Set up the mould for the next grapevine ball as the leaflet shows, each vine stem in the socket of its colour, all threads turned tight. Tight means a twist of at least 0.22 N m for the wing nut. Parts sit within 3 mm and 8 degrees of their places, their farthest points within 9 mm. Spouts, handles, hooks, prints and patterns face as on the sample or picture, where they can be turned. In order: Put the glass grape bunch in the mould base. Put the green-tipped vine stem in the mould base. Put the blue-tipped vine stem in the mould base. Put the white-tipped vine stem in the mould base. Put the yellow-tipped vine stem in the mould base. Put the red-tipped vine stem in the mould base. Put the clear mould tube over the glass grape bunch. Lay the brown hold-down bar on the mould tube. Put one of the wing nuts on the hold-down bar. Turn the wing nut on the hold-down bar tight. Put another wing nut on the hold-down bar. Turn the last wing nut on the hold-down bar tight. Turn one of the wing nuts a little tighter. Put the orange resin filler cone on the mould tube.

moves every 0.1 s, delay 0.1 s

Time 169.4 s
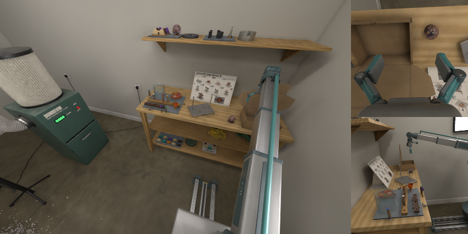C542 R651623433500600500405500530096e640572412

hold
R500497500
R500491500e500491500
R500482500e500482500
R500473500e500473500
R500467500e500467500
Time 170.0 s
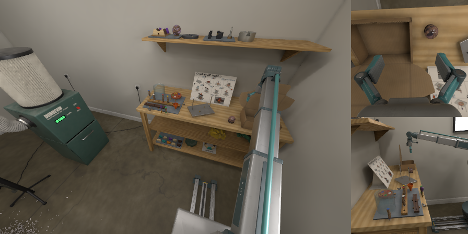C542 R651620433500600500405500530096e640568412

R500467500e500467500
R500467500e500467500
R500472500e500471500
R500478500e499477500
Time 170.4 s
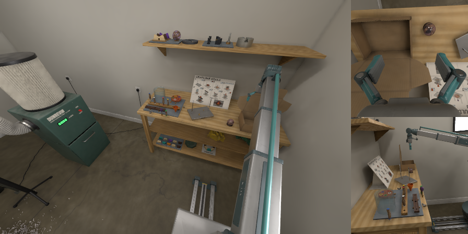C542 R650622432500600500404500529096e639570410

hold
hold
hold
hold
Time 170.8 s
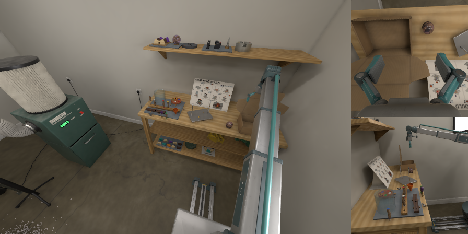C542 R648628430500600500404500529096e637577408

R486500493500500500460
R472501486500500500460
R459501480500500500460
R452501476500500500460
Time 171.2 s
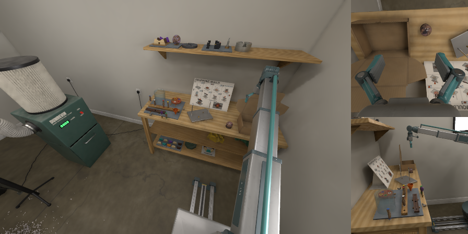C542 R641628426500600500404500529085e631577405

R445502473500500500460
R440502470500500500460
R436502468500500500460
R435503467500500500460
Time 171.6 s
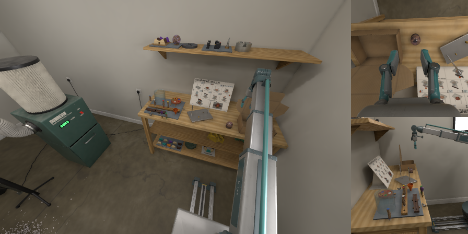C542 R623628417500600500404500529029e614578395

R435503468500500501471
R435503468
R435502468
R435502467
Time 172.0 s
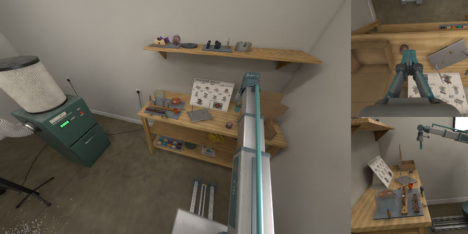C542 R602629407500600500404500529000e595580384

R435503467
R434503467
R434503468
R435502468
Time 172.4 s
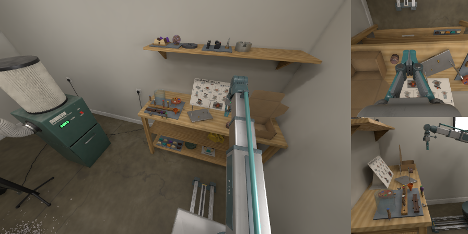C542 R581630396500600500404500529000e576581373

R435502468
R435503467
R435503467
R435503467
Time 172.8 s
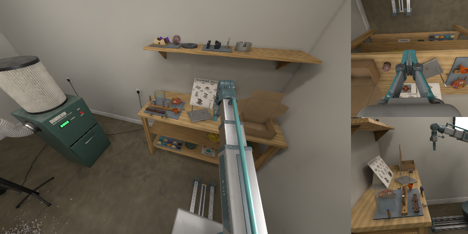C542 R560631386500600500404500529000e558583362

R435503468
R435503468
R435502468
R435502467
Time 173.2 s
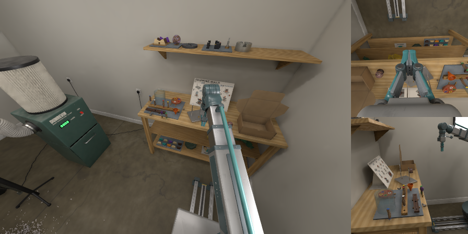C542 R539632375500600500404500529000e540584352

R435502467
R434503467
R434503468
R435503468
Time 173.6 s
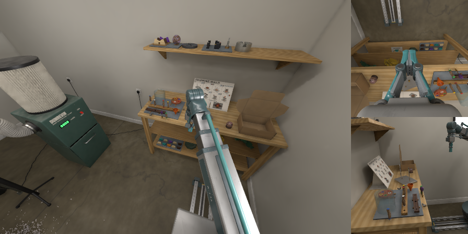C542 R517633365500600500404500529000e523585342

R435503468
R435503468
R435502468
R435502468
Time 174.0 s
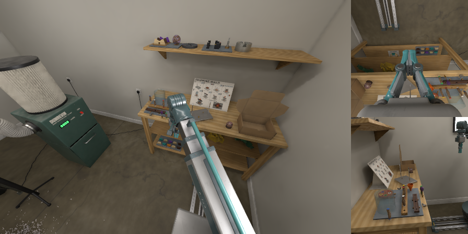C542 R496634354500600500404500529000e506586333

R440502470
R447502473
R453502477
R459502480
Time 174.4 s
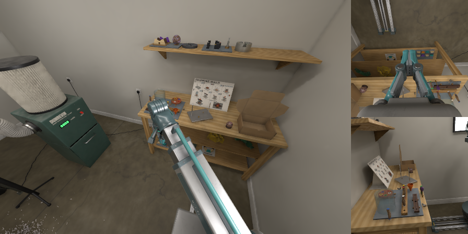C542 R478634345500600501404500529000e491586325

R472501487
R485501493
hold
hold
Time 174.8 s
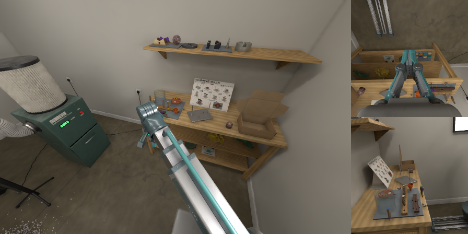C542 R471635342500600500404500529000e485587323

hold
hold
B502500500
B508500500
R500500500 B516500500
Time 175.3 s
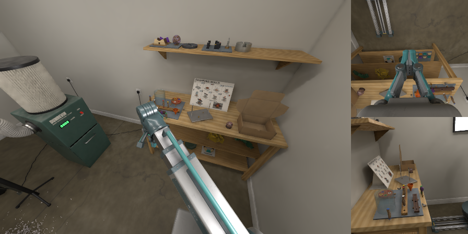C542 R471634343500600500404500529000e486587324

B525500500
B533500500
B540500500
B547500500
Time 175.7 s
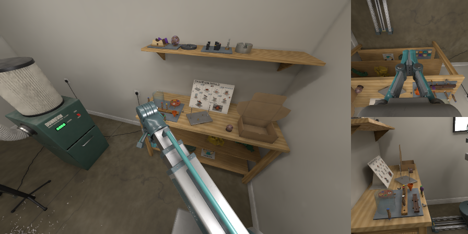C542 R473634345500600500404500529000e487586327

B553500500
B558500499
B562500499
B566500500
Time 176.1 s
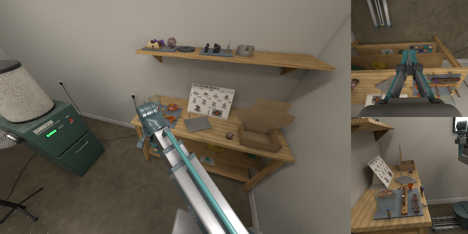C543 R477635351500600500404500529000e491587332

B568500500
B569500500
B569500500
B568500500
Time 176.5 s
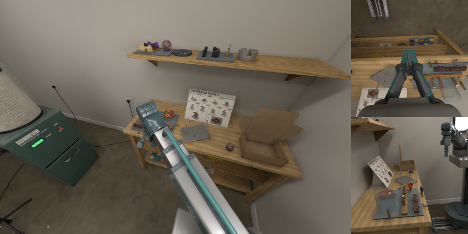C542 R476633350500600500404500529000e490585332

B566500499
B563500499
B559500500
B555501500
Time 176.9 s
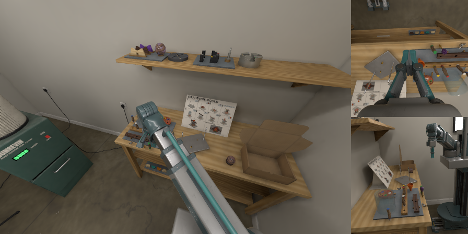C542 R473634350500600500404500529000e487586331

B549501500
B542499500
B535500500
B524501500
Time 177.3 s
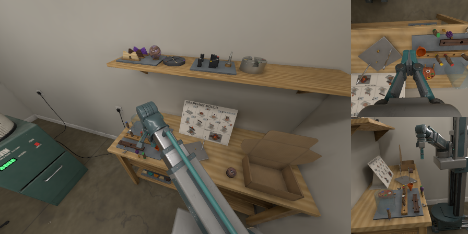C542 R471633345499600500404499530000e485585326

hold
hold
hold
hold
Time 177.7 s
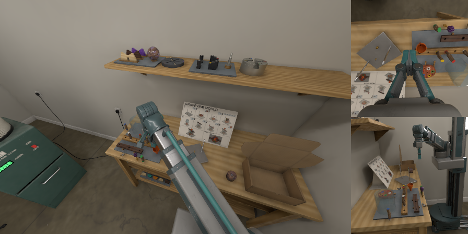C542 R471636344500600500405500530000e485588325

hold
hold
hold
hold
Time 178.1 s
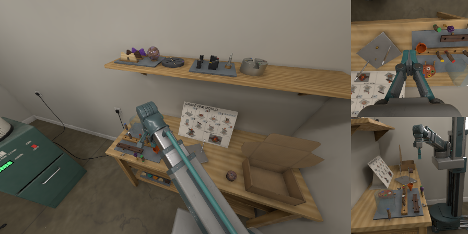C542 R471636344500600500405500530000e485588325

hold
hold
R490510504500494500540
R479521508500488500540
R465534512500480500540
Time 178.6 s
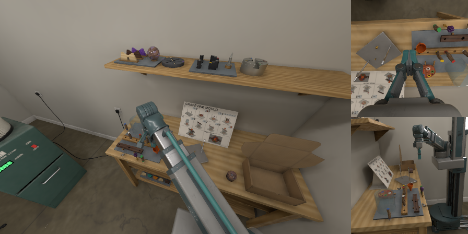C542 R470637344500600500404500527000e483590326

R456542515500475500540
R451547517500472500540
R449549518500470500500
R448550519500469500500
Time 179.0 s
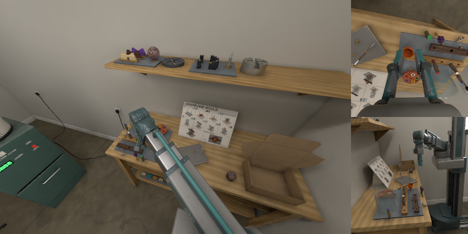C542 R456650349500600500400500500036e470601332

R448551518500469500500
R448551518500470501500
R451549517500471501500
R461544514500475501500
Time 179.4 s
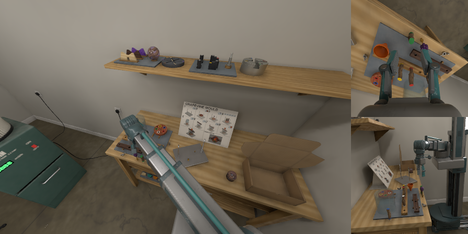C542 R439667355500600500406500466044e454615338

R473537509501480500500
R485524505501487500500
R493513502
hold
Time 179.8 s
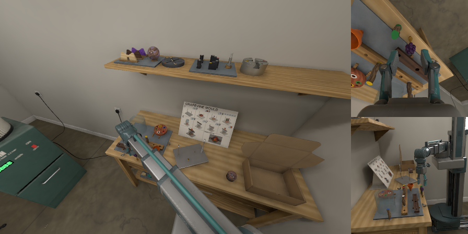C542 R431678358500600500415500447044e448623341

hold
hold
hold
R500511501
R500522502
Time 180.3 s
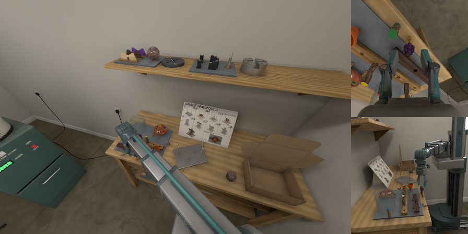C542 R430679359500600500416500446044e448624341

R500531502
R500531501499500500500
R500522500
hold
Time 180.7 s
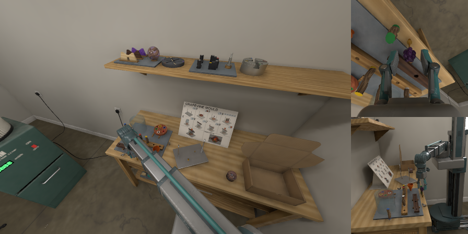C542 R430688359500600500416500446044e448631341

R500505500
hold
hold
hold
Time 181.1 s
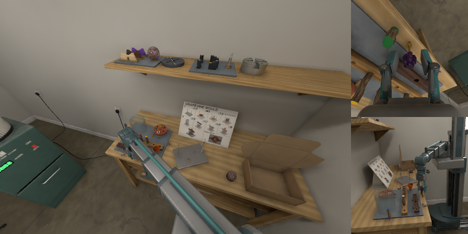C542 R430690359500600500416500446044e448632342

R500500500500500500460
R500500500500500500460
R500500500500500500460
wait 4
R500500500500500500465
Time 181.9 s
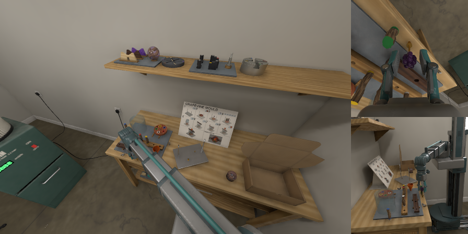C542 R430690359500600500416500446029e448632342

hold
hold
R500494500500502500500
R500485500500504500500
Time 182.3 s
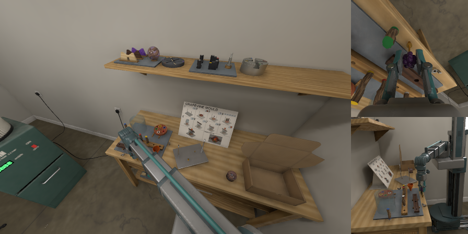C542 R430690359500600500416500446024e448632342

R502472501500511500500
R504458502500519500500
R515456508500528501500
R530464517500534501500
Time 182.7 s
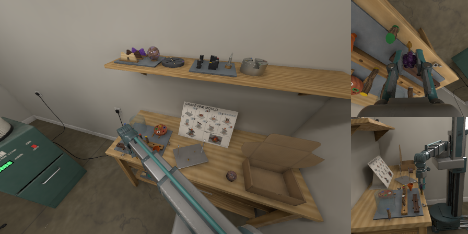C542 R431681360500600500409500458024e449623342

R545478527500537500500
R553489535500537500500
R552495542501537500500
R547497549501537500500
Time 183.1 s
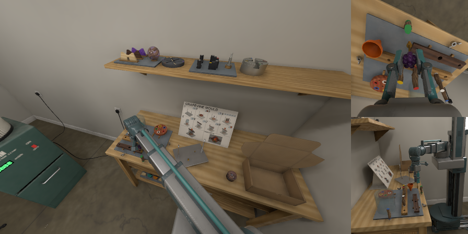C542 R445673368499600500400499497024e462618350

R538498557501537499500
R529499563500536499500
R522499567500535500500
R518499568500535500500
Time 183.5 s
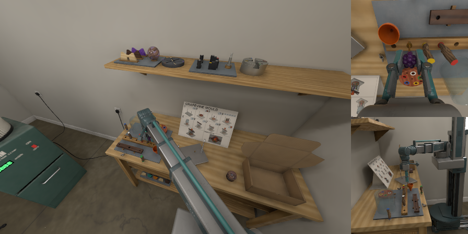C542 R457673386500600500407499538024e471618368

R517499569501535500500
R516499569501535500500
R515499568501534500500
R515499567501534500500
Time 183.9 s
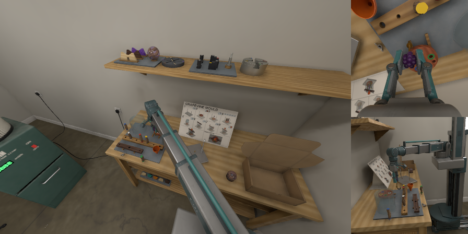C542 R462672408500600501429499570024e474617388

R513503558500531499500
R509510543500527499500
R506513526500520500500
R503510512
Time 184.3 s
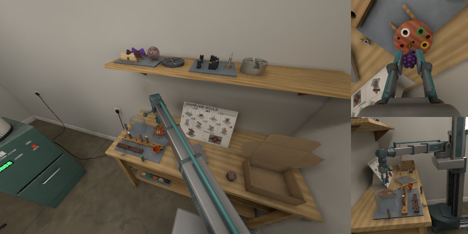C542 R466674426500600501456500590024e476619404

R501505504501505500500
hold
hold
hold
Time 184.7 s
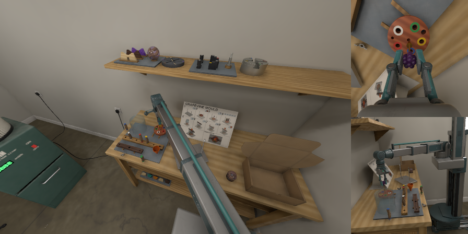C542 R467676428500600501463499593024e476620404

hold
R500502500
R500504500
R500505500499499500500
R501505500
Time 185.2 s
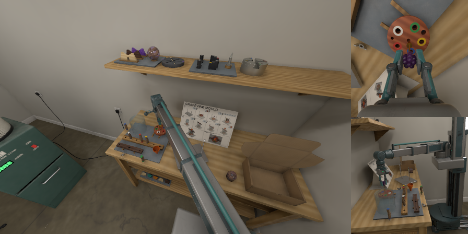C542 R467677428500600501462499593024e476621404

R501505500
R501506499
R500506499
R500506500
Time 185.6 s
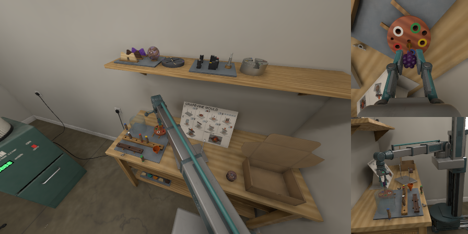C542 R467679428500600501462500592024e477623405

R500506500
R500506500
R500506500
R500506500
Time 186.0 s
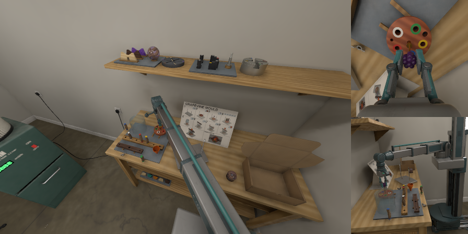C542 R467680428500600501462500592024e477624405

R500506500
R500506500
R500506500
R500506500
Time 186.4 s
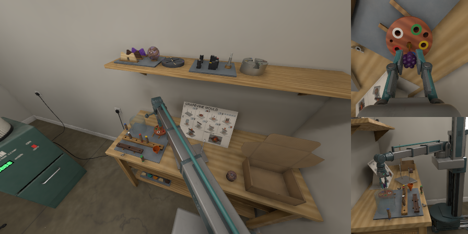C542 R467682428501600501462500592024e476626405

R500507500
R499507500
R499508500
R499508500
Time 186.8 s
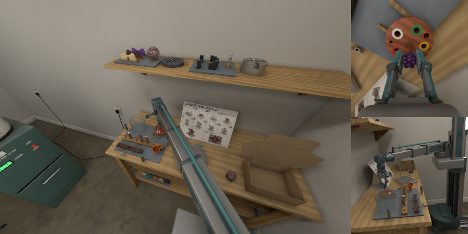C542 R467684428501600501462500592024e476627405

R500508500
R500508500
R500508500
R499509501
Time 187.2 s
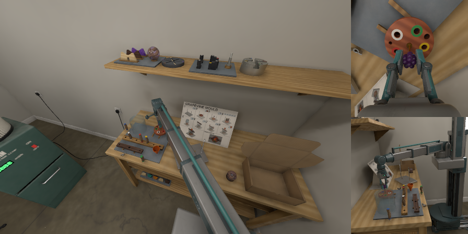C542 R467685428500600501462499592024e476628405

R499510501
R499501501
hold
hold
hold
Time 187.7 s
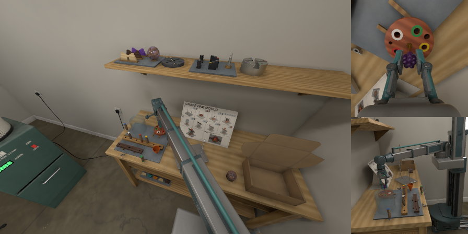C542 R467685428501600500462500592024e476628405

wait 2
R500493501
R500483501500498501500
R500469500500492500500
R500458499500485500500
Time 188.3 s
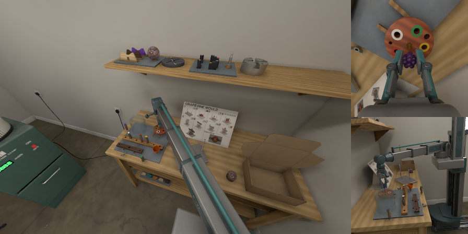C542 R469679429500600500459500591024e479623406

R500446499500478500500
R502439498500472500500
R509439491500466500500
R518446482500462500500
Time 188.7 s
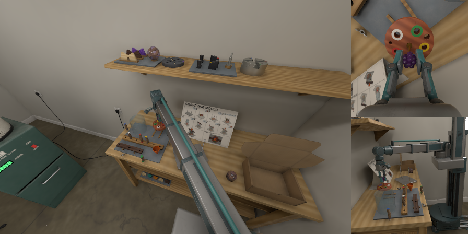C542 R470661428500600501435500576024e479607405

R530466470500461500500
R540486460500462500500
R546503454500464500500
R547513452500466500500
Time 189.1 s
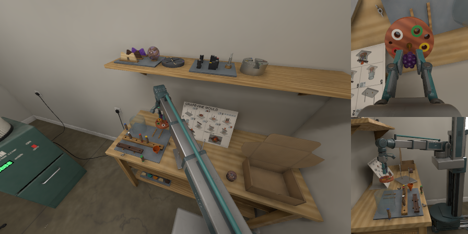C542 R479655416499600501410499543024e488602393

R548517451500467500500
R548518451500468500500
R548518451500468499500
R548518451500468499500
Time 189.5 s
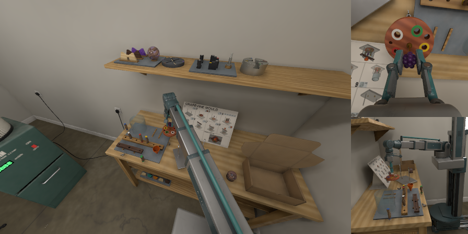C542 R494661400499600501400499508024e502607376

R548518451500468499500
R548518451500468500500
R548518451500468500500
R548518451500469500500
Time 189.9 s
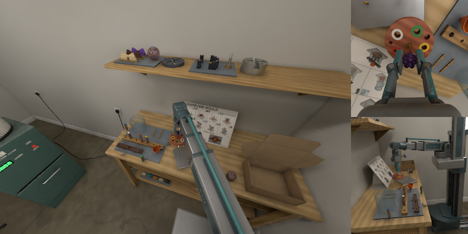C542 R510667384499600501404499472024e516613360

R547518453500469500500
R544518456500471499500
R536518464500474499500
R526518474500479499500
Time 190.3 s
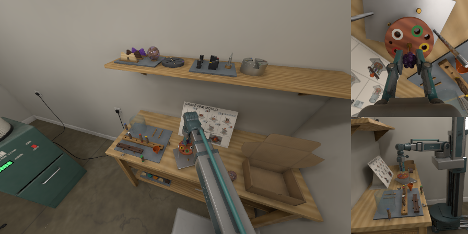C542 R524673370499600501418499443024e529618345

R515513484500486500500
hold
hold
hold
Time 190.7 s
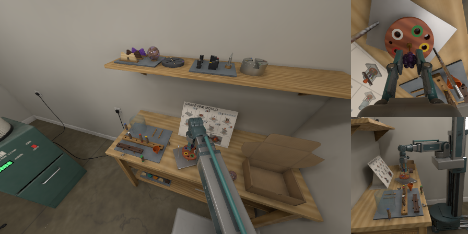C542 R527676366499600501426499433024e532621341

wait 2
R500501500
R501503500500499499500
R501505500
R501506500
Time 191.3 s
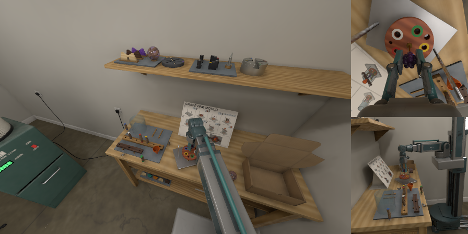C542 R528677366499600501426500433024e532622341

R500506500500499500500
R500506500
R500506500
R500506500
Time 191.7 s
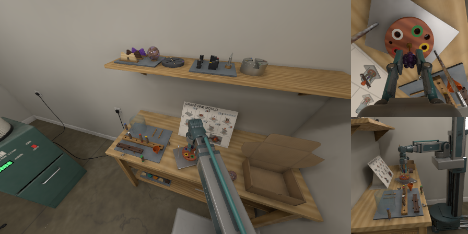C542 R528679366499600500427500432024e532624341

R500505500
R500505500
R500506500
R500506500
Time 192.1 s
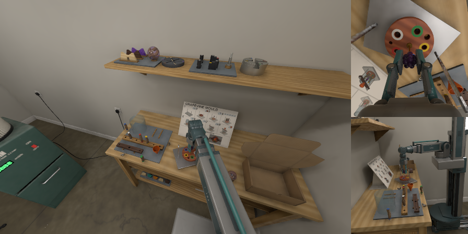C542 R528681366499600500427500432024e532625341

R500506500
R500506500
R500507500
R500506500
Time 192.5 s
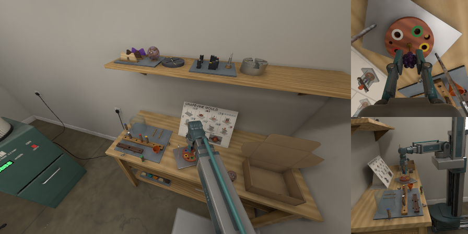C542 R528683366499600500427500432024e532627341

R500506500
R500506500
R500508500
R500500500
hold
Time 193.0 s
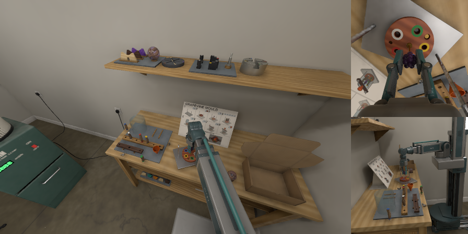C542 R528684366499600501427500432024e532627341

hold
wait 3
R500500500500500500518
hold
hold
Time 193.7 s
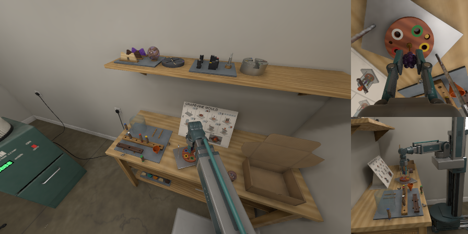C542 R528683366499600500427500432026e532627341

hold
hold
hold
R500493500
R500480500
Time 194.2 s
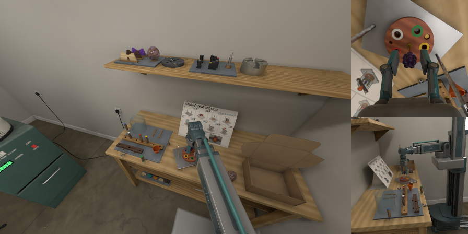C542 R528683366499600500427500432042e532627341

R499463501
R498447501
R488444505
R472452511
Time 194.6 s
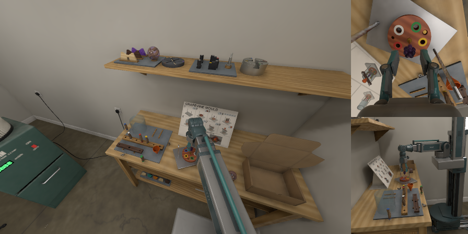C542 R527671366499600501427500432042e531615342

R455469518
R443486522
R435498520
R431505514
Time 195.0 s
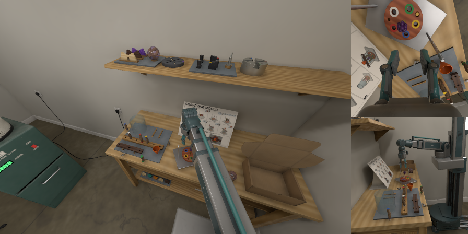C542 R514661372500600501427500432042e518609349

R429508505
R429509495500500500500
R430509486
R431509479
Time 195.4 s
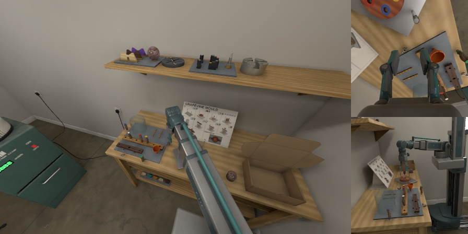C542 R491664373500600500427500432042e498611350

R432509475
R433509474
R433509473
R433509473
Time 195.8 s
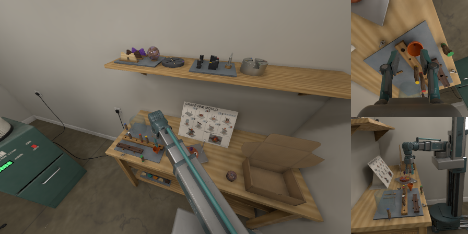C542 R469667366500600501427501432042e479613344

R435512474
R438517476499500500500
R450524480
R467529487
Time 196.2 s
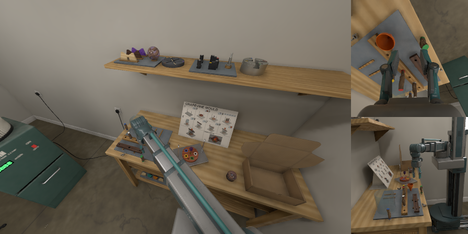C542 R448671358501600500427501432042e462617338

R483526493
R493517497
hold
hold
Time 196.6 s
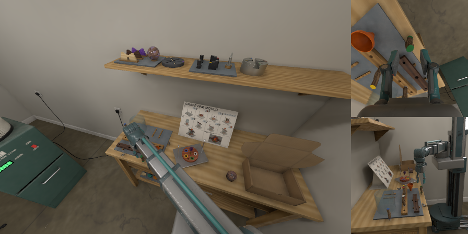C542 R442679355501600500427500432042e458623337

hold
hold
R500511500500500501494
R500522501
R500530501
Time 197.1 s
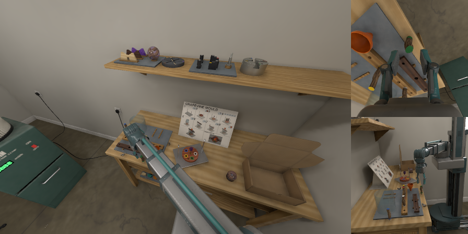C542 R442681355500600500427500432042e459625337

R500531500
R500522500
hold
hold
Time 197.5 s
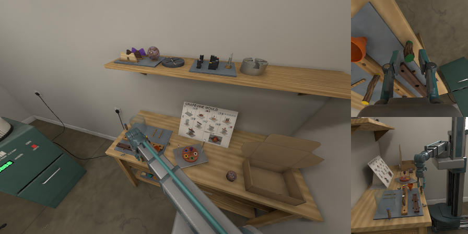C542 R442689355500600500427500432036e459632337

hold
hold
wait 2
R500500500500500500464
hold
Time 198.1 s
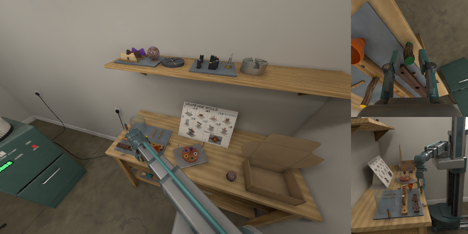C542 R442690355500600500427500432036e459632337

hold
hold
hold
hold
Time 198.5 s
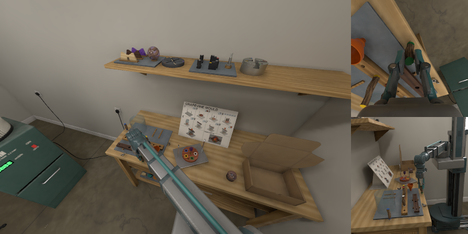C542 R442690356500600500427500432019e459632337

hold
hold
R500494500
R500484500
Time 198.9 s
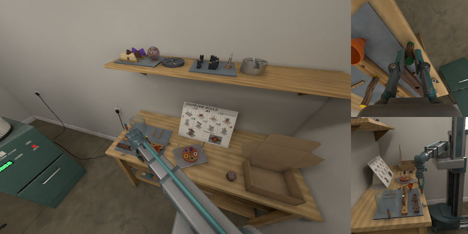C542 R442690356500600500427500432019e459632337

R507472496
R519464490
R534465482500499500500
R548471475
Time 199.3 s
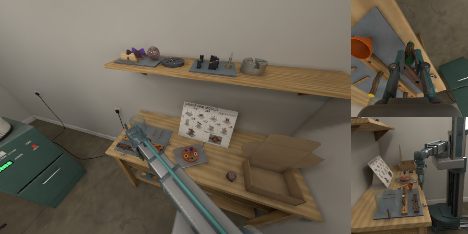C542 R449678354499600500427500432019e466622335

R557477472
R564480474500499499500
R567481481
R569481490500499499500
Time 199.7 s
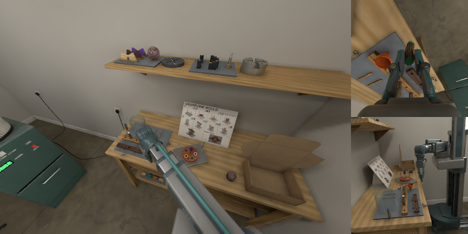C542 R466672345499600500428500431019e481618325

R569481500
R569481509500499500500
R569481514
R569481517500499499500
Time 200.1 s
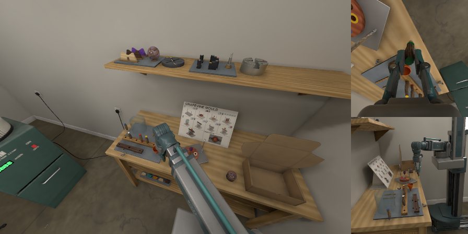C542 R488666346499600500428499430019e501613325

R569481518500499499500
R569481518
R569484518500499499500
R570489519
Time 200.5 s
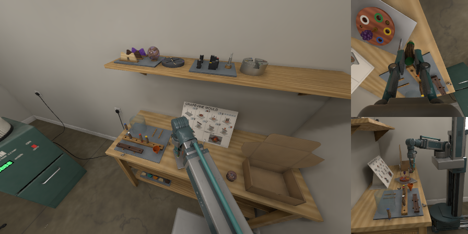C542 R510660352499600500429499430019e519609329

R563504517500499499500
R551525514500498499500
R534540509
R518544505
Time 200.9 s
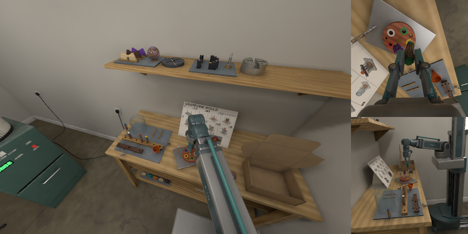C542 R528665356499600499430499428019e532613332

R508535503
hold
R501509500
R500503500
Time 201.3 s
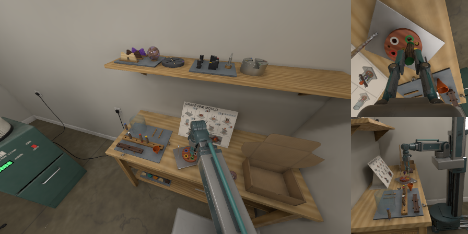C542 R530674357500600500431500428019e534619332

hold
hold
hold
R500500502 B498500500
R501500505 B495500500
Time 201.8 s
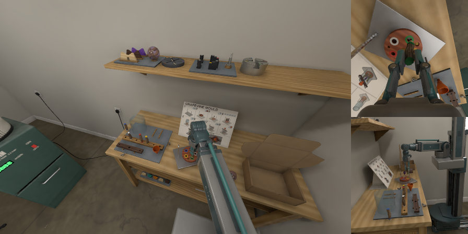C542 R530674357500600500431500428019e534620332

R502499508 B492500500
R503499511 B490500500
R504500514 B488500500
R505500516 B486500500
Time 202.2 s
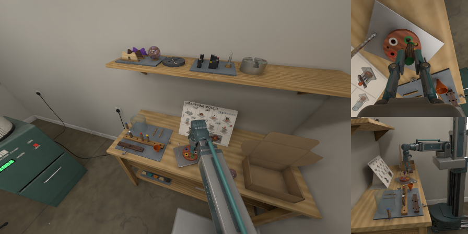C542 R526671354500600500430499429019e530616329

R505500517 B486500500
R505500517 B487500500
R505500517 B488500500
R505500514 B490500500
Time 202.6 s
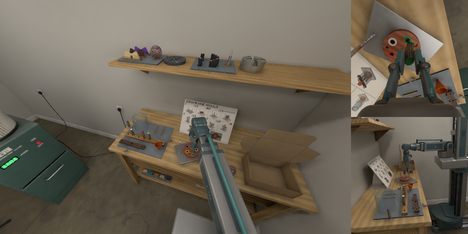C542 R532673364500600500431499428019e535618339

R504500511 B493500500
B496500500
R501501505
R500500502
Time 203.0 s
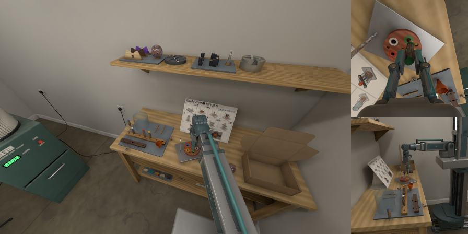C542 R535671364500600500431500428019e538617340

hold
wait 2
R500501500
R500503500501500499500
R500505500502500499500
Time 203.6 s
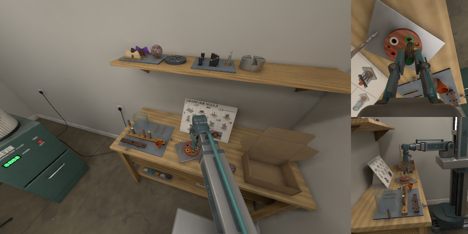C542 R535672364500600500431500428019e538617340

R500506500502500499500
R500506500503500499500
R500507500503500499500
R500507500
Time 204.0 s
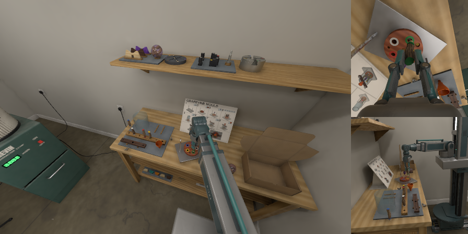C542 R535674364501600502431502428019e537619338

R501507500502500499500
R501507500501500499500
R500506500
R500506500
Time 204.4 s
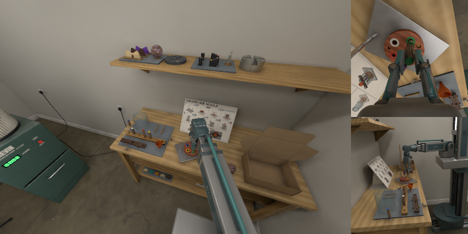C542 R535676364502600504431505428019e537621337

R500506500
R500506500
R500505500
R500506500
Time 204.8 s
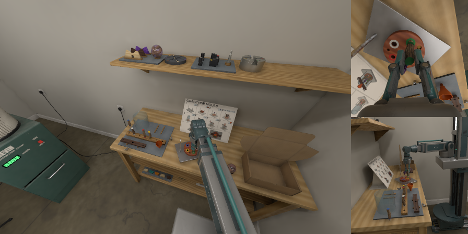C542 R535678364502600504431505428019e537622337

R500506500
R500507500
R500508500
R500508500
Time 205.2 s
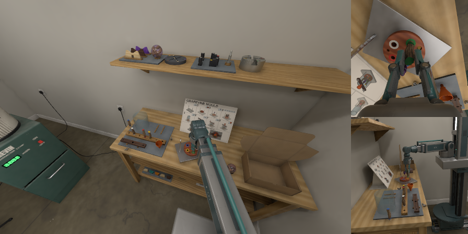C542 R535679365502600505431505428019e537623337

R500509500
R500509500
R499509500
R499509500
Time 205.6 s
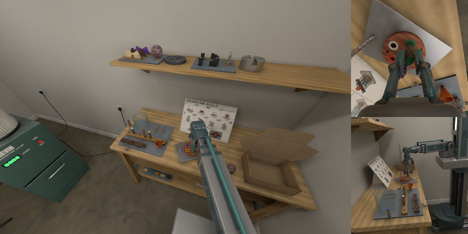C542 R535680365502600504431505428019e537624337

R499509500
R500500500
hold
hold
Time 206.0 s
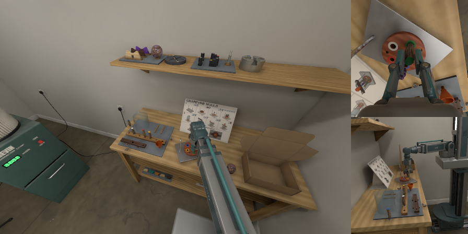C542 R535681365502600505431505428019e537625338

hold
hold
hold
R500500500500500500517
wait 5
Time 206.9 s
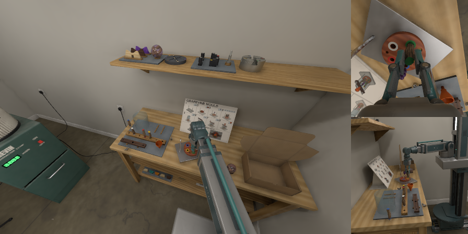C542 R535681364502600504431505428022e537624337

hold
hold
R500499500
R500489500
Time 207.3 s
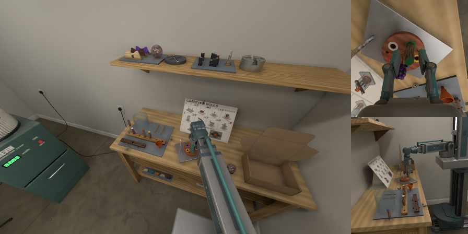C542 R535681364502600504431505428036e537624337

R499475500499501500500
R491465508499503500500
R480462519499505500500
R466470533500507500500
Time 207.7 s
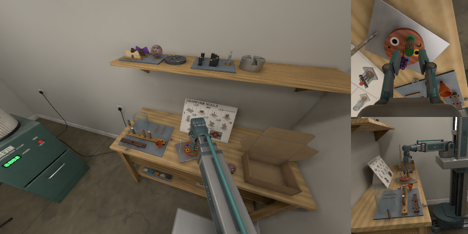C542 R533672367502600504429504430036e535617340

R456481543500507501500
R450491550500507501500
R448495552499507501500
R446496552499507501500
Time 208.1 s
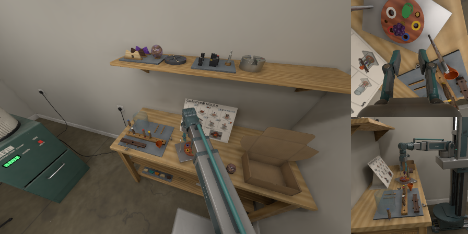C542 R518667381502600503424504435036e522613355

R445496551499507501500
R442497548500507501500
R440497545500506500500
R436497539500506500500
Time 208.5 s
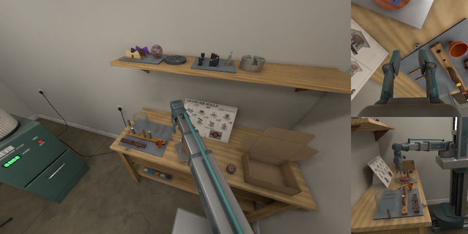C542 R500666397502600502419503442036e506611372

R433496534500507501500
R431497530500507501500
R430497528500507501500
R430497526500507501500
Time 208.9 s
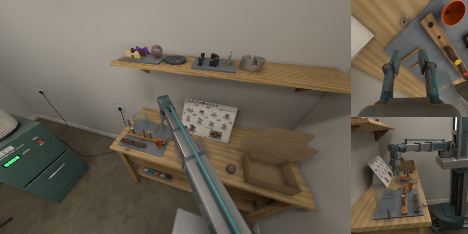C542 R478664408502600502415503448036e487610384

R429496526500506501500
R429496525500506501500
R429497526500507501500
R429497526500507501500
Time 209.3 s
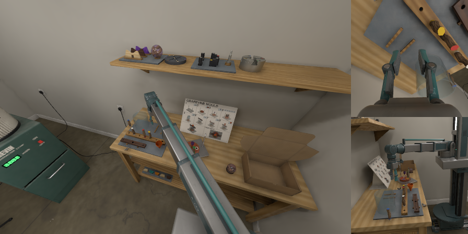C542 R455663416502600501411502454036e466609394

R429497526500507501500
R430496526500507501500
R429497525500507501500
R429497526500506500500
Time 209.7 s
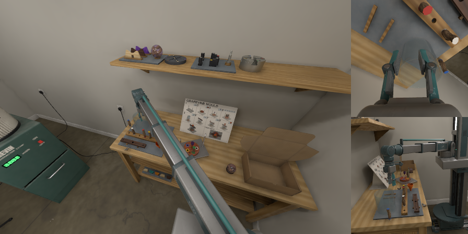C542 R433662425501600501408501462036e445608403

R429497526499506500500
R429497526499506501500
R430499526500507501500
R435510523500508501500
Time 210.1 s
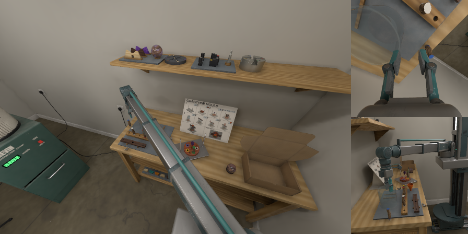C542 R410661433501600500405501468036e424607413

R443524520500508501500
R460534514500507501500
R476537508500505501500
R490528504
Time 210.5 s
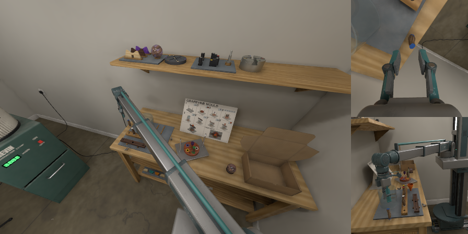C542 R394672443500600500403500477036e409617423

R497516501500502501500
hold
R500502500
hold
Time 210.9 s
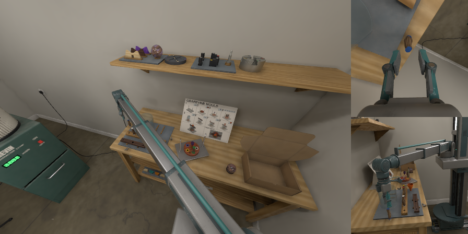C542 R394674439500600500403500478036e409618419

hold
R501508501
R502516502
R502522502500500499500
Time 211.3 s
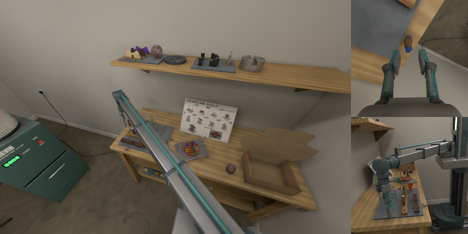C542 R394676439500600500403500478036e409620419

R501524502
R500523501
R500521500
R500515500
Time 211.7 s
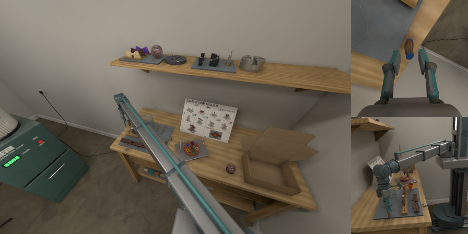C542 R394684439500600500403500478036e409627420

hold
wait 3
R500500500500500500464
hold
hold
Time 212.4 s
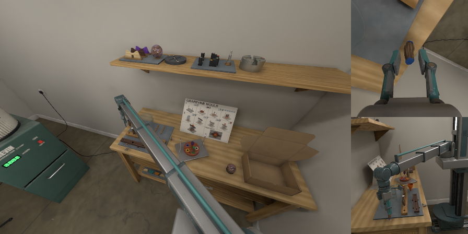C542 R394686439500600500403500478036e409629420

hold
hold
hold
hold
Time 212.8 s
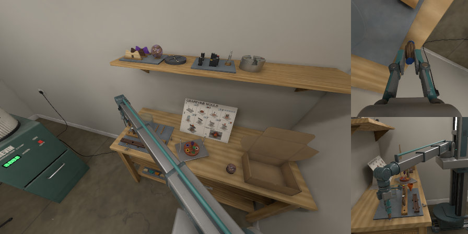C542 R394686439500600500403500478017e409628420

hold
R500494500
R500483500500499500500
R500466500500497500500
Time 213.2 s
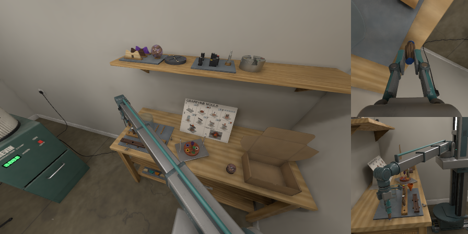C542 R394685439500600500403500478017e409627420

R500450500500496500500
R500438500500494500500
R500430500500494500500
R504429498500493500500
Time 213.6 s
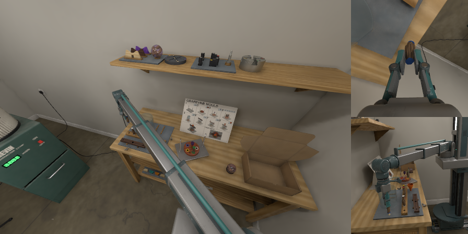C542 R393671444500600500404500474017e408613424

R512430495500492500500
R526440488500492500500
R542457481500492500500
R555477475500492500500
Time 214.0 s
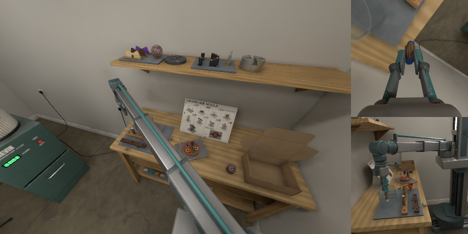C542 R398650442500600500406500465017e414595421

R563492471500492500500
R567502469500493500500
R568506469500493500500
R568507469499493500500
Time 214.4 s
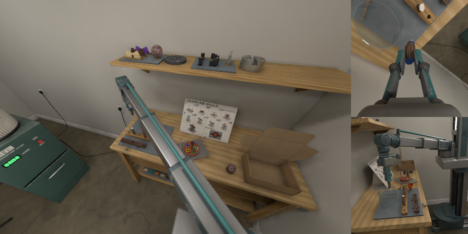C542 R419644428500600501410500457017e436592406

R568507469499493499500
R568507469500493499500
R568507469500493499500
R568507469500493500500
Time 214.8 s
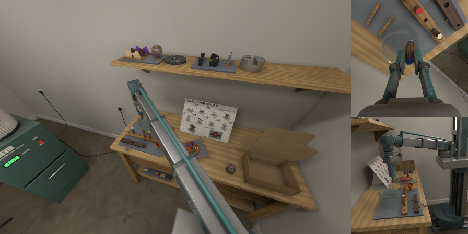C542 R441647418500600500413500450017e456594396

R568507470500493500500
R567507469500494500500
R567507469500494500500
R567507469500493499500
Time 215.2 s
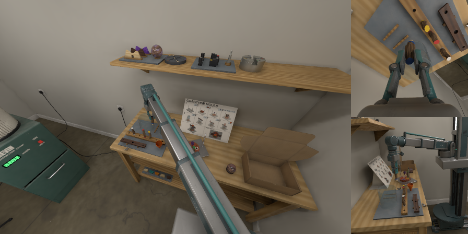C542 R463649408500600500417500444017e477597385

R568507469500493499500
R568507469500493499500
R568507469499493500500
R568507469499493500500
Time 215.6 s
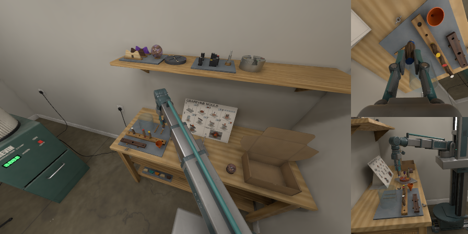C542 R485651398500600501422500437017e496599374

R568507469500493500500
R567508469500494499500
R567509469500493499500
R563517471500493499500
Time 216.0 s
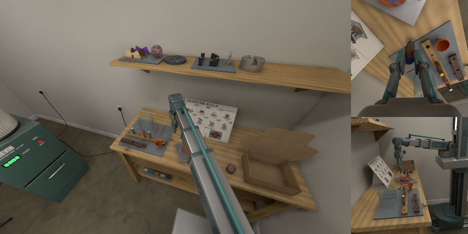C542 R507654388500600500427500432017e516602363

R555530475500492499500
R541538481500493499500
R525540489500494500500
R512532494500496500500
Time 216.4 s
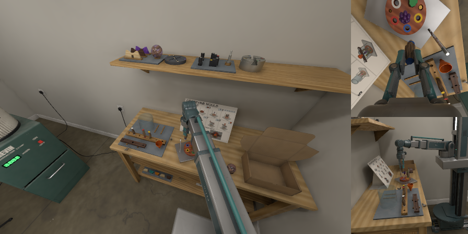C542 R523663381500600500433500426017e528611356

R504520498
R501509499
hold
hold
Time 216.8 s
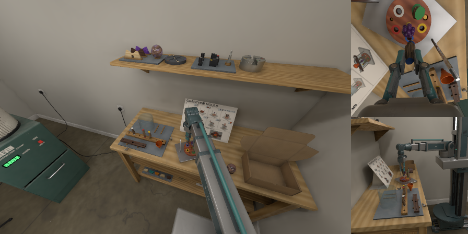C542 R525669380500600500435500424017e530615355

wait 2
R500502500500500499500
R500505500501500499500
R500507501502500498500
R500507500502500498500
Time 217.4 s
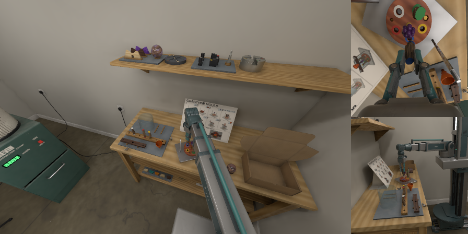C542 R525670380501600501435501424017e529616355

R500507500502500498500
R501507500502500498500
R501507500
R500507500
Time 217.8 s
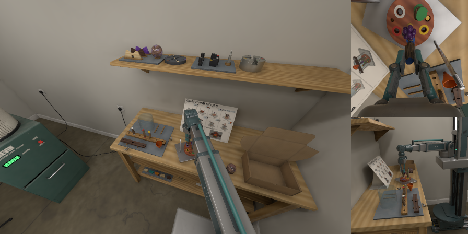C542 R526673380503600503435504424017e528618353

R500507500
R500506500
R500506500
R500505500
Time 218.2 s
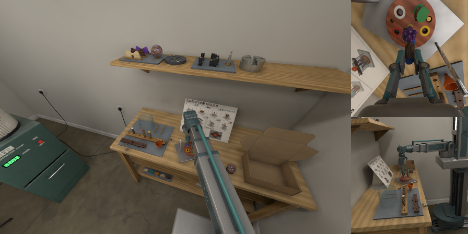C542 R526675380503600503435505424017e528620353

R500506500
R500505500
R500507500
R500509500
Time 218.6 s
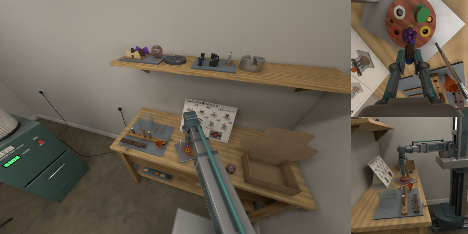C542 R526676380503600504435505424017e528621354

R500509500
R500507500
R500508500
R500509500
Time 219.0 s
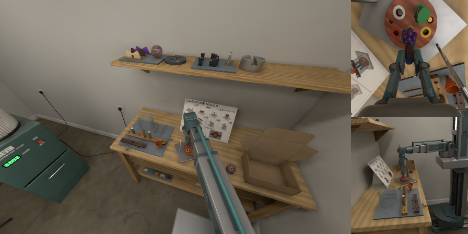C542 R526678380503600504435505424017e528622354

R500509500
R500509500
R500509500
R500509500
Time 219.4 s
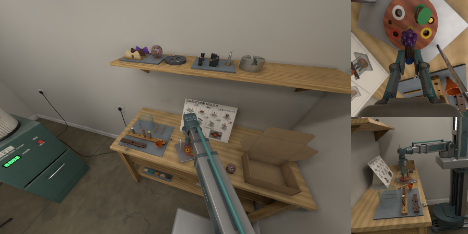C542 R526679380503600504435505424017e528623354

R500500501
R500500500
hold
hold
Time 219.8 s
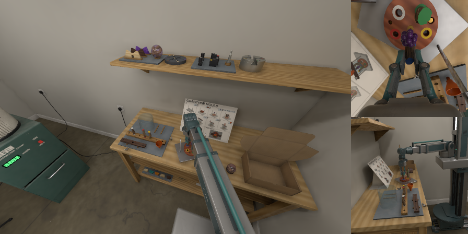C542 R526679380503600504435505424017e528623354

hold
hold
R500501500500500500519
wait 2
R500500500
hold
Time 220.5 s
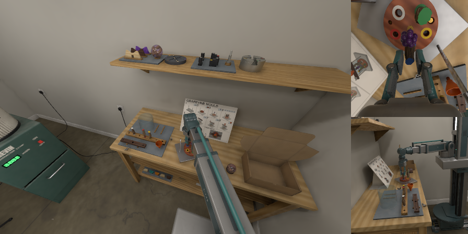C542 R526679380503600504435505424035e528623353

hold
R500498500
R500488499
R498475500500499500500
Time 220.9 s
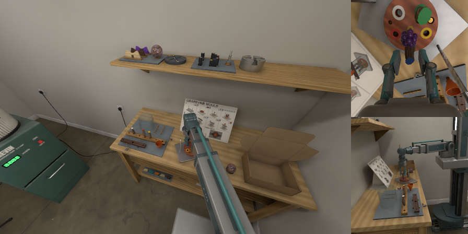C542 R526678380503600504435505424036e528622353

R486465503500497500500
R472463507499495500500
R455473512499493501500
R442485515499493501500
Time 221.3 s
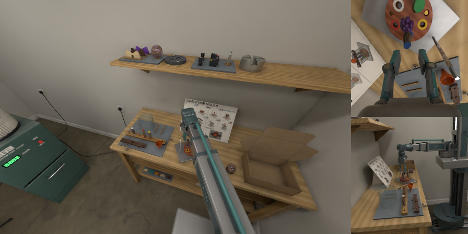C542 R518668382503600503439505421036e522613356

R434494517499493501500
R430498518499493501500
R428500518499493501500
R428500519500493501500
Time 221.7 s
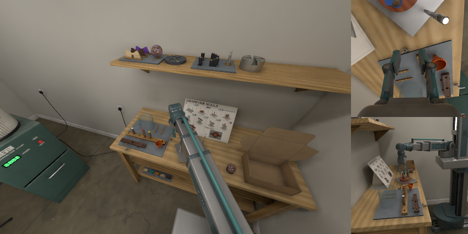C542 R497666387502600502445503417036e504612363

R428500519500493501500
R429500518500494501500
R429501518499494501500
R429501518499493501500
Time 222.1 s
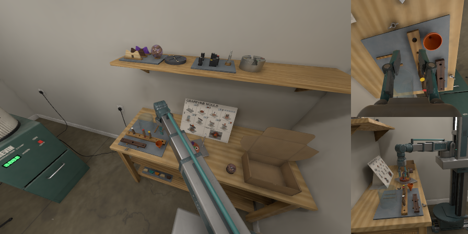C542 R474666393502600502451503413036e484612370

R429501518499493501500
R429500518499493501500
R429500519499494501500
R429500519500493501500
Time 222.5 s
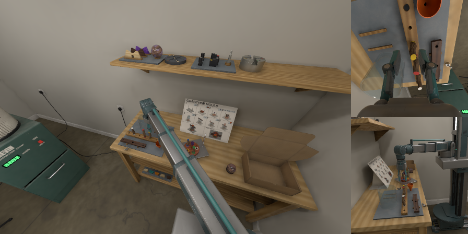C542 R451666399501600501458501409036e463611378

R429501519500493500500
R429500518500493500500
R430500518499494501500
R434501517499494501500
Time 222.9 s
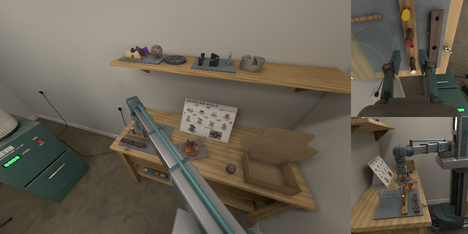C542 R428666405501600501465501406036e442611385

R446505514499494501500
R459510510
R476510506500497501500
R488507503
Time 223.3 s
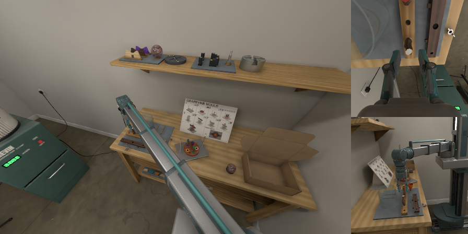C542 R412671414500600500469500405036e427615394

hold
hold
hold
hold
R501511501
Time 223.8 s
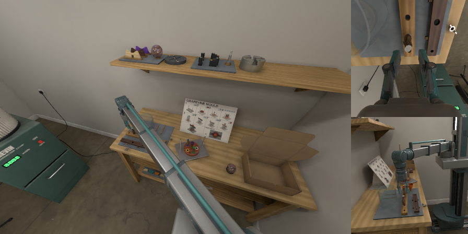C542 R412669410500600500471500404036e428614390

R502523502
R502531502
R501531502
R501522501
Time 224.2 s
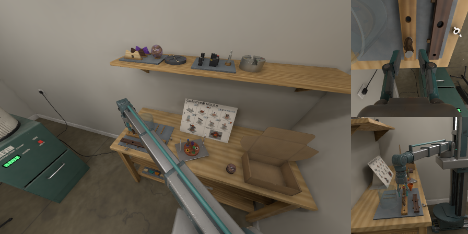C542 R412677410500600500471500404036e428621391

hold
hold
R500501500
hold
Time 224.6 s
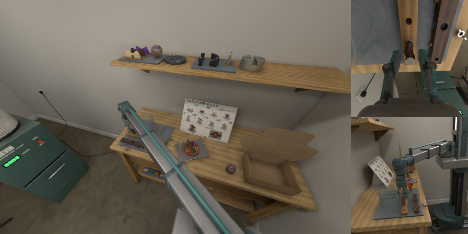C542 R413681410500600500471500404036e428624391

hold
R500500500500500500464
hold
hold
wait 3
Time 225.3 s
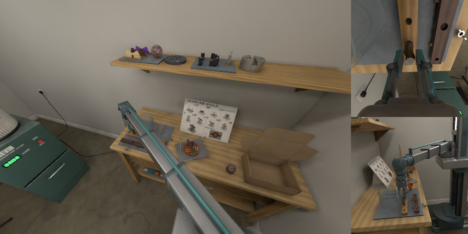C542 R413681410500600500471500404017e428624391

hold
hold
R500495500
R500487500
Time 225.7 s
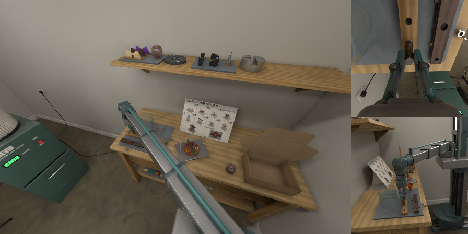C542 R413681410500600500471500404016e428624391

R500476500500499500500
R501466500500498500500
R512463501500496500500
R532466502500495500500
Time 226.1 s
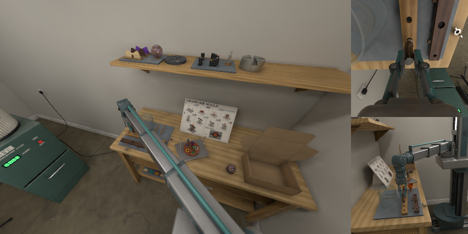C542 R413673410500600500472500404016e429616391

R552474504500494500500
R566482505500494500500
R572487505500493500500
R575489504500493499500
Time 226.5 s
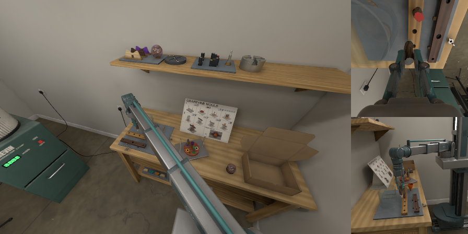C542 R429664412499600500478500402016e446609391

R576490501500493499500
R575490496500493499500
R574490489500493500500
R572490482500493500500
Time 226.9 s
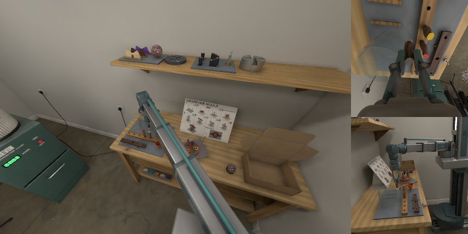C542 R453661412500600500486500401016e468607389

R571490476500494500500
R570490472500494499500
R569490469500493499500
R569490468500493499500
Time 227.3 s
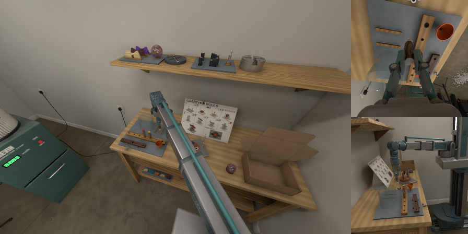C542 R476658404500600500493500400016e489604380

R569490468500493499500
R568491468500494500500
R568491468500494500500
R568490468500494500500
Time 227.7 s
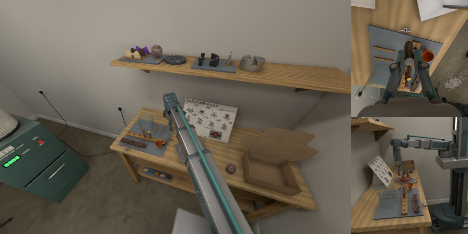C542 R498655394500600500501500400016e509602369

R569490468499493499500
R569490468499493499500
R568493468500493499500
R568498468500493499500
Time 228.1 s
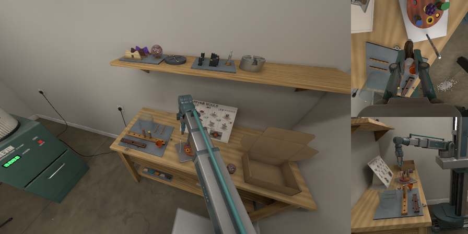C542 R521651384500600500508500400016e528599358

R561512471500492499500
R549532477500492499500
R533544485500493500500
R518546491500494500500
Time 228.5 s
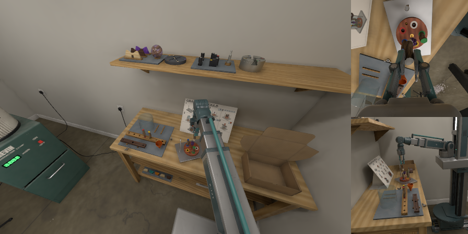C542 R539657375500600500517500401016e542606350

R508536496
hold
R501509500
R500503500
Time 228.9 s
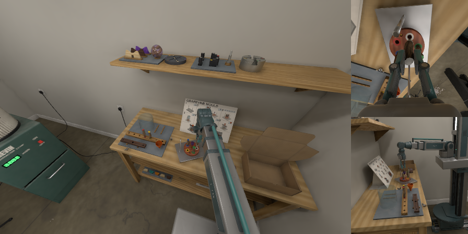C542 R542667373500600500521500402016e544613348

hold
hold
hold
R500502500
R500505500
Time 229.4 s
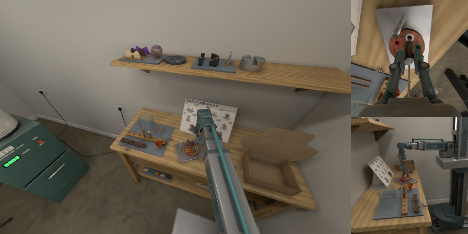C542 R542668373500600500521500402016e544614348

R500506500
R500507500
R499507500
R499508500
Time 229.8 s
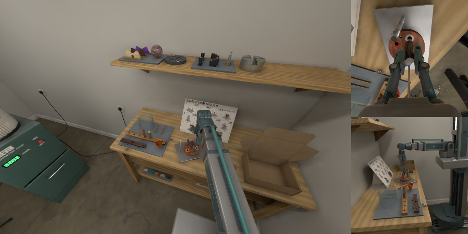C542 R542670373500600500521500402016e544615348

R500508500
R500507500
R500506500
R500506500
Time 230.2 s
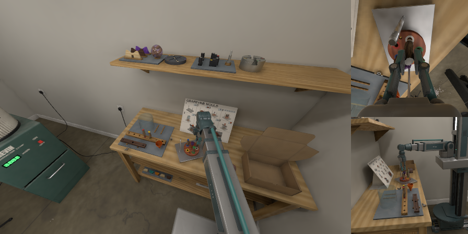C542 R542672373500600500521500402016e544617348

R500506500
R500506500
R500505500
R500505500
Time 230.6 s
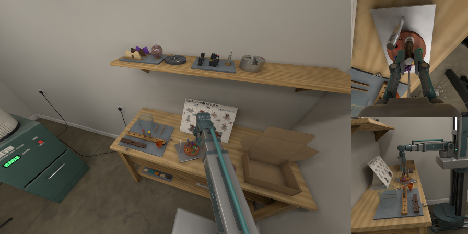C542 R542674373500600500521500402016e544619348

R500506500
R500507500
R500508500
R500508500
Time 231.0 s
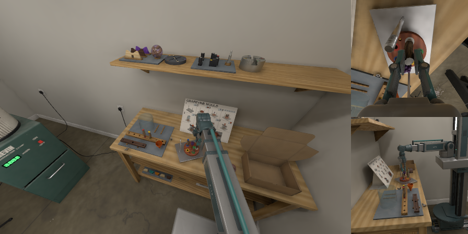C542 R542675373500600500521500402016e544620348

R500509500
R500509500
R500510500
R500509500
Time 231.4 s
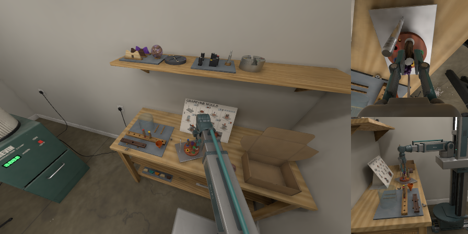C542 R542677373500600500521500402016e544621348

R500509500
R500509500
R500500501
hold
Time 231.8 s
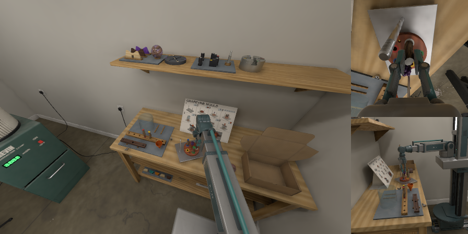C542 R542677373500600500521501402016e544622348

hold
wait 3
R500500500501500500519
hold
hold
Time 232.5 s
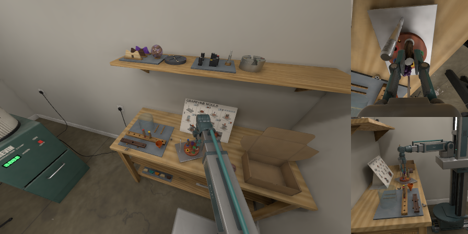C542 R542677373500600500521500402016e544622348

hold
hold
hold
hold
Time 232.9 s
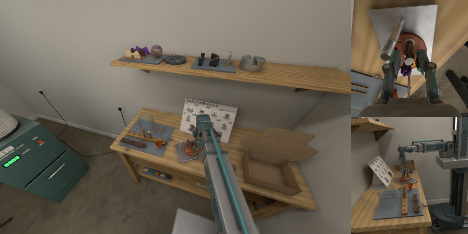C542 R542677373500600501521501402035e544622348

R500491500500499500500
R499478500
R491467503500497500500
R479462505500495500500
R463468510500494500500
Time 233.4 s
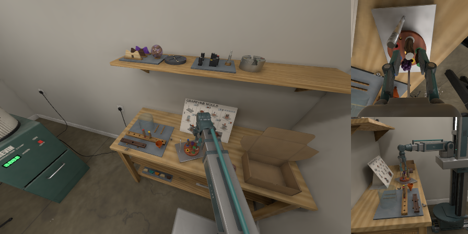C542 R541670373500600501523501403036e542614349

R448479514500494500500
R438489517499494500500
R434494518499494500500
R433496518500493500500
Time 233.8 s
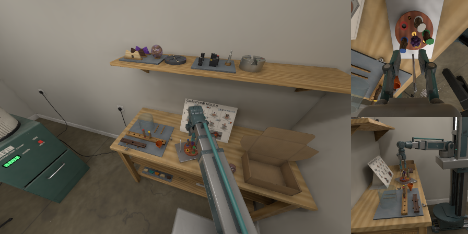C542 R525663378500600500530500404036e527610354

R432496518500493500500
R432496518500493500500
R432496518500494501500
R432496518500494501500
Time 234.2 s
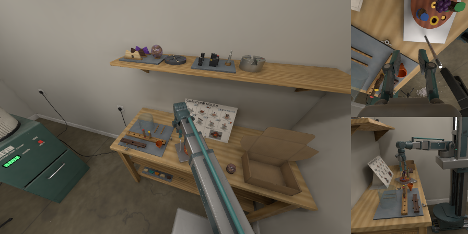C542 R503662384501600500537500407036e508608361

R432496518500494501500
R432497518500494500500
R432497518500494500500
R432497518500493501500
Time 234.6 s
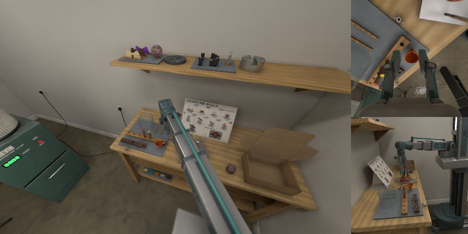C542 R481661390501600500543500410036e488607368

R432496518500493501500
R434501517500493501500
R438507516500493500500
R452516513500494500500
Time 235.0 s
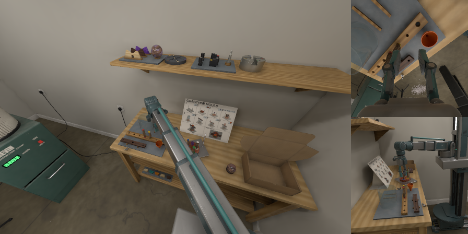C542 R460660396500600500550500413035e469607375

R470524508500495500500
R486522504
hold
R498506500
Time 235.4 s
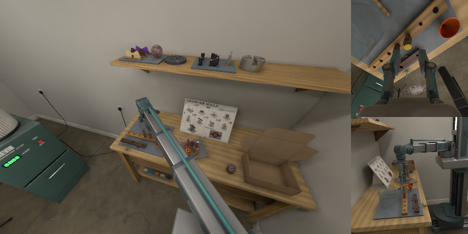C542 R448669402501600500554500416036e461615381

hold
hold
R501511502
R502523503
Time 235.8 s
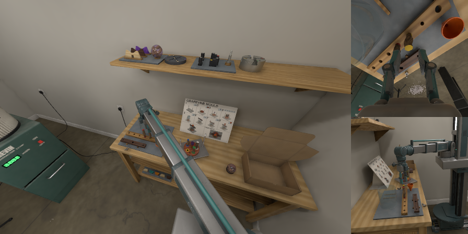C542 R449668398500600500554500416036e462613377

R502531503
R501531502
R500522500
R500512500
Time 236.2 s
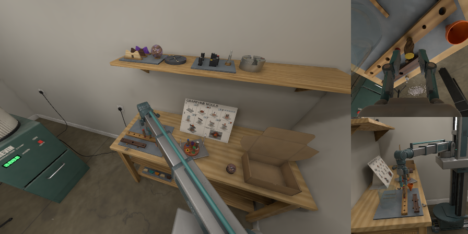C542 R450677399500600500554500416036e463621378

hold
hold
hold
hold
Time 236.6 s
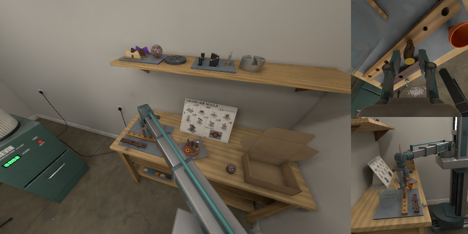C542 R450679399500600500554500416036e463622378

R500500500500500501464
hold
hold
hold
hold
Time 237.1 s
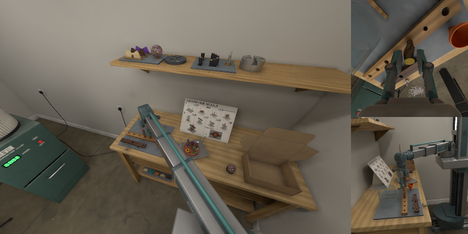C542 R450679399499600500554500416020e463622378

hold
hold
hold
R500496499
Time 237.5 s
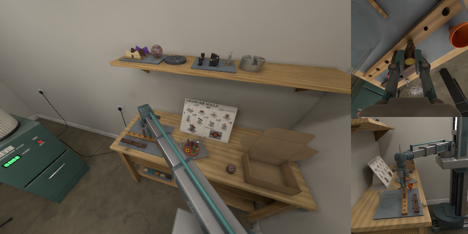C542 R450679399499600500554501416019e463622378

R500488499
R503480500499499499500
R507474501499497499500
R521476503499494499500
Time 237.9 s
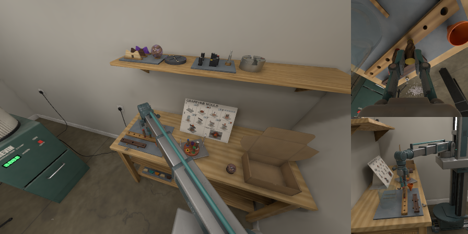C542 R449676403500600500555500416019e462620382

R539482507500492500500
R555489508500490500500
R565493507500489500500
R568494500500488500500
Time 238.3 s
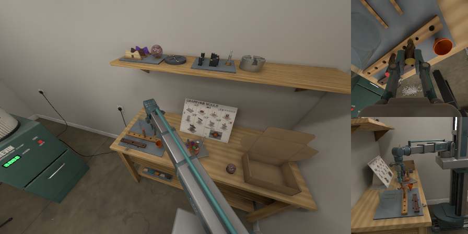C542 R464671405500600500563500422019e475616383

R568494490500488500500
R566494479500488500500
R564494470500488500500
R561494463500488499500
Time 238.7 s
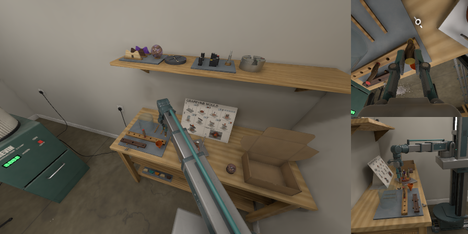C542 R487667396499600500573500432019e496612373

R559494460500489499500
R557494458500489499500
R557494457500489500500
R556494457500489500500
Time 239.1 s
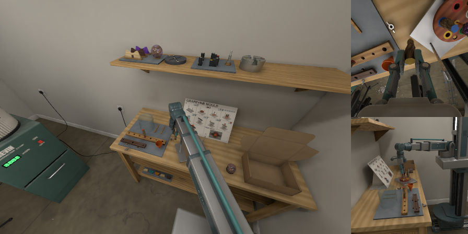C542 R506665383500600500581500442019e513611359

R555495458500489500500
R548499464500490499500
R537505473500491499500
R524508482500493499500
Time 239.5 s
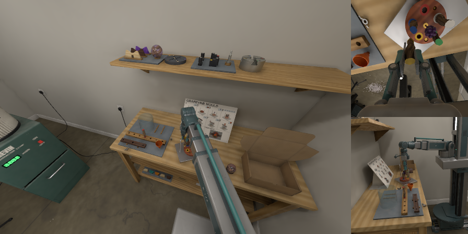C542 R522664371500600500588500452019e527611347

hold
hold
hold
hold
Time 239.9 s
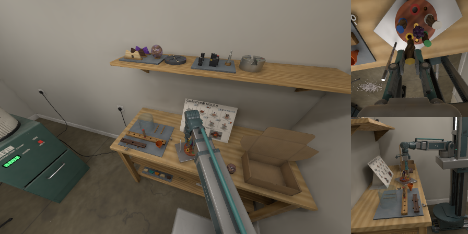C542 R525666369500600500589500455019e529612344

R500501500
R500503500500500501500
R500505500
R500507500501500501500
R500507500501500501500
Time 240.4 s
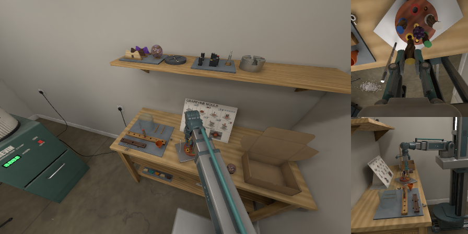C542 R525667369499600500589501455019e530613344

R500507500502500501500
R500507501
R500507501501500501500
R500507500
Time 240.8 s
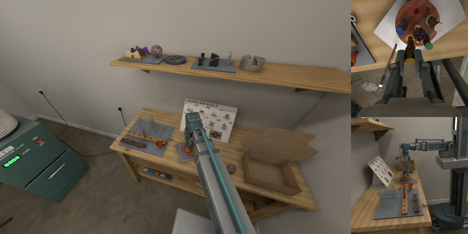C542 R525670369498600502589502455019e530615343

R500507500
R500506500
R500506500
R500506500
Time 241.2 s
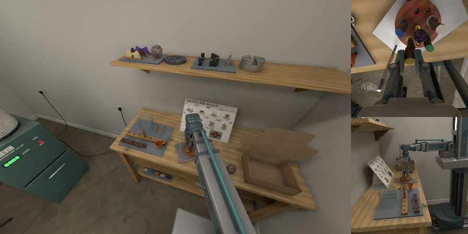C542 R525672369498600502589503455019e530617343

R500505500
R500506500
R500507500
R500507500
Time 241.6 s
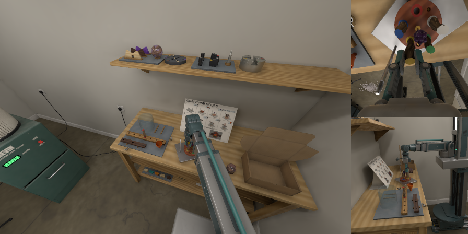C542 R525673369498600502589503455019e530618343

R500507500
R500508500
R500509500
R500509500
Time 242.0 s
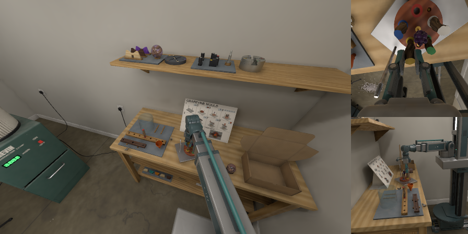C542 R525674369498600502589503455019e530619343

R500509500
R500509500
R500510501
R500500500
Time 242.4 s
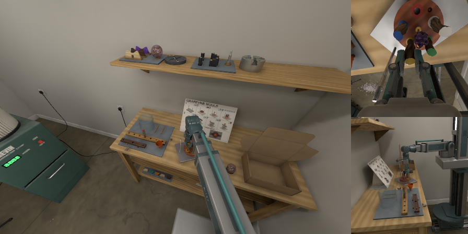C542 R525675369498600502589503455019e530620343

hold
hold
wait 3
R500500500500500500517
hold
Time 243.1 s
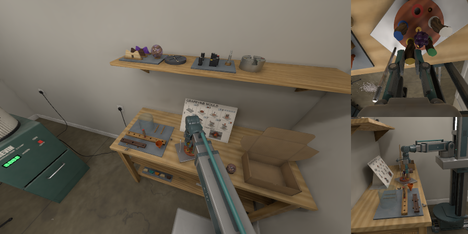C542 R523678372498600502589503454019e529622346

hold
hold
hold
hold
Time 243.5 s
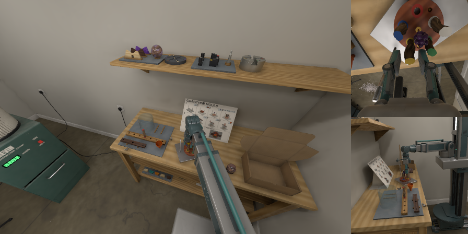C542 R525675369498600502589503455036e530620343

R500497500
R500484500500501500500
R498471503500502500500
R489464513500504500500
R478465526499505499500
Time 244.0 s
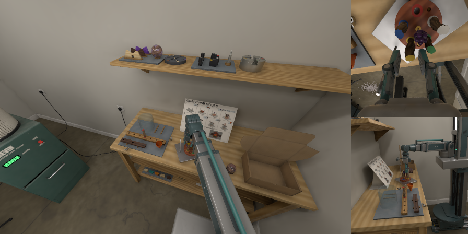C542 R524670369498600502589503454036e530614344

R465476540499506499500
R456488549499507499500
R448495550499507500500
R442499546500507500500
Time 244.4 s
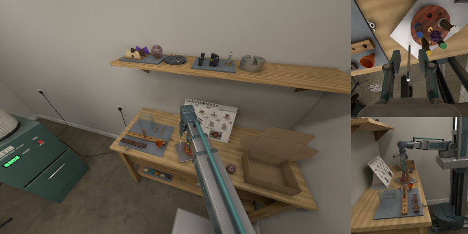C542 R513662382499600501585502448036e518609359

R435500537500507500500
R431500529500507500500
R427500520500507500500
R426500515500507500500
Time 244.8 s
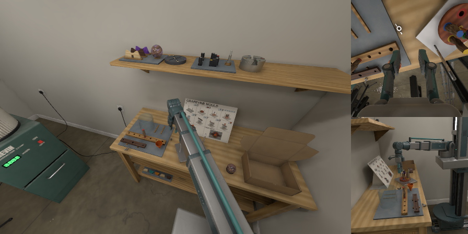C542 R493662394499600501581501441036e499608371

R425500512500507500500
R425500511499507500500
R424500510499507501500
R425500510499507501500
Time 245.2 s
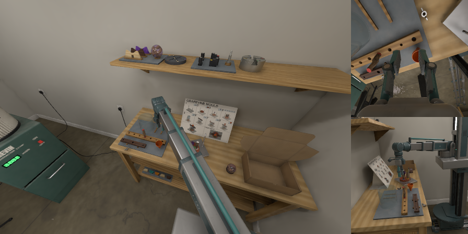C542 R469662398500600501576500435036e477608376

R426500510500507500500
R430502509500507500500
R443507507500506500500
R459511505
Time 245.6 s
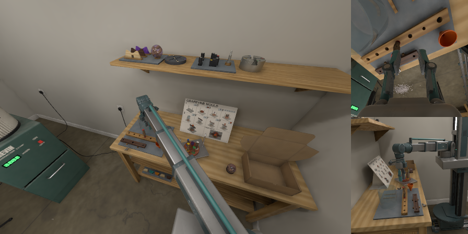C542 R445663401500600500571500429036e456609380

R477510503500503501500
hold
hold
R499500500500500500500
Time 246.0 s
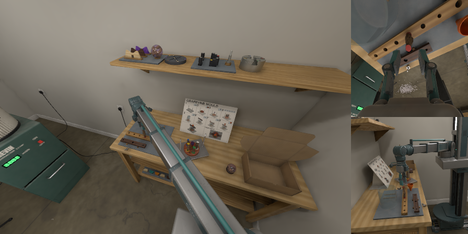C542 R436668406500600500568500426036e450613385

R500500500
hold
R501505501
R501513502
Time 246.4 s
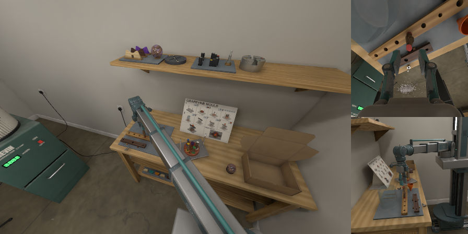C542 R437666402500600500568500427036e451611382

R501519502
R501523501
R500523501
R500522500
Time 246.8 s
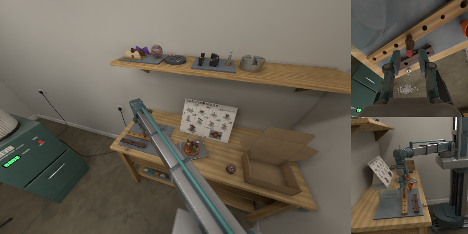C542 R438672403500600500568500427036e451617382

R500517500
R500510500
hold
hold
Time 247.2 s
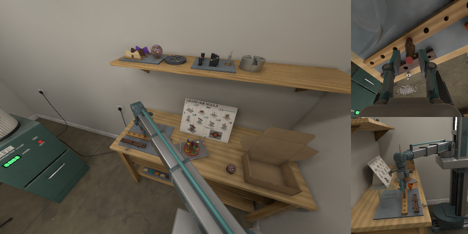C542 R437677403500600500568500427036e451620382

hold
hold
R500500500500500500464
hold
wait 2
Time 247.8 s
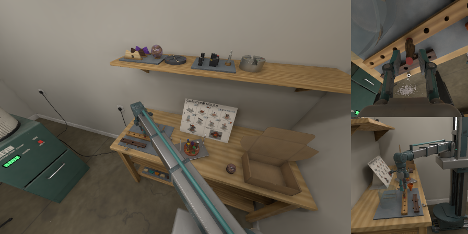C542 R437677403500600500568500427029e451621382

hold
hold
hold
hold
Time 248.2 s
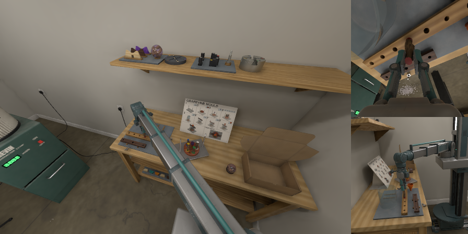C542 R437677403500600500568500427015e451621382

R500498500
R500491500
R502482500
R508476500500498500500
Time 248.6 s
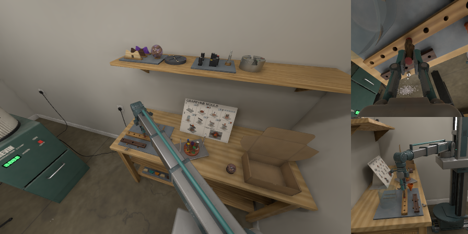C542 R438674403500600500568500427015e452619382

R519474500500495500500
R538480501500493500500
R555487501500491500500
R567492501500490500500
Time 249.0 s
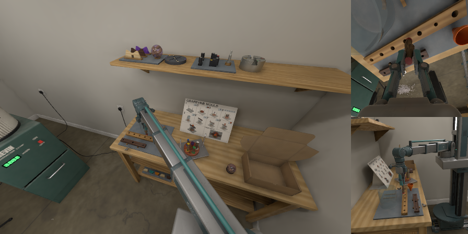C542 R446670407500600500573500431015e459615386

R573494500500489500500
R575495500500489500500
R576495500500489499500
R576495501500489499500
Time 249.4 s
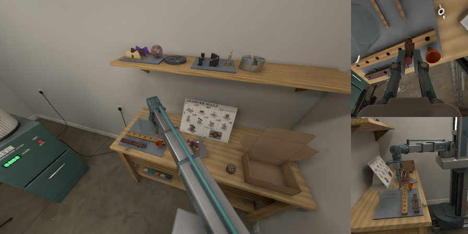C542 R471666403499600500581501441015e482611381

R576495501500489499500
R576495499500489500500
R575495497500490500500
R574494490500489500500
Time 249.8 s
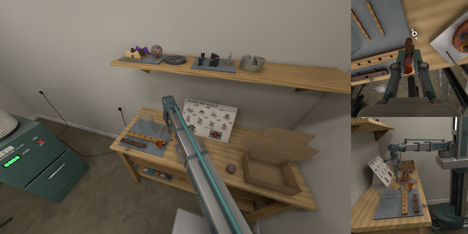C542 R496664403499600500587501451015e504610379

R572494483500489499500
R569495473500489499500
R566495465500489499500
R562496460500489499500
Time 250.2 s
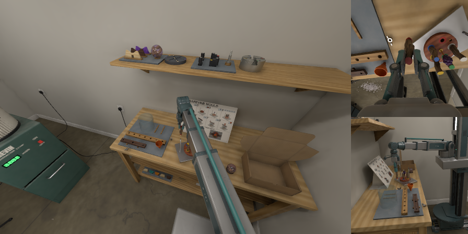C542 R519662396500600500593500462015e523609371

R557497459500490500500
R545503466500491500500
R532508475500493500500
R518508486
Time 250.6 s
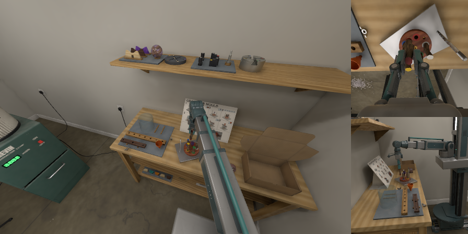C542 R534663384499600500596501472015e537609360

hold
R503502498500499499500
hold
hold
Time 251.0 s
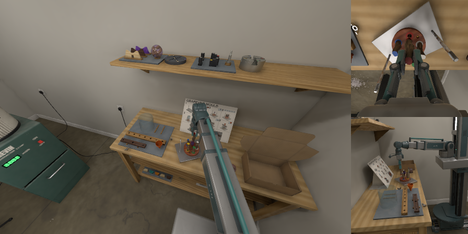C542 R537664383500600500597500474015e539610358

hold
R500501500
R500504500
R500506500501500499500
R500507500
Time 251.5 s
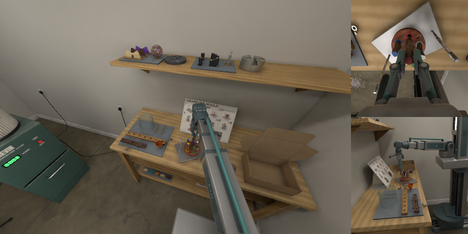C542 R537665383500600500597500474015e538611358

R500507500501500499500
R500507500501500499500
R500507500
R500507500
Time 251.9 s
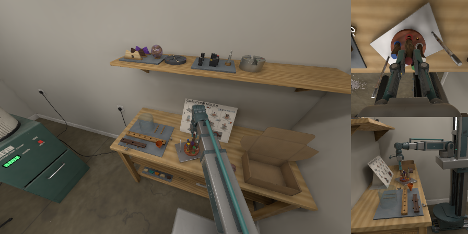C542 R536667383502600501597499474015e538613357

R500507500
R500506500
R500506500
R500506500
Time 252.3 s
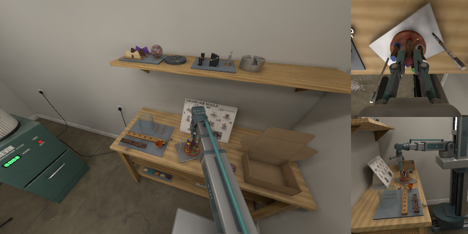C542 R536669383502600502597499474015e538615357

R500506500
R500506500
R500506500
R500507500
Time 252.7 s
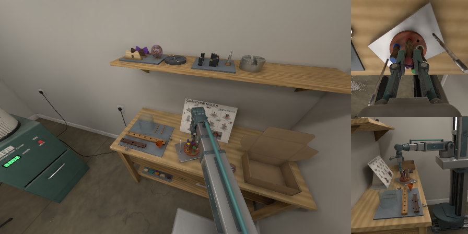C542 R536671383502600502597499474015e538616357

R500507500
R500508500
R500509500
R500509500
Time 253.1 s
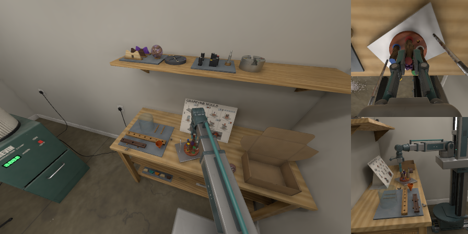C542 R536672383502600502597499474015e538617357

R500509500
R500509500
R500509500
R500509500
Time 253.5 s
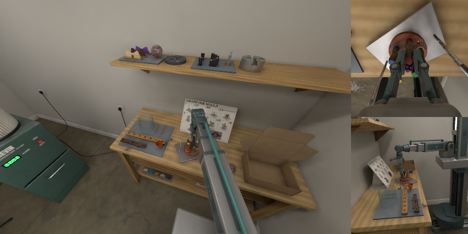C542 R537673383502600502597499474015e538618357

R500501501
hold
hold
hold
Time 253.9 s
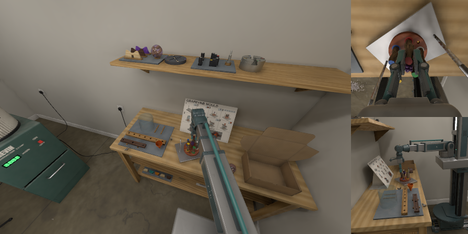C542 R537673383502600501597499474015e538618357

hold
hold
R499500500500500500518
hold
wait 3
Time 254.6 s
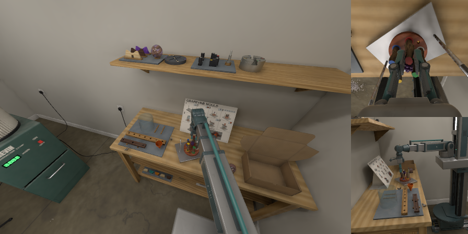C542 R536673383502600501597499474028e538618357

hold
R500499500
R500487500
R499473501
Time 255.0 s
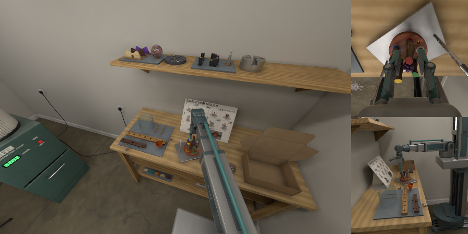C542 R536673383502600501597499474033e538617357

R487464507
R472464515
R455473524
R443485530
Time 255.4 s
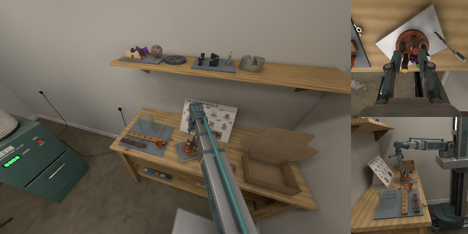C542 R529662386502600502597499474033e532608361

R436493534500501501500
R433498535
R432499536499501501500
R432499536
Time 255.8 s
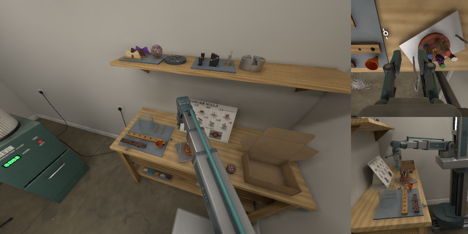C542 R509660397502600501596499474033e514606373

R432499536
R432499536500501501500
R431500535
R431500536
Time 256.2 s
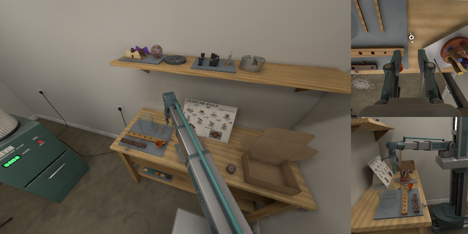C542 R487660409501600500596499473033e494606386

R432500536500501501500
R432499536
R432499535
R432499535
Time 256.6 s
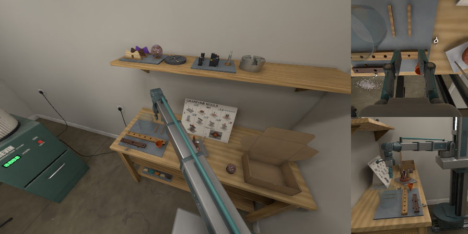C542 R465659421501600500596499472033e475605398

R433499535500501501500
R436500534
R447504528
R460510520
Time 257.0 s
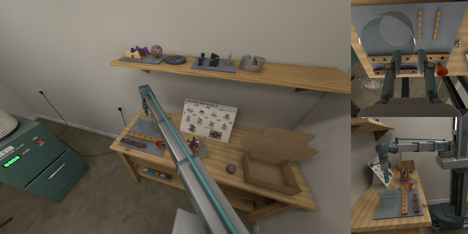C542 R444660432500600500596500471033e456605410

R476510512
hold
hold
hold
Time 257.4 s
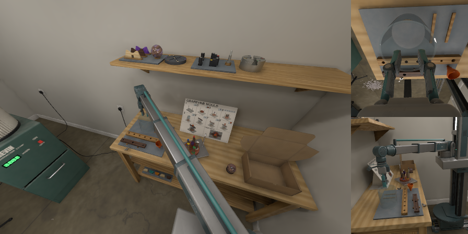C542 R437664439500600500596500471033e449609417

hold
R490500502
R480500504
R468500507
R462500508
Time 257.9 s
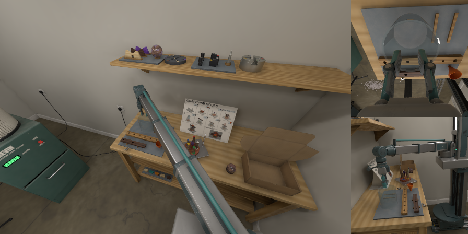C542 R434662435500600500596500471033e445607414

R464500508499500500500
R470500506
R480500504
hold
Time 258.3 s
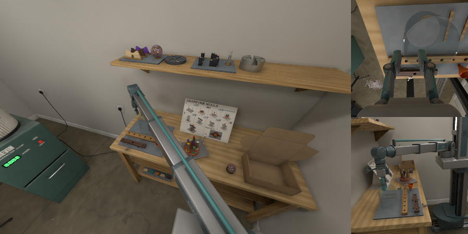C542 R423662438500600499596500471033e436607417

hold
hold
hold
R500512500
R500523500
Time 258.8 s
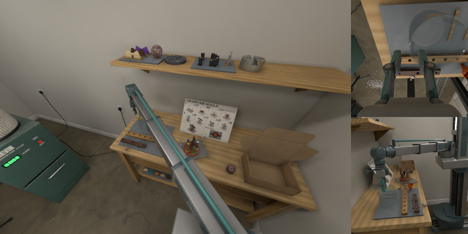C542 R422662438500600499596500471033e435608418

R500531500
R500531500501500500500
R500522500
hold
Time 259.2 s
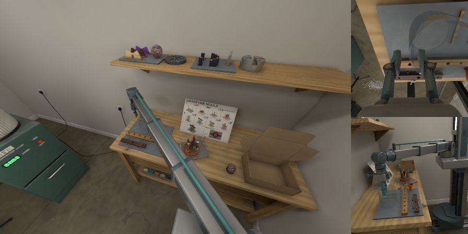C542 R421673442500600500596500471033e434618421

R500504500
hold
hold
R500500500500500500467
hold
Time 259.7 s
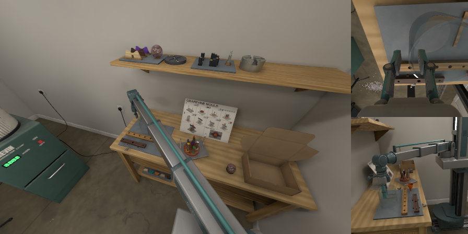C542 R422673438500600500596500471033e435617417

hold
hold
hold
hold
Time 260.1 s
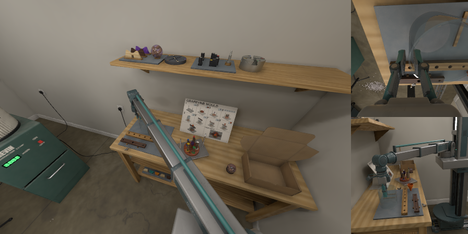C542 R422673438500600500596500471005e435617417

hold
hold
R500499500
R501490500
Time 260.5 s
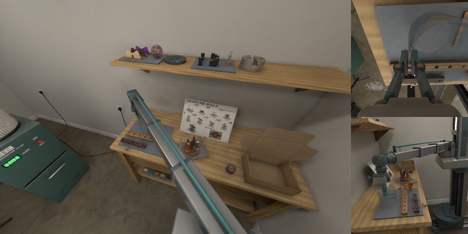C542 R422673438500600500596500471005e435617417

R505480499500501500500
R520474493
R538473486
R554475480500502500500
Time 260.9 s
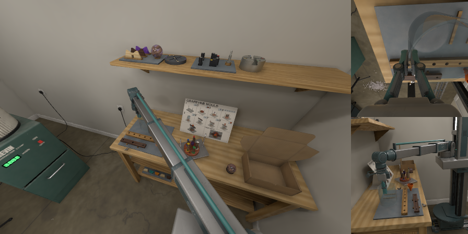C542 R426669441500600500595501470005e439613419

R562476476
R565476475499502499500
R566477475499502499500
R566477475
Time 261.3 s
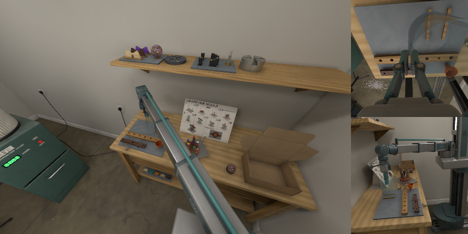C542 R447659429499600500595501468005e459605407

R567477475500502499500
R567477474
R567478475500502499500
R567477475
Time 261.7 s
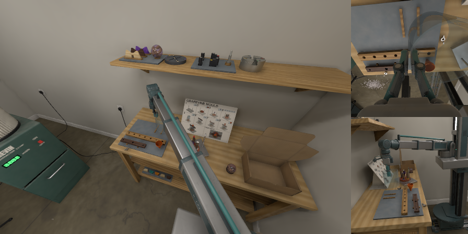C542 R469652421499600500594501467005e479599398

R566478474499502499500
R565477471
R563477467500502499500
R559478461
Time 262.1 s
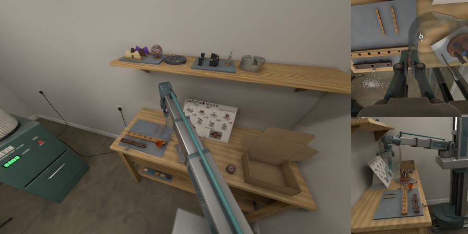C542 R490645412499600500594501465005e498593389

R554478455500502500500
R549478449
R545478445499502499500
R542480443499502499500
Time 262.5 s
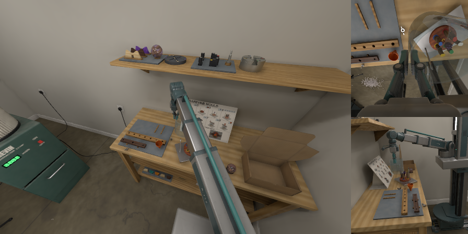C542 R506638396499600500593501463005e513587373

R539483445
R530496457500502499500
R520508471
R511512485
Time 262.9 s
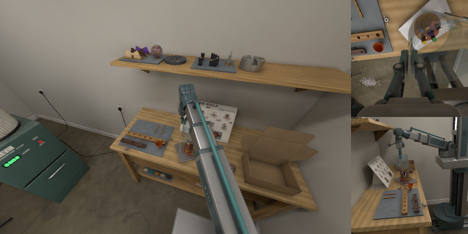C542 R517635381499600501592501461005e522586358

R505508493
hold
hold
hold
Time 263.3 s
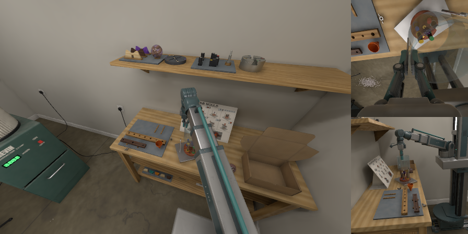C542 R518637380500600500592500461005e523588356

hold
R501508500499500499500
R501518500499500498500
R501530500
R500538500
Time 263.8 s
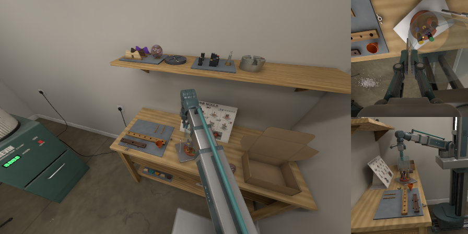C542 R518642380501600500592499461005e523592356

R500543500
R500545500
R500542500
R500535500
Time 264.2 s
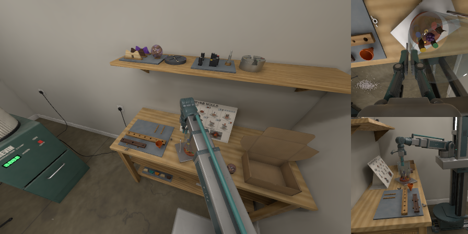C542 R518656380501600500592499461005e523604356

R500523500
hold
hold
hold
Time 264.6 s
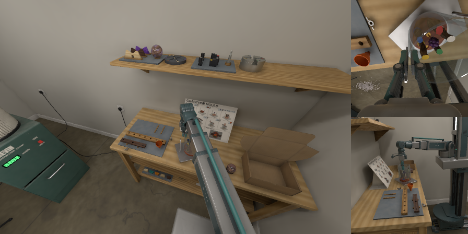C542 R518662380501600500592499461005e523609356

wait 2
R501501500
R501502500
R501504500
R500504500
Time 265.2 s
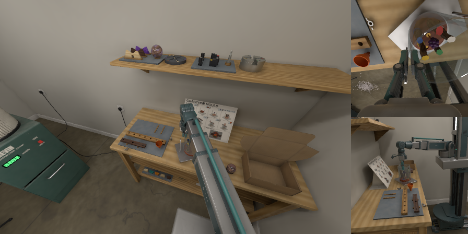C542 R519663380501600500592499461005e523610356

R500505500
R500505500
R500505500
R500505500
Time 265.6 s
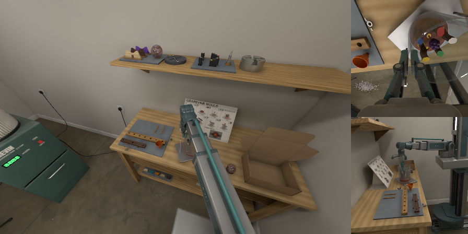C542 R519665380501600500592499461005e523611356

R500505500
R500505500
R500505500
R500505500
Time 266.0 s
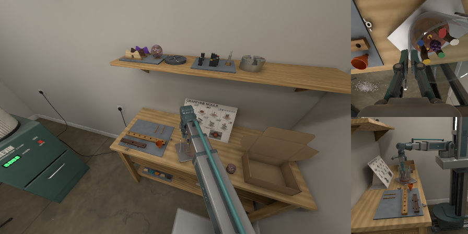C542 R519667380501600500592499461005e523613356

R500505500
R500505500
R500505500
R500505500
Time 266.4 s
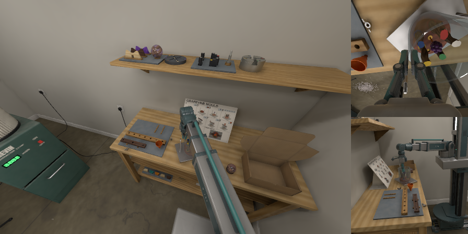C542 R519669380501600500592499461005e523614356

R500506500
R500505500
R500504500
R500499500
hold
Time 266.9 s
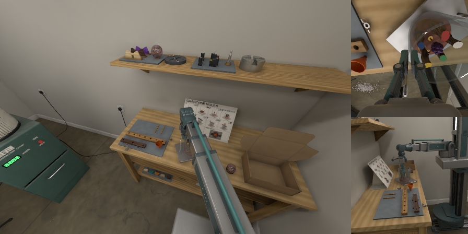C542 R519670380501600500592499461005e523615356

hold
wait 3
R500500500500500500540
R500500500500500500540
R500500500500500500540
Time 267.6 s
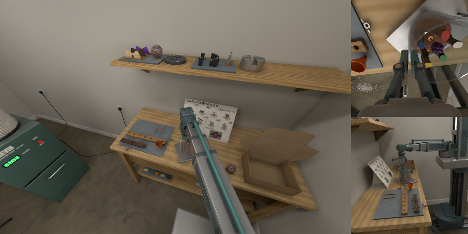C542 R519670380501600500592499461005e523615356

R500500500500500500540
R500500500500500500531
hold
hold
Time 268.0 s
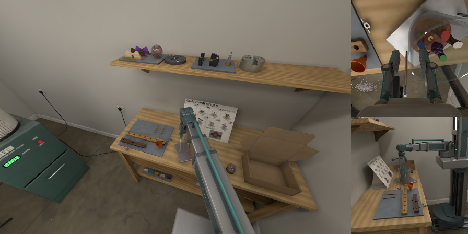C542 R519670380501600500592499461050e523615356

hold
R500493500
R500480500500502500500
R493469500500508500500
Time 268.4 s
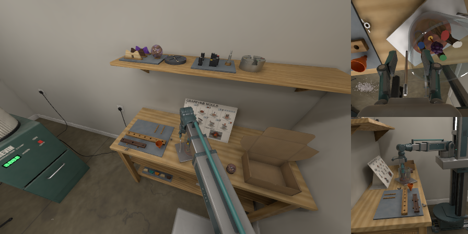C542 R519668380501600500592499460050e523613356

R481464501500517500500
R464473502500523500500
R448490503500526500500
R437505504500527500500
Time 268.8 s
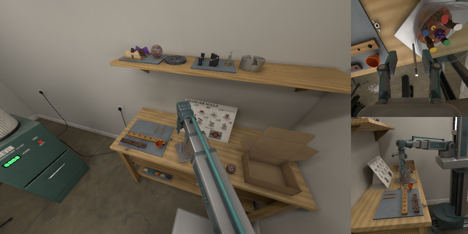C542 R509659380501600500581499442050e515606357

R432513504500526500500
R430516504500526501500
R429517504500526501500
R429517504500526501500
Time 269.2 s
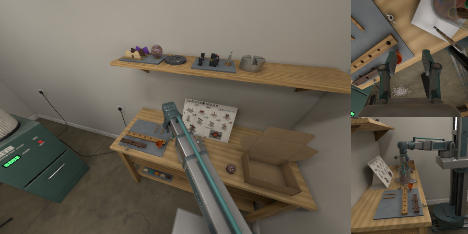C542 R487663382501600499561499421049e496609359

R429518504500526501500
R429518504500527501500
R429517504500527501500
R429517504500526500500
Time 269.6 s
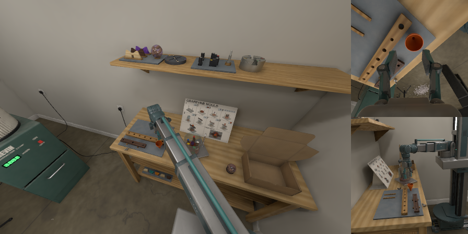C542 R464669383501600499535499406049e477614362

R429517504500526500500
R429517504500526500500
R429518504501526501500
R431521504501527501500
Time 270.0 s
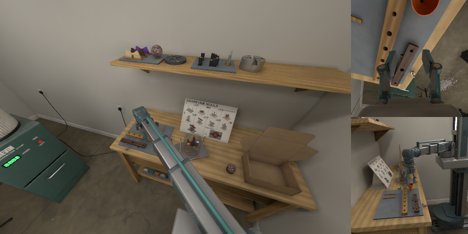C542 R441675385501600499507499400049e456619365

R436525503500527501500
R448529502500525501500
R466532502500521500500
R483528501500515500500
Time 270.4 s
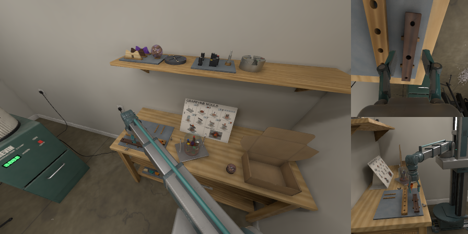C542 R424683386500600500479500402049e440626367

R493518500
hold
hold
hold
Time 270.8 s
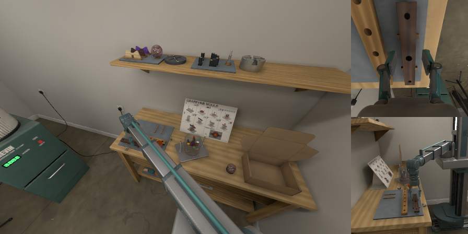C542 R422688386500600500472500404050e438630367

hold
R500511502500501500500
R501521503
R501528503
R500528501
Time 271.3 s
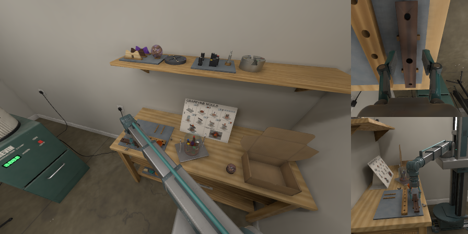C542 R422693386500600500471500404049e438635368

R500519500
R500511500
hold
hold
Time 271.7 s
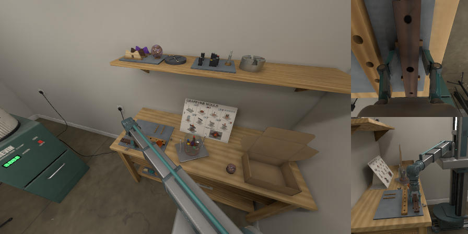C542 R422698386500600500471500404050e438639368

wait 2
R500500500501500500460
R500500500501500500460
R500500500500500500460
hold
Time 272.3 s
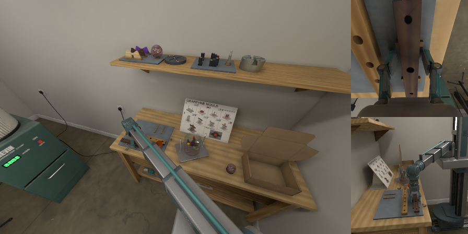C542 R422698386500600500471500404045e438639367

R500500500500500500460
hold
hold
hold
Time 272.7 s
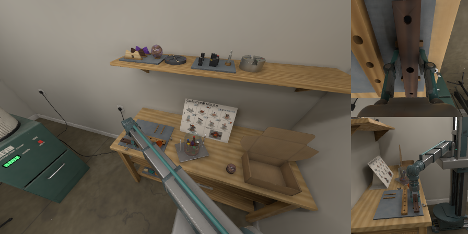C542 R422698387500600500471500404032e438639367

R500494500
R500484500500499500500
R501468500500498500500
R502452499500495500500
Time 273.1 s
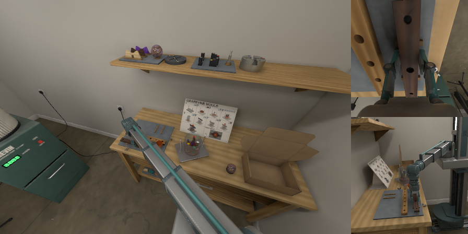C542 R421697391500600500471500404032e437638371

R511444499500493500500
R526443497500492500500
R544452496500492500500
R559464494500492500500
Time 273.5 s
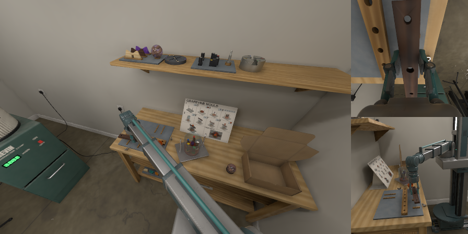C542 R425680390500600500478500403032e443622370

R568474493500492500500
R572479493500492500500
R573481493500492500500
R573482493500492500500
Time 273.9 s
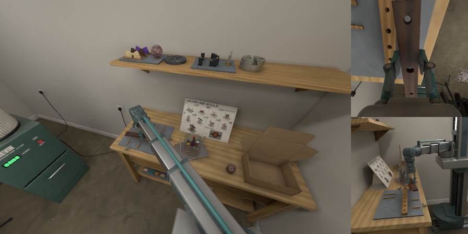C542 R448669384500600500487500401032e465614363

R573482493500492500500
R573482492500492499500
R573482493500492499500
R573482493500492499500
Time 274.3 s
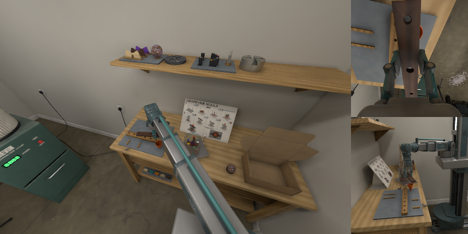C542 R472663382499600500496500400032e486609359

R573482492500492500500
R573482492500492500500
R573482492500492499500
R573482493500492499500
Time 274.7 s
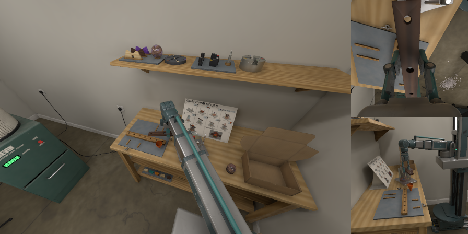C542 R495657379499600500505500400032e507604356

R573482493500492499500
R573482493500492499500
R573483493500492500500
R572485493500492500500
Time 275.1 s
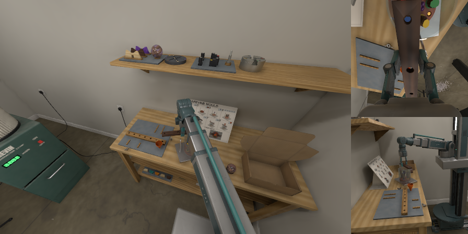C542 R519652377500600500514501401032e527599353

R561495493500492499500
R543510495500493499500
R525517497500495499500
R511514499
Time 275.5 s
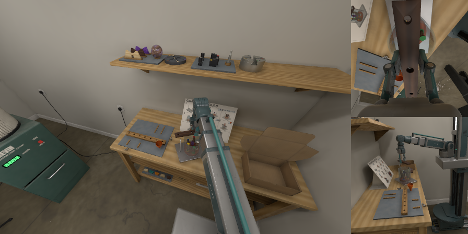C542 R537651375499600500523500403032e540600351

hold
hold
hold
hold
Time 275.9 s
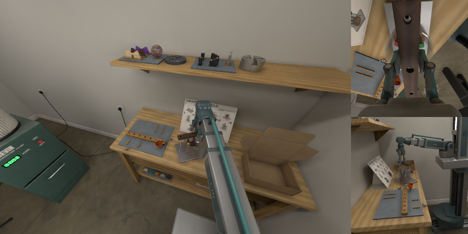C542 R539654375500600500524500403032e541602350

R500501500
R500503501
R500505501
R500505501
R500505501
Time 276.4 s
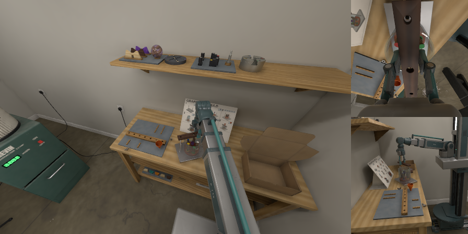C542 R539655375500600500524500403032e541603351

R500505501
R500506501
R500506500
R500506500
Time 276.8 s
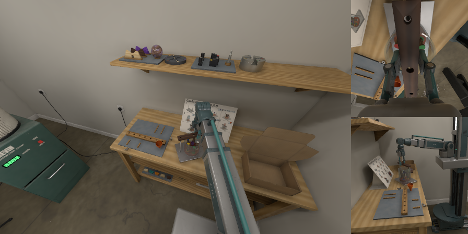C542 R539657375500600500524500403032e541604351

R500506500
R500506500
R500505500
R500505500
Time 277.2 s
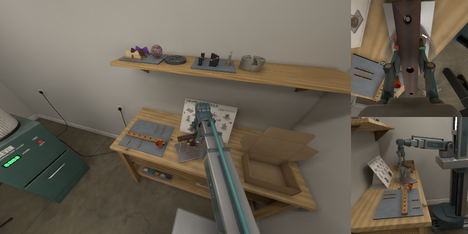C542 R539659375500600500524500403032e541606351

R500505500
R500505500
R500505500
R500505500
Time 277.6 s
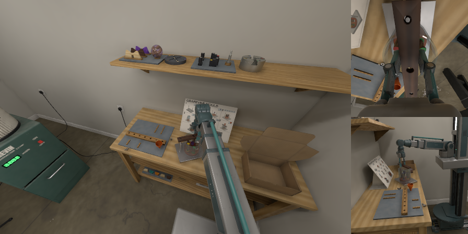C542 R539660375500600500524500403032e541607351

R500506500
R500506500
R500506500
R500506500
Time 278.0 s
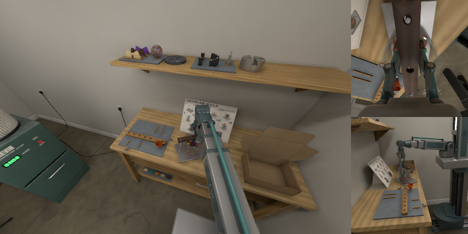C542 R539662375500600500524500403032e541609351

R500505500
R500505500
R500505500
R500505500
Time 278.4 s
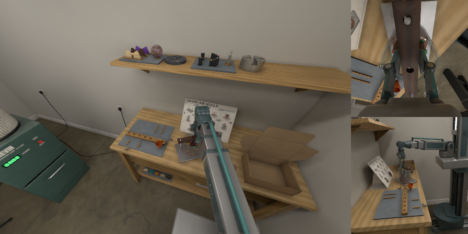C542 R539664375500600500524500403032e541611351

R500506500
hold
hold
R500500500
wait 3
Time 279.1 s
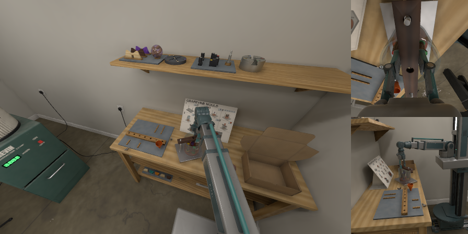C542 R539665375500600500524500403032e541611351

hold
hold
R500500500500500500519
hold
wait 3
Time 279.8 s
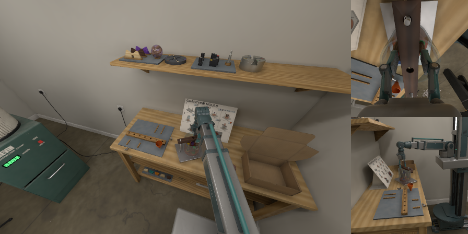C542 R539665375500600500524500403052e541611351

hold
R500499500
R500488500500502500500
R499473500500504500500
R497455500500509500500
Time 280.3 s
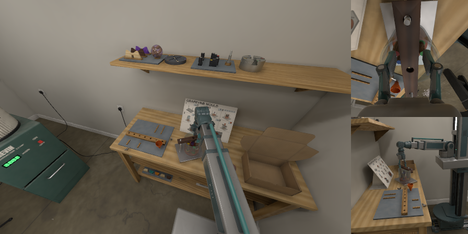C542 R539663375500600500523500403052e541609351

R493443499499514500500
R476452500499518500500
R455472500500520500500
R438494500500520500500
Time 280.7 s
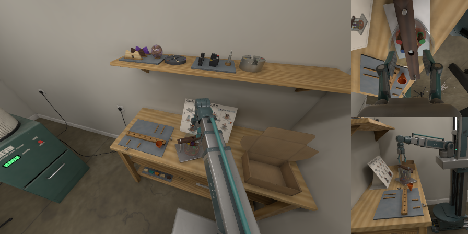C542 R535647375500600500508500400052e536596351

R430510499500520500500
R428518499500519500500
R427521499500518500500
R427522500500518501500
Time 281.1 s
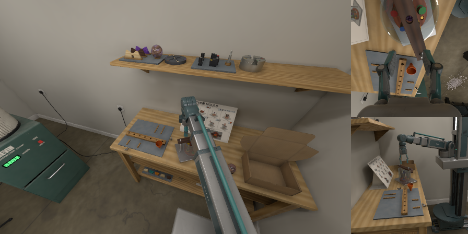C542 R513650375501600500486500401052e517599352

R427522500500518501500
R427523500500518501500
R427523500500517501500
R427523499500517501500
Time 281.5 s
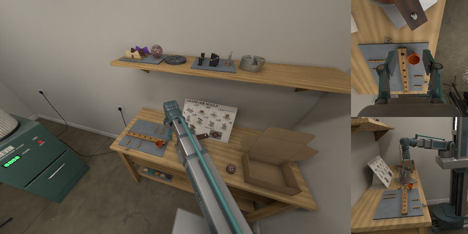C542 R490657375501600500467500406052e496605353

R427522499500517501500
R427522499500518501500
R427522500500518500500
R427523500500518500500
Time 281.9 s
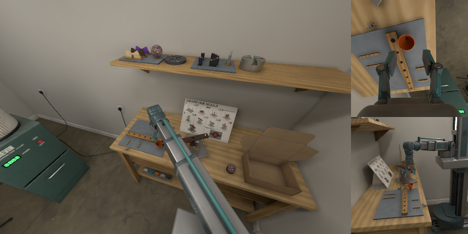C542 R466664375500600500449500414052e476611354

R427523500500517501500
R427523500500517501500
R427522499500517501500
R427522499500518501500
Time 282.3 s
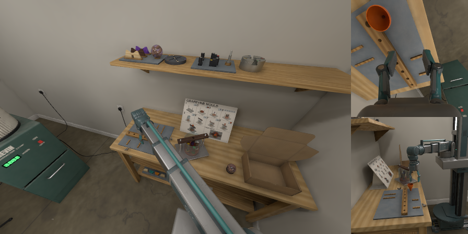C542 R443672375500600500433500425052e455617356

R427522499500518501500
R429522500500517500500
R431521500500517500500
R443523500500515500500
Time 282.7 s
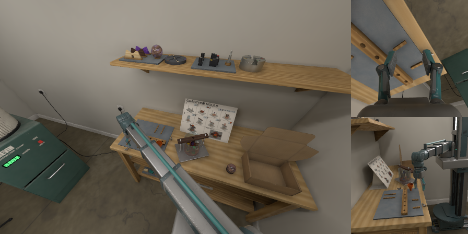C542 R419679375500600500420500440052e433623357

R457523500500513501500
R474518500
R487511500500505501500
hold
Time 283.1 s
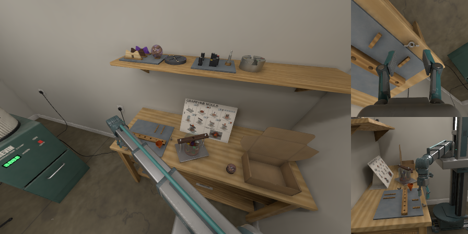C542 R404688380500600500412500452052e422631362

hold
hold
hold
R501509501500499500500
R501518502
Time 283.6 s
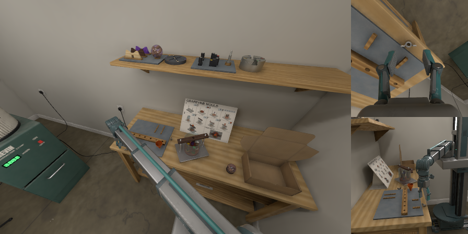C542 R405686375500600500412500452052e423629358

R501524502
R500526502500499500500
R500526501
R500523500
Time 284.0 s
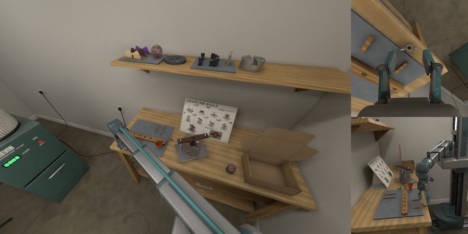C542 R405694376500600500413500451052e423636359

R500516500
hold
hold
R500501500
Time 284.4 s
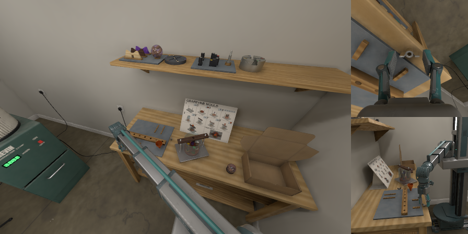C542 R405699376500600500413500451052e423640359

hold
hold
R500500500500500500460
R500500500500500500460
R500500500500500500460
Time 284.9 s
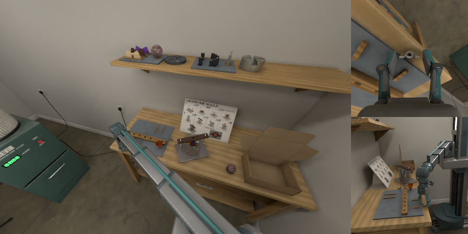C542 R405699376500600500413500451045e423640359

R500500500500500500460
R500500500500500500490
R500500500500500500490
R501494500500500500490
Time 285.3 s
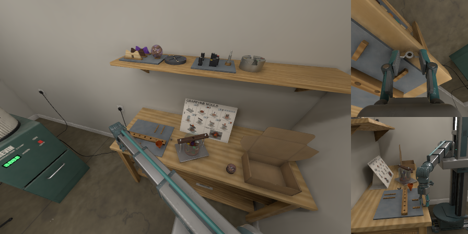C542 R405699376500600500413500451038e423640359

R502484500
R512475499
R530471497
R549470496
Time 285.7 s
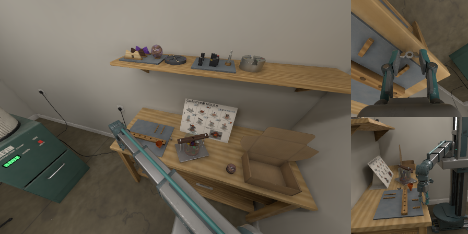C542 R407695380500600500413500451038e425637362

R562469495
R568469495500499500500
R569470495
R570470495
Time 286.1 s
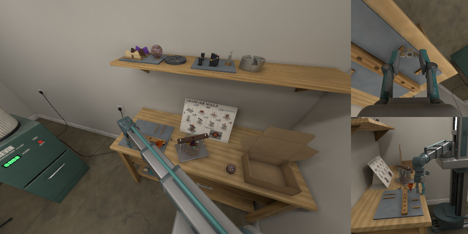C542 R429682374499600500413499450038e446626355

R570470494
R570469494
R570470494
R570470495500499499500
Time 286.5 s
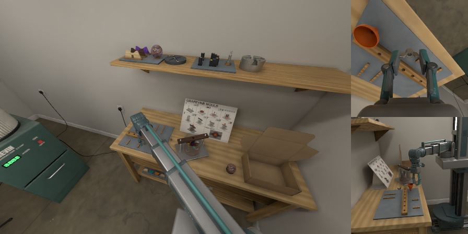C542 R452673372499600500413499450038e467617352

R570470494
R570470494
R570470494
R570470495
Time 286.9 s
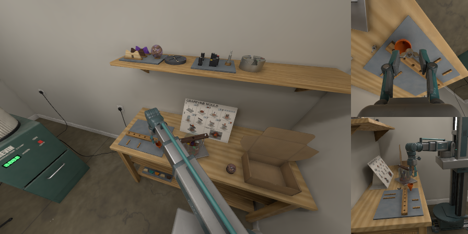C542 R475663371500600500414500449038e487609349

R570470495
R569470494
R567471494500499500500
R560476495
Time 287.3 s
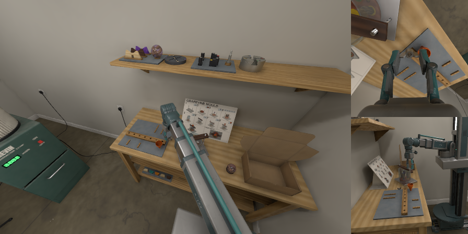C542 R497653369499600500414500449038e506601346

R549485496
R534493497
hold
R508499499
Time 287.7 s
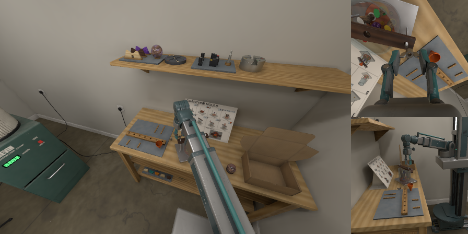C542 R510649368499600500414499449038e517598344

hold
hold
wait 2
R500502501499500499500
R500504501497500498500
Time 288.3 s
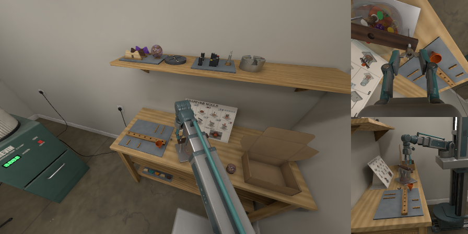C542 R511649368500600500414500449038e518598345

R500506501
R500507501497500498500
R500507500498500499500
R500507500
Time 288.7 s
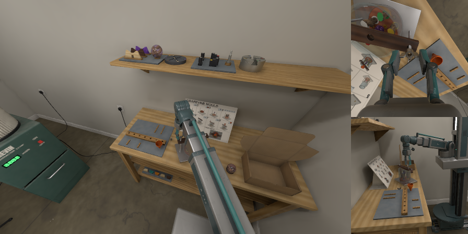C542 R511651368502600497414500449038e517600347

R500506500499500500500
R500506500
R500506500
R500506500
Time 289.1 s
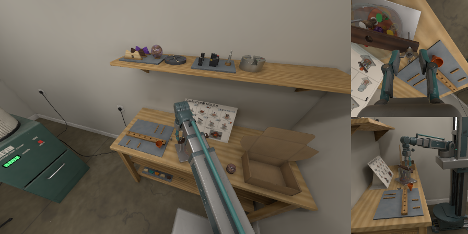C542 R511653368502600496414499449038e517602347

R500505500
R500500500
hold
hold
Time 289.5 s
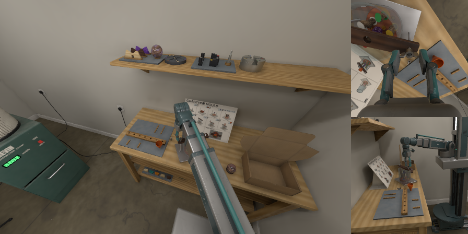C542 R509656372502600496414499449038e515604350

hold
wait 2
R500491499
R501483499
R500483499
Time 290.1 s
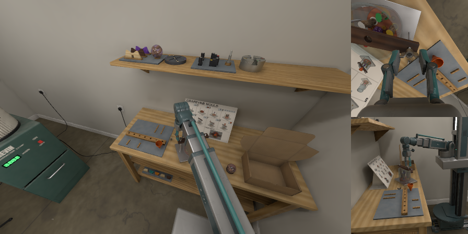C542 R511652368502600496414499449038e517600347

hold
R500496500
hold
hold
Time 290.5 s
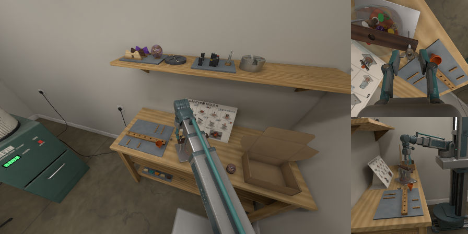C542 R511649368502600496414499449038e517598347

hold
R500502500
R500505500500500499500
R500507500
R500507501
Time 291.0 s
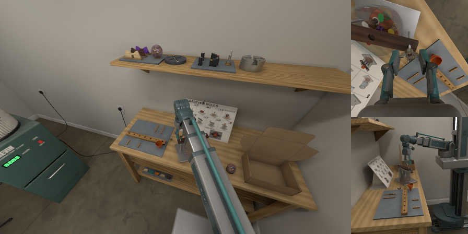C542 R511650368502600496414500449038e516599347

R500507500
R500507500
R500507500
R500506500
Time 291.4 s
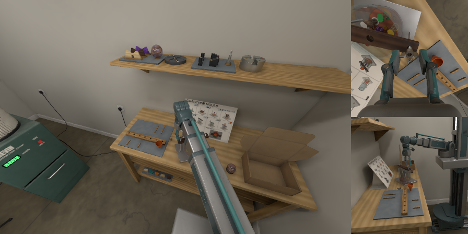C542 R511652368503600496414500449038e516601347

R500506500
R500505500
R500505500
R500500500
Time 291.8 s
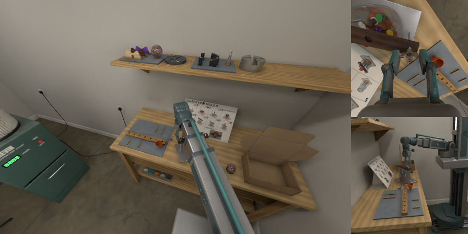C542 R511654368503600496414500449038e516602347

hold
hold
hold
hold
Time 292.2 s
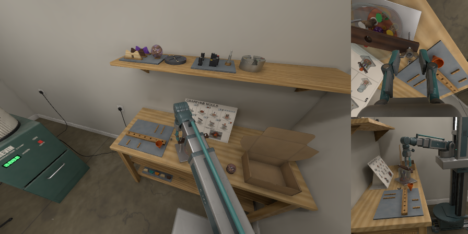C542 R511654368503600496414500449038e516602347

hold
R501499500
R501497500
R500496500
R500496500502500501500
R500497499504500503500
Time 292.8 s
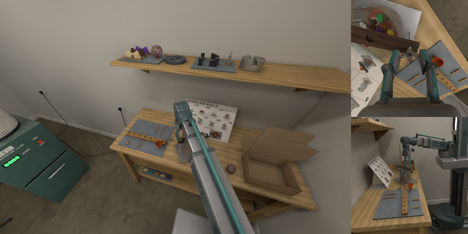C542 R511653368503600496414500449038e516601347

R500499499504500503500
R501501499
R500503500
R500504501
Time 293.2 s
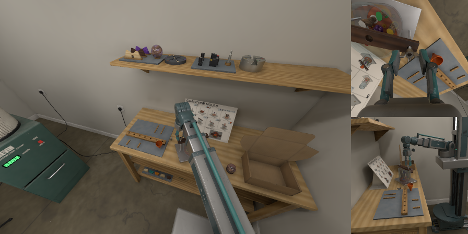C542 R511653368500600500414500449038e518601345

R500505500
R500505500
R500505500
R500505500
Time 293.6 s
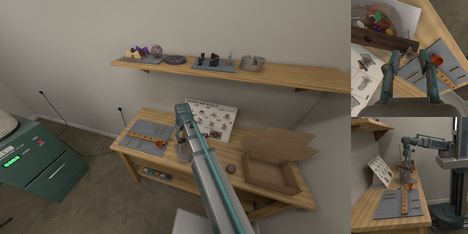C542 R511654368500600500414500449038e518602345

R500505500
R500505500
R500505500
R500505500
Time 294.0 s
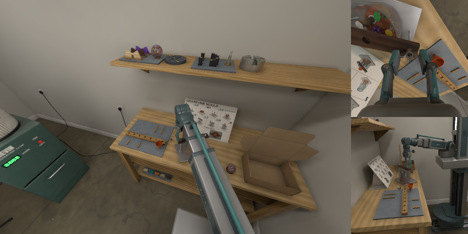C542 R511656368500600500414500449038e518604345

hold
R500500500
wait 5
R501500500500500500516
hold
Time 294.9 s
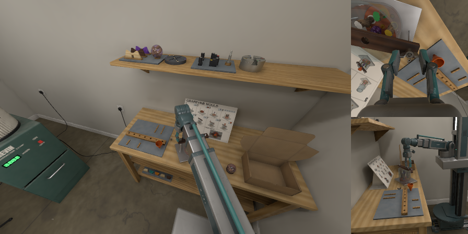C542 R511656368500600500414500449038e518604345

hold
hold
hold
hold
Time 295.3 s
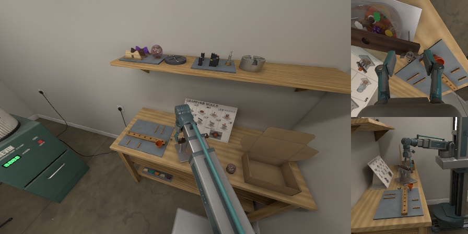C542 R511656368500600500414500449054e518604345

R500498500500499500500
R500493500500495500500
R500488500500490500500
R500488500500480500500
R500490500500470500500
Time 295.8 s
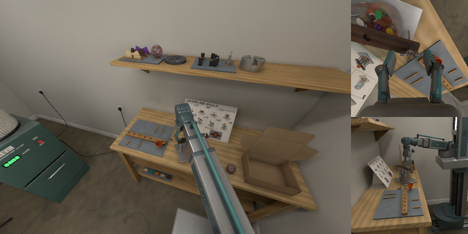C542 R511653368500600500420500440054e518602345

R500493500500463500500
R500494500500460500500
R500495500500459500500
R500495500500458500500
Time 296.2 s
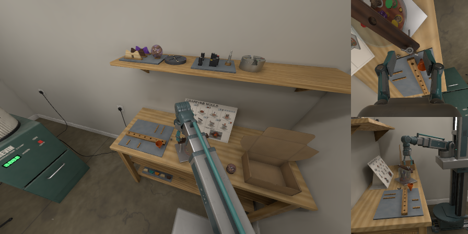C542 R511651368500600500451500413054e518600345

R500495500500458500500
R500496500500458500500
R500499500500458500500
R500501500500458500500
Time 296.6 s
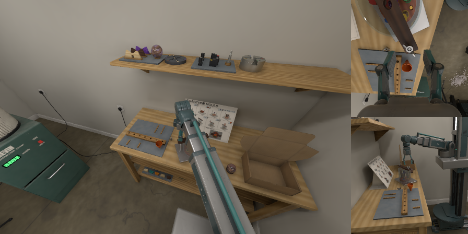C542 R511650368500600500496500400054e518599345

R500503500500459500500
R500504500500462500500
R500504500500468500500
R500503500500475500500
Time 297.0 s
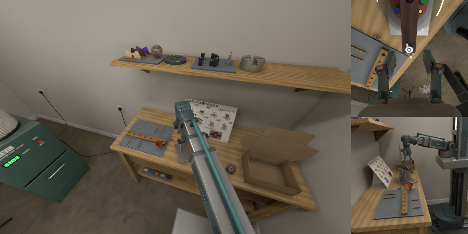C542 R511651368500600500538500408054e518600345

R500502500500484500500
hold
hold
hold
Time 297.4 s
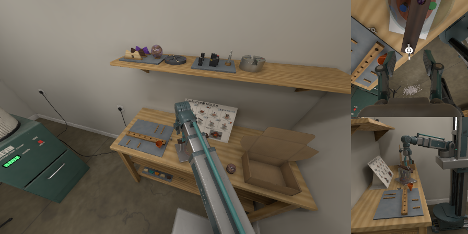C542 R511651368500600500551500414054e518600345

hold
R500502501500500500496
R500509501
R499516501501501500500
R499515500
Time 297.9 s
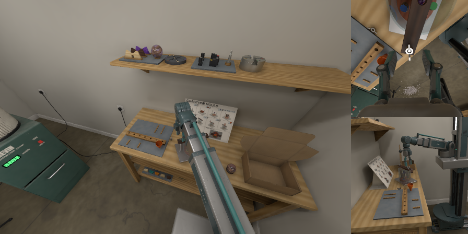C542 R511654368500600500551500414050e518602345

hold
hold
R500501500
hold
hold
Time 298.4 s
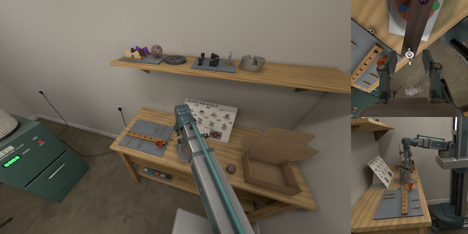C542 R511656368500600501550500413050e517604344

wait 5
R498500500499500501500
R485500501
R472500504
R466501509500500500500
R470501516
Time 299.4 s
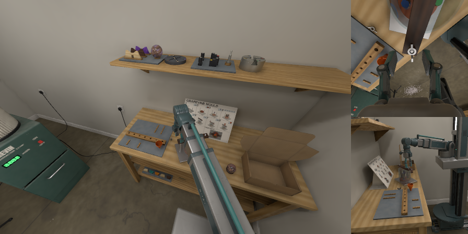C542 R505656369500600500550500413050e512604346

R484501524
R498500530
R513500530
R526500525
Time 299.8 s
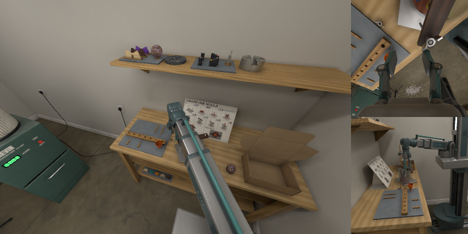C542 R500656376500600500550500413050e509604354

R534500514
R536500504
R529500490
R520500479
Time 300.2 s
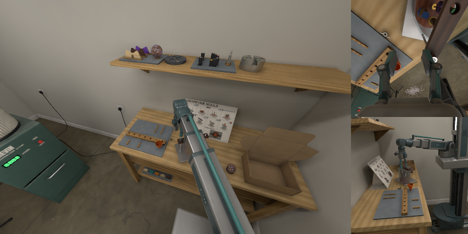C542 R511656381499600500550500413050e518604356

R505500471
R492501469
R478501473
R468501480
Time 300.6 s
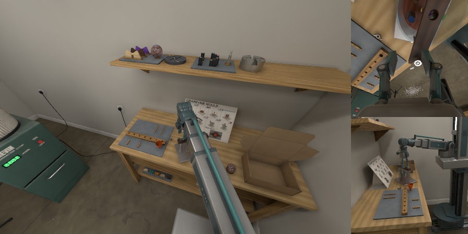C542 R512656372500600500550500413050e518604347

R465500492
R467500504
R477500517
R488500526
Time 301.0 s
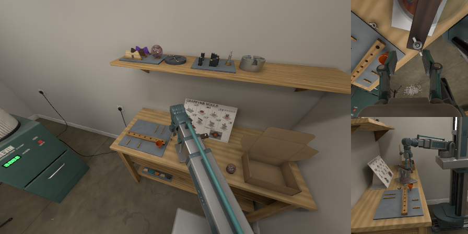C542 R502656370500600500550500413050e509604348

R503500530
R516500530
R528501523
R534501514
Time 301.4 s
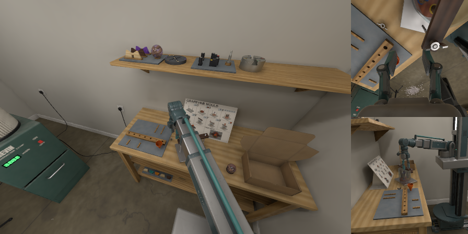C542 R501659382500600500549500413050e510606360

R534501500
R528500488
R516500477
R504500471
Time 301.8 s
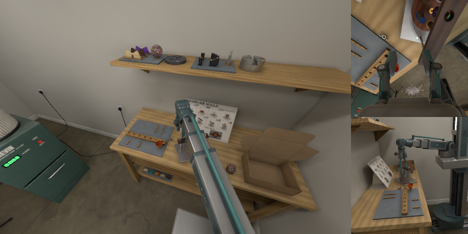C542 R511659382499600500549500413050e518606357

R490500471
R481500476
R484500487
R492500498
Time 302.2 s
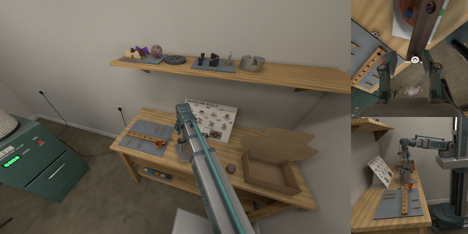C542 R510657371500600500550500413050e516605346

hold
hold
R500500503
hold
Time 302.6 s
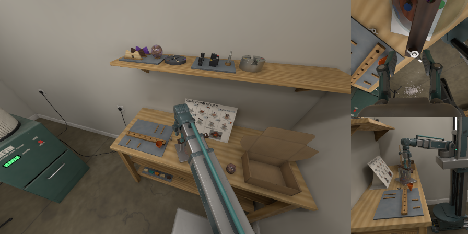C542 R509657370500600500550500413051e516605347

hold
hold
R488500497
R477500494
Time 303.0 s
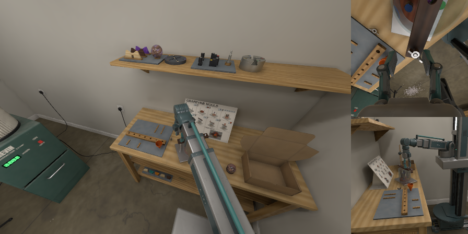C542 R509657371500600500550500413050e516604347

R470501500
R472501509
R484501521
R497500529
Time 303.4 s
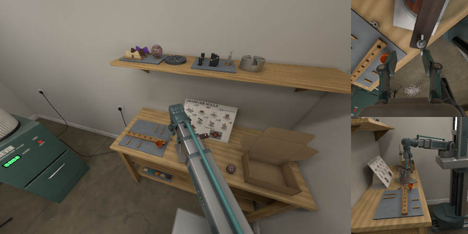C542 R501657371500600500550500413050e509605349

R513500530
R525500526
R533500515
R535500504
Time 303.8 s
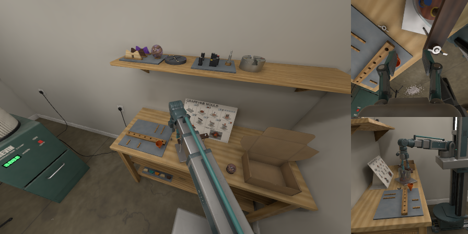C542 R503659384500600500549500413050e512607361

R529500491
R521500480
R507500473
R494500469
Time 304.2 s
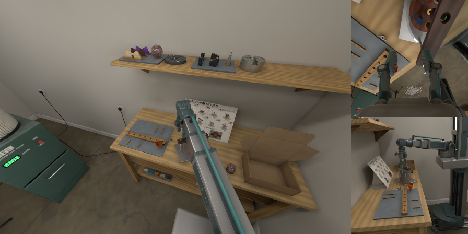C542 R512659381499600500549500413049e518607356

R480500472
R470501478
R465501490
R467501502
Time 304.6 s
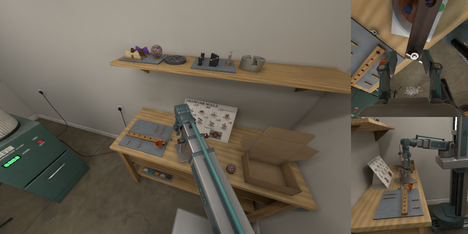C542 R507657369500600500550500413050e513605345

R476500515
R486500524
R500500530
R513500531
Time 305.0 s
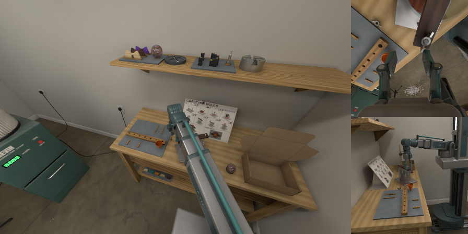C542 R500657373500600500550500413050e508605352

R526500525
R534500516
R535501503
R530501491
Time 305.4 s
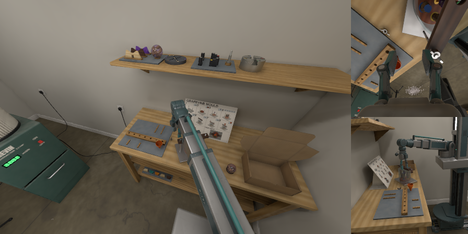C542 R506660385499600500549500413050e515607361

R519500479
R507500472
R493500471
R484500475
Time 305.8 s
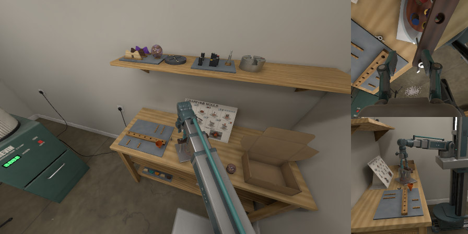C542 R512660378499600500549500413050e518607353

R485500487
R492500497
R498500502
R500500503
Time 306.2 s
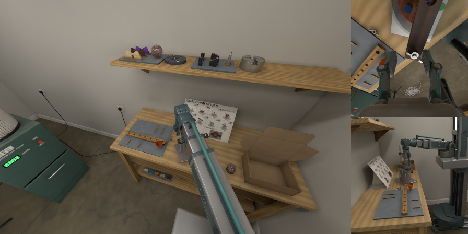C542 R508660374500600500550500413050e515607351

hold
hold
hold
hold
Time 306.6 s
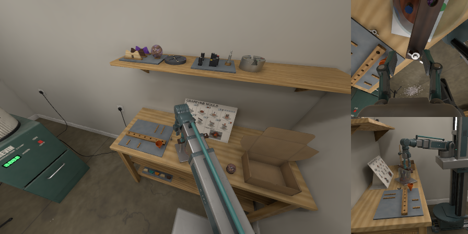C542 R510657371500600500550500413050e517605348

R500487501500502500500
R498476503500505500500
R492474514500511500500
R484483527500516500500
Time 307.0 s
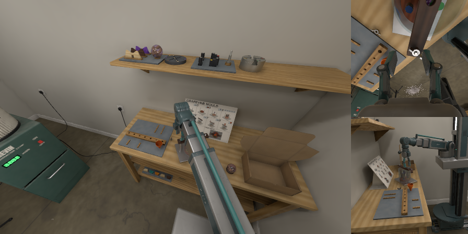C542 R509652372500600500546500411050e516600349

R476500541500518500500
R471515549500519500500
R470527552500519500500
R471534551500519500500
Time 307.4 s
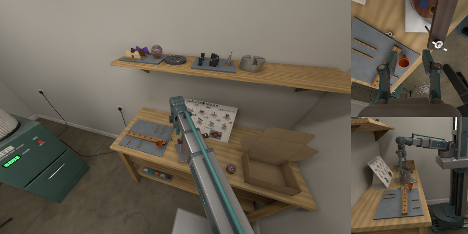C542 R501654386500600500527500404050e508602363

R475544545500520500500
R479552536500520500500
R486559523500520500500
R492561513501519500500
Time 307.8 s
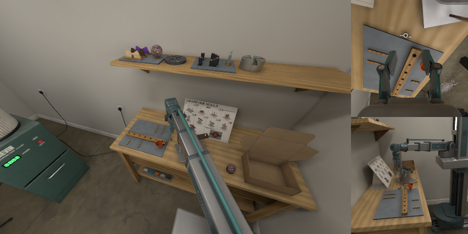C542 R494670399500600499505499400050e502615376

R496554505501516500500
R499543502501512500500
R500527500
R500514500
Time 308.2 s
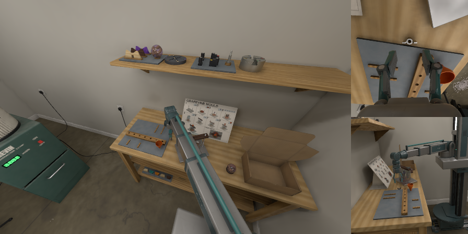C542 R493685401500600500489500401050e501628377

hold
hold
hold
R500508500500500500503
R500517500500500500503
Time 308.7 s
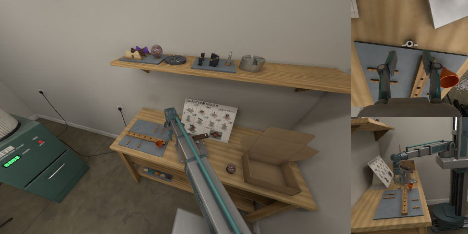C542 R493687401500600500489500401050e501630377

R500524500500500501503
R500526500
R501525500
R500522500500500500500
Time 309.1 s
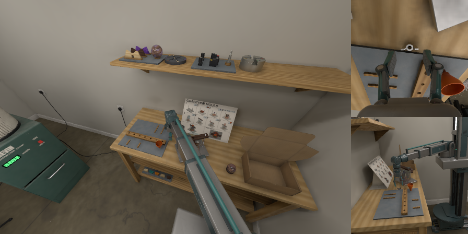C542 R493694401499600500489500401053e501636377

R500516499
hold
R500503500
hold
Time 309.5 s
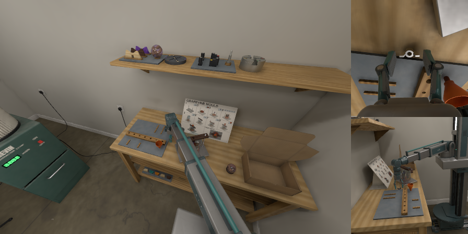C542 R493699400500600500489500401053e501640377

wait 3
R500500500500500500460
R500500500500500500460
R500500500500500500460
hold
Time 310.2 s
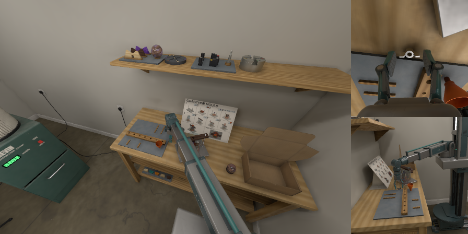C542 R493699401500600500489500401050e501640377

R500500500500500500460
R500500500500500500490
R500500500500500500490
R500500500500500500490
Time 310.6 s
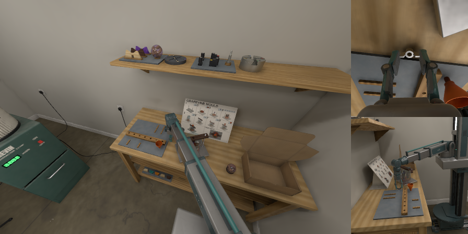C542 R493699401500600500489500401038e501640377

R500495500
R500486500
R500472500
R500457500
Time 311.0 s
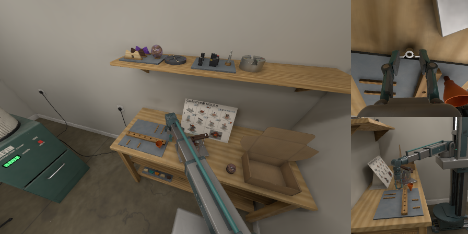C542 R493696401500600500489500401038e501637377

R501446499
R503438499500499500500
R511437496
R523439492
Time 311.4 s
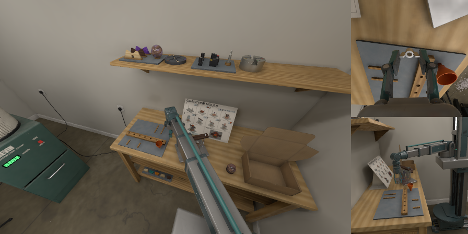C542 R493679400500600500489500401038e502621376

R537448488
R549459484
R557470481
R561476479
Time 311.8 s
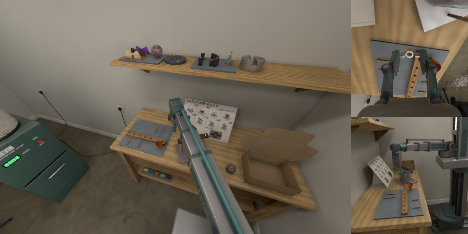C542 R505663397499600500489500401038e514608372

R563480478500499499500
R564481479
R564482479
R564481479
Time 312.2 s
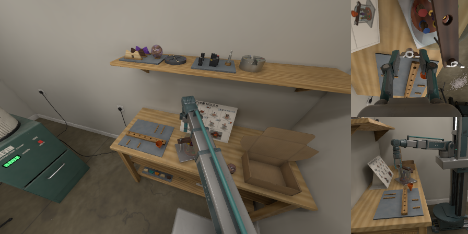C542 R525656390500600500490500400038e532603364

R563481479
R562482479499499500500
R554486482
R543494485
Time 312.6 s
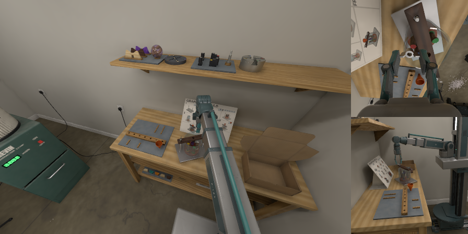C542 R546650383499600500491500400038e549598358

R529499490
R516501495500500499500
hold
hold
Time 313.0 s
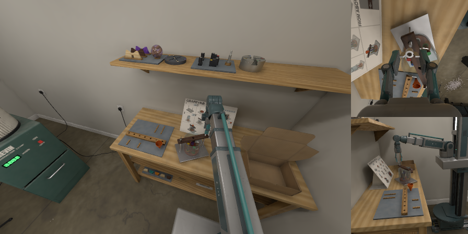C542 R555649380499600500491500400038e554598356

hold
hold
R500501499
R499503499
R499505499501500499500
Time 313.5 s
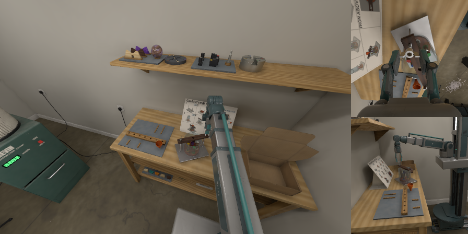C542 R555650380500600500491500400038e554598355

R499507499
R500507499
R500507499
R500507500
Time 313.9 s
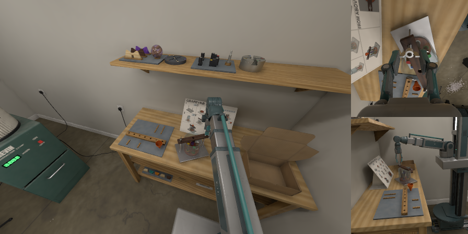C542 R555652379501600501491501400038e554600355

R500506500
R500506500
R500505500
R500505500
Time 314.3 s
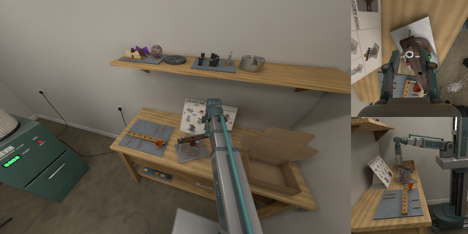C542 R555654379501600501491501400038e554602355

R500505500
R500505500
R500505500
R500506500
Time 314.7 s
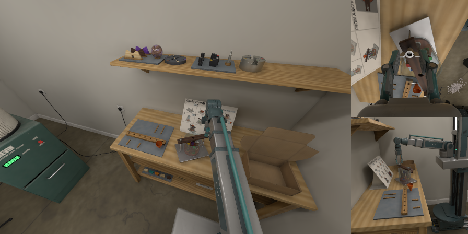C542 R555655379501600501491501400038e554603354

R500506500
hold
R500500500
hold
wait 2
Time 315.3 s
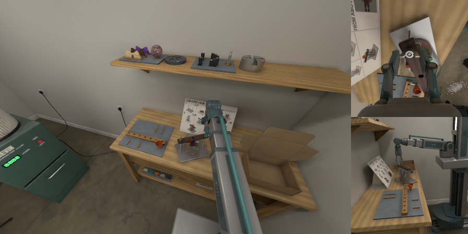C542 R555656379501600501491501400038e554604354

hold
hold
R500500500500500500516
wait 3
R500499500500501500500
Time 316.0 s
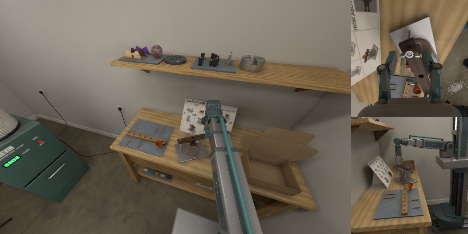C542 R555656379501600501491501400054e554604354

R500494500500504500500
R500488500500509500500
R500487500500520500500
R500490500500529500500
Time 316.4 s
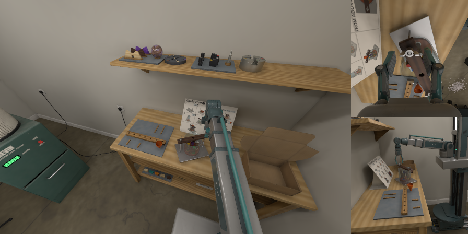C542 R555654379501600501485501401054e554602355

R500493500500537500500
R500494500500540500500
R500494500500541501500
R500494500500542501500
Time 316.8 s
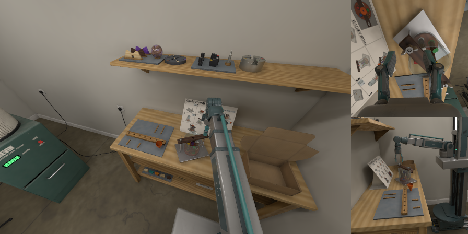C542 R555651379501600500448501415054e554600355

R500495500500542501500
R500496500500542500500
R500499501500542500500
R501501501500542500500
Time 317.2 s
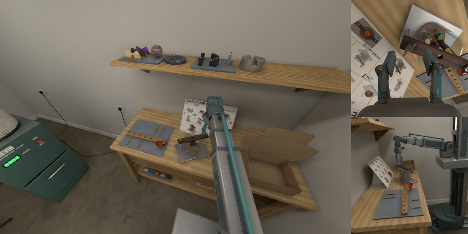C542 R555650379500600500415500447054e554599355

R501504501500541500500
R501504500500539500500
R500504500500533501500
R500503500500526501500
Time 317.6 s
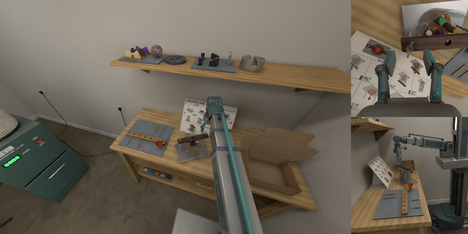C542 R555651379500600500401500489054e554599355

R500502500500516500500
R500501500500509500500
hold
R500501500500501500500
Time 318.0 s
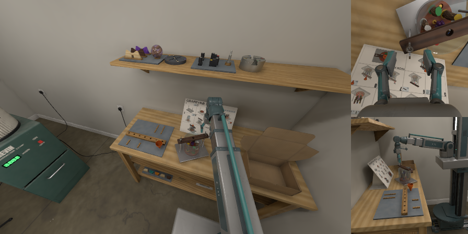C542 R555651379500600500400500508054e554600355

hold
hold
R500509500500500500496
R499516499500501500500
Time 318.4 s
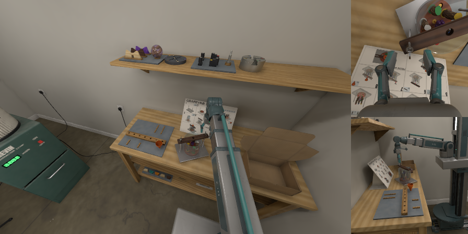C542 R555652380500600500400500509054e554600355

R499516499
hold
hold
hold
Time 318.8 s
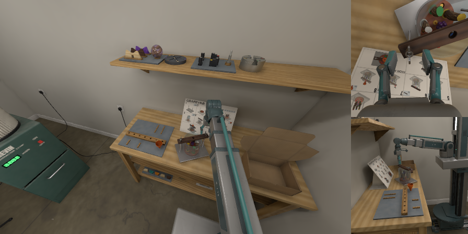C542 R555656379500600500400500509050e554604355

hold
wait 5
R502499502
R510500512
R520500522
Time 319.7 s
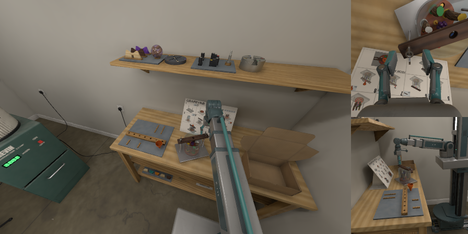C542 R556656380500600500400500509050e555604356

R528501523
R531501515
R529500499
R524500484
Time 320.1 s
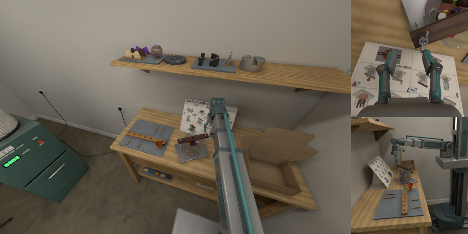C542 R563658389500600500400500510050e561606364

R516500471
R505500464
R493500464
R483500469
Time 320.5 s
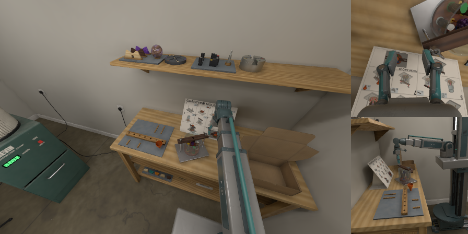C542 R568656376500600500400500510050e565604351

R475501482
R471501496
R474500512
R480500525
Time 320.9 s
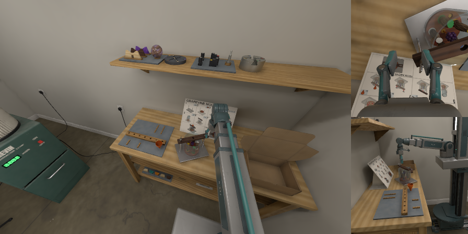C542 R560656372500600500400500510049e558604348

R491500534
R502501538
R513501534
R522501525
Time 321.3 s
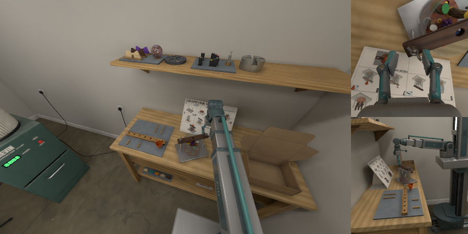C542 R559657383500600500400500509050e557604359

R527500509
R528500494
R523500479
R515500469
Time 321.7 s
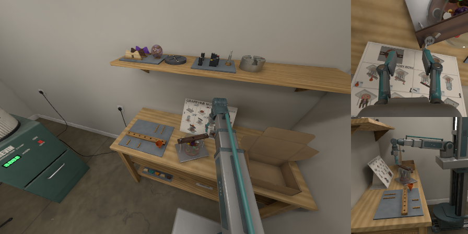C542 R566659387500600500401500510050e563606363

R502500463
R491500464
R481500472
R474500484
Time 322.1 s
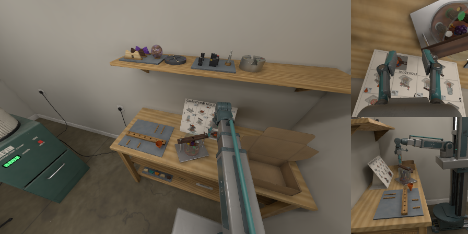C542 R566657373500600500400500510050e563604348

R472501500
R474501514
R482500525
R491500530
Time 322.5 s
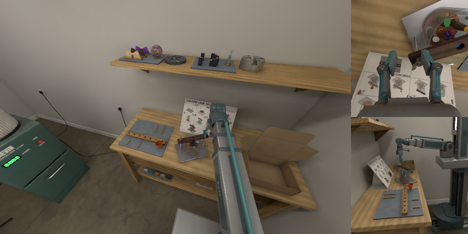C542 R558657375500600500400500509049e556605351

R499500521
R503500509
R503500500
hold
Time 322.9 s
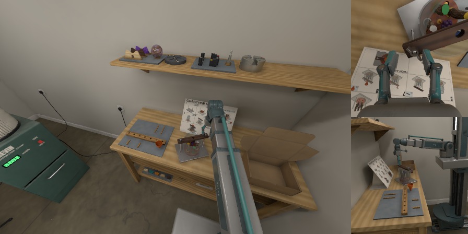C542 R556659383500600500400500510050e555607358

R502500497
hold
hold
R506500510
R510500521
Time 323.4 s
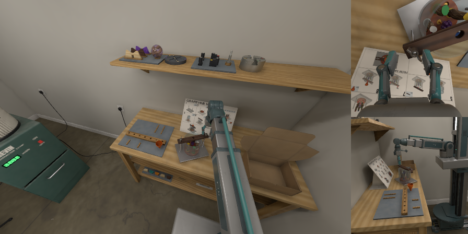C542 R557659383500600500400500510051e555607358

R518500524
R524501517
R526500501
R524500486
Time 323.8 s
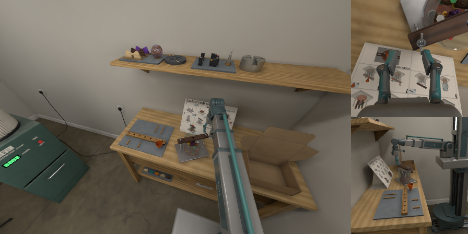C542 R562659389500600500400500510050e561607364

R517500474
R507500466
R495500464
R486500467
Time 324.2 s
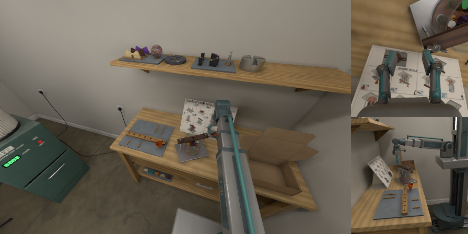C542 R568657378500600500400500510050e565605352

R477501479
R473501493
R473501508
R478500520
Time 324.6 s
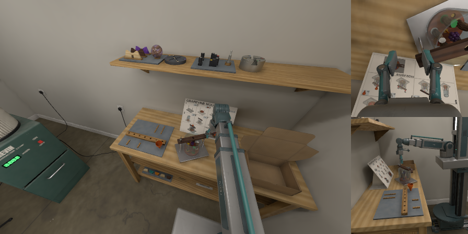C542 R562657372500600500400500510049e558605348

R487500531
R497500536
R509501535
R518501529
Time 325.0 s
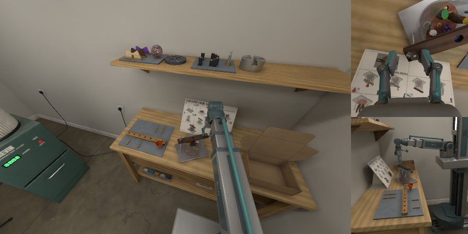C542 R558657381500600500400500509050e557605358

R525500515
R528500502
R525500487
R519500475
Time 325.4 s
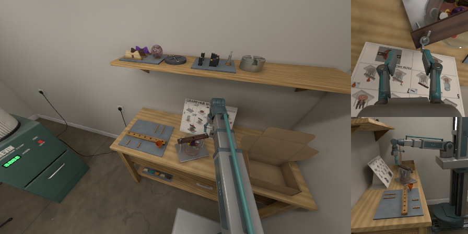C542 R564660389500600500400500510050e562607364

R508500466
R498500463
R487500468
R479500476
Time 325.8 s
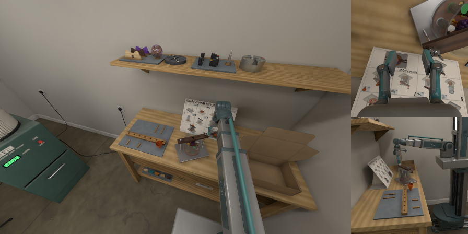C542 R568657375500600500400500510050e564605350

R474501491
R473501504
R477501518
R484500528
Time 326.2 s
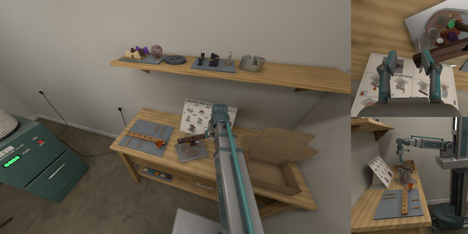C542 R560658373500600500400500510049e557605349

R495500533
R504500531
R506500519
R504500504
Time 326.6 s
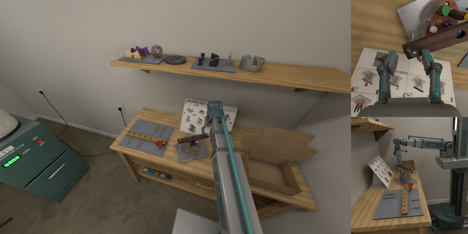C542 R558658382500600500400500509050e557605359

R497501492
R492502487
R489505489
R490508494
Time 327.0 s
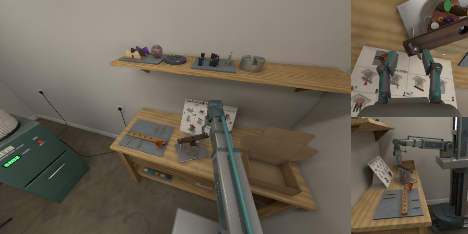C542 R557658380500600500400500509050e556606356

R493507498
hold
hold
hold
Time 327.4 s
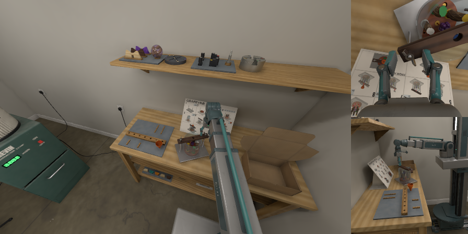C542 R555660379500600500400500509050e554607355

hold
R500500500500500500460
R500500500500500500460
R500500500500500500460
R500500500500500500460
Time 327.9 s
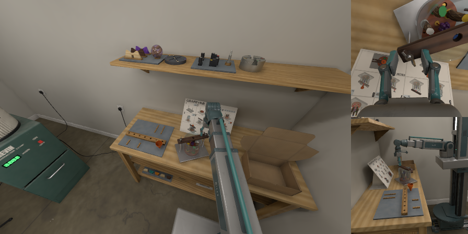C542 R555660380500600500400500509035e554607355

R500500500500500500465
hold
hold
hold
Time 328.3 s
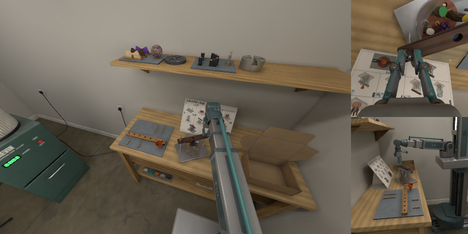C542 R555660379500600500400500509016e554607355

hold
hold
R500500500500508500500
R500500500500523500500
R500500500500537500500
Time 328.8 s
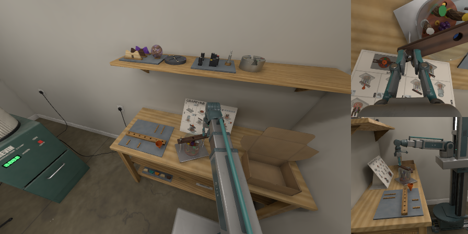C542 R555660379500600500402500518016e554607355

R500500500500546500500
R500500500500546500500
R500500500500542500500
R500500500500539500500
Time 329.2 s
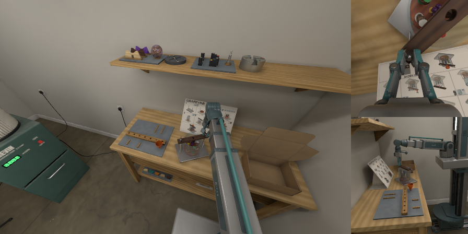C542 R555660379500600500421500562016e554607355

R500500500500536500500
R500500500500535500500
R500500500500535500500
R500500501500532500500
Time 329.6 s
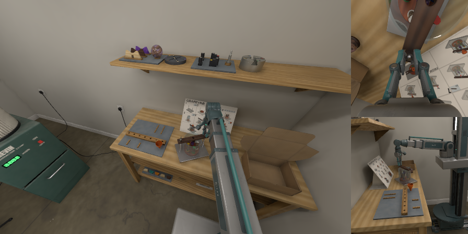C542 R555660379500600500451500587016e554607355

R500500501500525500500
R500500501500519500500
R500500500500498500500
hold
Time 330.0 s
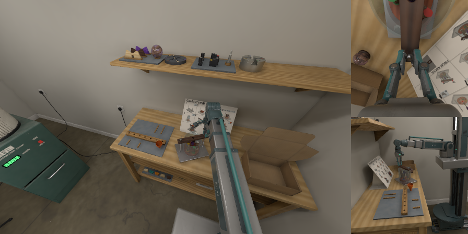C542 R555660379500600500469500595016e554607355

hold
hold
hold
R500500500500499500534
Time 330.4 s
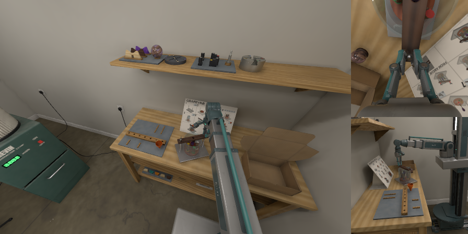C542 R555660379500600500463500593016e554607355

hold
hold
hold
hold
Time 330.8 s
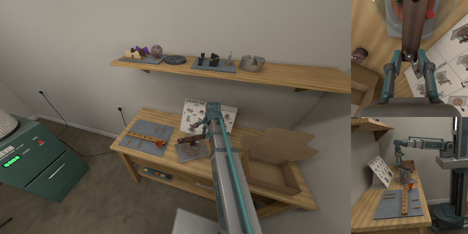C542 R555660379500600500463500593046e554607355

hold
R500499500
R500489500
R498477500500498500500
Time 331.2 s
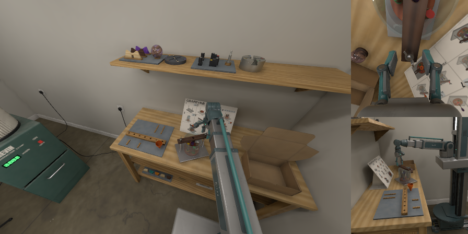C542 R555659379500600500463500593050e554606355

R484474496500494500500
R467479491500489500500
R451488486500486500500
R441495484500485500500
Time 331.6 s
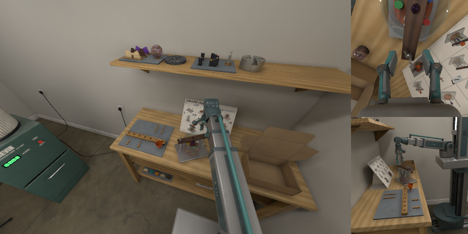C542 R547652377500600500454500589050e547601353

R436499483500484500500
R435501483500484500500
R436502483500484500500
R439502483500485501500
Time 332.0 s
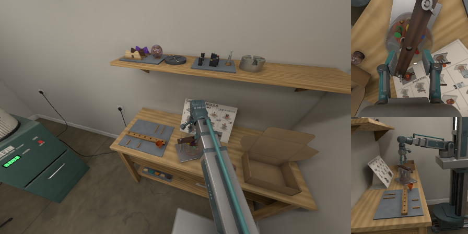C542 R526652372501600500439501579050e530601348

R448503485500487501500
R459504489500489501500
R474503493
hold
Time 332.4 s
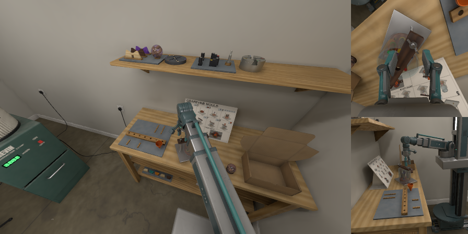C542 R510655371501600500430500571050e517604348

hold
hold
hold
R499507501
R499514502
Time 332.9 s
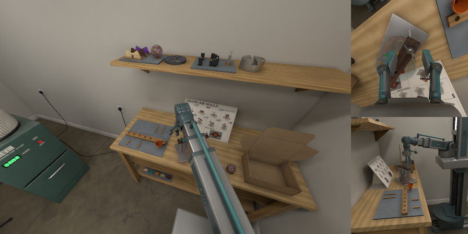C542 R511653368500600500429500570050e517602344

R499519501
R500518501
R500513500
hold
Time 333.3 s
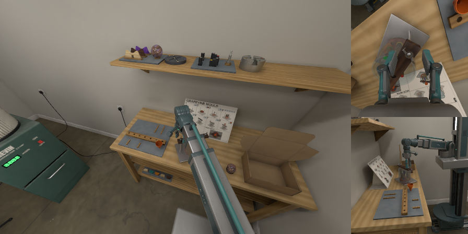C542 R510659368500600500429500570050e517607344

hold
hold
hold
R500500500500500500460
R500500500500500500460
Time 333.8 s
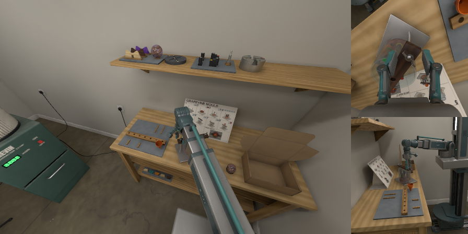C542 R510660368500600500429500570050e517607344

R500500500500500500460
R500500500500500500460
R500500500500500500465
hold
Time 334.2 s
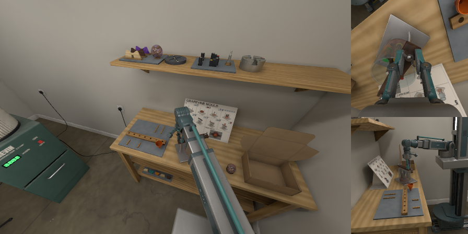C542 R511660368500600500429500570016e517607344

hold
hold
hold
hold
R500500500500509500500
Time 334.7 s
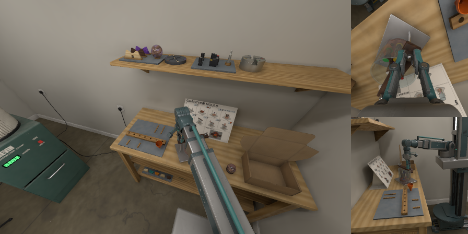C542 R510660368500600500429500570016e517607344

R500500500500523500500
R500500500500537500500
R500500500500546500500
R500500500500546500500
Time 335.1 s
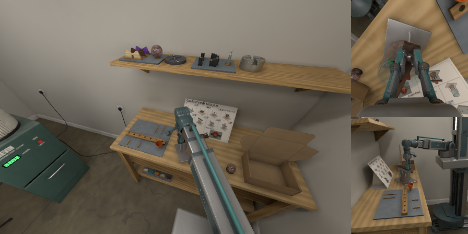C542 R511660368500600500455500589016e517607344

R500500500500543500500
R500500500500539500500
R500500500500537500500
R500500500500532500500
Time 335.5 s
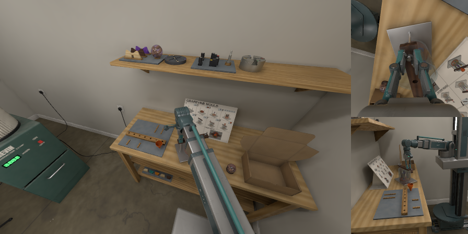C542 R511660368500600500498500600016e517607344

R500500500500524500500
R500500500500518500500
R500500500500515500500
R500500500500514500500
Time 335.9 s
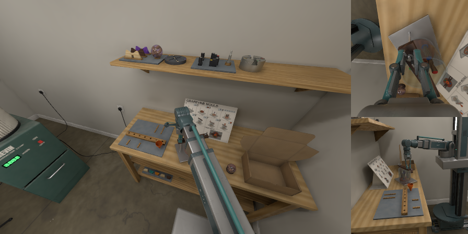C542 R511660368500600500521500598016e517607344

R500500500500499500500
hold
hold
hold
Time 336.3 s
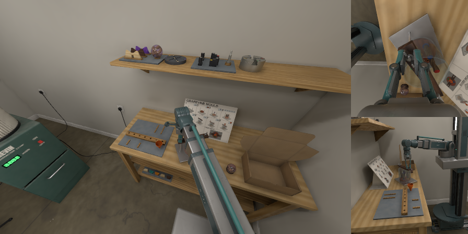C542 R510660368500600500521500598016e517607344

hold
R500500500500499500540
R500500500500500500540
R500500500500500500540
R500500500500500500540
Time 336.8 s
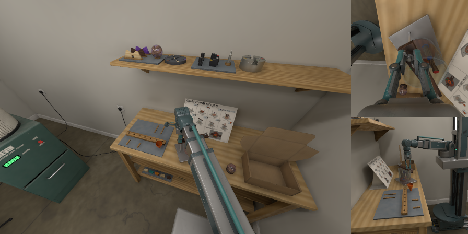C542 R510660368500600500521500598019e517607344

R500500500500500500540
R500500500500500500534
hold
hold
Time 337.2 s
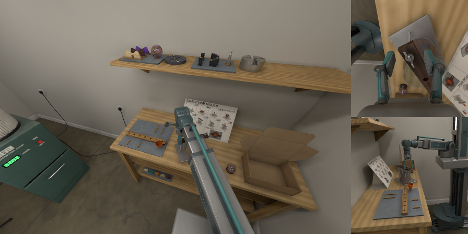C542 R510660368500600500521500598070e517607344

R500499500
R500489500
R499477500
R486482504500501500500
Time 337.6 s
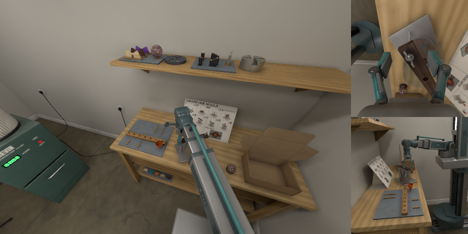C542 R510658368500600500521500598070e517605344

R468498508500502500500
R452516513500503500500
R444528515500503500500
R441534516500503500500
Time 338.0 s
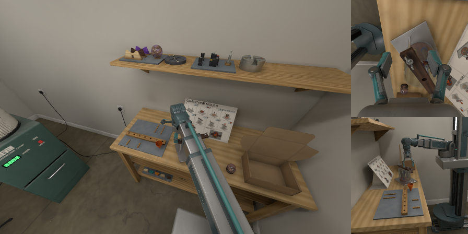C542 R500658371500600500523500597070e507606348

R440536516500503500500
R440536516500503501500
R442535515500503501500
R453533512
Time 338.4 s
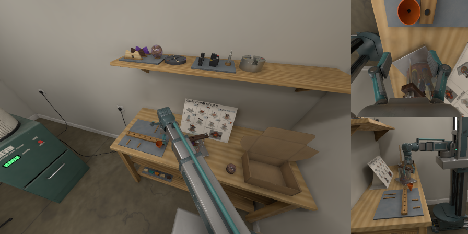C542 R481669376501600500526500597070e490616355

R466531508500502500500
R481523505
R491513502
hold
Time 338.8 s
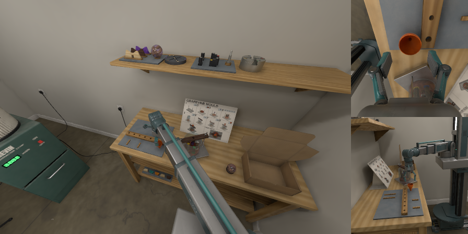C542 R469681383501600500529500596070e481625361

hold
hold
R500509501500501501500
R501518502
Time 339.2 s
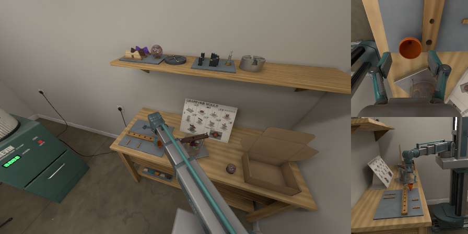C542 R470680379500600500528500596070e482623357

R501524502
R500524501
R500518500
hold
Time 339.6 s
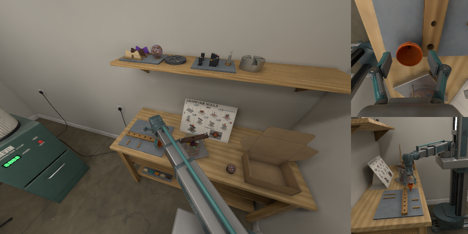C542 R470687379500600500529500596070e482630358

hold
hold
hold
R500500500500500500476
hold
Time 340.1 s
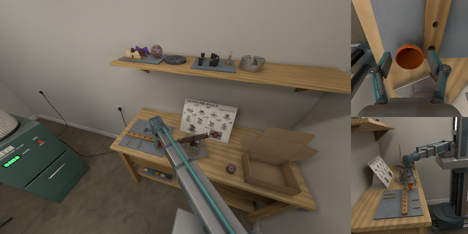C542 R470688379500600500529500596070e482630357

hold
hold
hold
hold
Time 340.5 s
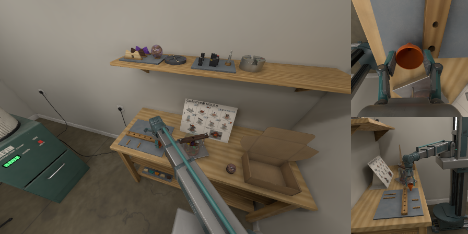C542 R470688379500600500529500596050e482630357

R500499500
R500491500
R500480500500500500496
R500464500
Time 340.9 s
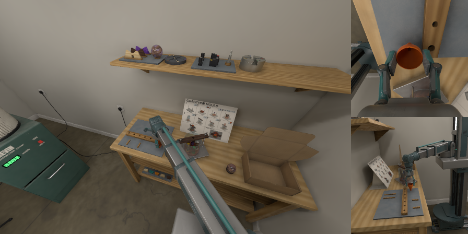C542 R470686379500600500529500596049e482628357

R500451500
R500441500
R502436500
R509434499
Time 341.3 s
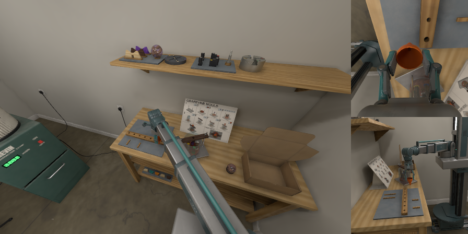C542 R470668379500600500529500596049e482614357

R519437498
R535448497
R549461495
R560475494
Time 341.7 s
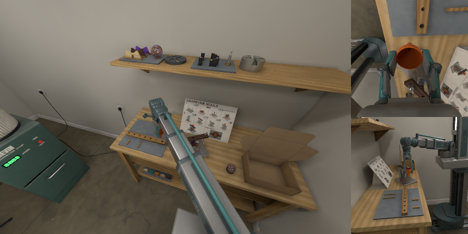C542 R479650379499600500529500596049e490599357

R566484494
R569490494
R569492494
R569492494
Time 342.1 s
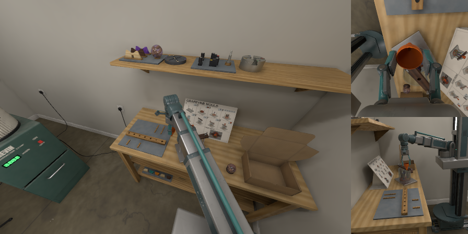C542 R501646377499600500529500596049e509595354

R569493494
R567493494
R564494494
R552498495
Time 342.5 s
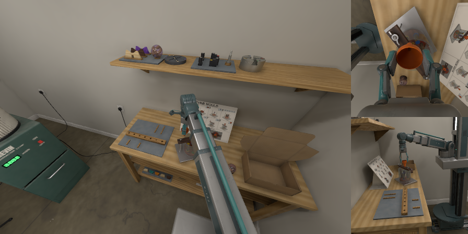C542 R523644375499600500529500596049e528593351

R539502496
R523504498
hold
hold
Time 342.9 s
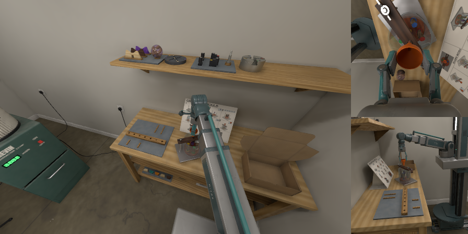C542 R532644374499600500529500596049e536594350

hold
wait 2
R500503500
R500505500500500499500
R500507500
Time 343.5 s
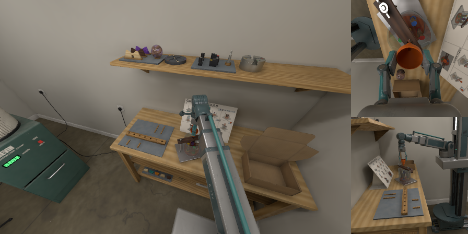C542 R533645374500600500529500596049e536595350

R500507501
R500507501500500499500
R500507500
R500507500
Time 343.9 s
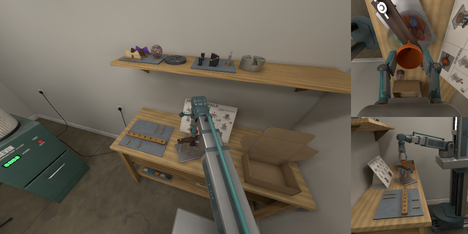C542 R533647374501600500529500596049e535597350

R500506500
R500506500
R500506500
R500506500
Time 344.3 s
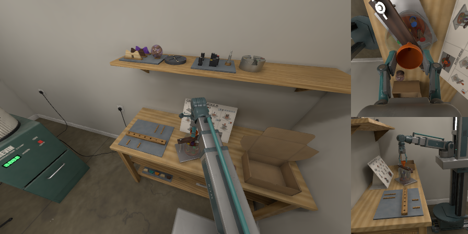C542 R533649374501600500529500596049e535598350

R500505500
R500505500
R500505500
R500505500
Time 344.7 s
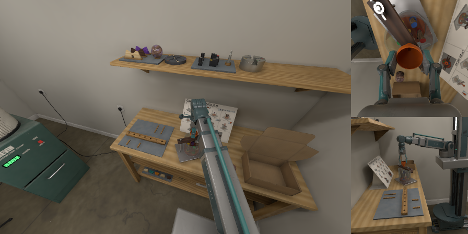C542 R533651374501600500529500596049e535600350

R501506500
R501506500
R500506500
R500505500
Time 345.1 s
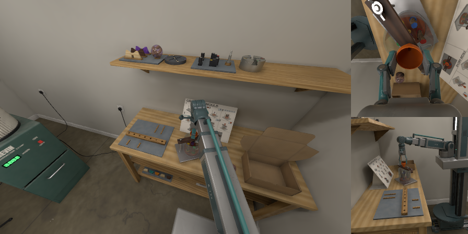C542 R533653374501600500529500596049e535601350

R500505500
R500500500
hold
hold
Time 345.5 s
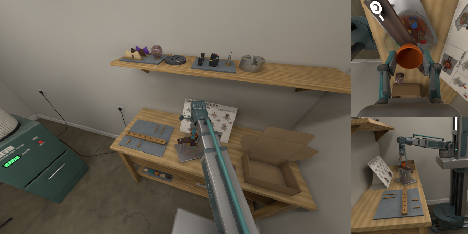C542 R533653374501600500529500596049e535602350

hold
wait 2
R500500500500500500521
hold
hold
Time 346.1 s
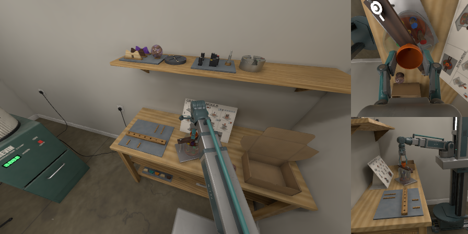C542 R533653374501600500529500596050e535602350

hold
hold
hold
R500497500
R500487500
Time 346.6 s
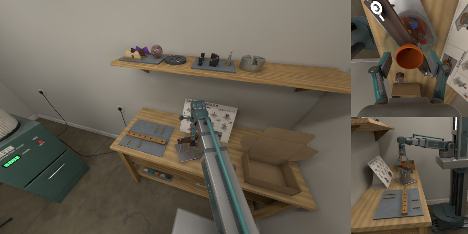C542 R533653374501600500529500596070e535601350

R499476498
R496467491
R491465480
R485471466500500501500
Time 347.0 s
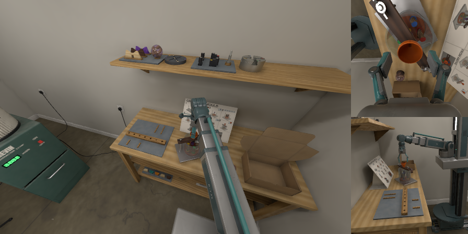C542 R532646372501600500529500596070e534594348

R481478455
R479484449
R480488451
R482491458
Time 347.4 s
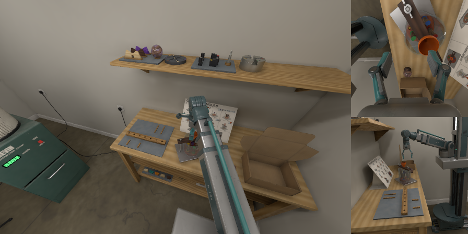C542 R526638359500600500529500596070e530589334

R487493469
R492496481
hold
R498499497500500501500
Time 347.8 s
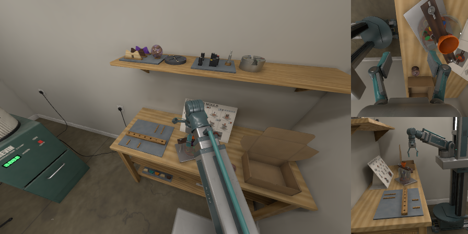C542 R522636349500600500529500596070e527589326

hold
R500500500
hold
hold
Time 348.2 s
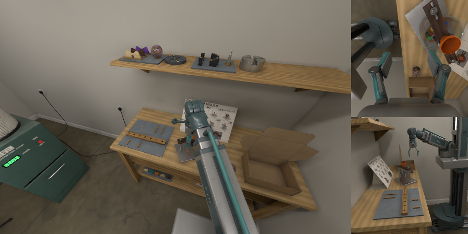C542 R522636348500600500529500596070e528588326

hold
hold
hold
hold
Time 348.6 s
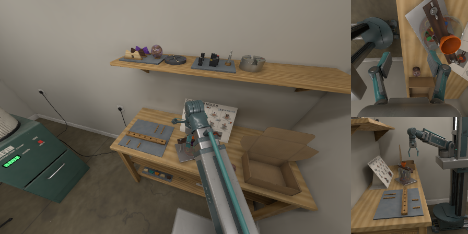C542 R522636348500600500529500596070e528589326

hold
hold
hold
hold
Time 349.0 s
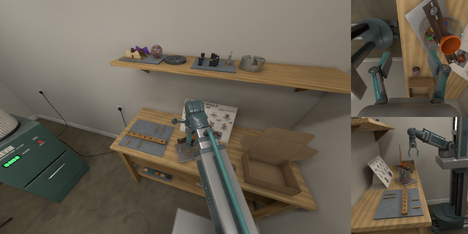C542 R522636348500600500529500596070e528589326

done
